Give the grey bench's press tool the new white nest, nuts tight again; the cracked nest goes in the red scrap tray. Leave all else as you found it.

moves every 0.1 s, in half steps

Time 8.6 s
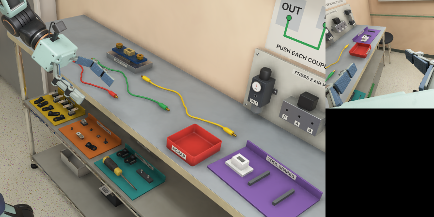C533 R468628462578546458462482409138e398516457

hold
B501502500
B502506500
B504511500
B505517500
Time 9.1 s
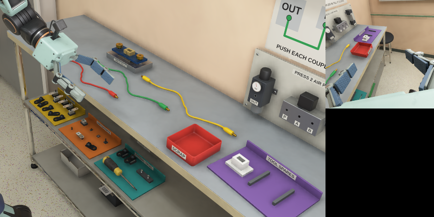C533 R468628465578547458462482409138e397516460

B507522500
B509526500
B510529500
B511532500
B512534500
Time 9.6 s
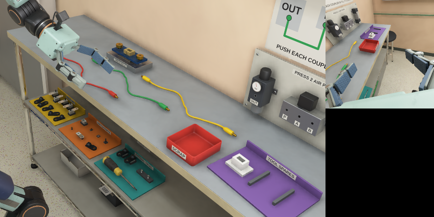C533 R466628482578547458462482409138e396516475

B512536500
B511535500
B511535500
B511533500
B511530500
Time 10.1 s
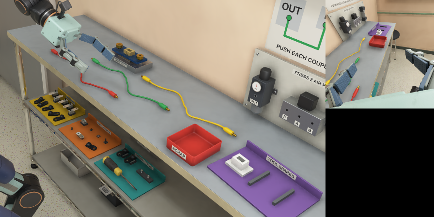C533 R463628502578546458462482409138e393516495

B509526499
B508523499
B506518500
B504513501
B502507500
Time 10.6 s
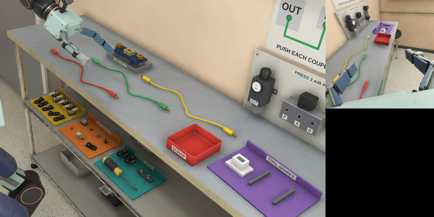C533 R462628512578546458462482409138e392516507

hold
hold
hold
hold
R502502501506508497460
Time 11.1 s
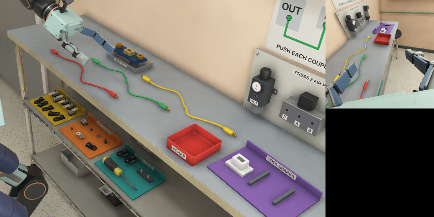C533 R462628512578546458461483410138e392516508

R503502499515518494460
R504504500527532488460
R505508498540546481460
R507512504550562476460
R506514506559572469460
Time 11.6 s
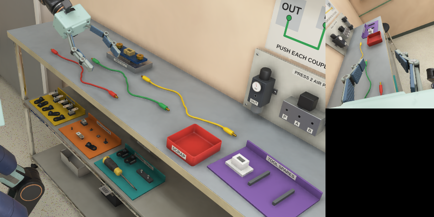C533 R464630513565552444427521435085e395518512

R505516512559578464460
R505516516558580462464
R506520526558582459500
R506520531555582460500
R507520536552582461500
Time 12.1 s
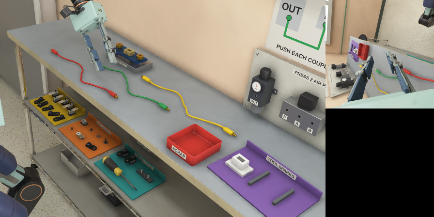C533 R465636519539565435427565522042e400523519

R509520542550584460500
R512520548547586458500
R513520554544586458500
R517518560543588460500
R521516565542590462500
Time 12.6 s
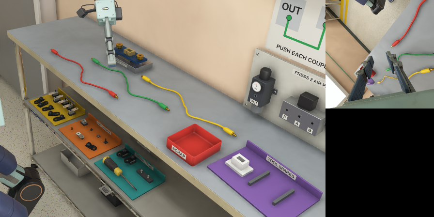C533 R469641534516581444501557582042e406530525

R525514569539592463500
R528512573537594463500
R530510577535592467500
R534506579536594470500
R539504582535598471500
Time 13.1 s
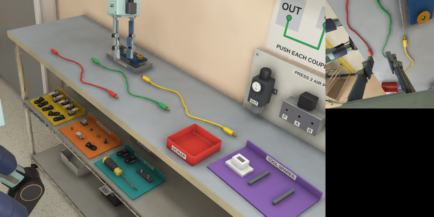C533 R477644555502594466582518554042e412537531

R539502582533598475500
R540502584532600479500
R540500584530602483500
R538502579527602485500
R534506570525598489500
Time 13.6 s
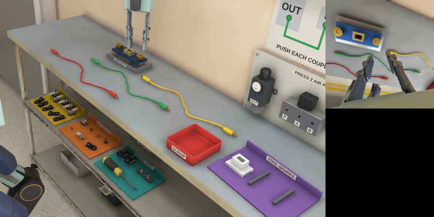C533 R487644578499600491593498464042e418547536

R528510557520590493500
R520512539514574496500
R512514523506552497500
R506510510503530499500
R501506503503514499500
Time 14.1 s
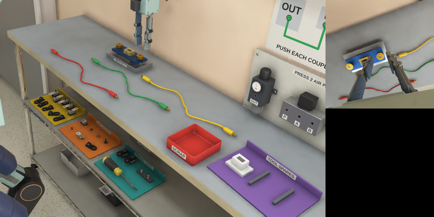C533 R491647585500600500563500422042e421553539

R500502500501504498500
hold
R500500500
hold
hold
R498506499
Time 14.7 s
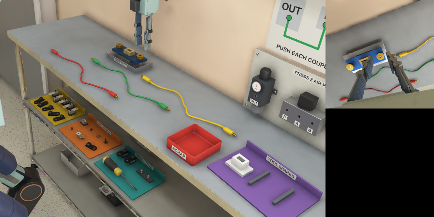C533 R491647585500600500562500422042e420553539

R497514498
R493526496
R491534495
R493536496
R497534498
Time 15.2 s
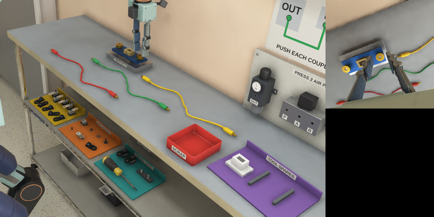C533 R490654584500600500562500422042e419554540

R498526499
R498516499
R500506500
hold
hold
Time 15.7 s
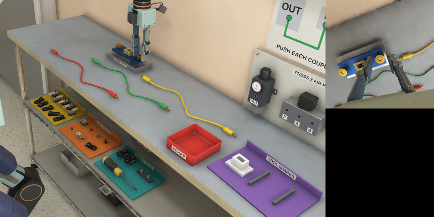C533 R489658584500600500562500422042e420555541

hold
R500500500500500500460
hold
hold
hold
hold
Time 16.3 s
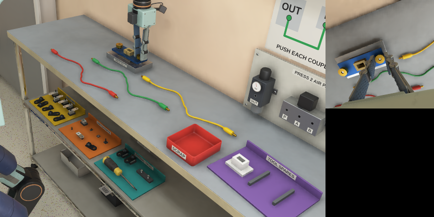C533 R489658584500600500562500422027e420555541

hold
R500500500500492500500
R500500500500476500500
R500500500500452500500
R500500500500430500500
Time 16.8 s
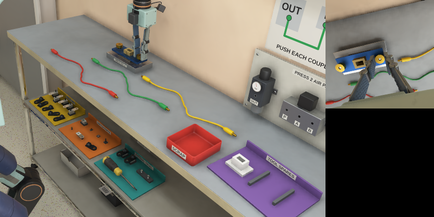C533 R489658584500600500576500435027e421555540

R500500500498412499500e509494492
R500500500498398499500
R501500498498388499500
R503500499498384499500
R503500499498384499500
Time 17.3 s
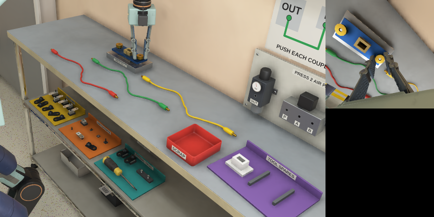C533 R489658584500600500596500526027e425553536

R503500499501388498500
R504502500501386498500
R504502500499386497500
R504502500499386497500
R506502501500388500500
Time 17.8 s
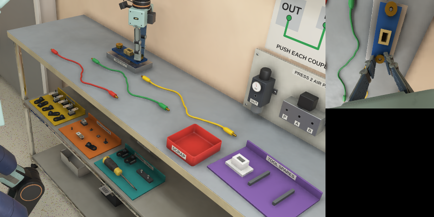C533 R489658584500600500523500597027e430550531

R506502501500386500500
R506502501499384497500
R506502501499384497500
R506504501499384497500
R505504503501386498500
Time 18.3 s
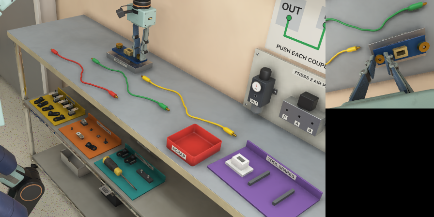C533 R489658584500600500425500566027e436550525

R505504503501384498500
R505504503499386497500
R505504503499384497500
R505504503501386498500
R505506503501386498500
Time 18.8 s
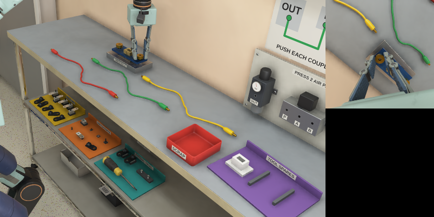C533 R489658584499600500407499463027e442551519

R503506504501386498500
R503506504499386497500
R503506502499386497500
R502506501500384500500
R502508501500384500500
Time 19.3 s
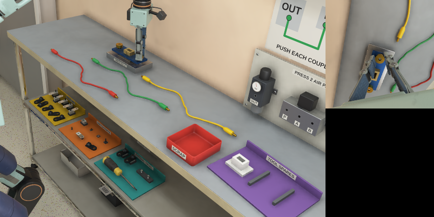C533 R489658584500600500489500401027e447554515

R502508501498384499500
R503508499498396499500
R503508499498406499500
R503508499500436500500
R503508499500470500500
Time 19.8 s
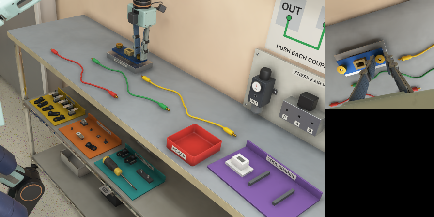C533 R489658584500600500570500429027e452557511

hold
hold
R504508497498502499510
hold
hold
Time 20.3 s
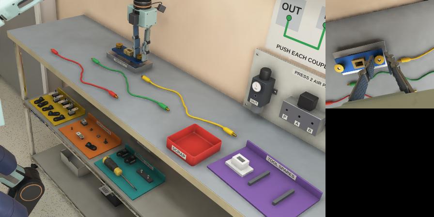C533 R490659584500600500573500431037e452557511

hold
R497500501500506500500
R497500501502532501500
R500500500502564501500
R500498500502592501500
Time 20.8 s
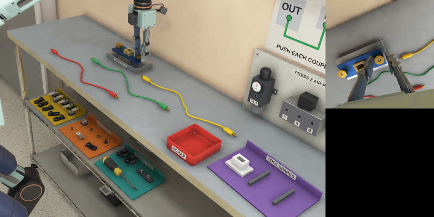C533 R489659584500600500554500416037e451556512

R499500502500610500500
R500500500500612500500
R500498500502614501500
R500498500502616501500
R500500500500614500500
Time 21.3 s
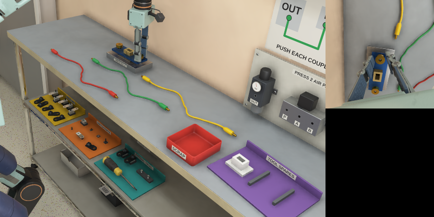C533 R489659584500600500452500412037e446553516

R500500500500616500500
R499498502502616501500
R499498502502614501500
R500500500502616501500
R500500500502614501500
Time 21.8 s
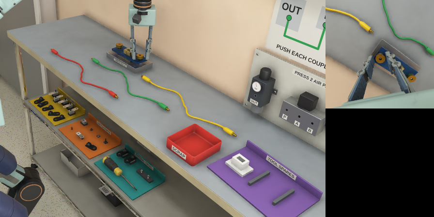C533 R489659584500600500400500502037e440551522

R500498500500616500500
R500498500500614500500
R500500500502614501500
R500500500502614501500
R500500500502612501500
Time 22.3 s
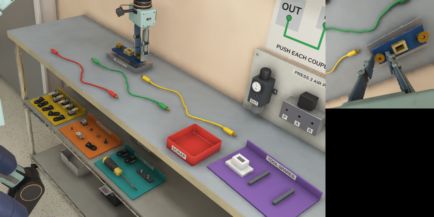C533 R490658584500600500457500590037e434550527

R498500499502614501500
R498500499502616501500
R499500502500616500500
R500500500499616502500
R500500500501616503500
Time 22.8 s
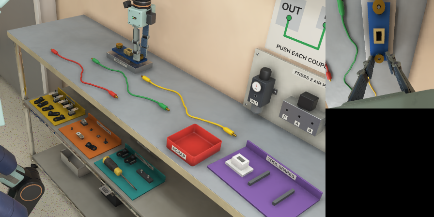C533 R489658584500600500560500580037e428551533

R500500500502614501500
R500500500500616500500
R500500500500616500500
R500500500500614500500
R498500499502612501500
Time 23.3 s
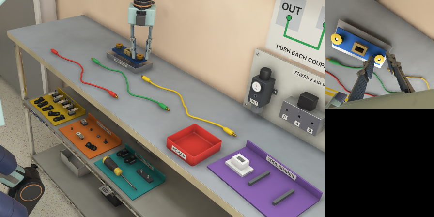C533 R490658584500600500599500483037e423554538

R499498502502598501500
R500500500500578500500
R500500500498546499500
hold
hold
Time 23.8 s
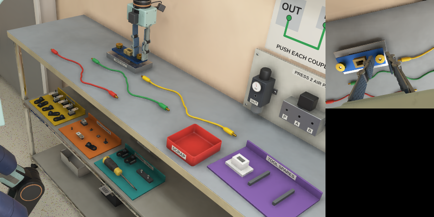C533 R489658584500600500572500431037e420555541

hold
R500500500500500500463
hold
hold
hold
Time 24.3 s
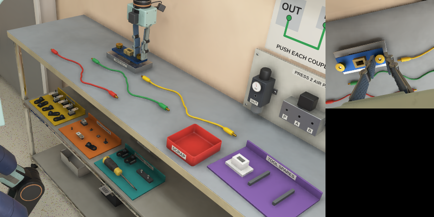C533 R489658584500600499572500431027e420555541

R500500500
hold
R500500500500482500500
R500500500500450500500
R500500500500420500500
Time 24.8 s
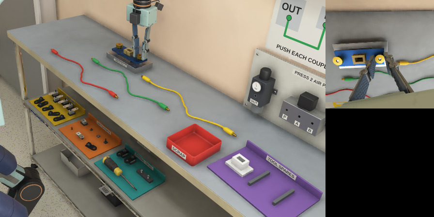C533 R489658584500600500588500452027e421554540

R500500500500400500500
R500500500500390500500
R502500501498384499500
R503500499498386499500
R503500499500386500500
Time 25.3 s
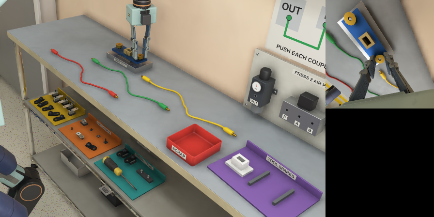C533 R489658584500600499585500552027e426552535

R503500499500384500500
R504500500500384500500
R504500500500386500500
R504500500499386497500
R503500502499386497500
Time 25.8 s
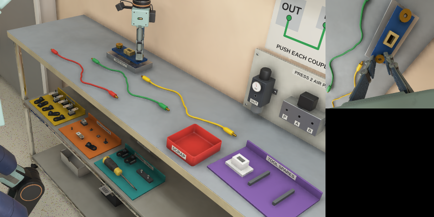C533 R489658584500600500493500600027e431550529

R503500502498384499500
R505500503500382500500
R505500503500384500500
R503500502501386498500
R503500504501384498500
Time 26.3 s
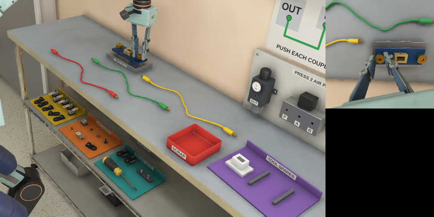C533 R489658584499600500408500539027e437550523

R503500504501384498500
R503500504499386497500
R503500504499384497500
R503500504501384498500
R501500503500384500500
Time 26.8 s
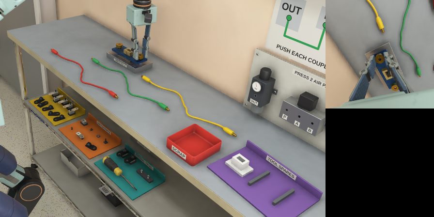C533 R489658584500600500423499437027e443551518

R501500503500386500500
R501500503500384500500
R499500502500384500500
R499500502500382500500
R499500502500384500500
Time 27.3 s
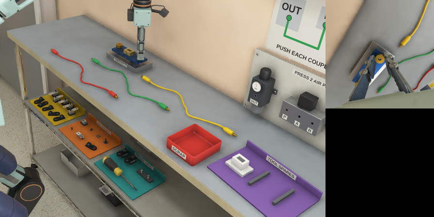C533 R489658584500600500522500402027e449554513

R499500502498392499500
R499500502498408499500
R500500500500438500500
R500500500500472500500
hold
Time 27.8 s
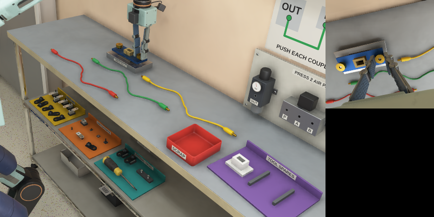C533 R489658584500600500573500431027e452557511

hold
R500500500500500500510
hold
hold
hold
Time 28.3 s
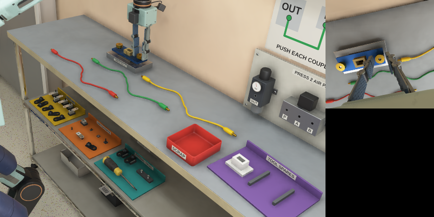C533 R489657584500600500573500432037e452557511

R500502500500506500500
R500500500500534500500
R500500500500566500500
R500500500500592500500
R500500500500606500500
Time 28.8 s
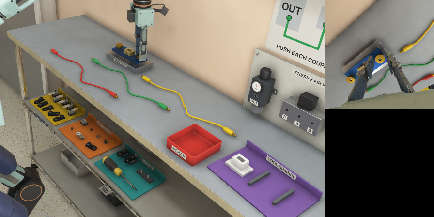C533 R489658584500600500526500404037e450555513

R500498500502614501500
R500498500502616501500
R498500499500616500500
R500500500500614500500
R500500500502616501500
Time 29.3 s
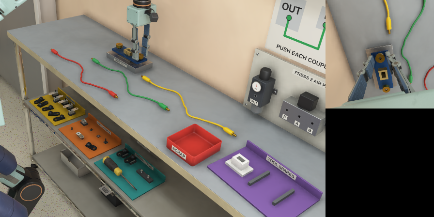C533 R489658584500600500427500432037e444552517

R500500500502616501500
R500500500500616500500
R500500500500614500500
R502500501502614501500
R500500500502614501500
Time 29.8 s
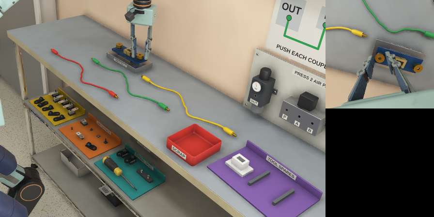C533 R489658584500600500406500535037e439550522

R500500500502616501500
R500500500500614500500
R500500500500618500500
R499500502502616501500
R500500500502614501500
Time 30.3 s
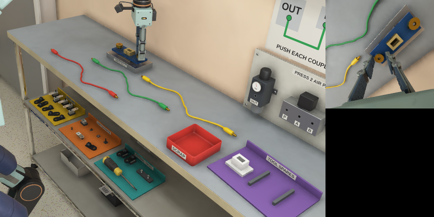C533 R489658584500600500488500599037e433550528

R501500498502612501500
R500500500502614501500
R500500500499614502500
R500500500499616502500
R500502500502616501500
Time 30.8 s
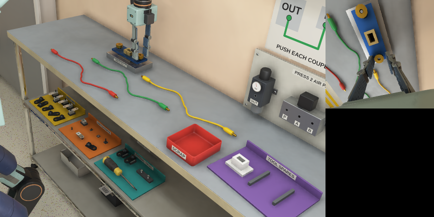C533 R489658584500600500582500557037e427551533

R498500499503616499500
R500500500500616500500
R500500500500614500500
R500502500500614500500
R500500500502602501500
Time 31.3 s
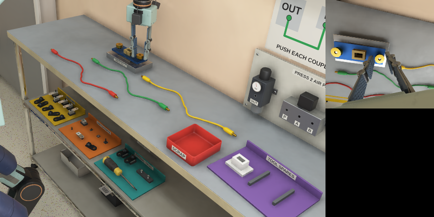C533 R489658584500600500589500455037e422554539

R500500500502580501500
R501500498500546500500
R500500500
hold
hold
R500500500500500500463
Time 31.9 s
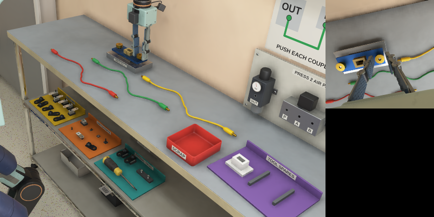C533 R489658584500600500573500431037e420555540

hold
hold
hold
hold
hold
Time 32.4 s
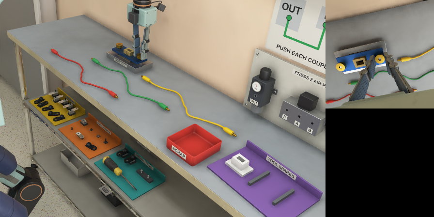C533 R489658584500600500572500431027e420555540

R500500500500494500500
R500500500500466500500
R500500500500434500500
R500500500498408499500
R500500500498394499500
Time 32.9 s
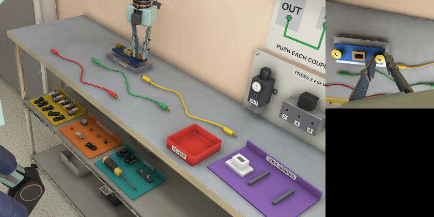C533 R489658584500600500595500469027e422553538

R500500500498386499500
R503500499500382500500
R503500499500384500500
R503500499501386498500
R503500499499386497500
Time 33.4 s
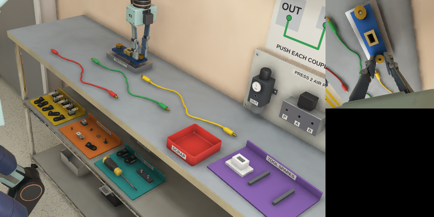C533 R489658584500600500571500570027e428551533

R504500500499386497500
R504500500500384500500
R504500500500384500500
R503500502499382497500
R505500503499386497500
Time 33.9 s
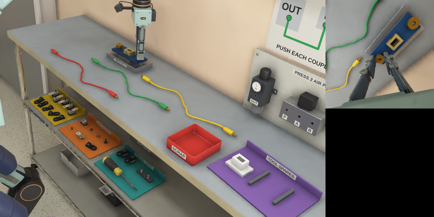C533 R489658584500600500471500596026e433549527

R505500503498384499500
R505500503500386500500
R503500504501384498500
R503500504501384498500
R503500504501386498500
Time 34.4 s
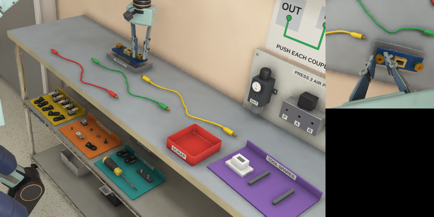C533 R489658584499600500402500519026e439550522

R503500504501384498500
R503500504501386498500
R501500503501384498500
R500500504501384498500
R500500504498386499500
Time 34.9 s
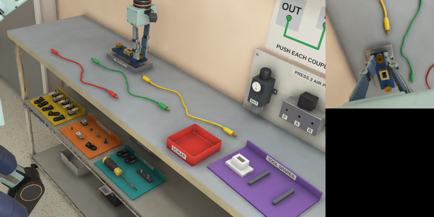C533 R489657584500600500439500421026e445552516

R501500503500384500500
R499500502500384500500
R499500502500386500500
R499500502500386500500
R499500502500402500500
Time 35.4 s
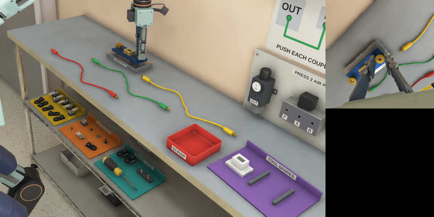C533 R489657584500600500541500409026e450555512

R499500502498418499500
R500500500498452499500
R500500500500484500500
hold
hold
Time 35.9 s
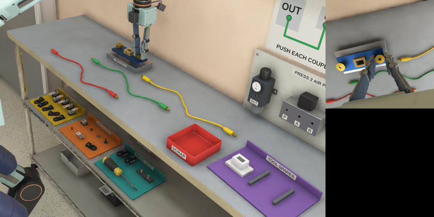C533 R489657584500600500573500431026e452557511

R500500500500500500511
hold
hold
hold
R500500500500506500500
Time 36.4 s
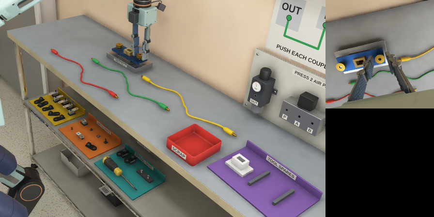C533 R489657584500600500572500431038e452557511

R500500500500534500500
R500500500500566500500
R500500500500590500500
R500500500502606501500
R500500500502612501500
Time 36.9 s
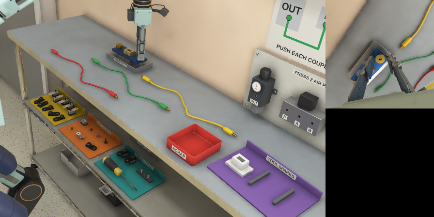C533 R489657584500600500505500400038e449554513

R500500500500618500500
R500500500500616500500
R500498500500614500500
R500498500502614501500
R500500500502614501500
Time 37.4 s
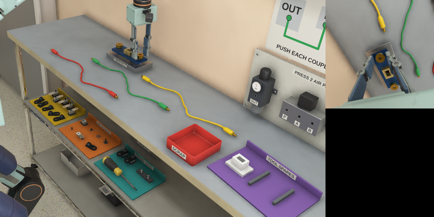C533 R489657584500600500413500450038e443551518

R500500500500614500500
R500500500500616500500
R500500500502614501500
R500500500502616501500
R500500500500616500500
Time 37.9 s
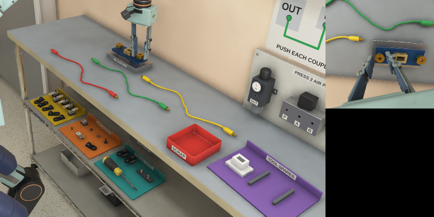C533 R489657584500600500416500554038e438550523

R500500500500616500500
R500500500502616501500
R500500500502614501500
R500500500502614501500
R500500500500616500500
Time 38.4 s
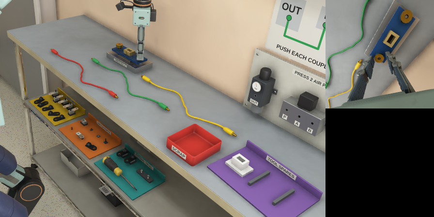C533 R489657584500600500510500600038e432550529

R500500500500616500500
R500500500502614501500
R500502500502612501500
R500502500502614501500
R500500500500614500500
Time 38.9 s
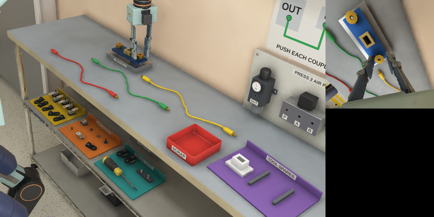C533 R489657584500600500593500537038e426551534

R500498500500614500500
R500500500502614501500
R500502500502610501500
R500500500500600500500
R500500500500582500500
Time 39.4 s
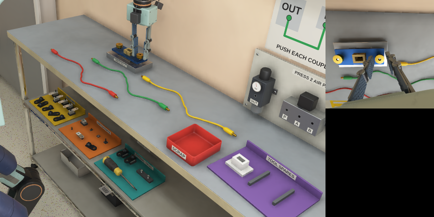C533 R489657584500600500581500441038e421554539

R498500499500546500500
R500500500500514500500
R499500502500502500500
hold
R500500500500500500463
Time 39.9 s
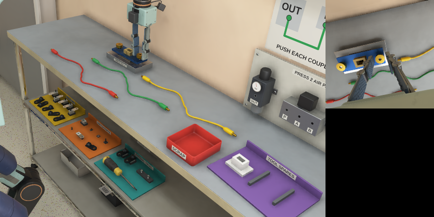C533 R489657584500600500572500431038e420554540

hold
hold
R500500500
hold
hold
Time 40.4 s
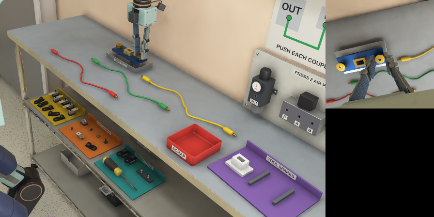C533 R489657584500600500572500431026e420554540

R500500500500494500500
R500500500500466500500
R500500500500434500500
R500500500498406499500e510494490
R500500500498390499500
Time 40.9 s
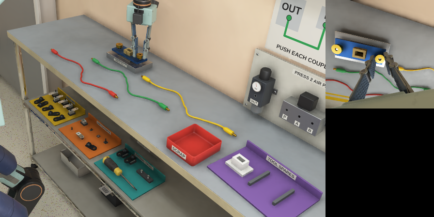C533 R489657584500600500598500480026e422553538

R501500498498386499500
R503498499500382500500
R503498499500386500500
R503498499501386498500
R503498499499382497500
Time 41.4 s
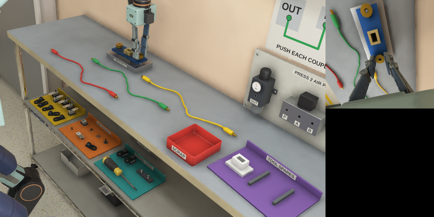C533 R489657584500600500563500578026e427551533

R504498500499382497500
R504498500500380500500
R504498500500384500500
R505498503499382497500
R505498503499384497500
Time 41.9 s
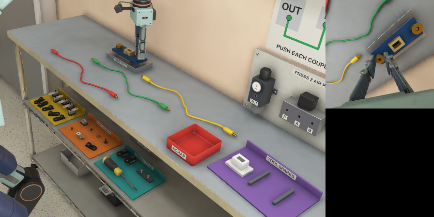C533 R489657584500600499458500591026e433549527

R505496503501382498500
R503496502500382500500
R502496501498384499500
R502496501500382500500
R502496501500382500500
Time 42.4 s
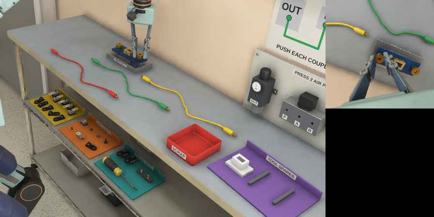C533 R489657584499600500400499502025e439550522

R502496501501382498500
R502496501501384498500
R502496501499382497500
R502496501499382497500
R502496501498384499500
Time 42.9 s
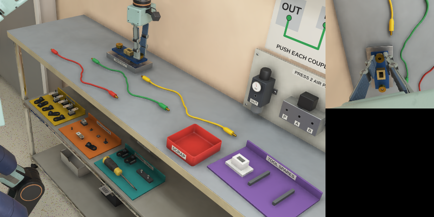C533 R489657584500600500453500412025e445552517

R502496501500382500500
R502496501500382500500
R502496501498386499500
R502496501498386499500
R502496501500398500500
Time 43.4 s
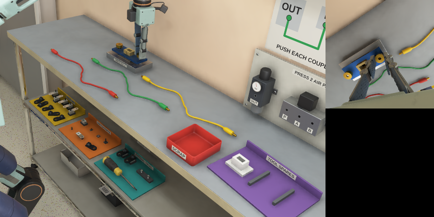C533 R489656584500600499556500417025e450555512

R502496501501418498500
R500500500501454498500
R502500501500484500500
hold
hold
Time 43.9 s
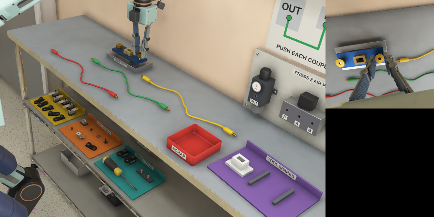C533 R489656584499600500578500437025e452557510

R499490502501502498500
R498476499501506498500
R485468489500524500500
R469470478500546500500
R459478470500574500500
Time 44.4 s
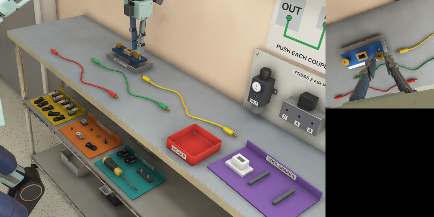C533 R485650581501600500560500420026e449550508

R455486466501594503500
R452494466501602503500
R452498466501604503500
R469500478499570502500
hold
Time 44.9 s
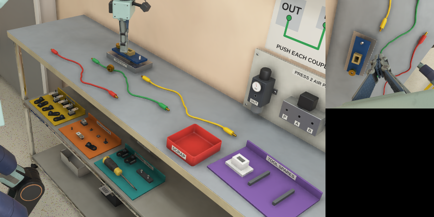C533 R474648573500600500485500401000e438536505

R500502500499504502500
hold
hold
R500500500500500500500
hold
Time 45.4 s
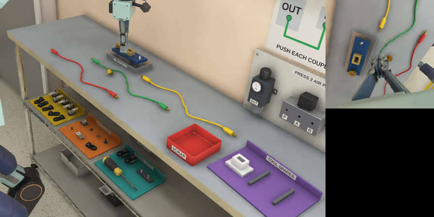C533 R474648573500600500484500401000e439536505

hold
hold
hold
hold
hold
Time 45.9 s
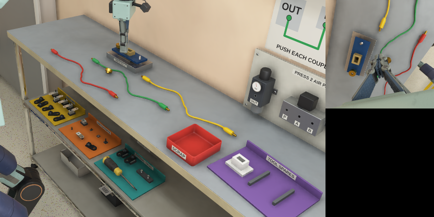C533 R474648573500600500484500401000e439536505

hold
hold
hold
R499502502499508497540
R497504501500520496540
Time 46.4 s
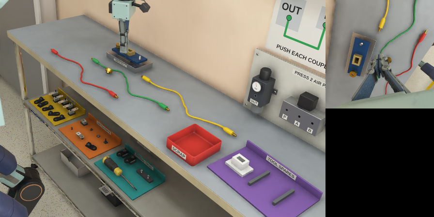C533 R474649574501600500480500402004e438536505

R493508501499536493540
R490510501496548491533
R489510503494556490500
R491510504494558490500
R490512501492562489500
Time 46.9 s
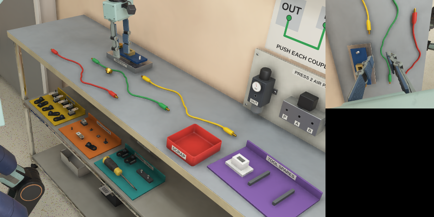C533 R472652574508599493436500423042e432534512

R490512501492560491500
R489512503491560492500
R489512503490562494500
R490512501489560496500
R490512501489560496500
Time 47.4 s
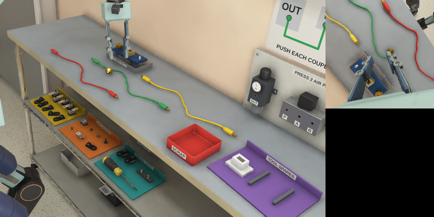C533 R469655574506597478404500471042e427540523

R488512500488560498500
R487512502487560499500
R487514502487560499500
R488514500487560502500
R490512501489558503500
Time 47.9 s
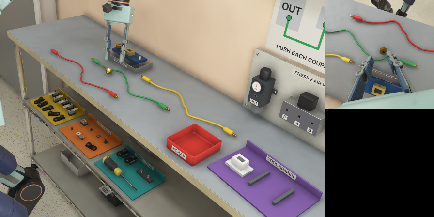C533 R466658575490594466404500527042e429551532

R492510502491554504500
R493508501493540505500
R496504500495524504500
R497500501497512501500
R500500500
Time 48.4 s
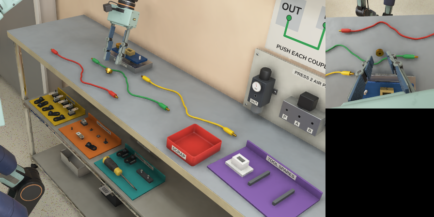C533 R465659575479591465415500552042e433559534

hold
hold
R499504497
R496510495
R493520492
R492526489
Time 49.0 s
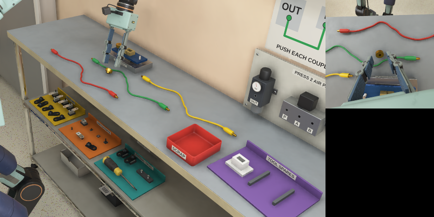C533 R464662574479591465415500552042e433558534

R493528487
R494524490
R497518494
R497510496
hold
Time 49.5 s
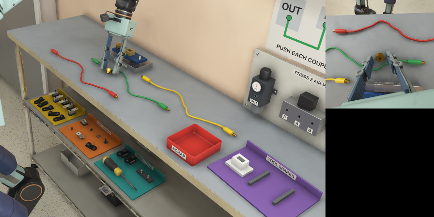C533 R462667571479591465415500552042e433559534

hold
R500500500500502500460
R500500500500502500460
R500500500500500500460
hold
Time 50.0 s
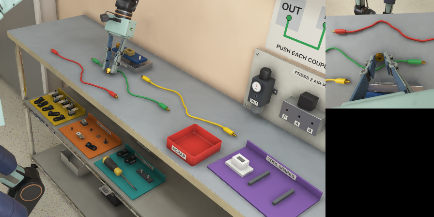C533 R462667571479591465415500552026e433559534

hold
hold
hold
hold
R500496500
R500490500503500499500
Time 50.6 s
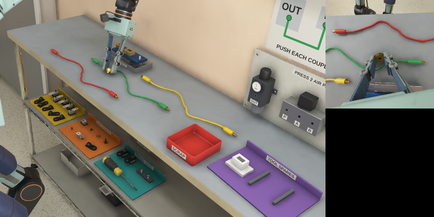C533 R462667572479591465415500552025e433558534

R500484496510500494500
R498482492520500488500
R494480485531500481500
R491482479539500476500
R489484475545500473500
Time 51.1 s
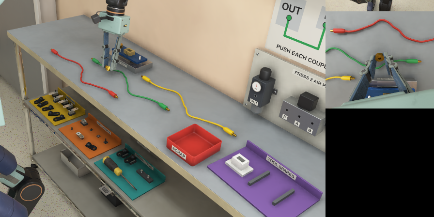C533 R461663569492599487415500552025e426538522

R489492475545500473500
R490500474545500473500
R491506474545500473500
R492512477540500474500
R492516482532500479500
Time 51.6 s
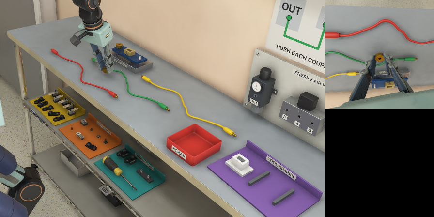C533 R459663562518594529415500553025e419522504

R494518490521500487500
R498518495513500493500
R501518498
R500514500
R500508500
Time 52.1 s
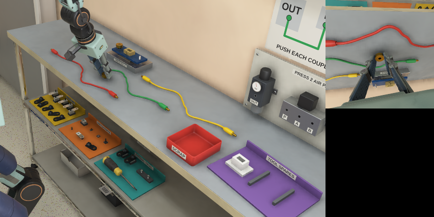C533 R458668560524589539415500553025e424524503

hold
hold
R500502500500500500517
hold
hold
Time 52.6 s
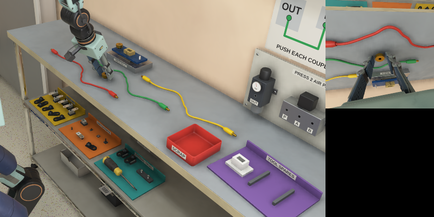C533 R458668560524589539415500553042e424524503

hold
R500496500
R500486500
R500476500
R500468500
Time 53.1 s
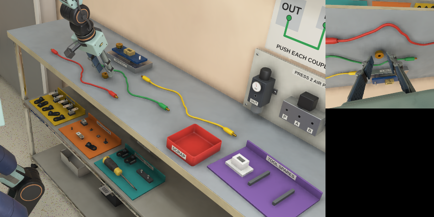C533 R458664560524589539415500553042e422523501

R502466501496508503500
R503468504494522506500
R500470509494536510500
R500470512492546514500
R502472517490552517500e432500547
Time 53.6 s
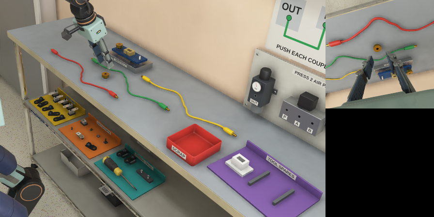C533 R458656562525593527434497575042e408518505

R503474523492558518500e447506546
R506478522495560518500e461512545
R505480524498560520500e475516541
R506484526499560518500e486520541
R507486529502560517500e495520538
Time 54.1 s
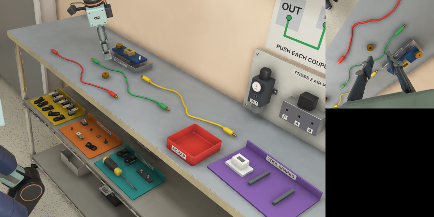C533 R460650569519598510486493599042e398522517

R506488531503560515500e498522536
R506490533506560515500e499524534
R506492533506562515500e500524532
R506494531505560512500
R507494532506560510500
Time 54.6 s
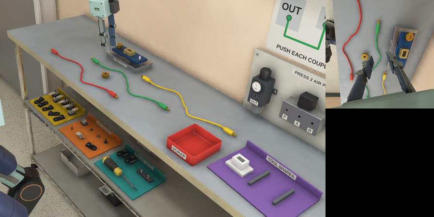C533 R461647577510599505543491590042e398528526

R506496533507560508500
R506496533508562507500
R506498531506560506500
R507498532504560505500
R506498533503560504500
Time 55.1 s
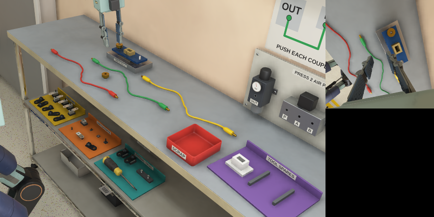C533 R463646586508600505586491550042e397535534

R506498533503562504500
R506498533503560504500
R506498533503560504500
R507500532502560505500
R509502533502560505500
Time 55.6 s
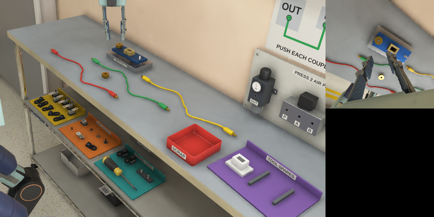C533 R465646596505600502600495494042e396544542

R508504534500562504500e502550533
R506504533500560504500e503550531
R505506532502560505500e514546524
R507510529502556505500
R506516526502542505500
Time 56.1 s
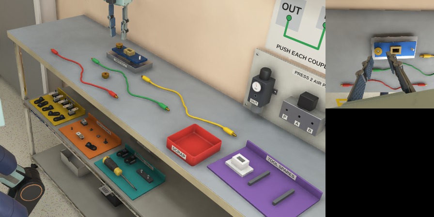C533 R467648604501600499582499443042e400557549

R503520523501528503500
R503522511502514501500
R501516503502504501500
hold
hold
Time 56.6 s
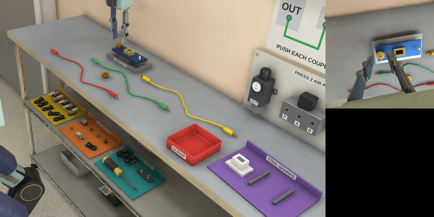C533 R467652606500600500576500435042e402562551

hold
R500508500
R503516499
R503524499
R503528499
R501526498
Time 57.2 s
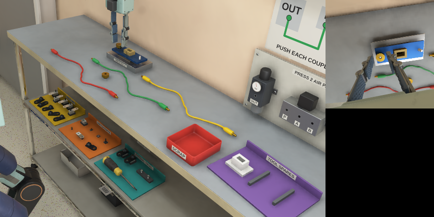C533 R468656606500600500576500436042e403564552

R501516498
R500506500
hold
hold
R500500500501500498460
R500500500500500500460
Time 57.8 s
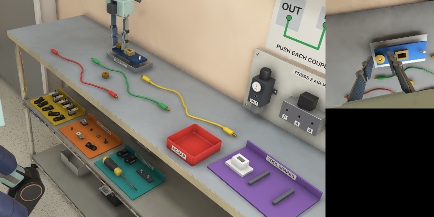C533 R468659606500600500576500436042e403564552

R500500500500500500460
hold
hold
hold
R499500502500492500500
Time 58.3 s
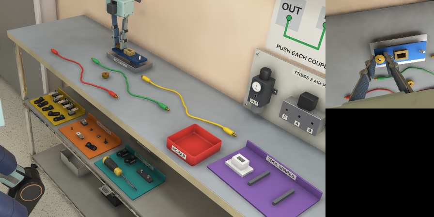C533 R468659606500600500576500436026e403564552

R499500502500476500500
R499500502500454500500
R499500502500432500500
R500500500498414499500
R500500500498400499500
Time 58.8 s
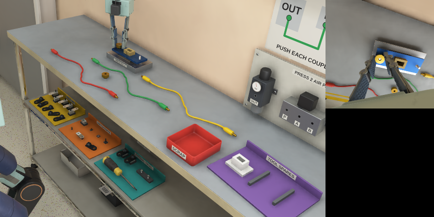C533 R468659606500600500598500481026e405562550

R500500500500394500500e511490492
R500500500500390500500
R502500501500392500500
R502500501500390500500
R502500501501390498500
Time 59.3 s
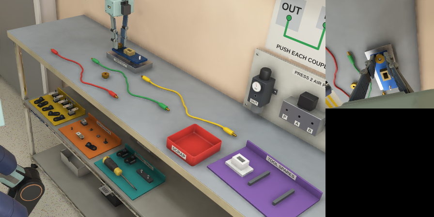C533 R467659606500600500567500574026e409559548

R502500501501390498500
R502498501501390498500
R501498503500390500500
R503498504498390499500
R503498504501388498500e515494490
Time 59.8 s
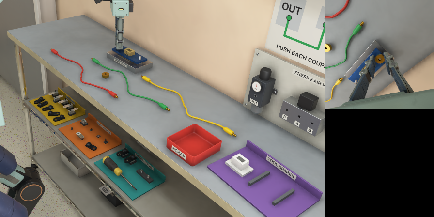C533 R467659606500600499469500595026e414556544

R503498504501390498500
R503498504501392498500
R503498504500390500500
R503498504500390500500
R502498505501390498500
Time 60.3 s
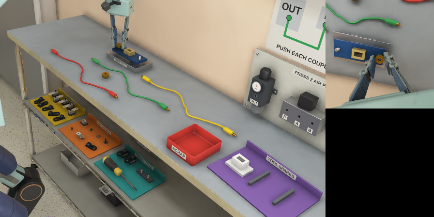C533 R467659606499600499402499522026e420555541

R500498504501388498500
R500498504501390498500
R500498504501390498500
R500498504501390498500
R500498504500392500500
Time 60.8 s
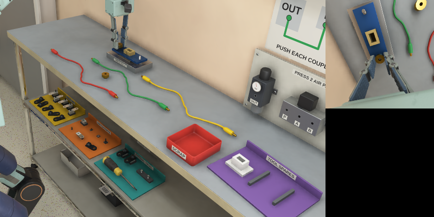C533 R468659606500600499433499426026e426554537

R500498504500390500500e515500490
R498498503500390500500
R498498503500390500500
R498498503500390500500
R499498502500398500500
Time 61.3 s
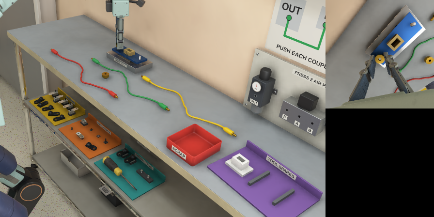C533 R468659606500600499531499405026e431555534

R499498502500412500500
R499498502500438500500
R499498502500474500500
R499498502500494500500
hold
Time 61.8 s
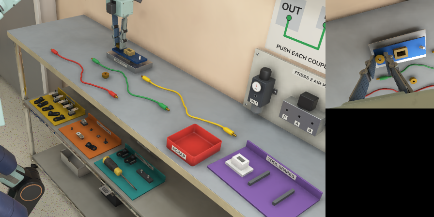C533 R467659606500600500571500429026e433556532

hold
R499498502500502500511
hold
hold
hold
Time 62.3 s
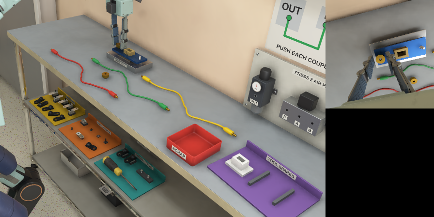C533 R467658607500600500570500429037e433556532

R501502498500518500500
R500502500500550500500
R498500499502580501500
R498500499502600501500
R501500498501610503500
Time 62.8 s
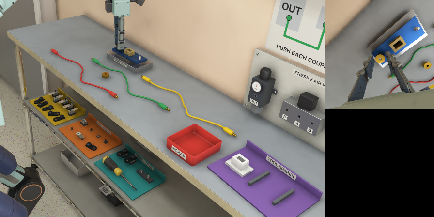C533 R467658606500600500523500403037e431554533

R501500503501614503500
R502500501500614500500
R500500500500614500500e471498518
R498500499502614501500
R500498500502614501500
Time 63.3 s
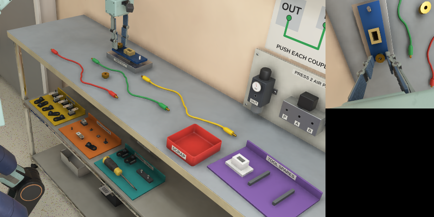C533 R467658606500600500425500434037e424554537

R500498500500616500500
R500500500499616502500
R500502500501616503500
R500500500502616501500
R500500500500612500500
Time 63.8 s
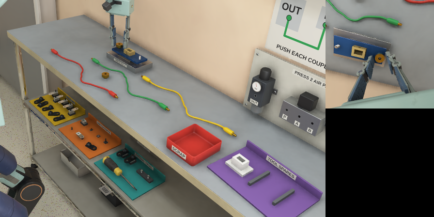C533 R468658606500600500407500537037e419554541

R500500500500614500500e474508518
R500502500502614501500
R498502499502616501500
R500500500501616503500
R500500500499614502500
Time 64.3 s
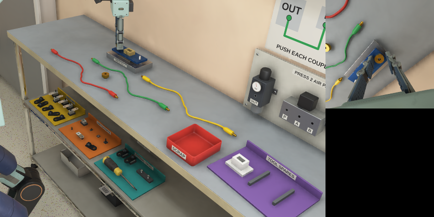C533 R468658606500600500490500600037e413556545

R500500500500614500500
R498500499500616500500
R500500500502616501500e477512517
R502500501502616501500
R500500500500616500500
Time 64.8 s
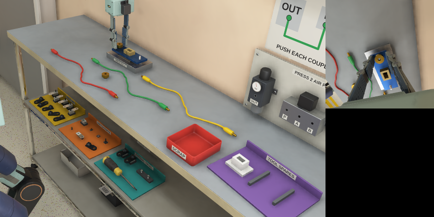C533 R468658606500600500583500556037e408559549

R500500500500616500500
R500500500500606500500
R500502500502590501500
R501500498502564501500
R501500498500530500500
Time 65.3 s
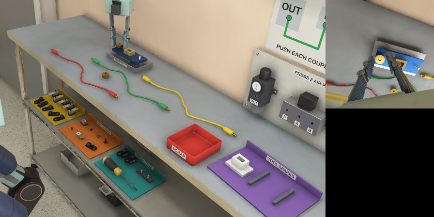C533 R468658606500600500595500470038e404562551

hold
hold
R500500500500500500500
hold
hold
R500500500500500500463
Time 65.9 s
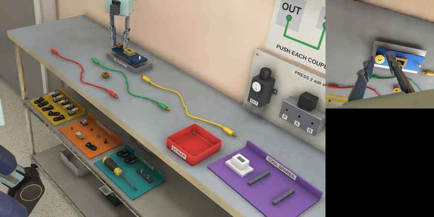C533 R468658606500600500594500467037e404562551

hold
hold
hold
hold
hold
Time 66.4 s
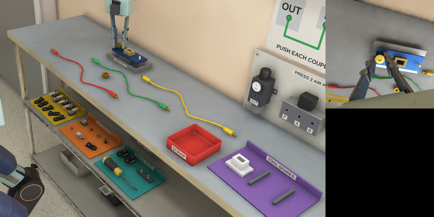C533 R468658606500600500594500467026e404562551

R500500500500482500500
R500500500500452500500
R500500500500422500500e506494494
R500500500498402499500
R500498500498394499500
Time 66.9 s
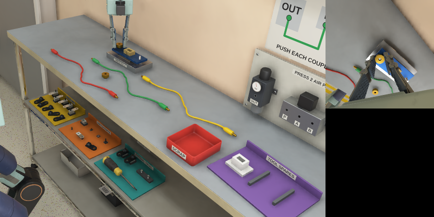C533 R468658606500600499596500529026e406561550

R500498500500388500500
R502498501500388500500
R502498501500388500500
R502498501500388500500
R502498501501388498500
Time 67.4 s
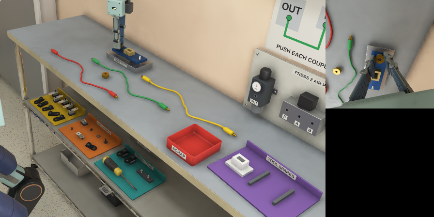C533 R467658606500600500522500597026e411558546

R502498501501390498500
R503498502500388500500e518494489
R503498502500388500500
R503498502500390500500
R502498501501390498500
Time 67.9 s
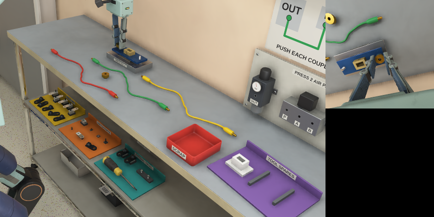C533 R467658606500600499426500568025e416555543

R502498501501388498500
R502496501500388500500
R501496503498388499500
R501496503498388499500
R502496501501390498500
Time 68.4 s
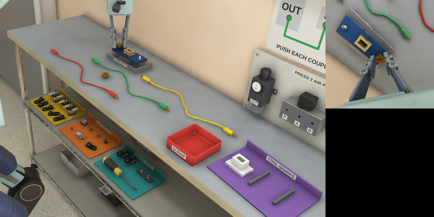C533 R467658606500600499405500469025e422554539

R502496501501390498500e516496488
R502496501500388500500
R502496501500388500500
R500498500501388498500
R500498500501388498500
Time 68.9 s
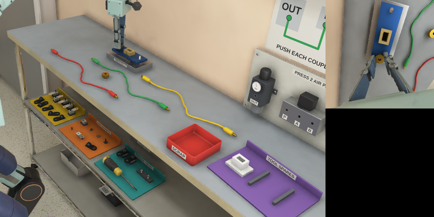C533 R467658606500600500480500402025e428554535

R500498500498388499500
R500498500498390499500
R500498500498390499500
R500498500498396499500
R500498500500412500500
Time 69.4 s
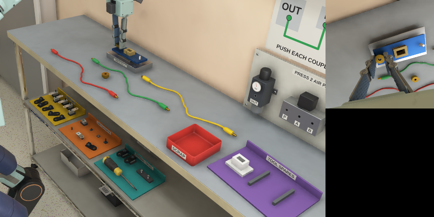C533 R467658606500600500573500431025e434556532

R500498500501440498500
R500498500501472498500
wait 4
R500496500
hold
hold
R500496500500500500512
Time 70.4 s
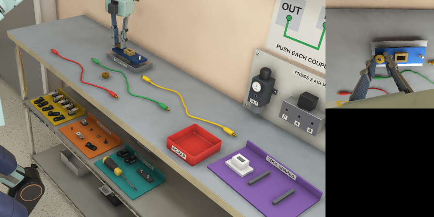C533 R467658606500600500585500447025e435556530

hold
hold
hold
R500502500498518499500e489498508
R500500500500550500500
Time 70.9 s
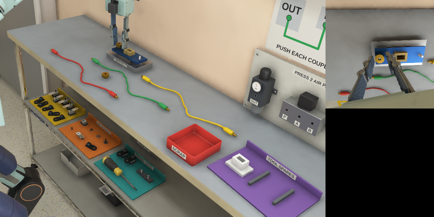C533 R468658606500600500582500442037e434556531

R499500502502580501500
R501500498500602500500
R500500500500612500500
R500500500502616501500
R500500500502614501500
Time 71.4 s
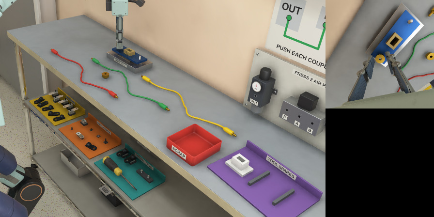C533 R468658606500600500502500400037e429554534

R500500500501614503500
R499500502501618503500
R500500500500614500500e471500518
R500500500500616500500
R500500500500614500500
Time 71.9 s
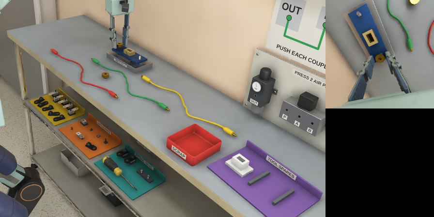C533 R467658606500600500412500452037e423554538

R501500498502616501500
R500500500502614501500
R499498502499612502500
R499500502499616502500
R498502499502616501500
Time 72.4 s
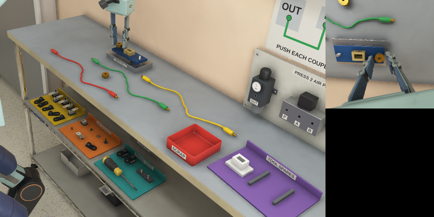C533 R468658606500600500417500556037e418555542

R499502497502614501500e472504517
R500500500500614500500
R499500502500616500500
R500500500502614501500
R501500498502614501500
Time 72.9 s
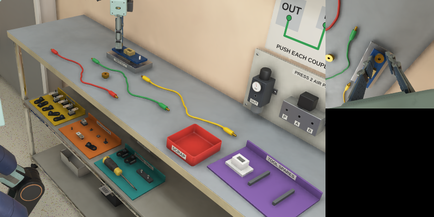C533 R468658606500600500512500599037e411557546

R500500500502614501500
R499500502500614500500
R500500500499616502500
R500502500502616501500
R500502500502616501500
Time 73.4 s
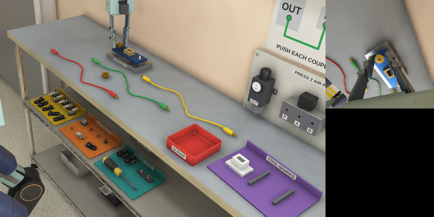C533 R468658606500600500593500536037e407560549

R500500500500616500500e480518514
R502500501500604500500
R500500500502590501500
R500500500502564501500
R500500500500530500500
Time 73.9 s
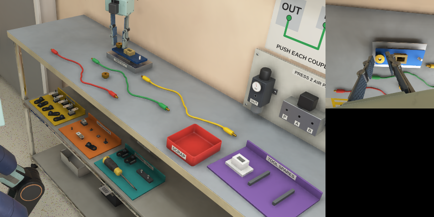C533 R468658606500600500586500449037e403563551

hold
hold
hold
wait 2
R500502500
hold
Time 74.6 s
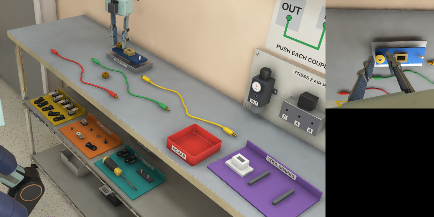C533 R468658606500600500585500447037e403563551

hold
hold
R501500498500500500463
hold
R500500500
hold
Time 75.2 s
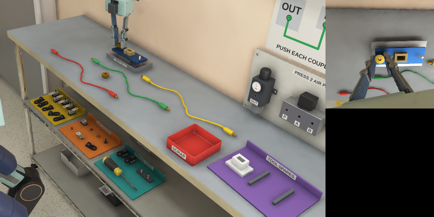C533 R468658606500600500585500447026e403563551

hold
hold
R500500500500484500500
R500500500500454500500
R500500500500424500500
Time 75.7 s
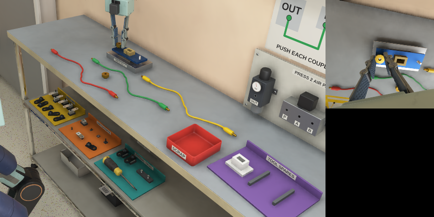C533 R468658606500600500595500468025e404562551

R500500500498404499500e508492493
R500500500498392499500
R500500500498390499500
R500500500498390499500
R503500499501390498500
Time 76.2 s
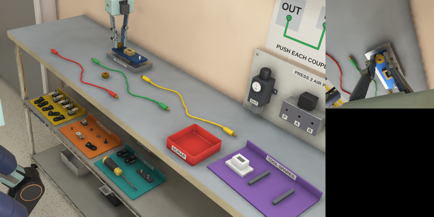C533 R467658606500600500577500563025e408559548

R503500499501388498500
R503500499499388497500e517490491
R502500501499390497500
R502500501500390500500
R503500502500388500500
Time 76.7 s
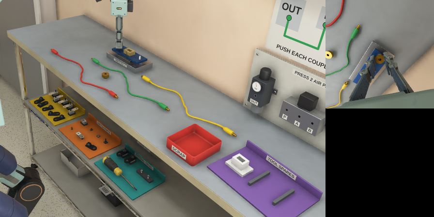C533 R467658606499600500482500598025e413556545

R503500502499388497500
R503500502499392497500e514496492
R503500502499390497500
R503500502499388497500
R503500504499388497500
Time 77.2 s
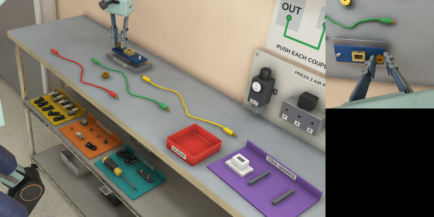C533 R467658606499600500406500535025e418554541

R503500504501388498500
R503500504501388498500
R501500503499388497500
R501500503499388497500
R501500503501388498500e515498490
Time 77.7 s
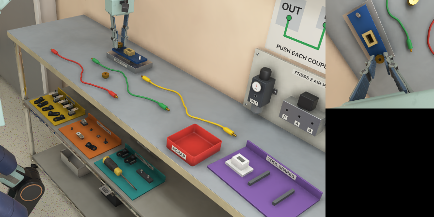C533 R468658606500600499423499436025e424554537

R501502503500390500500
R499502502501388498500
R499502502501388498500
R500502500498390499500
R500502500500390500500
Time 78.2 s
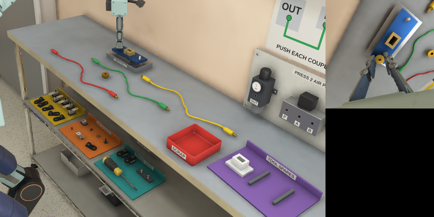C533 R468658606500600500518500402025e429554534

R500502500500388500500
R500502500498388499500
R500502500498404499500
R501502498498436499500
R499502497498454499500
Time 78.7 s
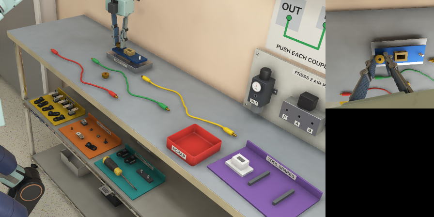C533 R467658606500600500584500446025e435556531

R499504497498462499500e530514483
R499504497498472499500e542522475
R501502498
R501502498500498500500
hold
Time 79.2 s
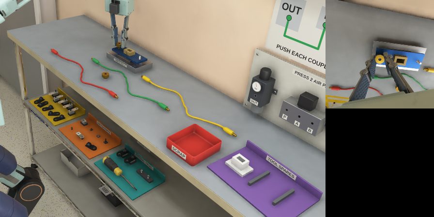C533 R467658606500600500592500461025e440559527

hold
R501502498500500500512
hold
R501502498
hold
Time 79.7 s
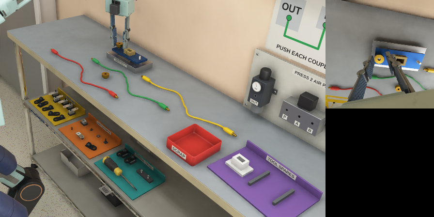C533 R468658606500600500592500462037e441559527

R500500500500518500500
R500500500500550500500
R499498502500580500500
R499498502500598500500
R500498500502610501500
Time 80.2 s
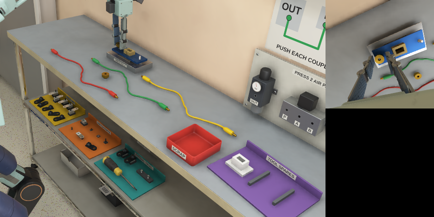C533 R467658606500600500550500413037e438557529

R500500500502612501500
R500500500500612500500
R499500502500614500500
R499500502502614501500
R500500500502612501500
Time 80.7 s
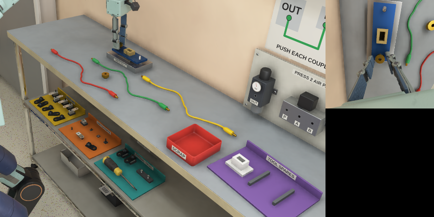C533 R468658606500600500447500415037e432555532

R500500500502612501500
R500500500500612500500
R500500500499612502500
R499500502502612501500
R500500500502612501500
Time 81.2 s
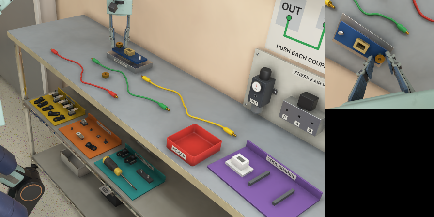C533 R467658606500600500400500505037e427554536

R500498500502614501500
R500500500500614500500
R500500500500612500500
R500500500502614501500
R500500500502614501500
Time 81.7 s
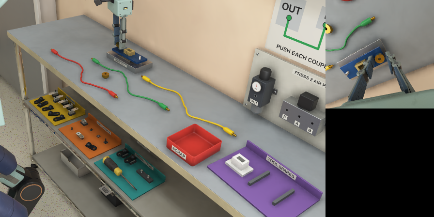C533 R468658606500600500458500591037e421554539

R500500500501612503500
R500500500501612503500
R502500501500614500500
R500502500500614500500
R500502500500614500500
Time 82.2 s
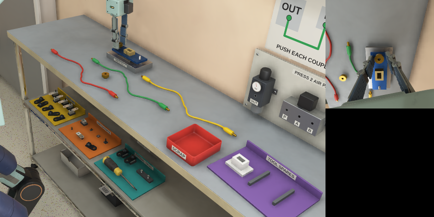C533 R468658606500600500560500580037e415555543

R501500498502612501500
R499500502502614501500
R500500500500614500500
R499500502500614500500
R498500499502612501500e475514516
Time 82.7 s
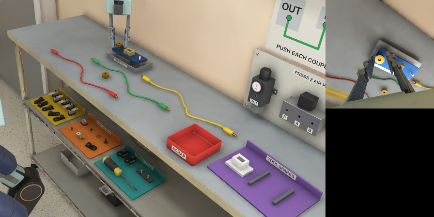C533 R468658606500600500599500486037e410558547

R501500498502606501500
R500500500500592500500
R499500502500562500500
R500502500500526500500
R500500500500506500500
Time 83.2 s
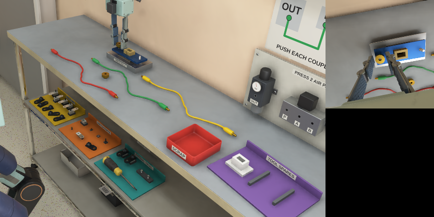C533 R468658606500600500574500433037e406560549

R500500500
hold
R500500500500500500463
hold
hold
hold
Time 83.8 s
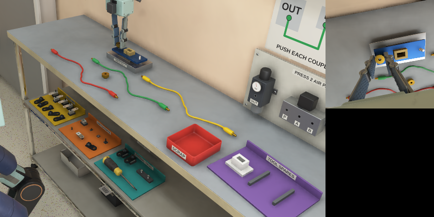C533 R468658606500600500574500433027e406560549

hold
hold
R500500500500482500500
R500500500500452500500
R500500500500422500500
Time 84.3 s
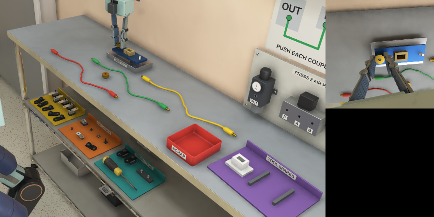C533 R468658606500600500585500447026e407560548

R500498500498404499500
R500498500498394499500
R500498500498388499500
R501498498501388498500
R503498499501388498500
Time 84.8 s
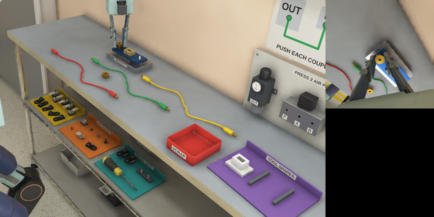C533 R467658606500600500591500542026e412557545

R503498499499388497500
R503496499499388497500
R503496499501390498500
R503496499501388498500
R504496500499388497500
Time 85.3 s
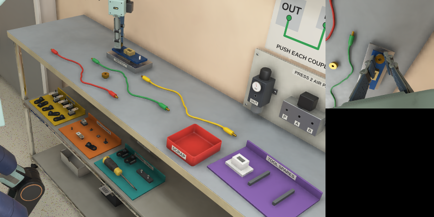C533 R467658606500600500507500600026e418554541

R503496502499390497500
R503496502500390500500
R503494502500388500500
R503494502499388497500
R503494502501386498500e515496490
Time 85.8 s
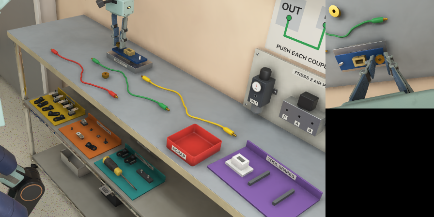C533 R467658606499600500417500556026e424554537

R503494502501386498500
R503494502499388497500
R501494503501388498500
R501494503501388498500
R501492503501388498500
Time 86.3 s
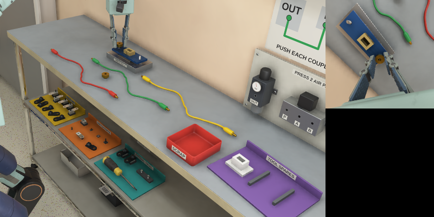C533 R467658606499600499411499455026e429554534

R501492503501390498500
R502492501501390498500
R500492500501386498500
R500492500501390498500
R500492500501388498500
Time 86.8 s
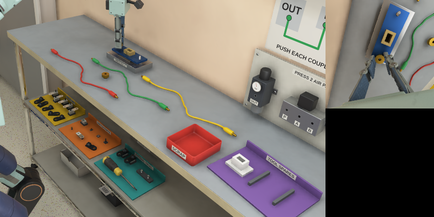C533 R468658606500600499494499400026e435556531

R500492500501386498500
R500492500500390500500
R501492498500398500500
R499492497500412500500
R499492497498438499500
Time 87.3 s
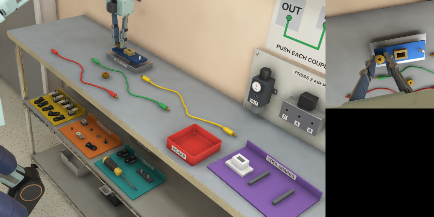C533 R468657606500600500580500440026e440558528

R499496497498472499500
hold
R499502497500500500500
hold
hold
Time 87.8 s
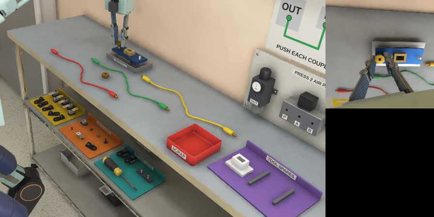C533 R467656606500600500587500451026e440558527

R501490498
R498478499500502500500
R485468503500510500500
R462466511499522502500
R435474521500536500500
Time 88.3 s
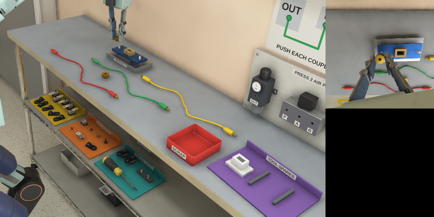C533 R464650607500600500583500444026e438554527

R415488525500546500500
R413512524500552500500
R421534522499554502500
R446556515501554503500
R466570511502554501500
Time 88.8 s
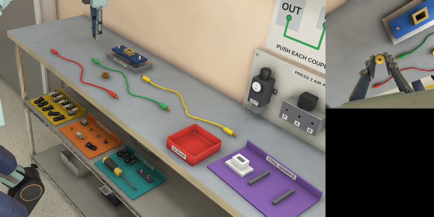C533 R443656613500600499547499412026e428552534

R485566506502552501500
R494556503502550501500
R500536500500536500500
R498522499500522500500
R500508500
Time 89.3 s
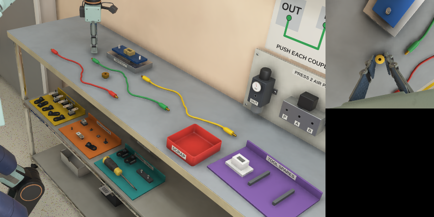C533 R441669614500600500511500401026e426556538

R500502500500504500500
hold
hold
R500502500500498500514
hold
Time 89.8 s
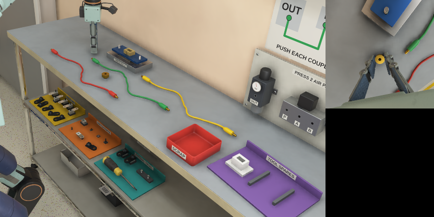C533 R441669614500600500509500400027e426556538

hold
hold
hold
R500488500
R501472498500502500500
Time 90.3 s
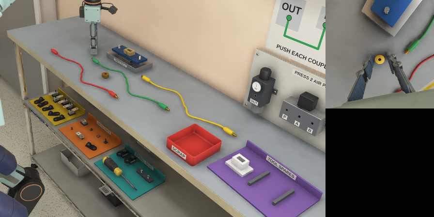C533 R441668614500600499510499400041e426556538

R506448497500506500500
R514430492500512500528
R539424480500528500500
R564428467500544500500
R589450456502556501500
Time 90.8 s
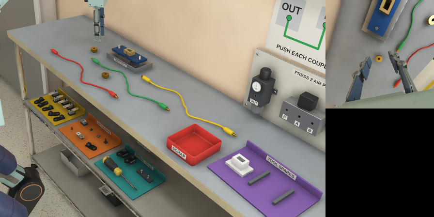C533 R449651609500600500489500401062e426547531

R602474450500560500500
R603490448499562502500
R593502454499560502500
R571514464500552500500
R551524474500542500500
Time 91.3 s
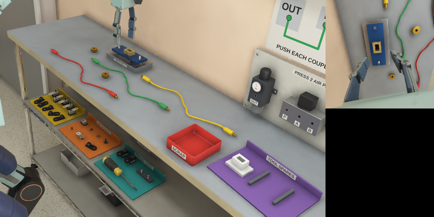C533 R474649597499600500438500422069e433548526

R528526486500524500500
R512520495499508497500
R502510501499502497500
hold
hold
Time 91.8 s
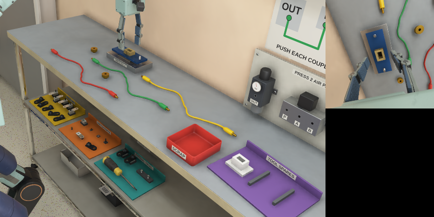C533 R478653595500600500429500430069e435550526

hold
R499510497
R499520497
R501530498
R503534499502502501500
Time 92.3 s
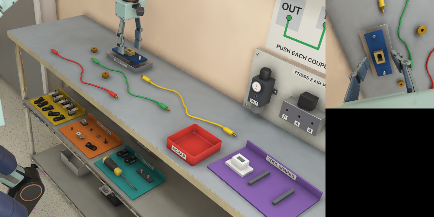C533 R478658595500600500429500430069e435551527

R501528498
R500516500500500500500
R500508500
hold
hold
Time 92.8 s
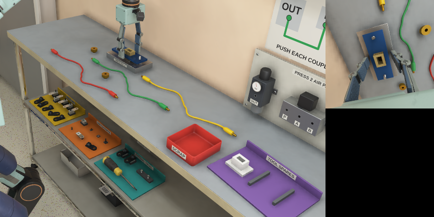C533 R478661595500600500429500430069e436553527

R500498500500500500460
R499498502500500500460
R499500502500500500460
R500500500500500500460
R500500500500500500490
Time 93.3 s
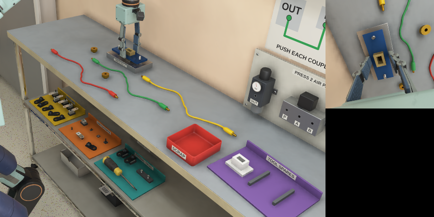C533 R478661595500600500429500430053e436553527

R500500500500500500490
R500500500500500500490
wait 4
R500490500
R500478500
R500466500
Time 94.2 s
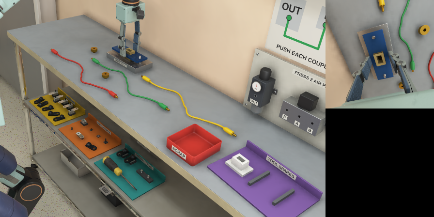C533 R478659595500600500429500430053e436552527

R497458501
R479458509500504500500
R459466520500508500500
R433478533500514500500
R417488538500518500500
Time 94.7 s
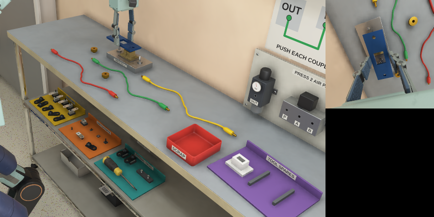C533 R470650599500600500425500434053e430547527

R407494542500520500500
R404496544500522500500
R405498545501522503500
R408500545501520503500
R406504544502520501500
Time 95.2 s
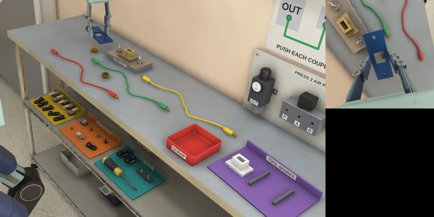C533 R444649611500600500413500451053e418544534

R406510544500520500500
R412522542500522500500
R418538539502522501500
R437554531502518501500e463528532
R459562520502514501500
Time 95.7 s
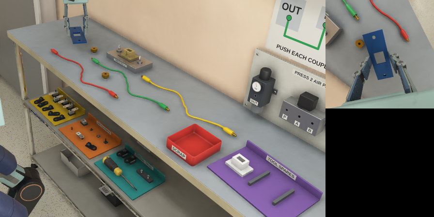C533 R422658621500600500405500469053e406550543

R481556510
R494546503502502501500
R500532500500502500500
R500520500
R500508500
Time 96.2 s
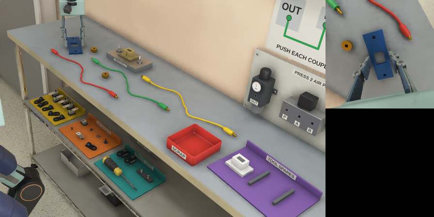C533 R419669623500600500404500473053e405555547

hold
hold
R501504498502500501511
hold
hold
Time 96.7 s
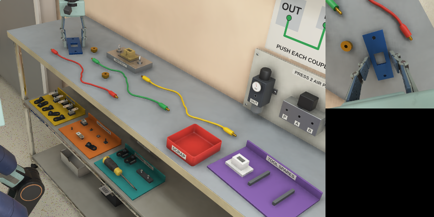C533 R419670622500600500404500473065e405556547

hold
R499494502
R500482500
R503464499500502500500
R506442497502506501500
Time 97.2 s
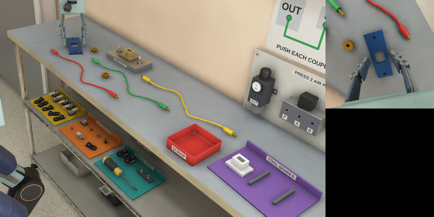C533 R419666622500600500404500473064e405553546

R521428487508516502490
R544424472515526502500
R567438458520536502500
R585458447523542504500
R598476440525544500500
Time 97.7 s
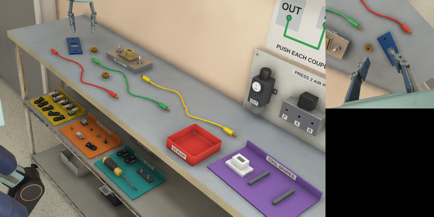C533 R433649614500599516400500500064e409535530

R598488440524544498500
R595494441523544497500
R596498439522542494500
R592500442521542491500
R583504450522544489500
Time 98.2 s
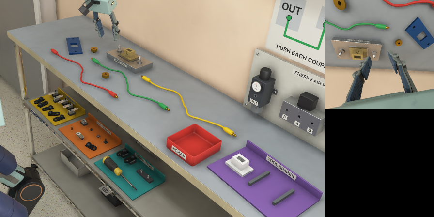C533 R460647598515593535409500541054e413526515

R572510458521544487500
R555518467517542487500
R534518480514534487500
R517518491509524492500
R506512497506514494500
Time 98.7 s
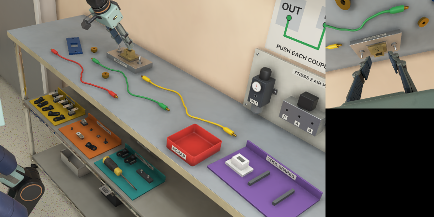C533 R473651590537584540428499569054e408526519

R503506499
hold
hold
hold
R501506503
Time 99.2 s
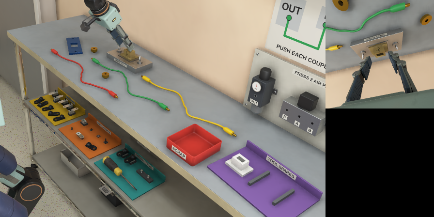C533 R473652590540583539430500571054e406526520

R503512504
R508522507
R511528509
R512530511
R510524510
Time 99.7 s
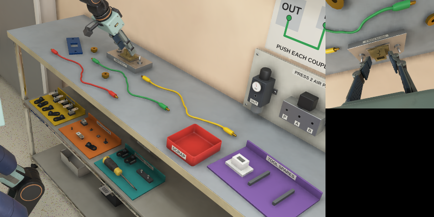C533 R475658591540583539430500571054e410530524

R508514509
R504508505
R502504501
hold
hold
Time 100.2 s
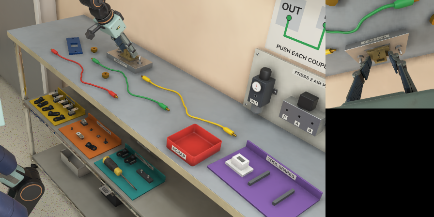C533 R477660593540583539430500571054e411532526

R500500500500500500460
R500500500500500500460
R500500500500500500460
R500500500500500500460
R501500498498502499463
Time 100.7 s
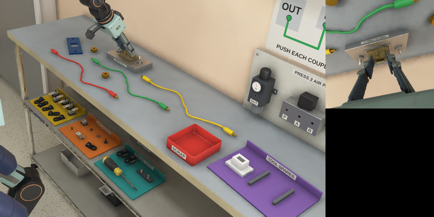C533 R477660593540583539430500571036e412532526

hold
R501500498500500500500
hold
hold
R500490500
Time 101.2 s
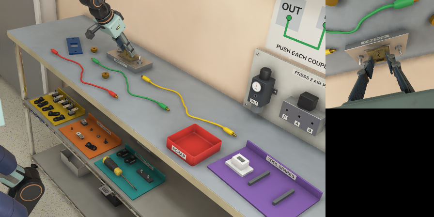C533 R476660593540583539430500571036e411532526

R501476498
R501458498
R501450498
R510454478
R520460452500502500500
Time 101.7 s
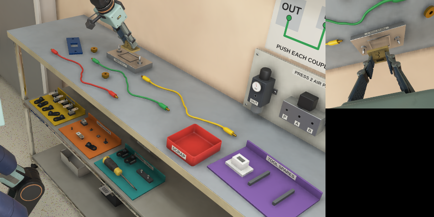C533 R478649589540583539430500572036e408527520

R534472423500504500500
R543482403500506500500
R548492394500506500500
R550498391499506502500
R549500390499504502500
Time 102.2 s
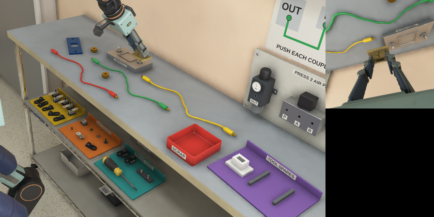C533 R490645562542583537434500575036e417520501

R549500390500506500500
R549500388500506500500
R548502391497506501500
R550502386498506499500
R550502388500506500500
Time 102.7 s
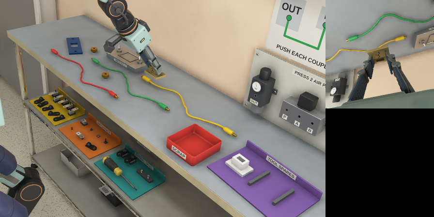C533 R503645533544583535437500578036e426519478

R549500390500508500500
R549500388500508500500
R548502387500506500500
R549500388500506500500
R549500390498506499500
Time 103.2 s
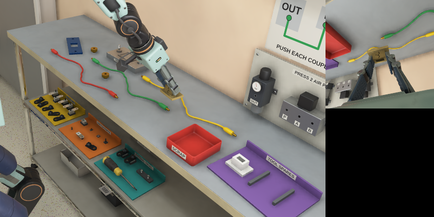C533 R516645503545583532442500582036e430523454

R547500389498506499500
R547502393500506500500
R548504391500506500500
R544512398500508500500
R537518410499508497500
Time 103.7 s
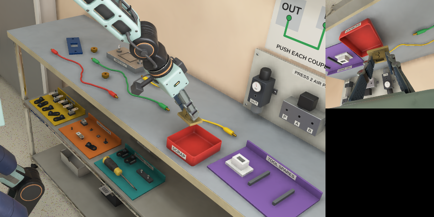C533 R529647474547583530447500585036e431531434

R528526433499506497500
R521530454498506499500
R512526475
R505518491500502500500
R499510497500502500500
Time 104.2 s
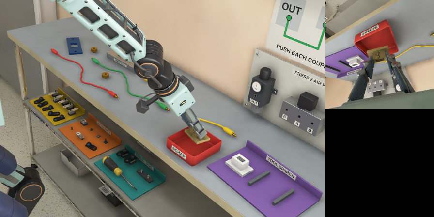C533 R533654465548583528450500586036e435537428

hold
hold
hold
R499506502
R501516503
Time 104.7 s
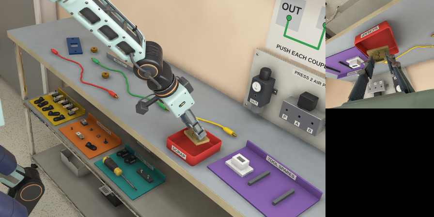C533 R533655465548583528450500587036e435538429

R500528504
R500536504
R497540505
R497534505
R498524503
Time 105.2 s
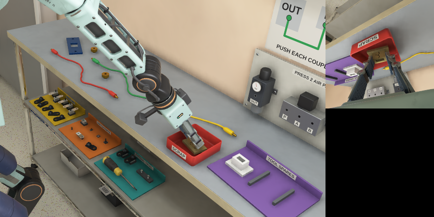C533 R532664467549583528450500587036e440542428

R499514502
hold
hold
R500506500499498502514
hold
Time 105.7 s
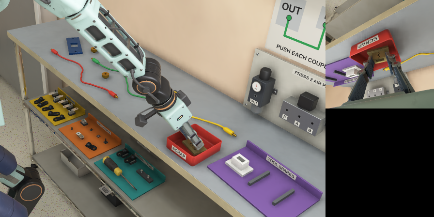C533 R532665467548583529450500586039e440543428

hold
hold
hold
hold
R500494500
R500484500
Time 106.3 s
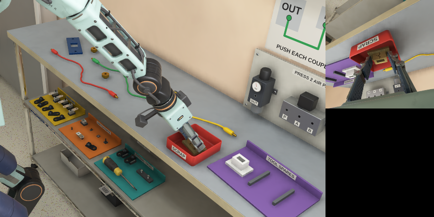C533 R532665467548583528449500586050e440543428

R500468500
R501452498
R512448486500500500504
R535452467500498500500
R556466446500494500500
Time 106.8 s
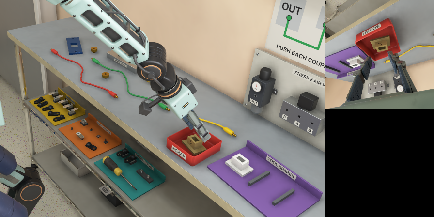C533 R536653464548583528449500586054e436539427

R571480432501492498500
R574490429501492498500
R571498432501492498500
R559508444501492498500
R544518458501492498500
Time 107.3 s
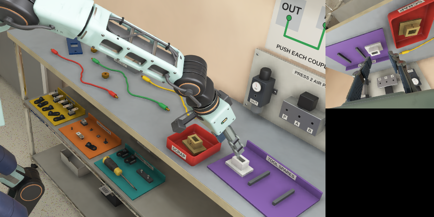C533 R554651446546583533442499581054e442557417

R528522475499494497500
R514522487499496497500
R505514496
hold
R500500500
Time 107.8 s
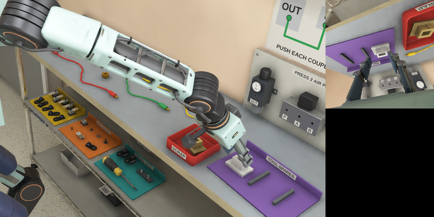C533 R558656442545582535439500579054e445564416

hold
hold
R503504504
R502510508
R506520515
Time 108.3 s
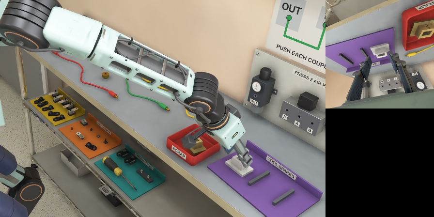C533 R559657443545582535439500579054e446564416

R510528519
R513530519
R512526511
R509518508
R506510506
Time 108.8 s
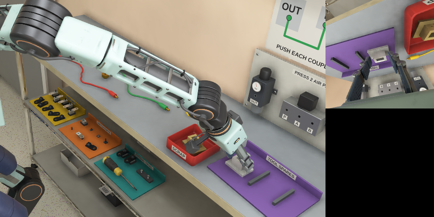C533 R562663447545582535439500579054e450569418

hold
hold
R500500500500500500460
R500500500500500500460
R500500500500500500460
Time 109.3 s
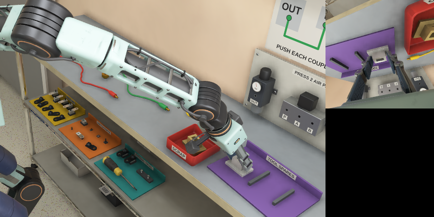C533 R562664447545582535439500579039e450569419

R500500500500500500460
R500500500500500500490
R500500500500500500490
R500500500500500500490
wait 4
R500488500
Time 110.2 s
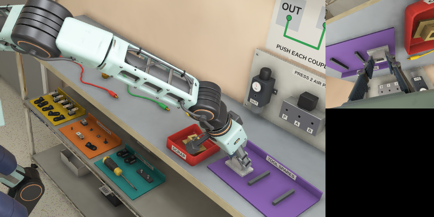C533 R562664447545582535439500579036e450569419

R500472500
R497450505
R492436514
R477434540500498500500
R461442570
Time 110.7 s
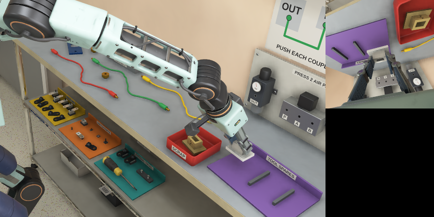C533 R560651451545582535439500579036e447559420

R448460592500498500500
R440480602502496501500
R439494608502496501500
R439498608
R436500609500496500500
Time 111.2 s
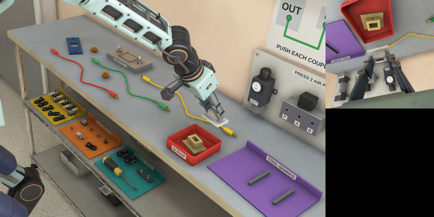C533 R544645478545582536438500578036e441541431

R436500609
R437500607501496503500
R438498610501496503500
R439498608
R438498610500496500500
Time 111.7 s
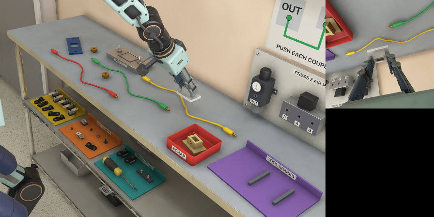C533 R526645508544582537435500576036e438530450

R437498607
R437500607502496501500
R439500608
R439498608500496500500
R437496607
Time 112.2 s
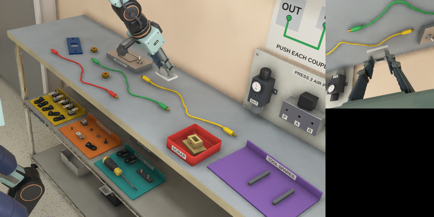C533 R509645537543582538433500574036e432523474

R435498611500498500500
R434498612500498500500
R437498607500496500500
R436498609
R434500612502496501500
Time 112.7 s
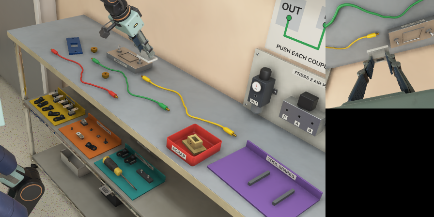C533 R492645566542582539432500573036e420521500

R436504609
R440508602
R447518585500496500500
R457526568
R475538541
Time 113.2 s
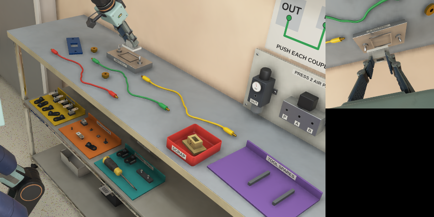C533 R478648591541582540430500572036e408526520

R490544517
R498540503
R500524500
R498512499
hold
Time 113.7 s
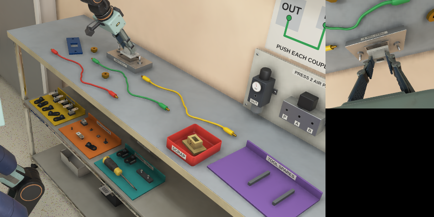C533 R477657593541582540430500571036e410531525

hold
hold
R498502499
R499508497
R499510497
R500510500
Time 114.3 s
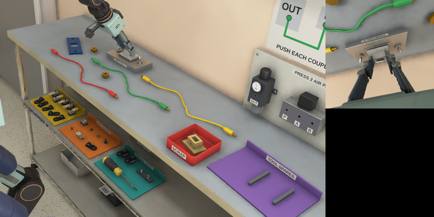C533 R476658593541582540430500571036e410531525

R500508500
R500508500
hold
hold
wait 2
R500502500500500500516
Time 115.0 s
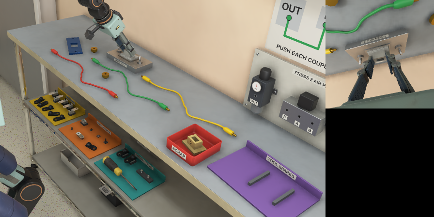C533 R476659593541582540430500571036e410532526

hold
R500502500
hold
hold
hold
R500492500
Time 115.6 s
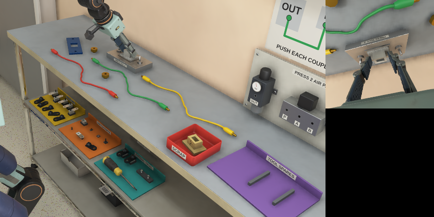C533 R476660593541582540430500571052e411532526

R500482500
R497468501
R493456505499498502500
R473456515495488504518
R447466530491476508500
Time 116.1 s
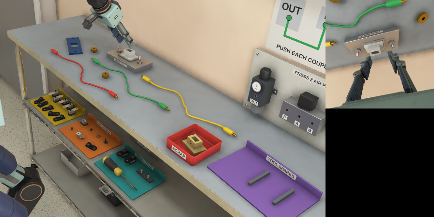C533 R472650595537584541426500567055e408527521

R421480543484466512500
R401490554478454515500
R395498556473450515500
R394500557473448512500
R389504559472448509500
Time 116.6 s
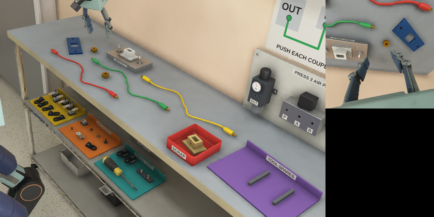C533 R445648610509595530404501528070e410529522

R395508556471450507500
R402518552472448505500
R406530548471448502500
R429540536473454499500
R454546525479462497500
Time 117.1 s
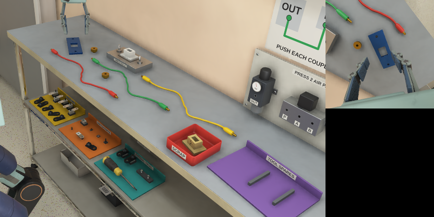C533 R421655622499600505402500481070e407544539

R477544512488474498500
R491532504494488499500
R497518501498496499500
hold
hold
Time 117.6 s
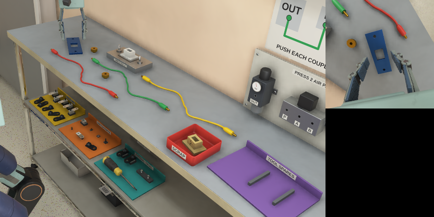C533 R419661623500600500404500472070e406552545

hold
R502508501
R502518501
R501528498
R501532498
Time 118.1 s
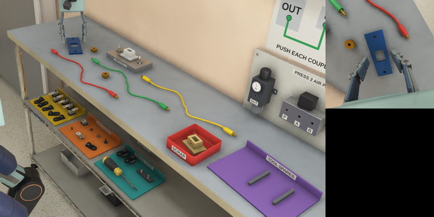C533 R419666623500600500404500473070e406554546

R500528500
R499516502
R500508500
hold
hold
R500498500500500500460
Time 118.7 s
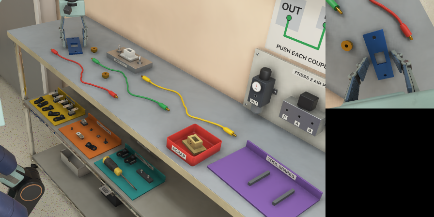C533 R419669623500600500404500473070e407556547

R500498500500500500460
R500500500500500500460
R500500500500500500460
R500500500500500500460
R500500500500500500490
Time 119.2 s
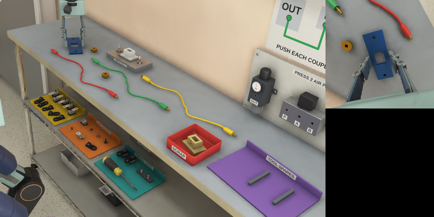C533 R419669623500600500404500473053e407556547

R500500500500500500490
R500500500500500500490
hold
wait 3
R500488500
R500472500
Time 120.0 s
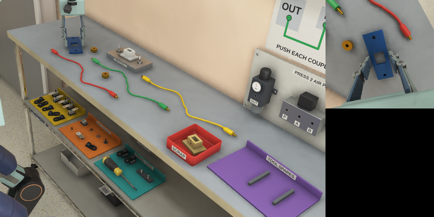C533 R419667623500600500404500473053e407555546

R509444496500496500500
R522424489500492500500
R547420478500486500500
R570432466499480502500
R588456458499478502500
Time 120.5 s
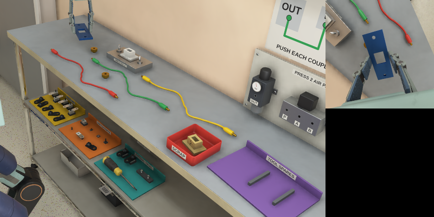C533 R431649617500600500408500461053e411546539

R598474452498478499500
R600488453498478499500
R603492452498476499500
R601494451500476500500
R601496451501478498500
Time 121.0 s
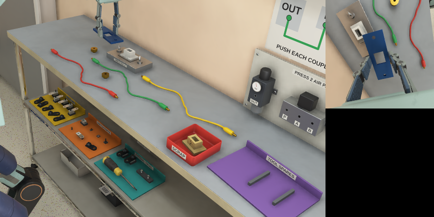C533 R459647604499600500419499442053e424544530

R595502455499478497500
R591508457499480497500
R572520465498484499500
R550528476500490500500
R525528489
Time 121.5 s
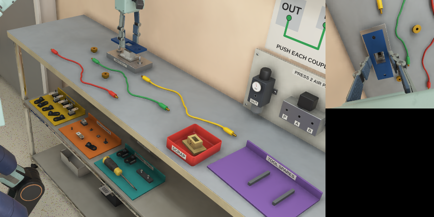C533 R478652595499600500428500430053e435549525

R508520498501498498500
R500510500
hold
hold
R498502499
R498504499
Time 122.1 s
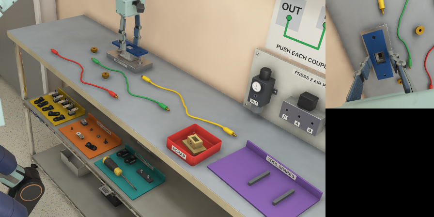C533 R478654595500600500429500430053e436550525

R500506500
R501506498
R500506500
R500506500
hold
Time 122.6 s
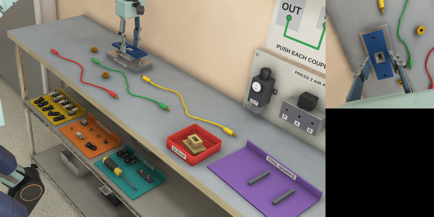C533 R478656595500600500429500430053e436551525

hold
hold
R498504499500502500500
R498510499
R500510500
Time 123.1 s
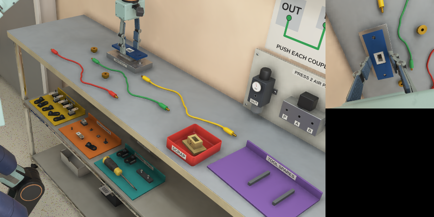C533 R478657595500600500428500430053e436551526

R501508498
R501510498e496504507
R500512500
R500512500
R500512500
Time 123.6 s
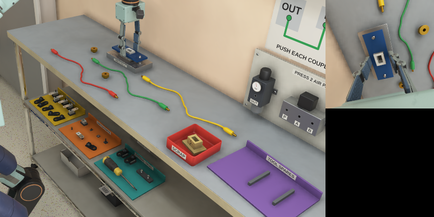C533 R478659595500600501428501430053e436552526

R500514500
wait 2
R500498500
R500484500
R498480499
hold
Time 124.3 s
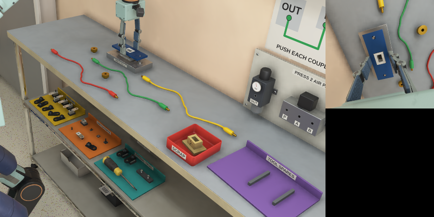C533 R478657595500600500428500430053e435551526

hold
R500500500
hold
hold
R500502500
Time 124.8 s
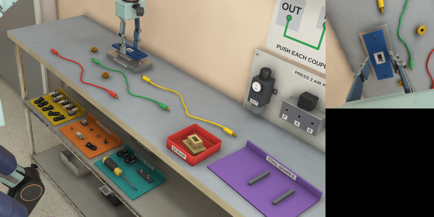C533 R478657595500600500428500430053e435551526

R500506500
R500508500
R500508500
R500508500
R500510500
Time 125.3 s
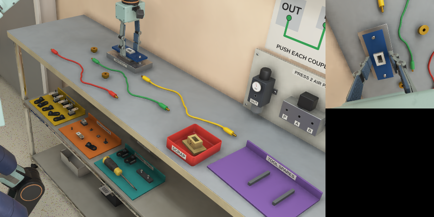C533 R478659595500600500428500430053e436552526

R500512500
R500512500499498502500
R500512500
hold
hold
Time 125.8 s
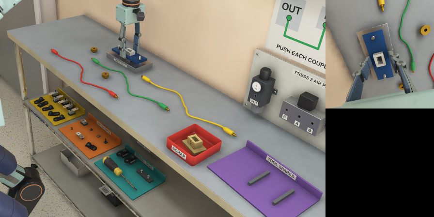C533 R478661595499600500429499430053e437553527

hold
R500502500499500497513
hold
hold
hold
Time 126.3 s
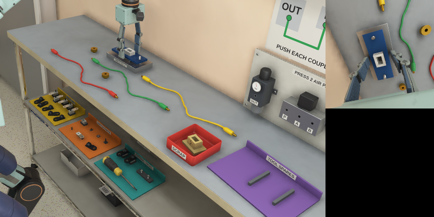C533 R478661595500600500429500430066e436553527

R500494500
R500484500
R498470499
R497456501
R484454507500494500476
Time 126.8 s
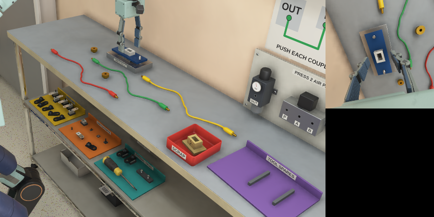C533 R478654595501600500429500430066e435550526

R464466519499484502500
R440478533499472502500
R419488542500462500500
R404496549500454500500
R400502551500450500500
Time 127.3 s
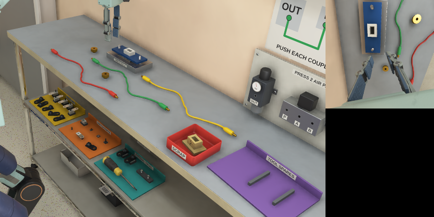C533 R457649605500600500456500410042e428546528

R410516546500452500500
R425530540500452500500
R441540531500452500500
R466544520500456500500
R482538511500462500500
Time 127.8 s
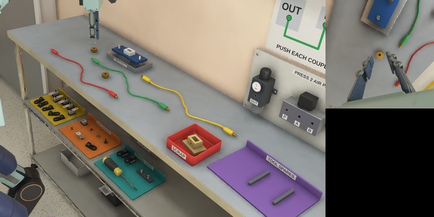C533 R441659613500600499499499400042e424551535

R495528504500474500500
R499514502502486501500
R501506498
hold
R500500500500500500500
hold
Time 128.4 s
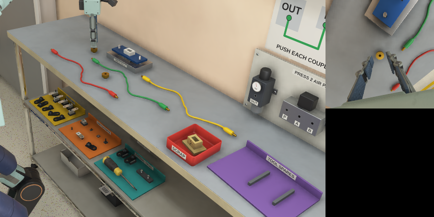C533 R441661614500600500509500400042e425553536

R500504500
R500510500
R500522500
R500532500
R500530500
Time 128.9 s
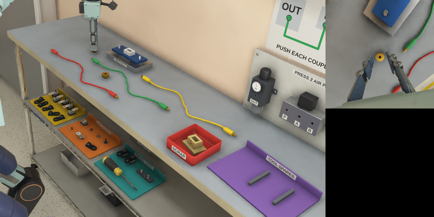C533 R441666614500600500509500400042e426555537

R500520500
R500512500
hold
hold
R500500500500500500460
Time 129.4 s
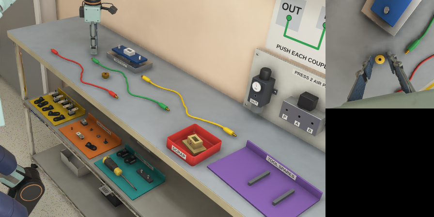C533 R441669614500600500509500400042e426557538

R500500500500500500460
R500500500500500500460
hold
hold
hold
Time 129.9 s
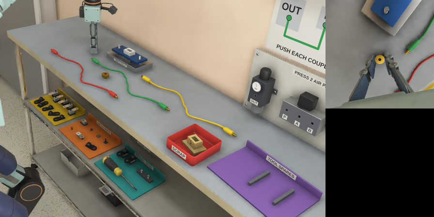C533 R441669614500600500509500400027e426557538

hold
hold
R500490500500492500500
R500476500500484500500
R503456499500472500500
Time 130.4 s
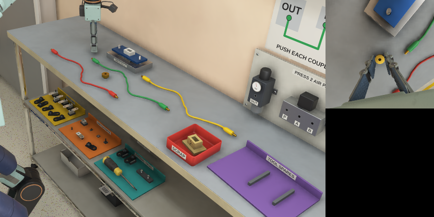C533 R441667614500600500515500401026e426556537

R506438497498460499500
R520426493498452499500
R541426489500450500500
R564442484499450502500
R582466477498450499500
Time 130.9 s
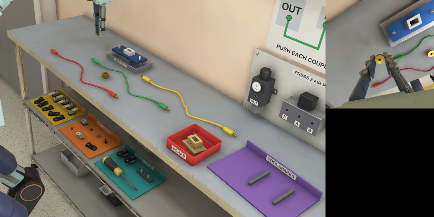C533 R450649611500600500555500417026e431551530

R582492477498450499500
R572506479500450500500
R555522483500450500500
R534530492500454500500
R515528497499466497500
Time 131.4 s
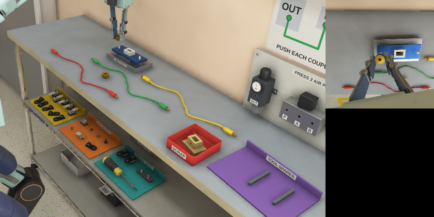C533 R467651607499600500587500450026e440557527

R503518499501478498500
R500508500
R500502500500498500500
hold
hold
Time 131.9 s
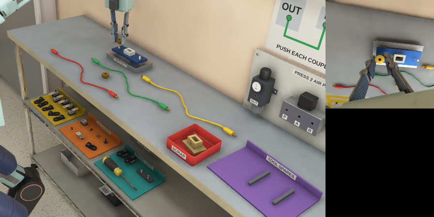C533 R467654607500600500591500459026e440558527

R498504499
R498506499
R501508498
R501510498
R500512500
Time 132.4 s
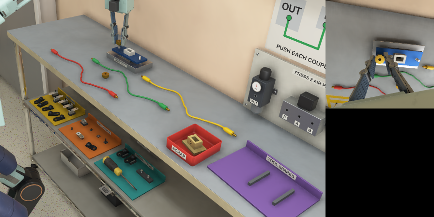C533 R467656606500600500591500459026e441558527

R500510500
hold
hold
hold
R499506502
R499510502
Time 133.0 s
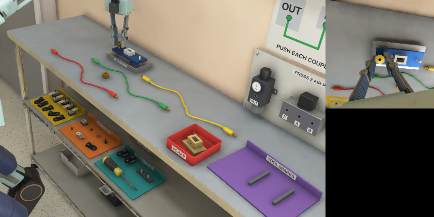C533 R467658606501600500591500459026e441559527

R498508499
R498506499500504500500
R498506499500532500500
R498506499500564500500
R497506501499590502500
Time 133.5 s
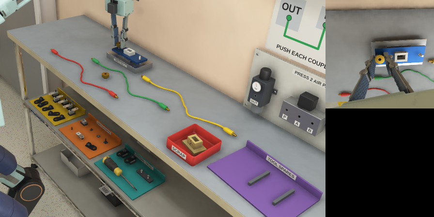C533 R467658606501600500579499439026e440559528

R497506501501608503500
R497504501502612501500
R497504501502616501500
R497504501502614501500
R497504501502616501500
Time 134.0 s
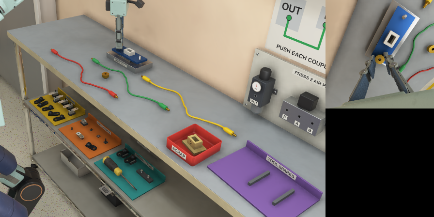C533 R468658606500600499487499401026e435556531

R498504503502616501500
R498504503502616501500
R498504503502616501500
R498502503502614501500
R498502503502616501500
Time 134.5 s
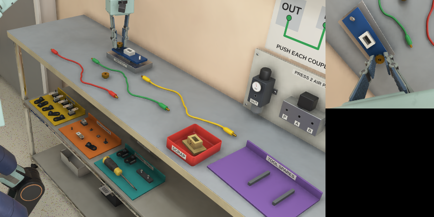C533 R467658606499600499406499466026e429555534

R498502503502614501500
R500502504503614499500
R500502504503616499500
R500502504502616501500
R500502504502616501500
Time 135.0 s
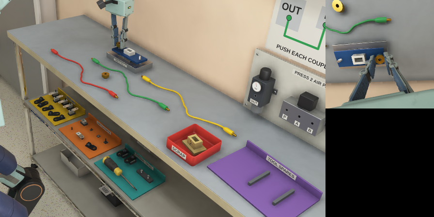C533 R467658606500600499424500565026e424554538

R500502504503618499500
R500502504503616499500
R500500504503616499500
R500500504503614502500
R500500504504616500500
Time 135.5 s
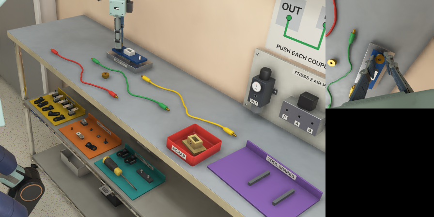C533 R467658606500600499522501597026e418555542

R501500503503616499500
R501500503503616499500
R501500503503616499500
R501500503501614498500e471510518
R499500502500612500500
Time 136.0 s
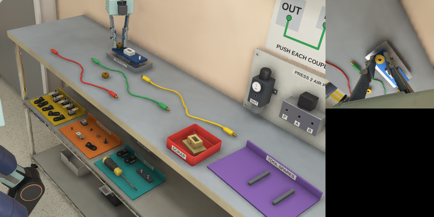C533 R468658606500600500597500525026e412557546

R499500502500598500500
R499500502501580498500
R499500502501546498500
R498500503500514500500
hold
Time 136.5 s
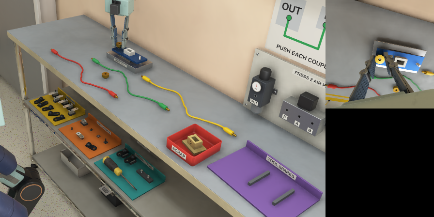C533 R468658606500600499594500467026e409559548

hold
R498500503500498500511
hold
hold
R501500498500500500500
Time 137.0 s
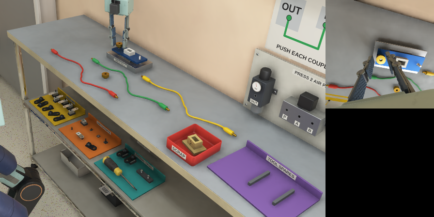C533 R467658607500600499595500467038e409559548

R501500498500494500500
R501500498500466500500
R501500498500436500500
R501500498500410500500
R500500500501394498500
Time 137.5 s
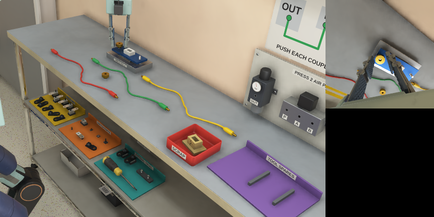C533 R467658606500600500599500511037e411557546

R500498500499386497500
R500498500498384499500
R500498500498384499500
R500500500500384500500
R500500500500386500500
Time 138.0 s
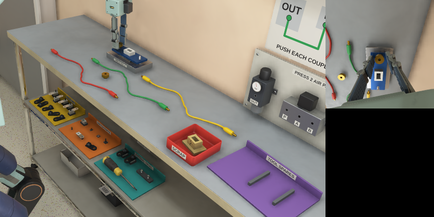C533 R467658606500600500537499593037e416554542

R503500499498384499500
R500498500498384499500
R500498500498386499500
R500498500500384500500
R500500500500384500500
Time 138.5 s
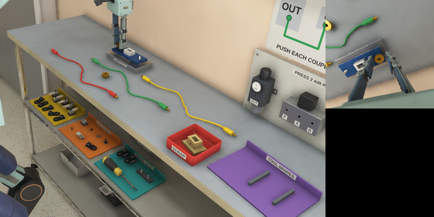C533 R467658606500600500435500576037e423554538

R500500500498384499500e517502491
R500500500498386499500
R500500500498384499500
R501500498498386499500
R498500499500386500500
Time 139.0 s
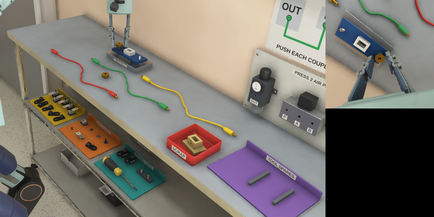C533 R467658606500600500403500477037e428554535

R498500499500386500500
R501500498498384499500
R500500500498384499500
R500500500498384499500
R500500500500384500500
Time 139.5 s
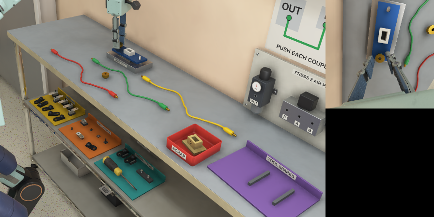C533 R467657606500600499475499403037e434556531

R500500500500384500500
R500500500498386499500
R500500500498398499500
R500500500500420500500
R501500498500454500500
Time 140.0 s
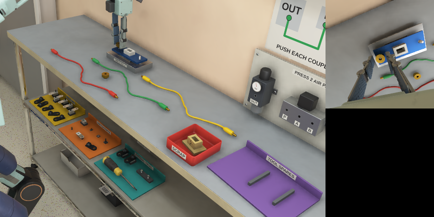C533 R467657606500600500566500425037e439558528

R500500500500486500500
hold
hold
R500500500500500500463
hold
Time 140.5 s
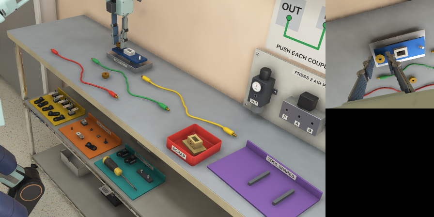C533 R467657606500600500571500429036e439558528

hold
hold
hold
hold
R498500499500506500500
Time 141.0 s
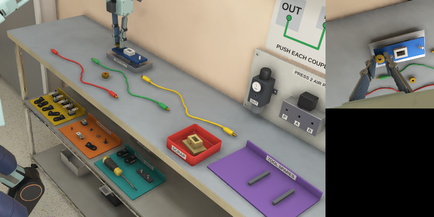C533 R467657606500600499571499429025e439558528

R498500499500534500500
R498500499502564501500
R497500501502590501500
R497500501502608501500
R497500501502614501500
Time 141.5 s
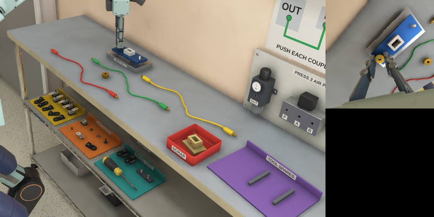C533 R468657606500600499514499401025e436556530

R497500501502616501500
R499500502502614501500
R499500502503616502500
R498500503503614502500
R498500503502614501500
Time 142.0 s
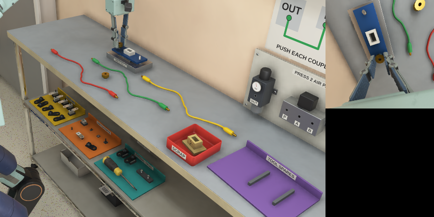C533 R468658606499600500419499442025e431555533

R498500503502614501500
R498500503503614499500
R500500504502616501500
R500500504502614501500
R500500504503614499500
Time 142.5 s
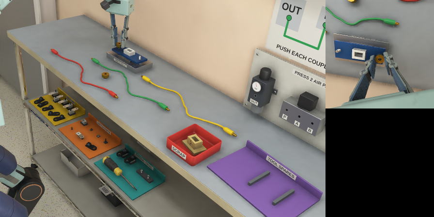C533 R467658606499600500411500545025e425554537

R500500504503612499500
R501500503502616501500
R503500504502614501500
R503500504503616499500
R501500503503614499500
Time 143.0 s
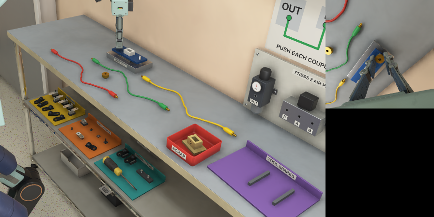C533 R467658606500600500496500600025e419554541

R501500503503616499500
R502500501503616499500e472506517
R502500501503616499500
R502502501503614499500
R502502501503616499500
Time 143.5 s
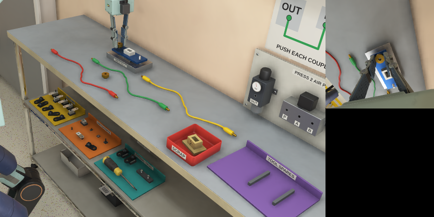C533 R467658606500600500587500549025e413556545

R502502501501614498500
R500502500500612500500
R500502500500612500500
R500502500500598500500
R500502500500580500500
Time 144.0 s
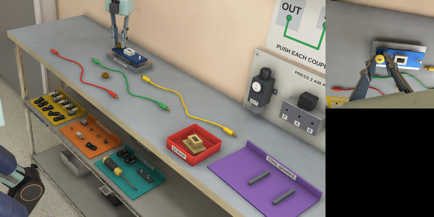C533 R468658606500600499587500451025e408559548

R500502500500548500500
hold
hold
R500502500500500500512
hold
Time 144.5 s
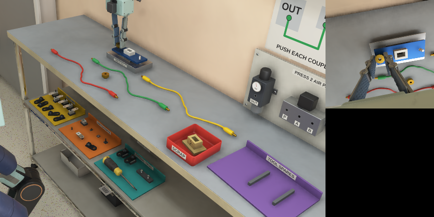C533 R468658606500600499575499434026e407560549

hold
hold
R500498500500494500500
R500498500500468500500
R500500500501436498500
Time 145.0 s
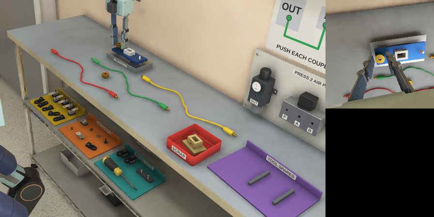C533 R468658606500600499581500441037e408560548

R500500500501408498500
R498500499500392500500
R502500501498388499500
R500500500498386499500
R500500500498384499500
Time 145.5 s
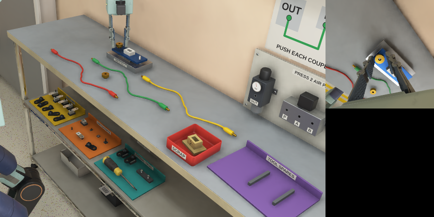C533 R467658606501600500594500535037e412556545

R500498500500388500500e515492490
R500500500500386500500
R500500500498386499500
R500500500498386499500
R500500500500388500500
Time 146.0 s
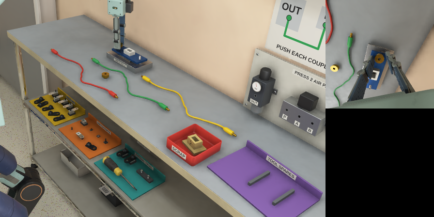C533 R467658606500600500514500599037e417554542

R500500500500386500500
R500500500498388499500
R500500500498386499500
R500500500500388500500
R500500500500388500500
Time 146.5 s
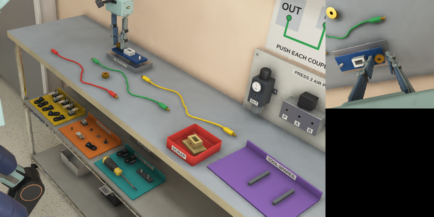C533 R467658606500600500420500560037e424554538

R500500500498384499500
R500500500498384499500
R500500500500386500500
R500500500500386500500
R500500500498386499500
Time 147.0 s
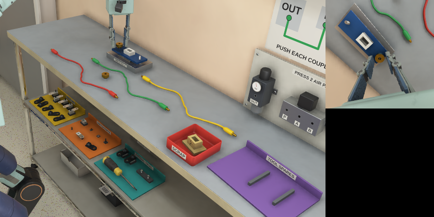C533 R467658606499600500409500458037e430555534

R500502500498386499500
R500502500498386499500
R500500500500388500500
R500500500500386500500
R501500498498386499500
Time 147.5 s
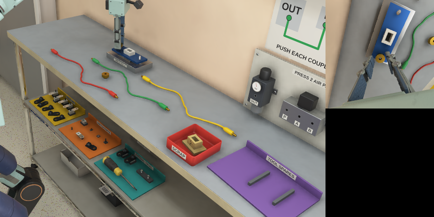C533 R467658606500600500494500400037e435557531

R498500499498386499500
R500500500500386500500
R500502500500392500500
R500502500500402500500
R498500499500420500500
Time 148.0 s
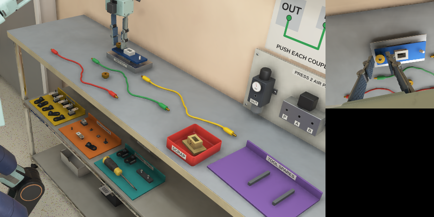C533 R467658606500600500582500443037e440559528

R500500500500454500500
R500500500500486500500
hold
hold
R500500500500500500463
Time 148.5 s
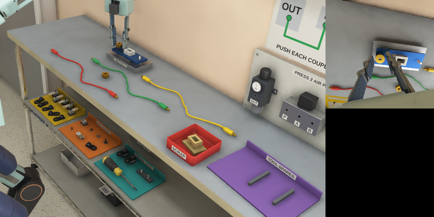C533 R467658606500600500592500461037e441560527

hold
hold
hold
hold
hold
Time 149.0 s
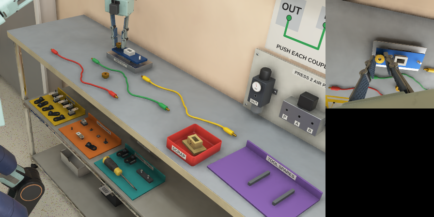C533 R467658606500600500592500462027e441560527

R499500502500506500500
R499500502500532500500
R499500502500564500500
R499500502502590501500
R499500502502606501500
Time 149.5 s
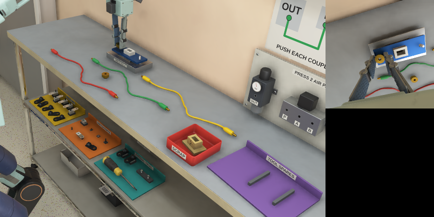C533 R467658606500600500560500420026e439559528

R499500502502614501500
R499500502500612500500
R499498502502614501500
R499498502502614501500
R499498502502616501500
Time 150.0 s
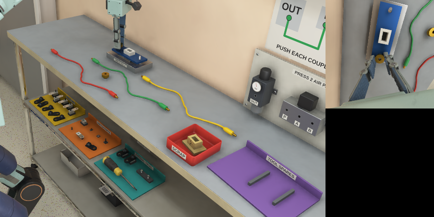C533 R467658606499600499457499410026e434556531

R499498502502614501500
R499498502502612501500
R499498502502612501500
R499498502500614500500
R499498502500612500500
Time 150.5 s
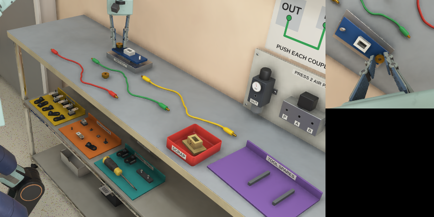C533 R467658606499600500400499495026e428555535

R499498502502612501500
R501498503502614501500
R501498503502614501500
R501498503502612501500
R501498503503612499500
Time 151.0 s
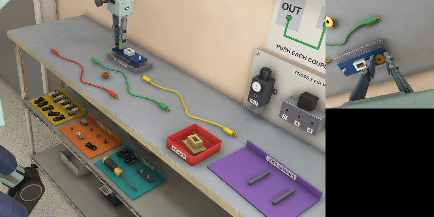C533 R467658606500600500448500585026e423554538

R501498503503614499500
R501498503502612501500
R501498503502614501500
R501498503503614499500e472504517
R501498503503616499500
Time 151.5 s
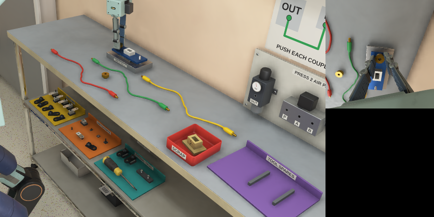C533 R467658606500600500550500587026e416555542

R501498503503616499500
R501498503503614499500
R501498503503614499500
R501498503503614499500
R499498502503614499500
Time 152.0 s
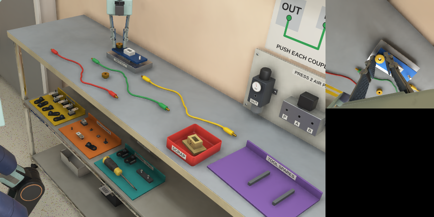C533 R468659606500600500600500497026e411558546

R499498502500614500500
R499498502500596500500
R499498502500576500500
R499498502502548501500
hold
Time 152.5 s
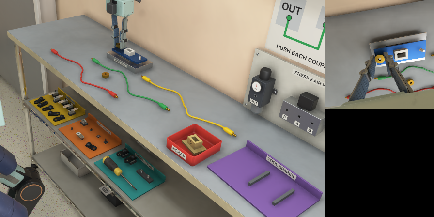C533 R468659606500600499575500433026e408560549

hold
hold
R499498502500498500511
hold
hold
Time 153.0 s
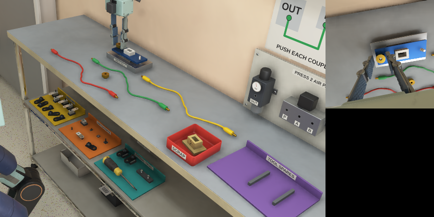C533 R467658607500600499575499434038e407560549

hold
R501502498500484500500
R501500498500452500500
R501500498500422500500
R501500498500400500500
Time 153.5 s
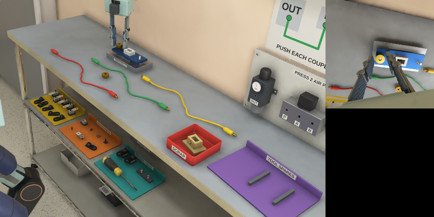C533 R468658606500600500596500471038e409559547

R500500500499390497500
R500500500499384497500e511490492
R500500500500386500500
R500500500500388500500
R500500500498384499500
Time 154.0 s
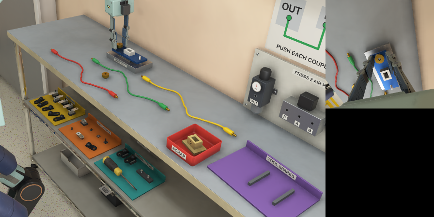C533 R468658606500600500571499570038e413556544

R499500502498388499500
R500500500498386499500
R501498498500386500500
R500500500500388500500
R502500501498388499500
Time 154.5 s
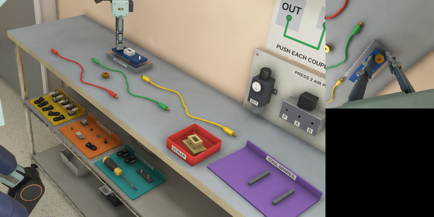C533 R468658606500600501472500596038e419554540

R500500500498388499500
R500500500500384500500
R500500500500388500500
R500500500498386499500
R500500500498386499500
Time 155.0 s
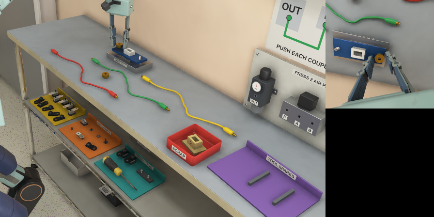C533 R467658606500600500402500520038e426554536

R500500500498386499500
R500500500500386500500
R498500499500384500500
R501502498498386499500
R498502499498388499500
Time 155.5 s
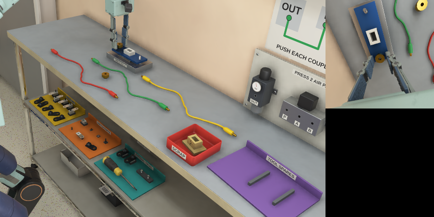C533 R467658606500600499435499424038e432555533

R500502500498386499500
R500500500500384500500
R499500502500384500500
R500500500498386499500
R500500500498386499500
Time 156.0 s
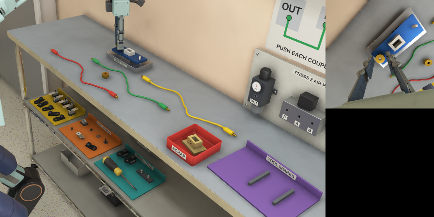C533 R467658606500600499536499407038e437558530

R500500500500388500500
R501500498500394500500
R498500499500410500500
R500502500500438500500
R500500500500470500500
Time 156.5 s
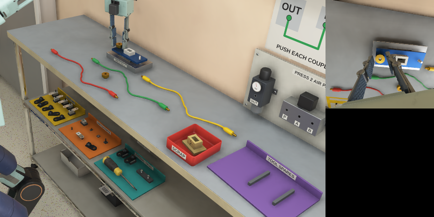C533 R467658606500600500592500461038e441560527

hold
hold
hold
R500500500500500500463
hold
hold
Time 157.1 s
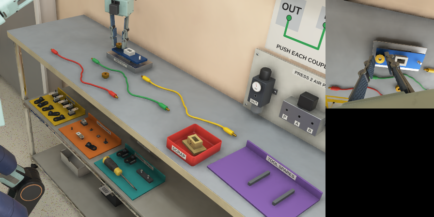C533 R467658606500600500592500462027e441560527

hold
hold
hold
R499500502500518500500
R499500502500550500500
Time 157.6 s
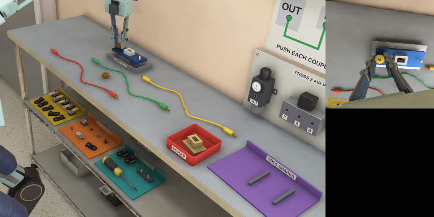C533 R467658606500600500588500452025e441560527

R499500502500580500500
R499500502502602501500
R499500502502616501500
R499500502502618501500
R499500502502616501500
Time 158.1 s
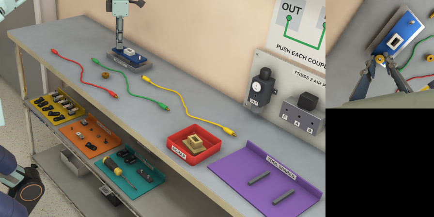C533 R467659606500600499506499400025e437558530

R499498502502616501500
R499498502503618499500
R499498502503618499500
R499498502502618501500
R499498502502618501500
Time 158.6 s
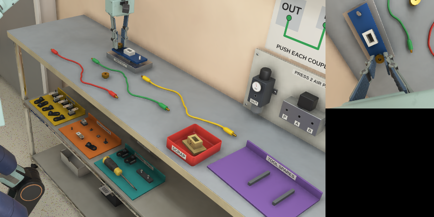C533 R467659606499600499413499450025e431555533

R499498502502616501500
R499498502502618501500
R499498502502618501500
R501498503502618501500
R501498503502618501500
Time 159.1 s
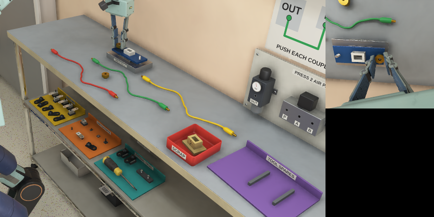C533 R467659606499600500417500556025e425554537

R501498503503618499500
R501498503503616499500e470498517
R501498503503618499500
R501498503503618499500
R501498503503616499500
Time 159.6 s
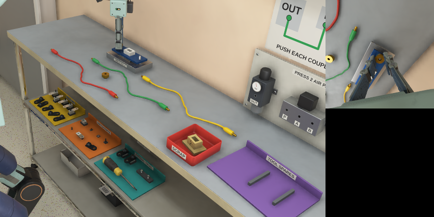C533 R467659606500600499513501599025e418555541

R501498503503618499500
R501498503503616499500
R501498503503618499500
R501498503503618499500
R502498501503612499500
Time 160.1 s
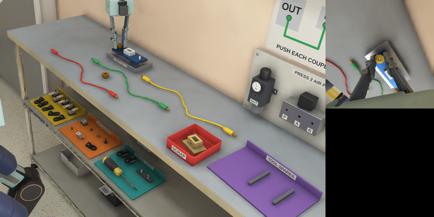C533 R468659606500600499595501533025e413557545

R500498500503598499500
R499498502503584499500
R499498502501568498500
R499498502500550500500
R499498502500536500500
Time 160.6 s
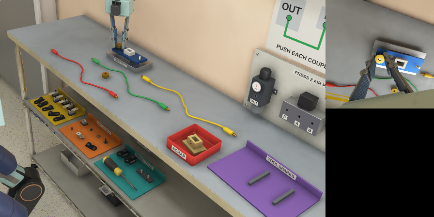C533 R468659606500600499595500469025e409559547

R499498502500524500500
hold
hold
R499498502501502498515
hold
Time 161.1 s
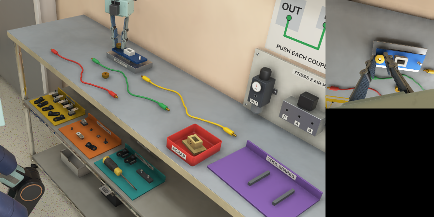C533 R468659606501600500593500463028e409559548

R499498502500502500500
hold
R502502497500498500500
R501492498500486500500
R499478497500470500500
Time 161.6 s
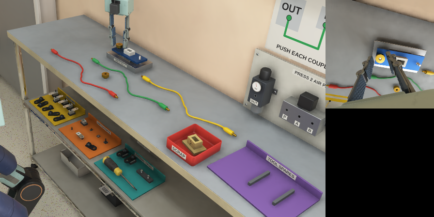C533 R468657606500600500595500469040e409558547

R499468490500444500500
R497462477498420499503
R492470457498408499500
R489480439500402500500
R487488426500400500500
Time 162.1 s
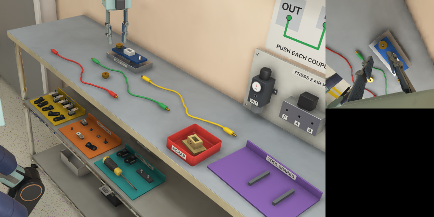C533 R466650595501600501589499547043e409545539

R486494423498398499500
R483498424498402499500e501448450
R484500427497404501500
R485504425497402501500
R487512426498402499500
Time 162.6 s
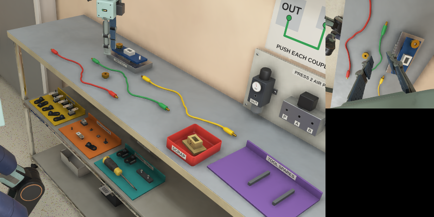C533 R461650574500600501514499599043e410530524

R486522430498402499500
R487530438498402499500
R493538452497402501500
R496540470497412501500
R496534486498432499500
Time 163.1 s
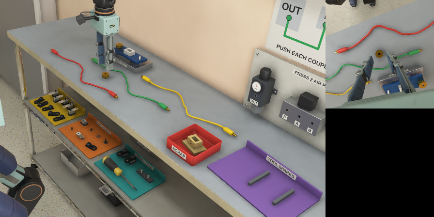C533 R459659561500600501433499574043e416527514

R498522495498458499500
R500510500500480500500
R502504501500494500500
hold
hold
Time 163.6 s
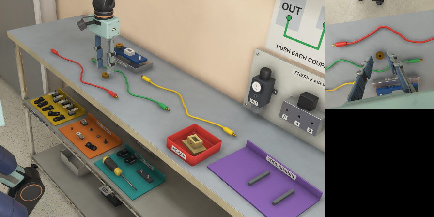C533 R459661561500600500423500564043e419528514

R500508500
R500516500
R500526500
R501530503
R501528503
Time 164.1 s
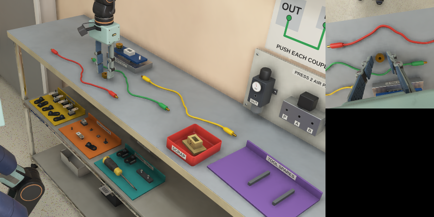C533 R459667561500600500424500565043e421530517

R500516500
R498506499
R500502500
hold
R500500500500500500460
R500500500500500500460
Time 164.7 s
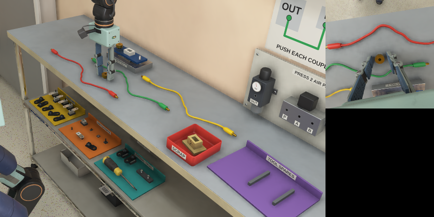C533 R459669561500600500424500565042e421531518

R500500500500500500460
R500500500500500500466
hold
hold
hold
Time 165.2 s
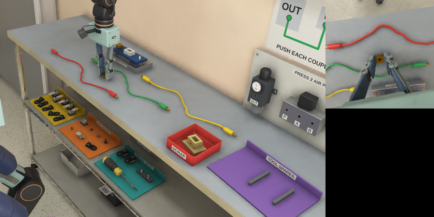C533 R459669561500600500424500565025e421531518

hold
hold
hold
R500488500500486500500
R502474501500468500500
R502458501500442500500
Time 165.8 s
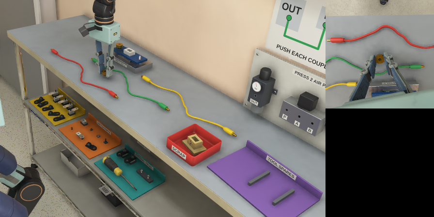C533 R459665561500600500414500551025e421530516

R503448502498420499500
R512444507498406499500
R520448514498402499500
R529454521500400500500
R534462526500400500500
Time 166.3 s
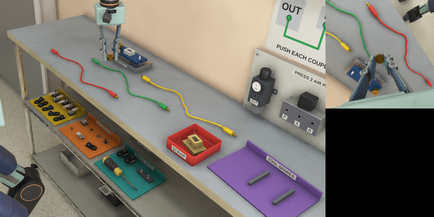C533 R464651565500600500407500464025e425527507

R539474529498402499500
R545480534498400499500
R545488534498402499500
R548494536500398500500
R547498535500400500500
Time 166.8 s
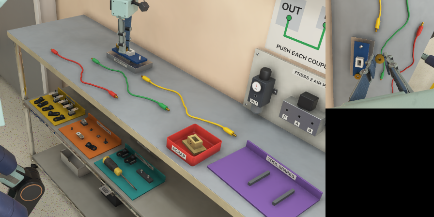C533 R476647574499600499475499403025e437536506

R547500535501402498500
R547502535501400498500
R545508534501402498500
R541520530501402498500
R529530521500412500500
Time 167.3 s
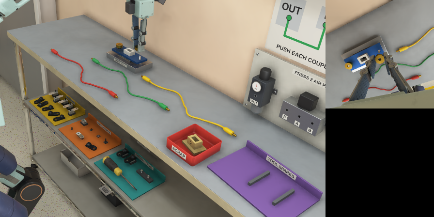C533 R488650583500600500562500422025e448550510

R514526512500434500500
R504520505501458498500
R500508500501480498500
R500502500501494498500
R500500500
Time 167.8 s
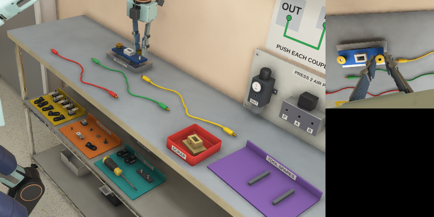C533 R489654584500600500582500442025e451555510

hold
hold
R500502500
R500504500
R500508500
R498510499
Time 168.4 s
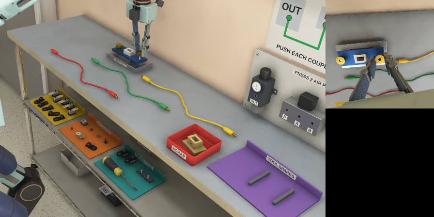C533 R489655584500600500581500442025e451555510

R500510500
R500510500
hold
R500502500
hold
hold
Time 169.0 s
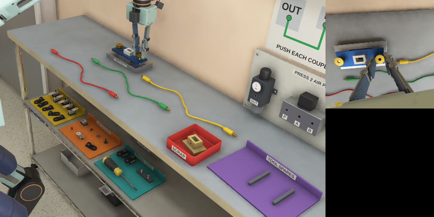C533 R489656584501600500581500442025e451556511

R500506500
R500510500
R500508500
R500502500500504500500
R500502500500532500500
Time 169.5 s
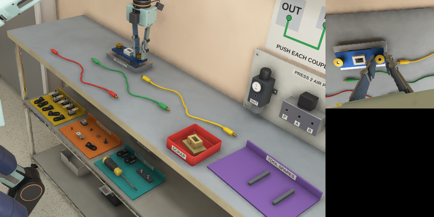C533 R489658584500600500579500438025e451557511

R500502500500564500500
R500502500500590500500
R500502500502606501500
R500502500502612501500
R500502500502614501500
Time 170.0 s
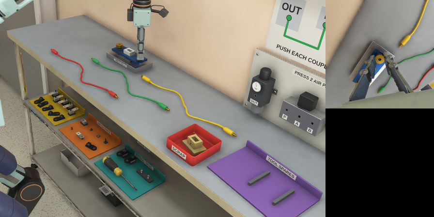C533 R489658584500600500499500400025e447554514

R499502502502612501500
R501502503502614501500
R501502503502612501500
R501502503502616501500
R501502503502614501500
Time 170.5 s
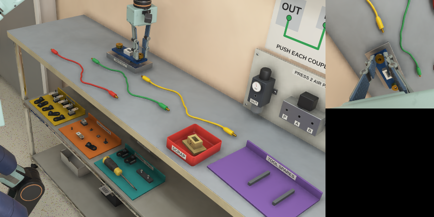C533 R489658584499600499411499454025e442552519

R501500503503612499500
R501500503503614499500
R501500503503614499500
R503500504503614499500
R503500504502616501500
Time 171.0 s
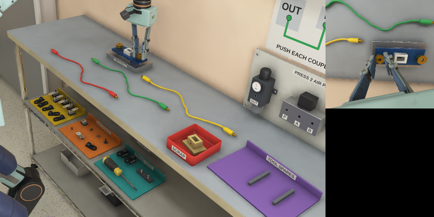C533 R489658584499600500418500557025e437550524

R503500504503612499500
R503500504503614499500
R503500504502614501500
R503500502502614501500
R503500502503614499500
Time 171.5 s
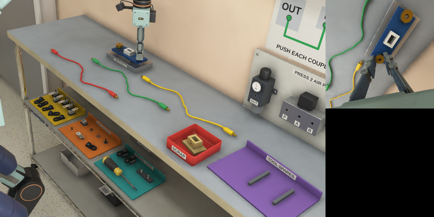C533 R489658584499600500511500599025e431550530

R503500502503612499500
R503500502503614499500
R503500502503614499500
R503500502503614499500
R503500502501612498500
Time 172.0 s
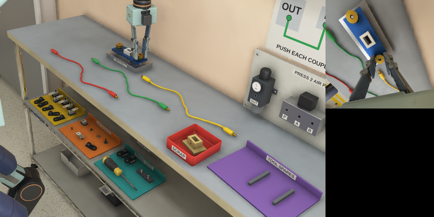C533 R489658584500600500593501538025e426552535

R502500501501614498500
R502500501503612499500
R502500501501598498500e479512520
R502500501501580498500
R502500501500546500500
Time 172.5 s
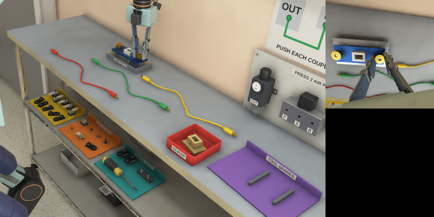C533 R489658584500600500588500452025e421555540

R502500501500518500500
R502500501501502498500
hold
hold
R502500501500498500512
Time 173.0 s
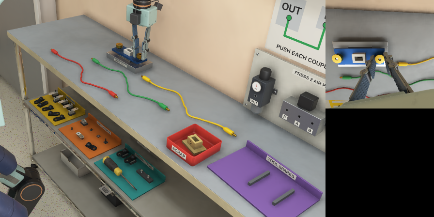C533 R489658584500600500586500449025e420555540

hold
hold
R498500499
R498500499501494498500
R500500500501468498500
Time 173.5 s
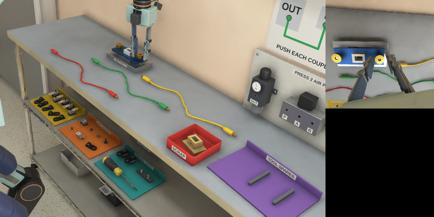C533 R489658584501600500589499454037e420555540

R500500500500436500500
R500500500498410499500
R500500500498392499500
R500498500500384500500
R503498499500384500500
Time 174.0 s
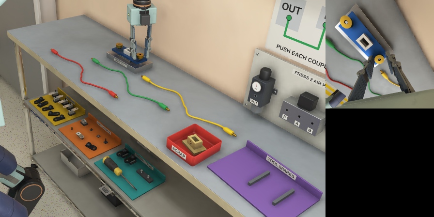C533 R489658584500600500590500543037e424552536

R500500500498386499500
R499500502498384499500
R500498500498384499500
R501498498500386500500
R500500500500386500500
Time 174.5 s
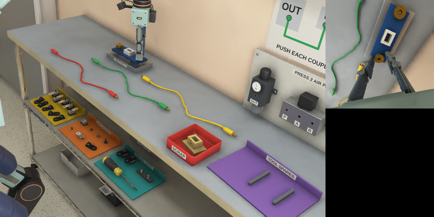C533 R489658584500600501503499600037e430550530

R500500500498386499500
R500500500498384499500
R500500500498384499500
R500500500498384499500
R498500499498386499500
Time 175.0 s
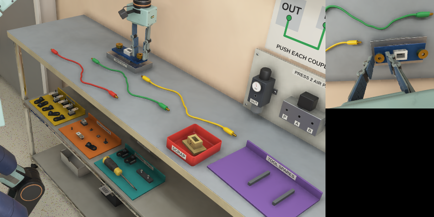C533 R489658584500600500412500548037e436550525

R500500500497384501500
R500500500499388502500
R500500500500386500500
R499500497498388499500
R500500500498386499500
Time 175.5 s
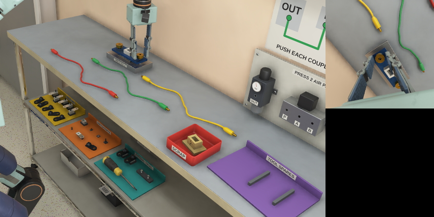C533 R489657584500600500416500445037e442551520

R500500500500384500500
R500500500500386500500
R500500500498384499500
R500500500498384499500
R500500500498388499500
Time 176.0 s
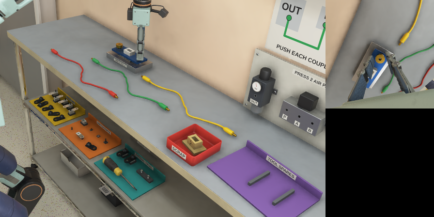C533 R489657584500600499510499401037e447554515

R500500500500402500500
R500502500500420500500
R500500500500454500500
R499500502500486500500
R500500500
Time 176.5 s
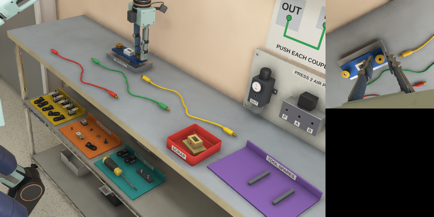C533 R489657584500600500556500417037e450555512

hold
R500498500500500500463
hold
R500500500
hold
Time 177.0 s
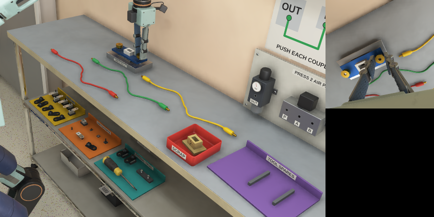C533 R489657584500600500556500417027e450555512

hold
hold
R500500500500506500500
R500500500500532500500
R500500500500562500500
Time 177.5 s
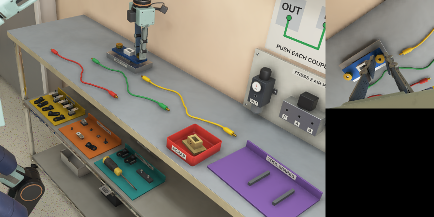C533 R489657584500600500541500409027e449555513

R500502500502590501500
R500502500502604501500
R499502502502610501500
R499502502502612501500
R499502502502610501500
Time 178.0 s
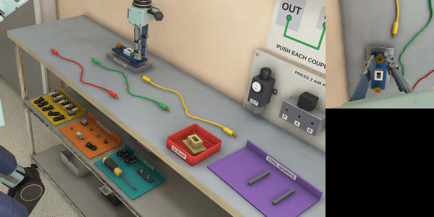C533 R489657584500600499446499416027e445553517

R499502502502612501500
R499502502503612499500
R500502504503610499500
R500502504502612501500
R500502504502610501500
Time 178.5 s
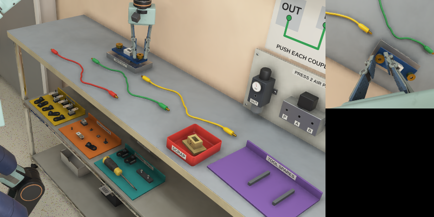C533 R489657584499600500400499506027e440551521

R500502504501610498500
R503502504503612499500
R503502504502612501500
R503502504502612501500
R503502504503612499500
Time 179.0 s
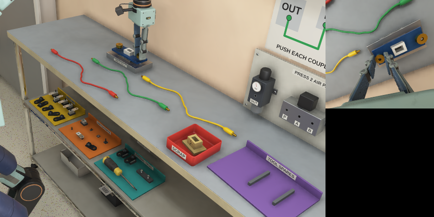C533 R489658584499600500455500589027e434550527

R503502504503612499500
R503502502503612499500
R503502502503612499500
R503502502503612499500
R502502501503612499500e475506525
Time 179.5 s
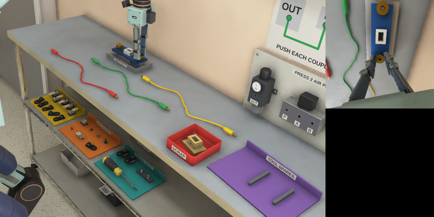C533 R489658584500600500556500583027e428551532

R503502499503612499500
R503502499501610498500
R503502499501610498500
R501502498500610500500
R501502498500612500500
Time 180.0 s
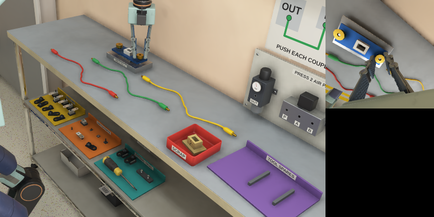C533 R489658584500600500600500493027e423553538

R501504498500610500500
R498504499500596500500
R498504499500578500500
R498504499500544500500
R498504499500516500500
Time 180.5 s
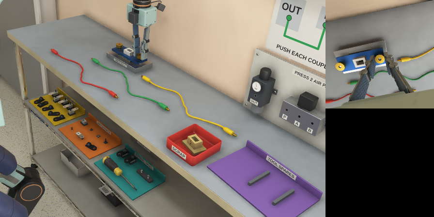C533 R489658584500600500573500431027e419556541

hold
hold
R498504499500498500510
hold
hold
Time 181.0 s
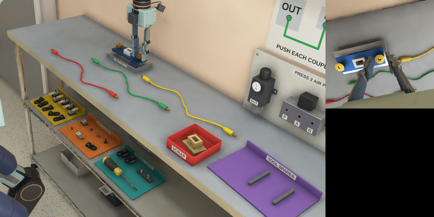C533 R489658584500600500573500431037e419556541

hold
R500498500500482500500
R500498500500450500500
R500500500498420499500
R500500500498400499500
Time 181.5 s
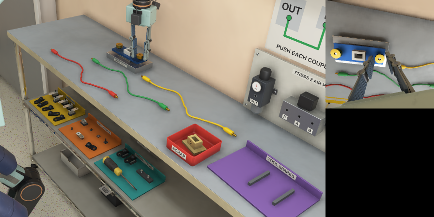C533 R489658584501600500595499470037e420554540

R500500500498390499500
R502500501500386500500
R500500500500386500500
R500500500498386499500
R500498500498384499500
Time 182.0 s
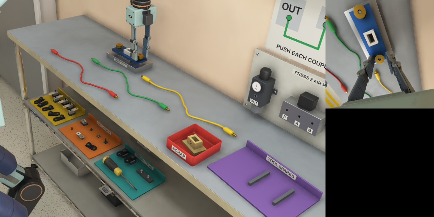C533 R489658584501600500572499569037e426551534

R500498500498386499500
R500500500500384500500
R500502500499386502500
R500500500498386499500
R500500500498382499500
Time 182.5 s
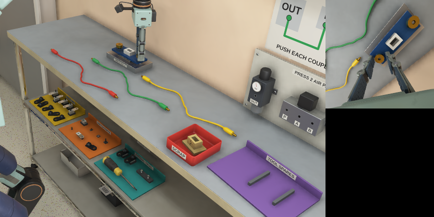C533 R489658584500600500471500596037e432550529

R500498500498384499500
R503500499500384500500
R500500500500386500500
R500500500498386499500
R499500502498384499500
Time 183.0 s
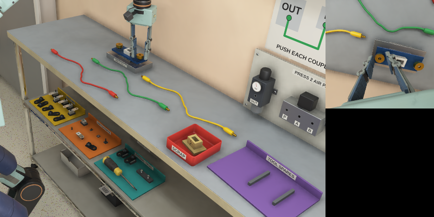C533 R489658584500600500402500518037e438550523

R500500500498382499500
R501500498498384499500
R500502500498386499500
R500500500500386500500
R500500500500386500500
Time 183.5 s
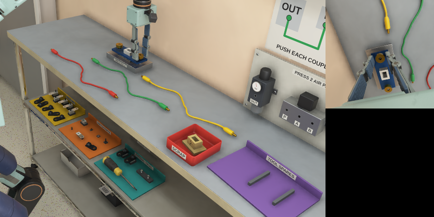C533 R489658584500600500438500421037e443552518

R500500500498384499500
R500502500498382499500
R500500500498386499500
R500500500498386499500
R500500500498392499500
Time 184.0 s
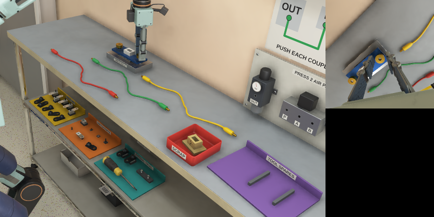C533 R489658584501600500542499409037e449555513

R500500500500406500500
R500500500500436500500
R500500500500470500500
hold
hold
R498500499500502500463
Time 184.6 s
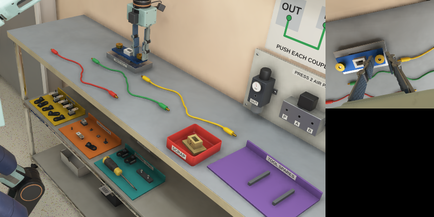C533 R489658584501600500573500432037e451556511

hold
R500500500
hold
hold
hold
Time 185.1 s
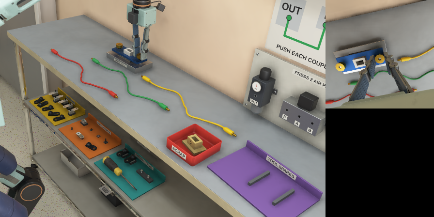C533 R489658584501600500573500431027e451556511

R502500501500504500500
R502500501500532500500
R500500500500562500500
R500500500502586501500
R500500500502604501500
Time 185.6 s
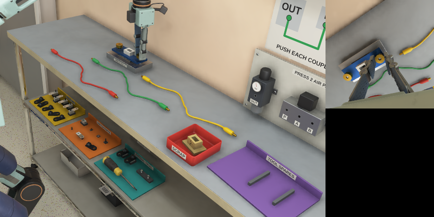C533 R489658584500600500538499407027e449555513

R500500500502608501500
R500500500502612501500
R500500500502612501500
R501500503502610501500
R501500503503610499500
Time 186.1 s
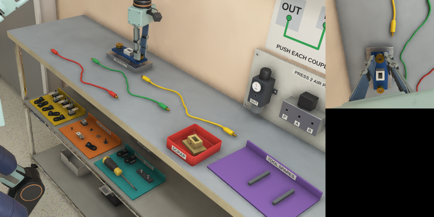C533 R489658584499600499439499421027e444552518

R501500503503610499500
R501500503503610499500
R501500503503612499500
R501500503501610498500
R501500503500612500500
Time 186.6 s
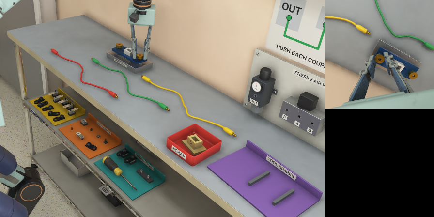C533 R489658584499600500401499513027e439550522

R501500503502612501500
R501500503503610499500
R501502503503608499500
R501502503502610501500
R501502503502612501500
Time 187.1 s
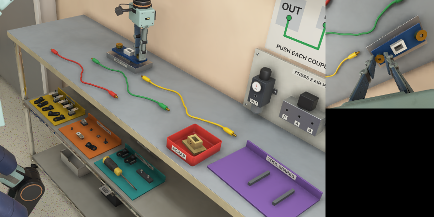C533 R489658584500600500463500593027e433550528

R502502501502610501500
R502502501502610501500
R502502501503610499500
R502502501501610498500e473504524
R502502501501610498500
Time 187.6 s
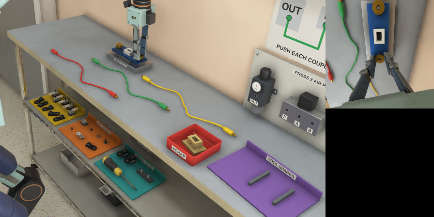C533 R489658584500600500561500579027e427551533

R502502501503610499500
R502502501503612499500
R500502500500612500500
R500502500500612500500
R500502500500608500500
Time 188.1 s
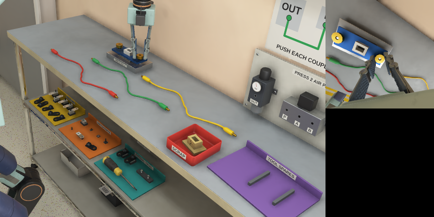C533 R489658584500600500599500485027e422554538

R500502500500606500500
R500502500500594500500
R500504500500576500500
R500502500500544500500
hold
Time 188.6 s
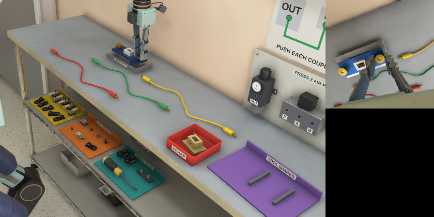C533 R489658584500600499561499421027e419556542

hold
hold
R500502500500500500510
hold
hold
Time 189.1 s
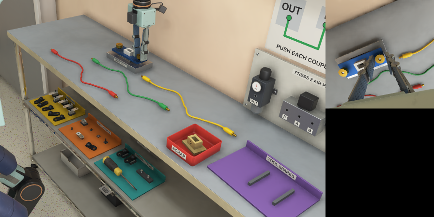C533 R489658584500600499561499420037e419556542

hold
R500500500500482500500
R500500500500452500500
R500500500500422500500
R500500500500400500500
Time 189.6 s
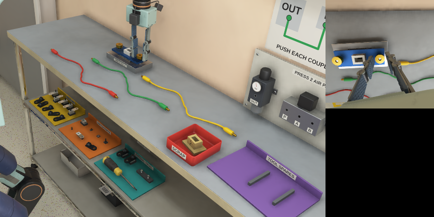C533 R489659584500600500589500454037e420555541

R500498500500390500500
R500498500498388499500
R500500500498388499500
R502500501500386500500
R500500500500386500500
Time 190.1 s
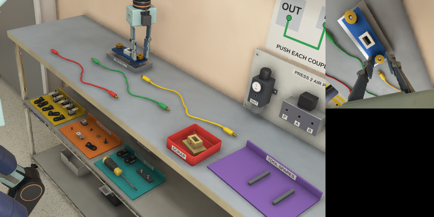C533 R489658584500600500584500554037e425552535

R500500500500386500500e515494486
R500498500498384499500
R500498500498386499500
R500500500500388500500
R500502500500388500500
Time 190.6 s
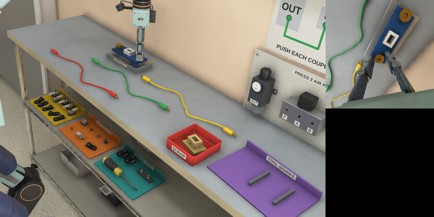C533 R489658584500600500491500600037e430550530

R500500500498386499500
R500500500498386499500
R500500500498388499500
R501500498500386500500
R500500500500388500500
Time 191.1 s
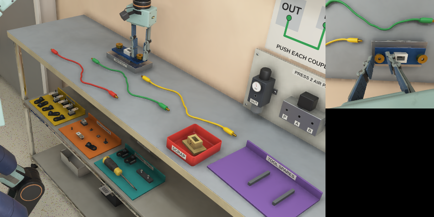C533 R489658584500600501408500538037e436550525

R500500500498386499500
R500500500498390499500
R500500500498386499500
R501500498498386499500
R500500500498386499500
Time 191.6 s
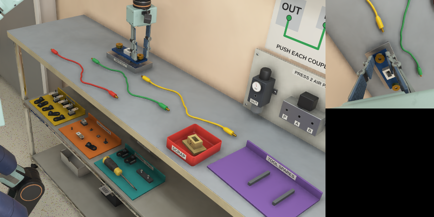C533 R489658584500600500422500438037e442551520

R502500501498388499500
R500500500500388500500
R500500500499386502500
R500500500498386499500
R500500500498388499500
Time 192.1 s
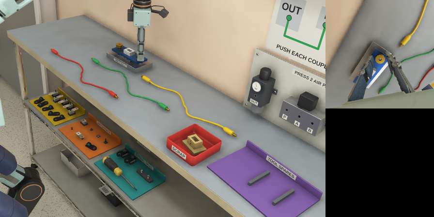C533 R489658584500600500518500402037e447554515

R498500499498388499500
R500502500500396500500
R500502500500408500500
R500500500500438500500
R500500500500470500500
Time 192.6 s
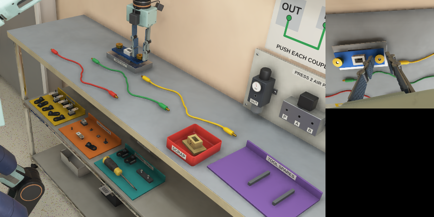C533 R489658584500600500583500444037e451556511

hold
hold
R500500500500502500463
hold
hold
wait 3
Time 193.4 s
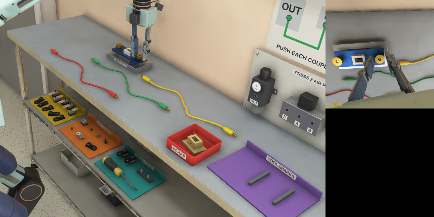C533 R489658584500600500583500444031e451556511

hold
hold
hold
hold
R500500500500506500500
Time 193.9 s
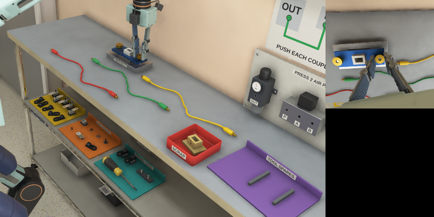C533 R489658584500600500583500444026e451557511

R500500500500534500500
R500500500500566500500
R500500500500592500500
R500500500502608501500
R500500500502616501500
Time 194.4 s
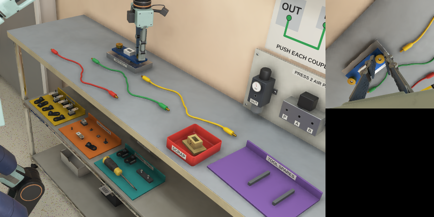C533 R489658584500600500520500402026e448554514

R500500500500618500500
R499498502500614500500
R499498502500616500500
R499498502502618501500
R499498502502616501500
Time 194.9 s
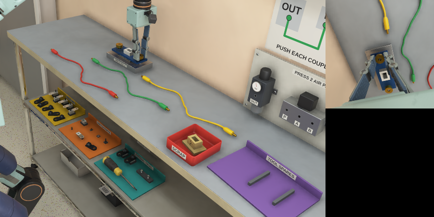C533 R489658584500600500422500437025e443552519

R501498503502616501500
R501498503502618501500
R501498503502618501500
R501498503502616501500
R501498503502616501500
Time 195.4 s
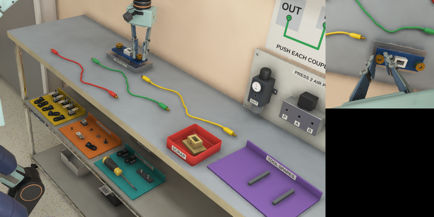C533 R489659584499600500409500542025e437550524

R501498503503616499500
R503498504503614499500
R503498504502616501500
R503500504503618499500
R503500502503616499500
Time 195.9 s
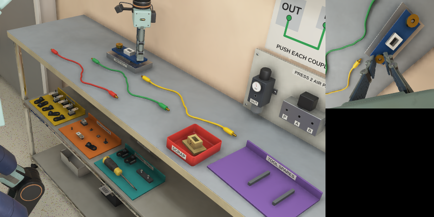C533 R489659584500600500497500600025e431550530

R503500502503614499500
R502500501503616499500
R502500501503618499500
R502500501503616499500
R502500501503618499500
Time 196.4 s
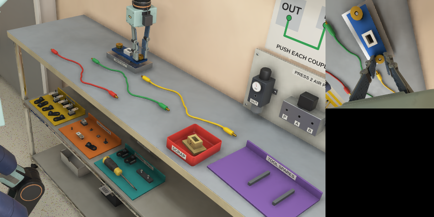C533 R489659584500600500588500548025e426552535

R503500499500616500500
R501500498500618500500
R500500500500616500500
R500500500500604500500
R500500500500590500500
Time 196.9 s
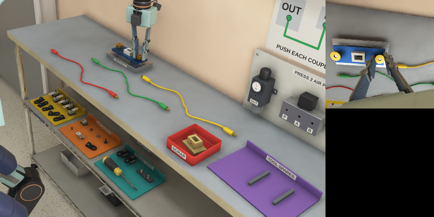C533 R489659584500600500586500449025e421555540

R498500499500574500500
R498500499502560501500
R498500499502544501500
R498500499500530500500e487510511
R498500499500518500500
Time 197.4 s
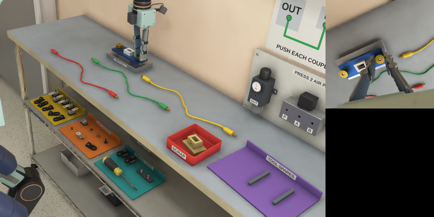C533 R489659584500600500557500418025e418557543

hold
hold
R497500501500504500519
hold
hold
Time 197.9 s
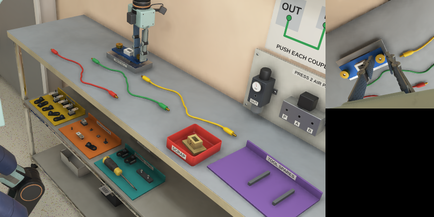C533 R489659584500600500555500417042e418557543

R503500499500500500500
R501500498500498500500
R500496500500486500500
R500488500500468500500
R501476498500440500500
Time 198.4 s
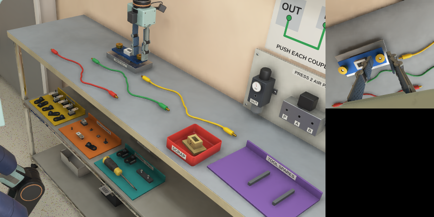C533 R489657584500600500569500428044e418556542

R501466498498416499500
R497456496496404500500
R492446493493398501500
R485442482486398501500
R475444472478398499500
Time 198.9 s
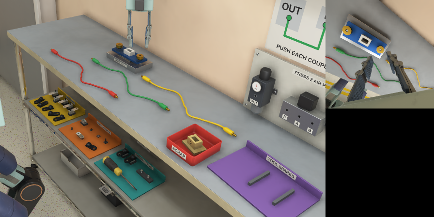C533 R487643581502600493599499512044e418548537

R464450466470396492500
R461458460468398484500
R457464458469398478500
R458470456474402474500
R465478464483422477500
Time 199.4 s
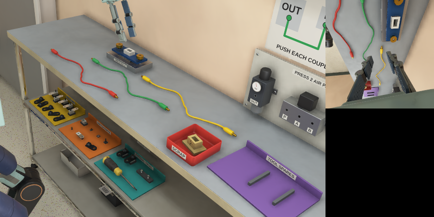C533 R476633570534592483547499588044e398530529

R472486473489440482500
R478488478493450484500
R478486478494448483500
R472482473496428482500
R468482468500412484500
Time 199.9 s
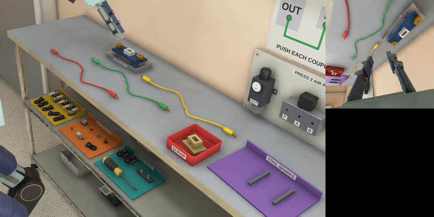C533 R469629563553585507488500599044e386517511

R469486473500422491500
R477492484500440496500
R487496490501450498500
R490494490500456500500
R493494492500470500500
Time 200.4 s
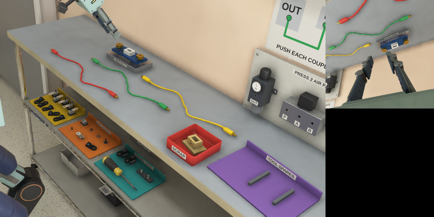C533 R464627559545583535439499579044e389509488

R493498496498478499500
R495500497498482499500
R497498496500486500500
R499498497500492500500
hold
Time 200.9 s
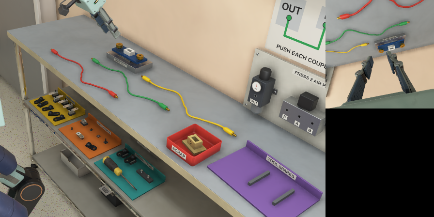C533 R463626558540582540430500571044e391509483

hold
hold
hold
hold
hold
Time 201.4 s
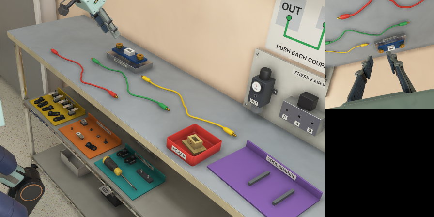C533 R463626559540582540430500571044e391509483

hold
hold
hold
hold
hold
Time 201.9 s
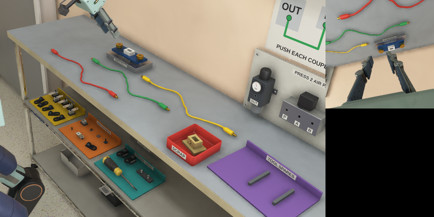C533 R463626559540582540430500571044e391509483

done
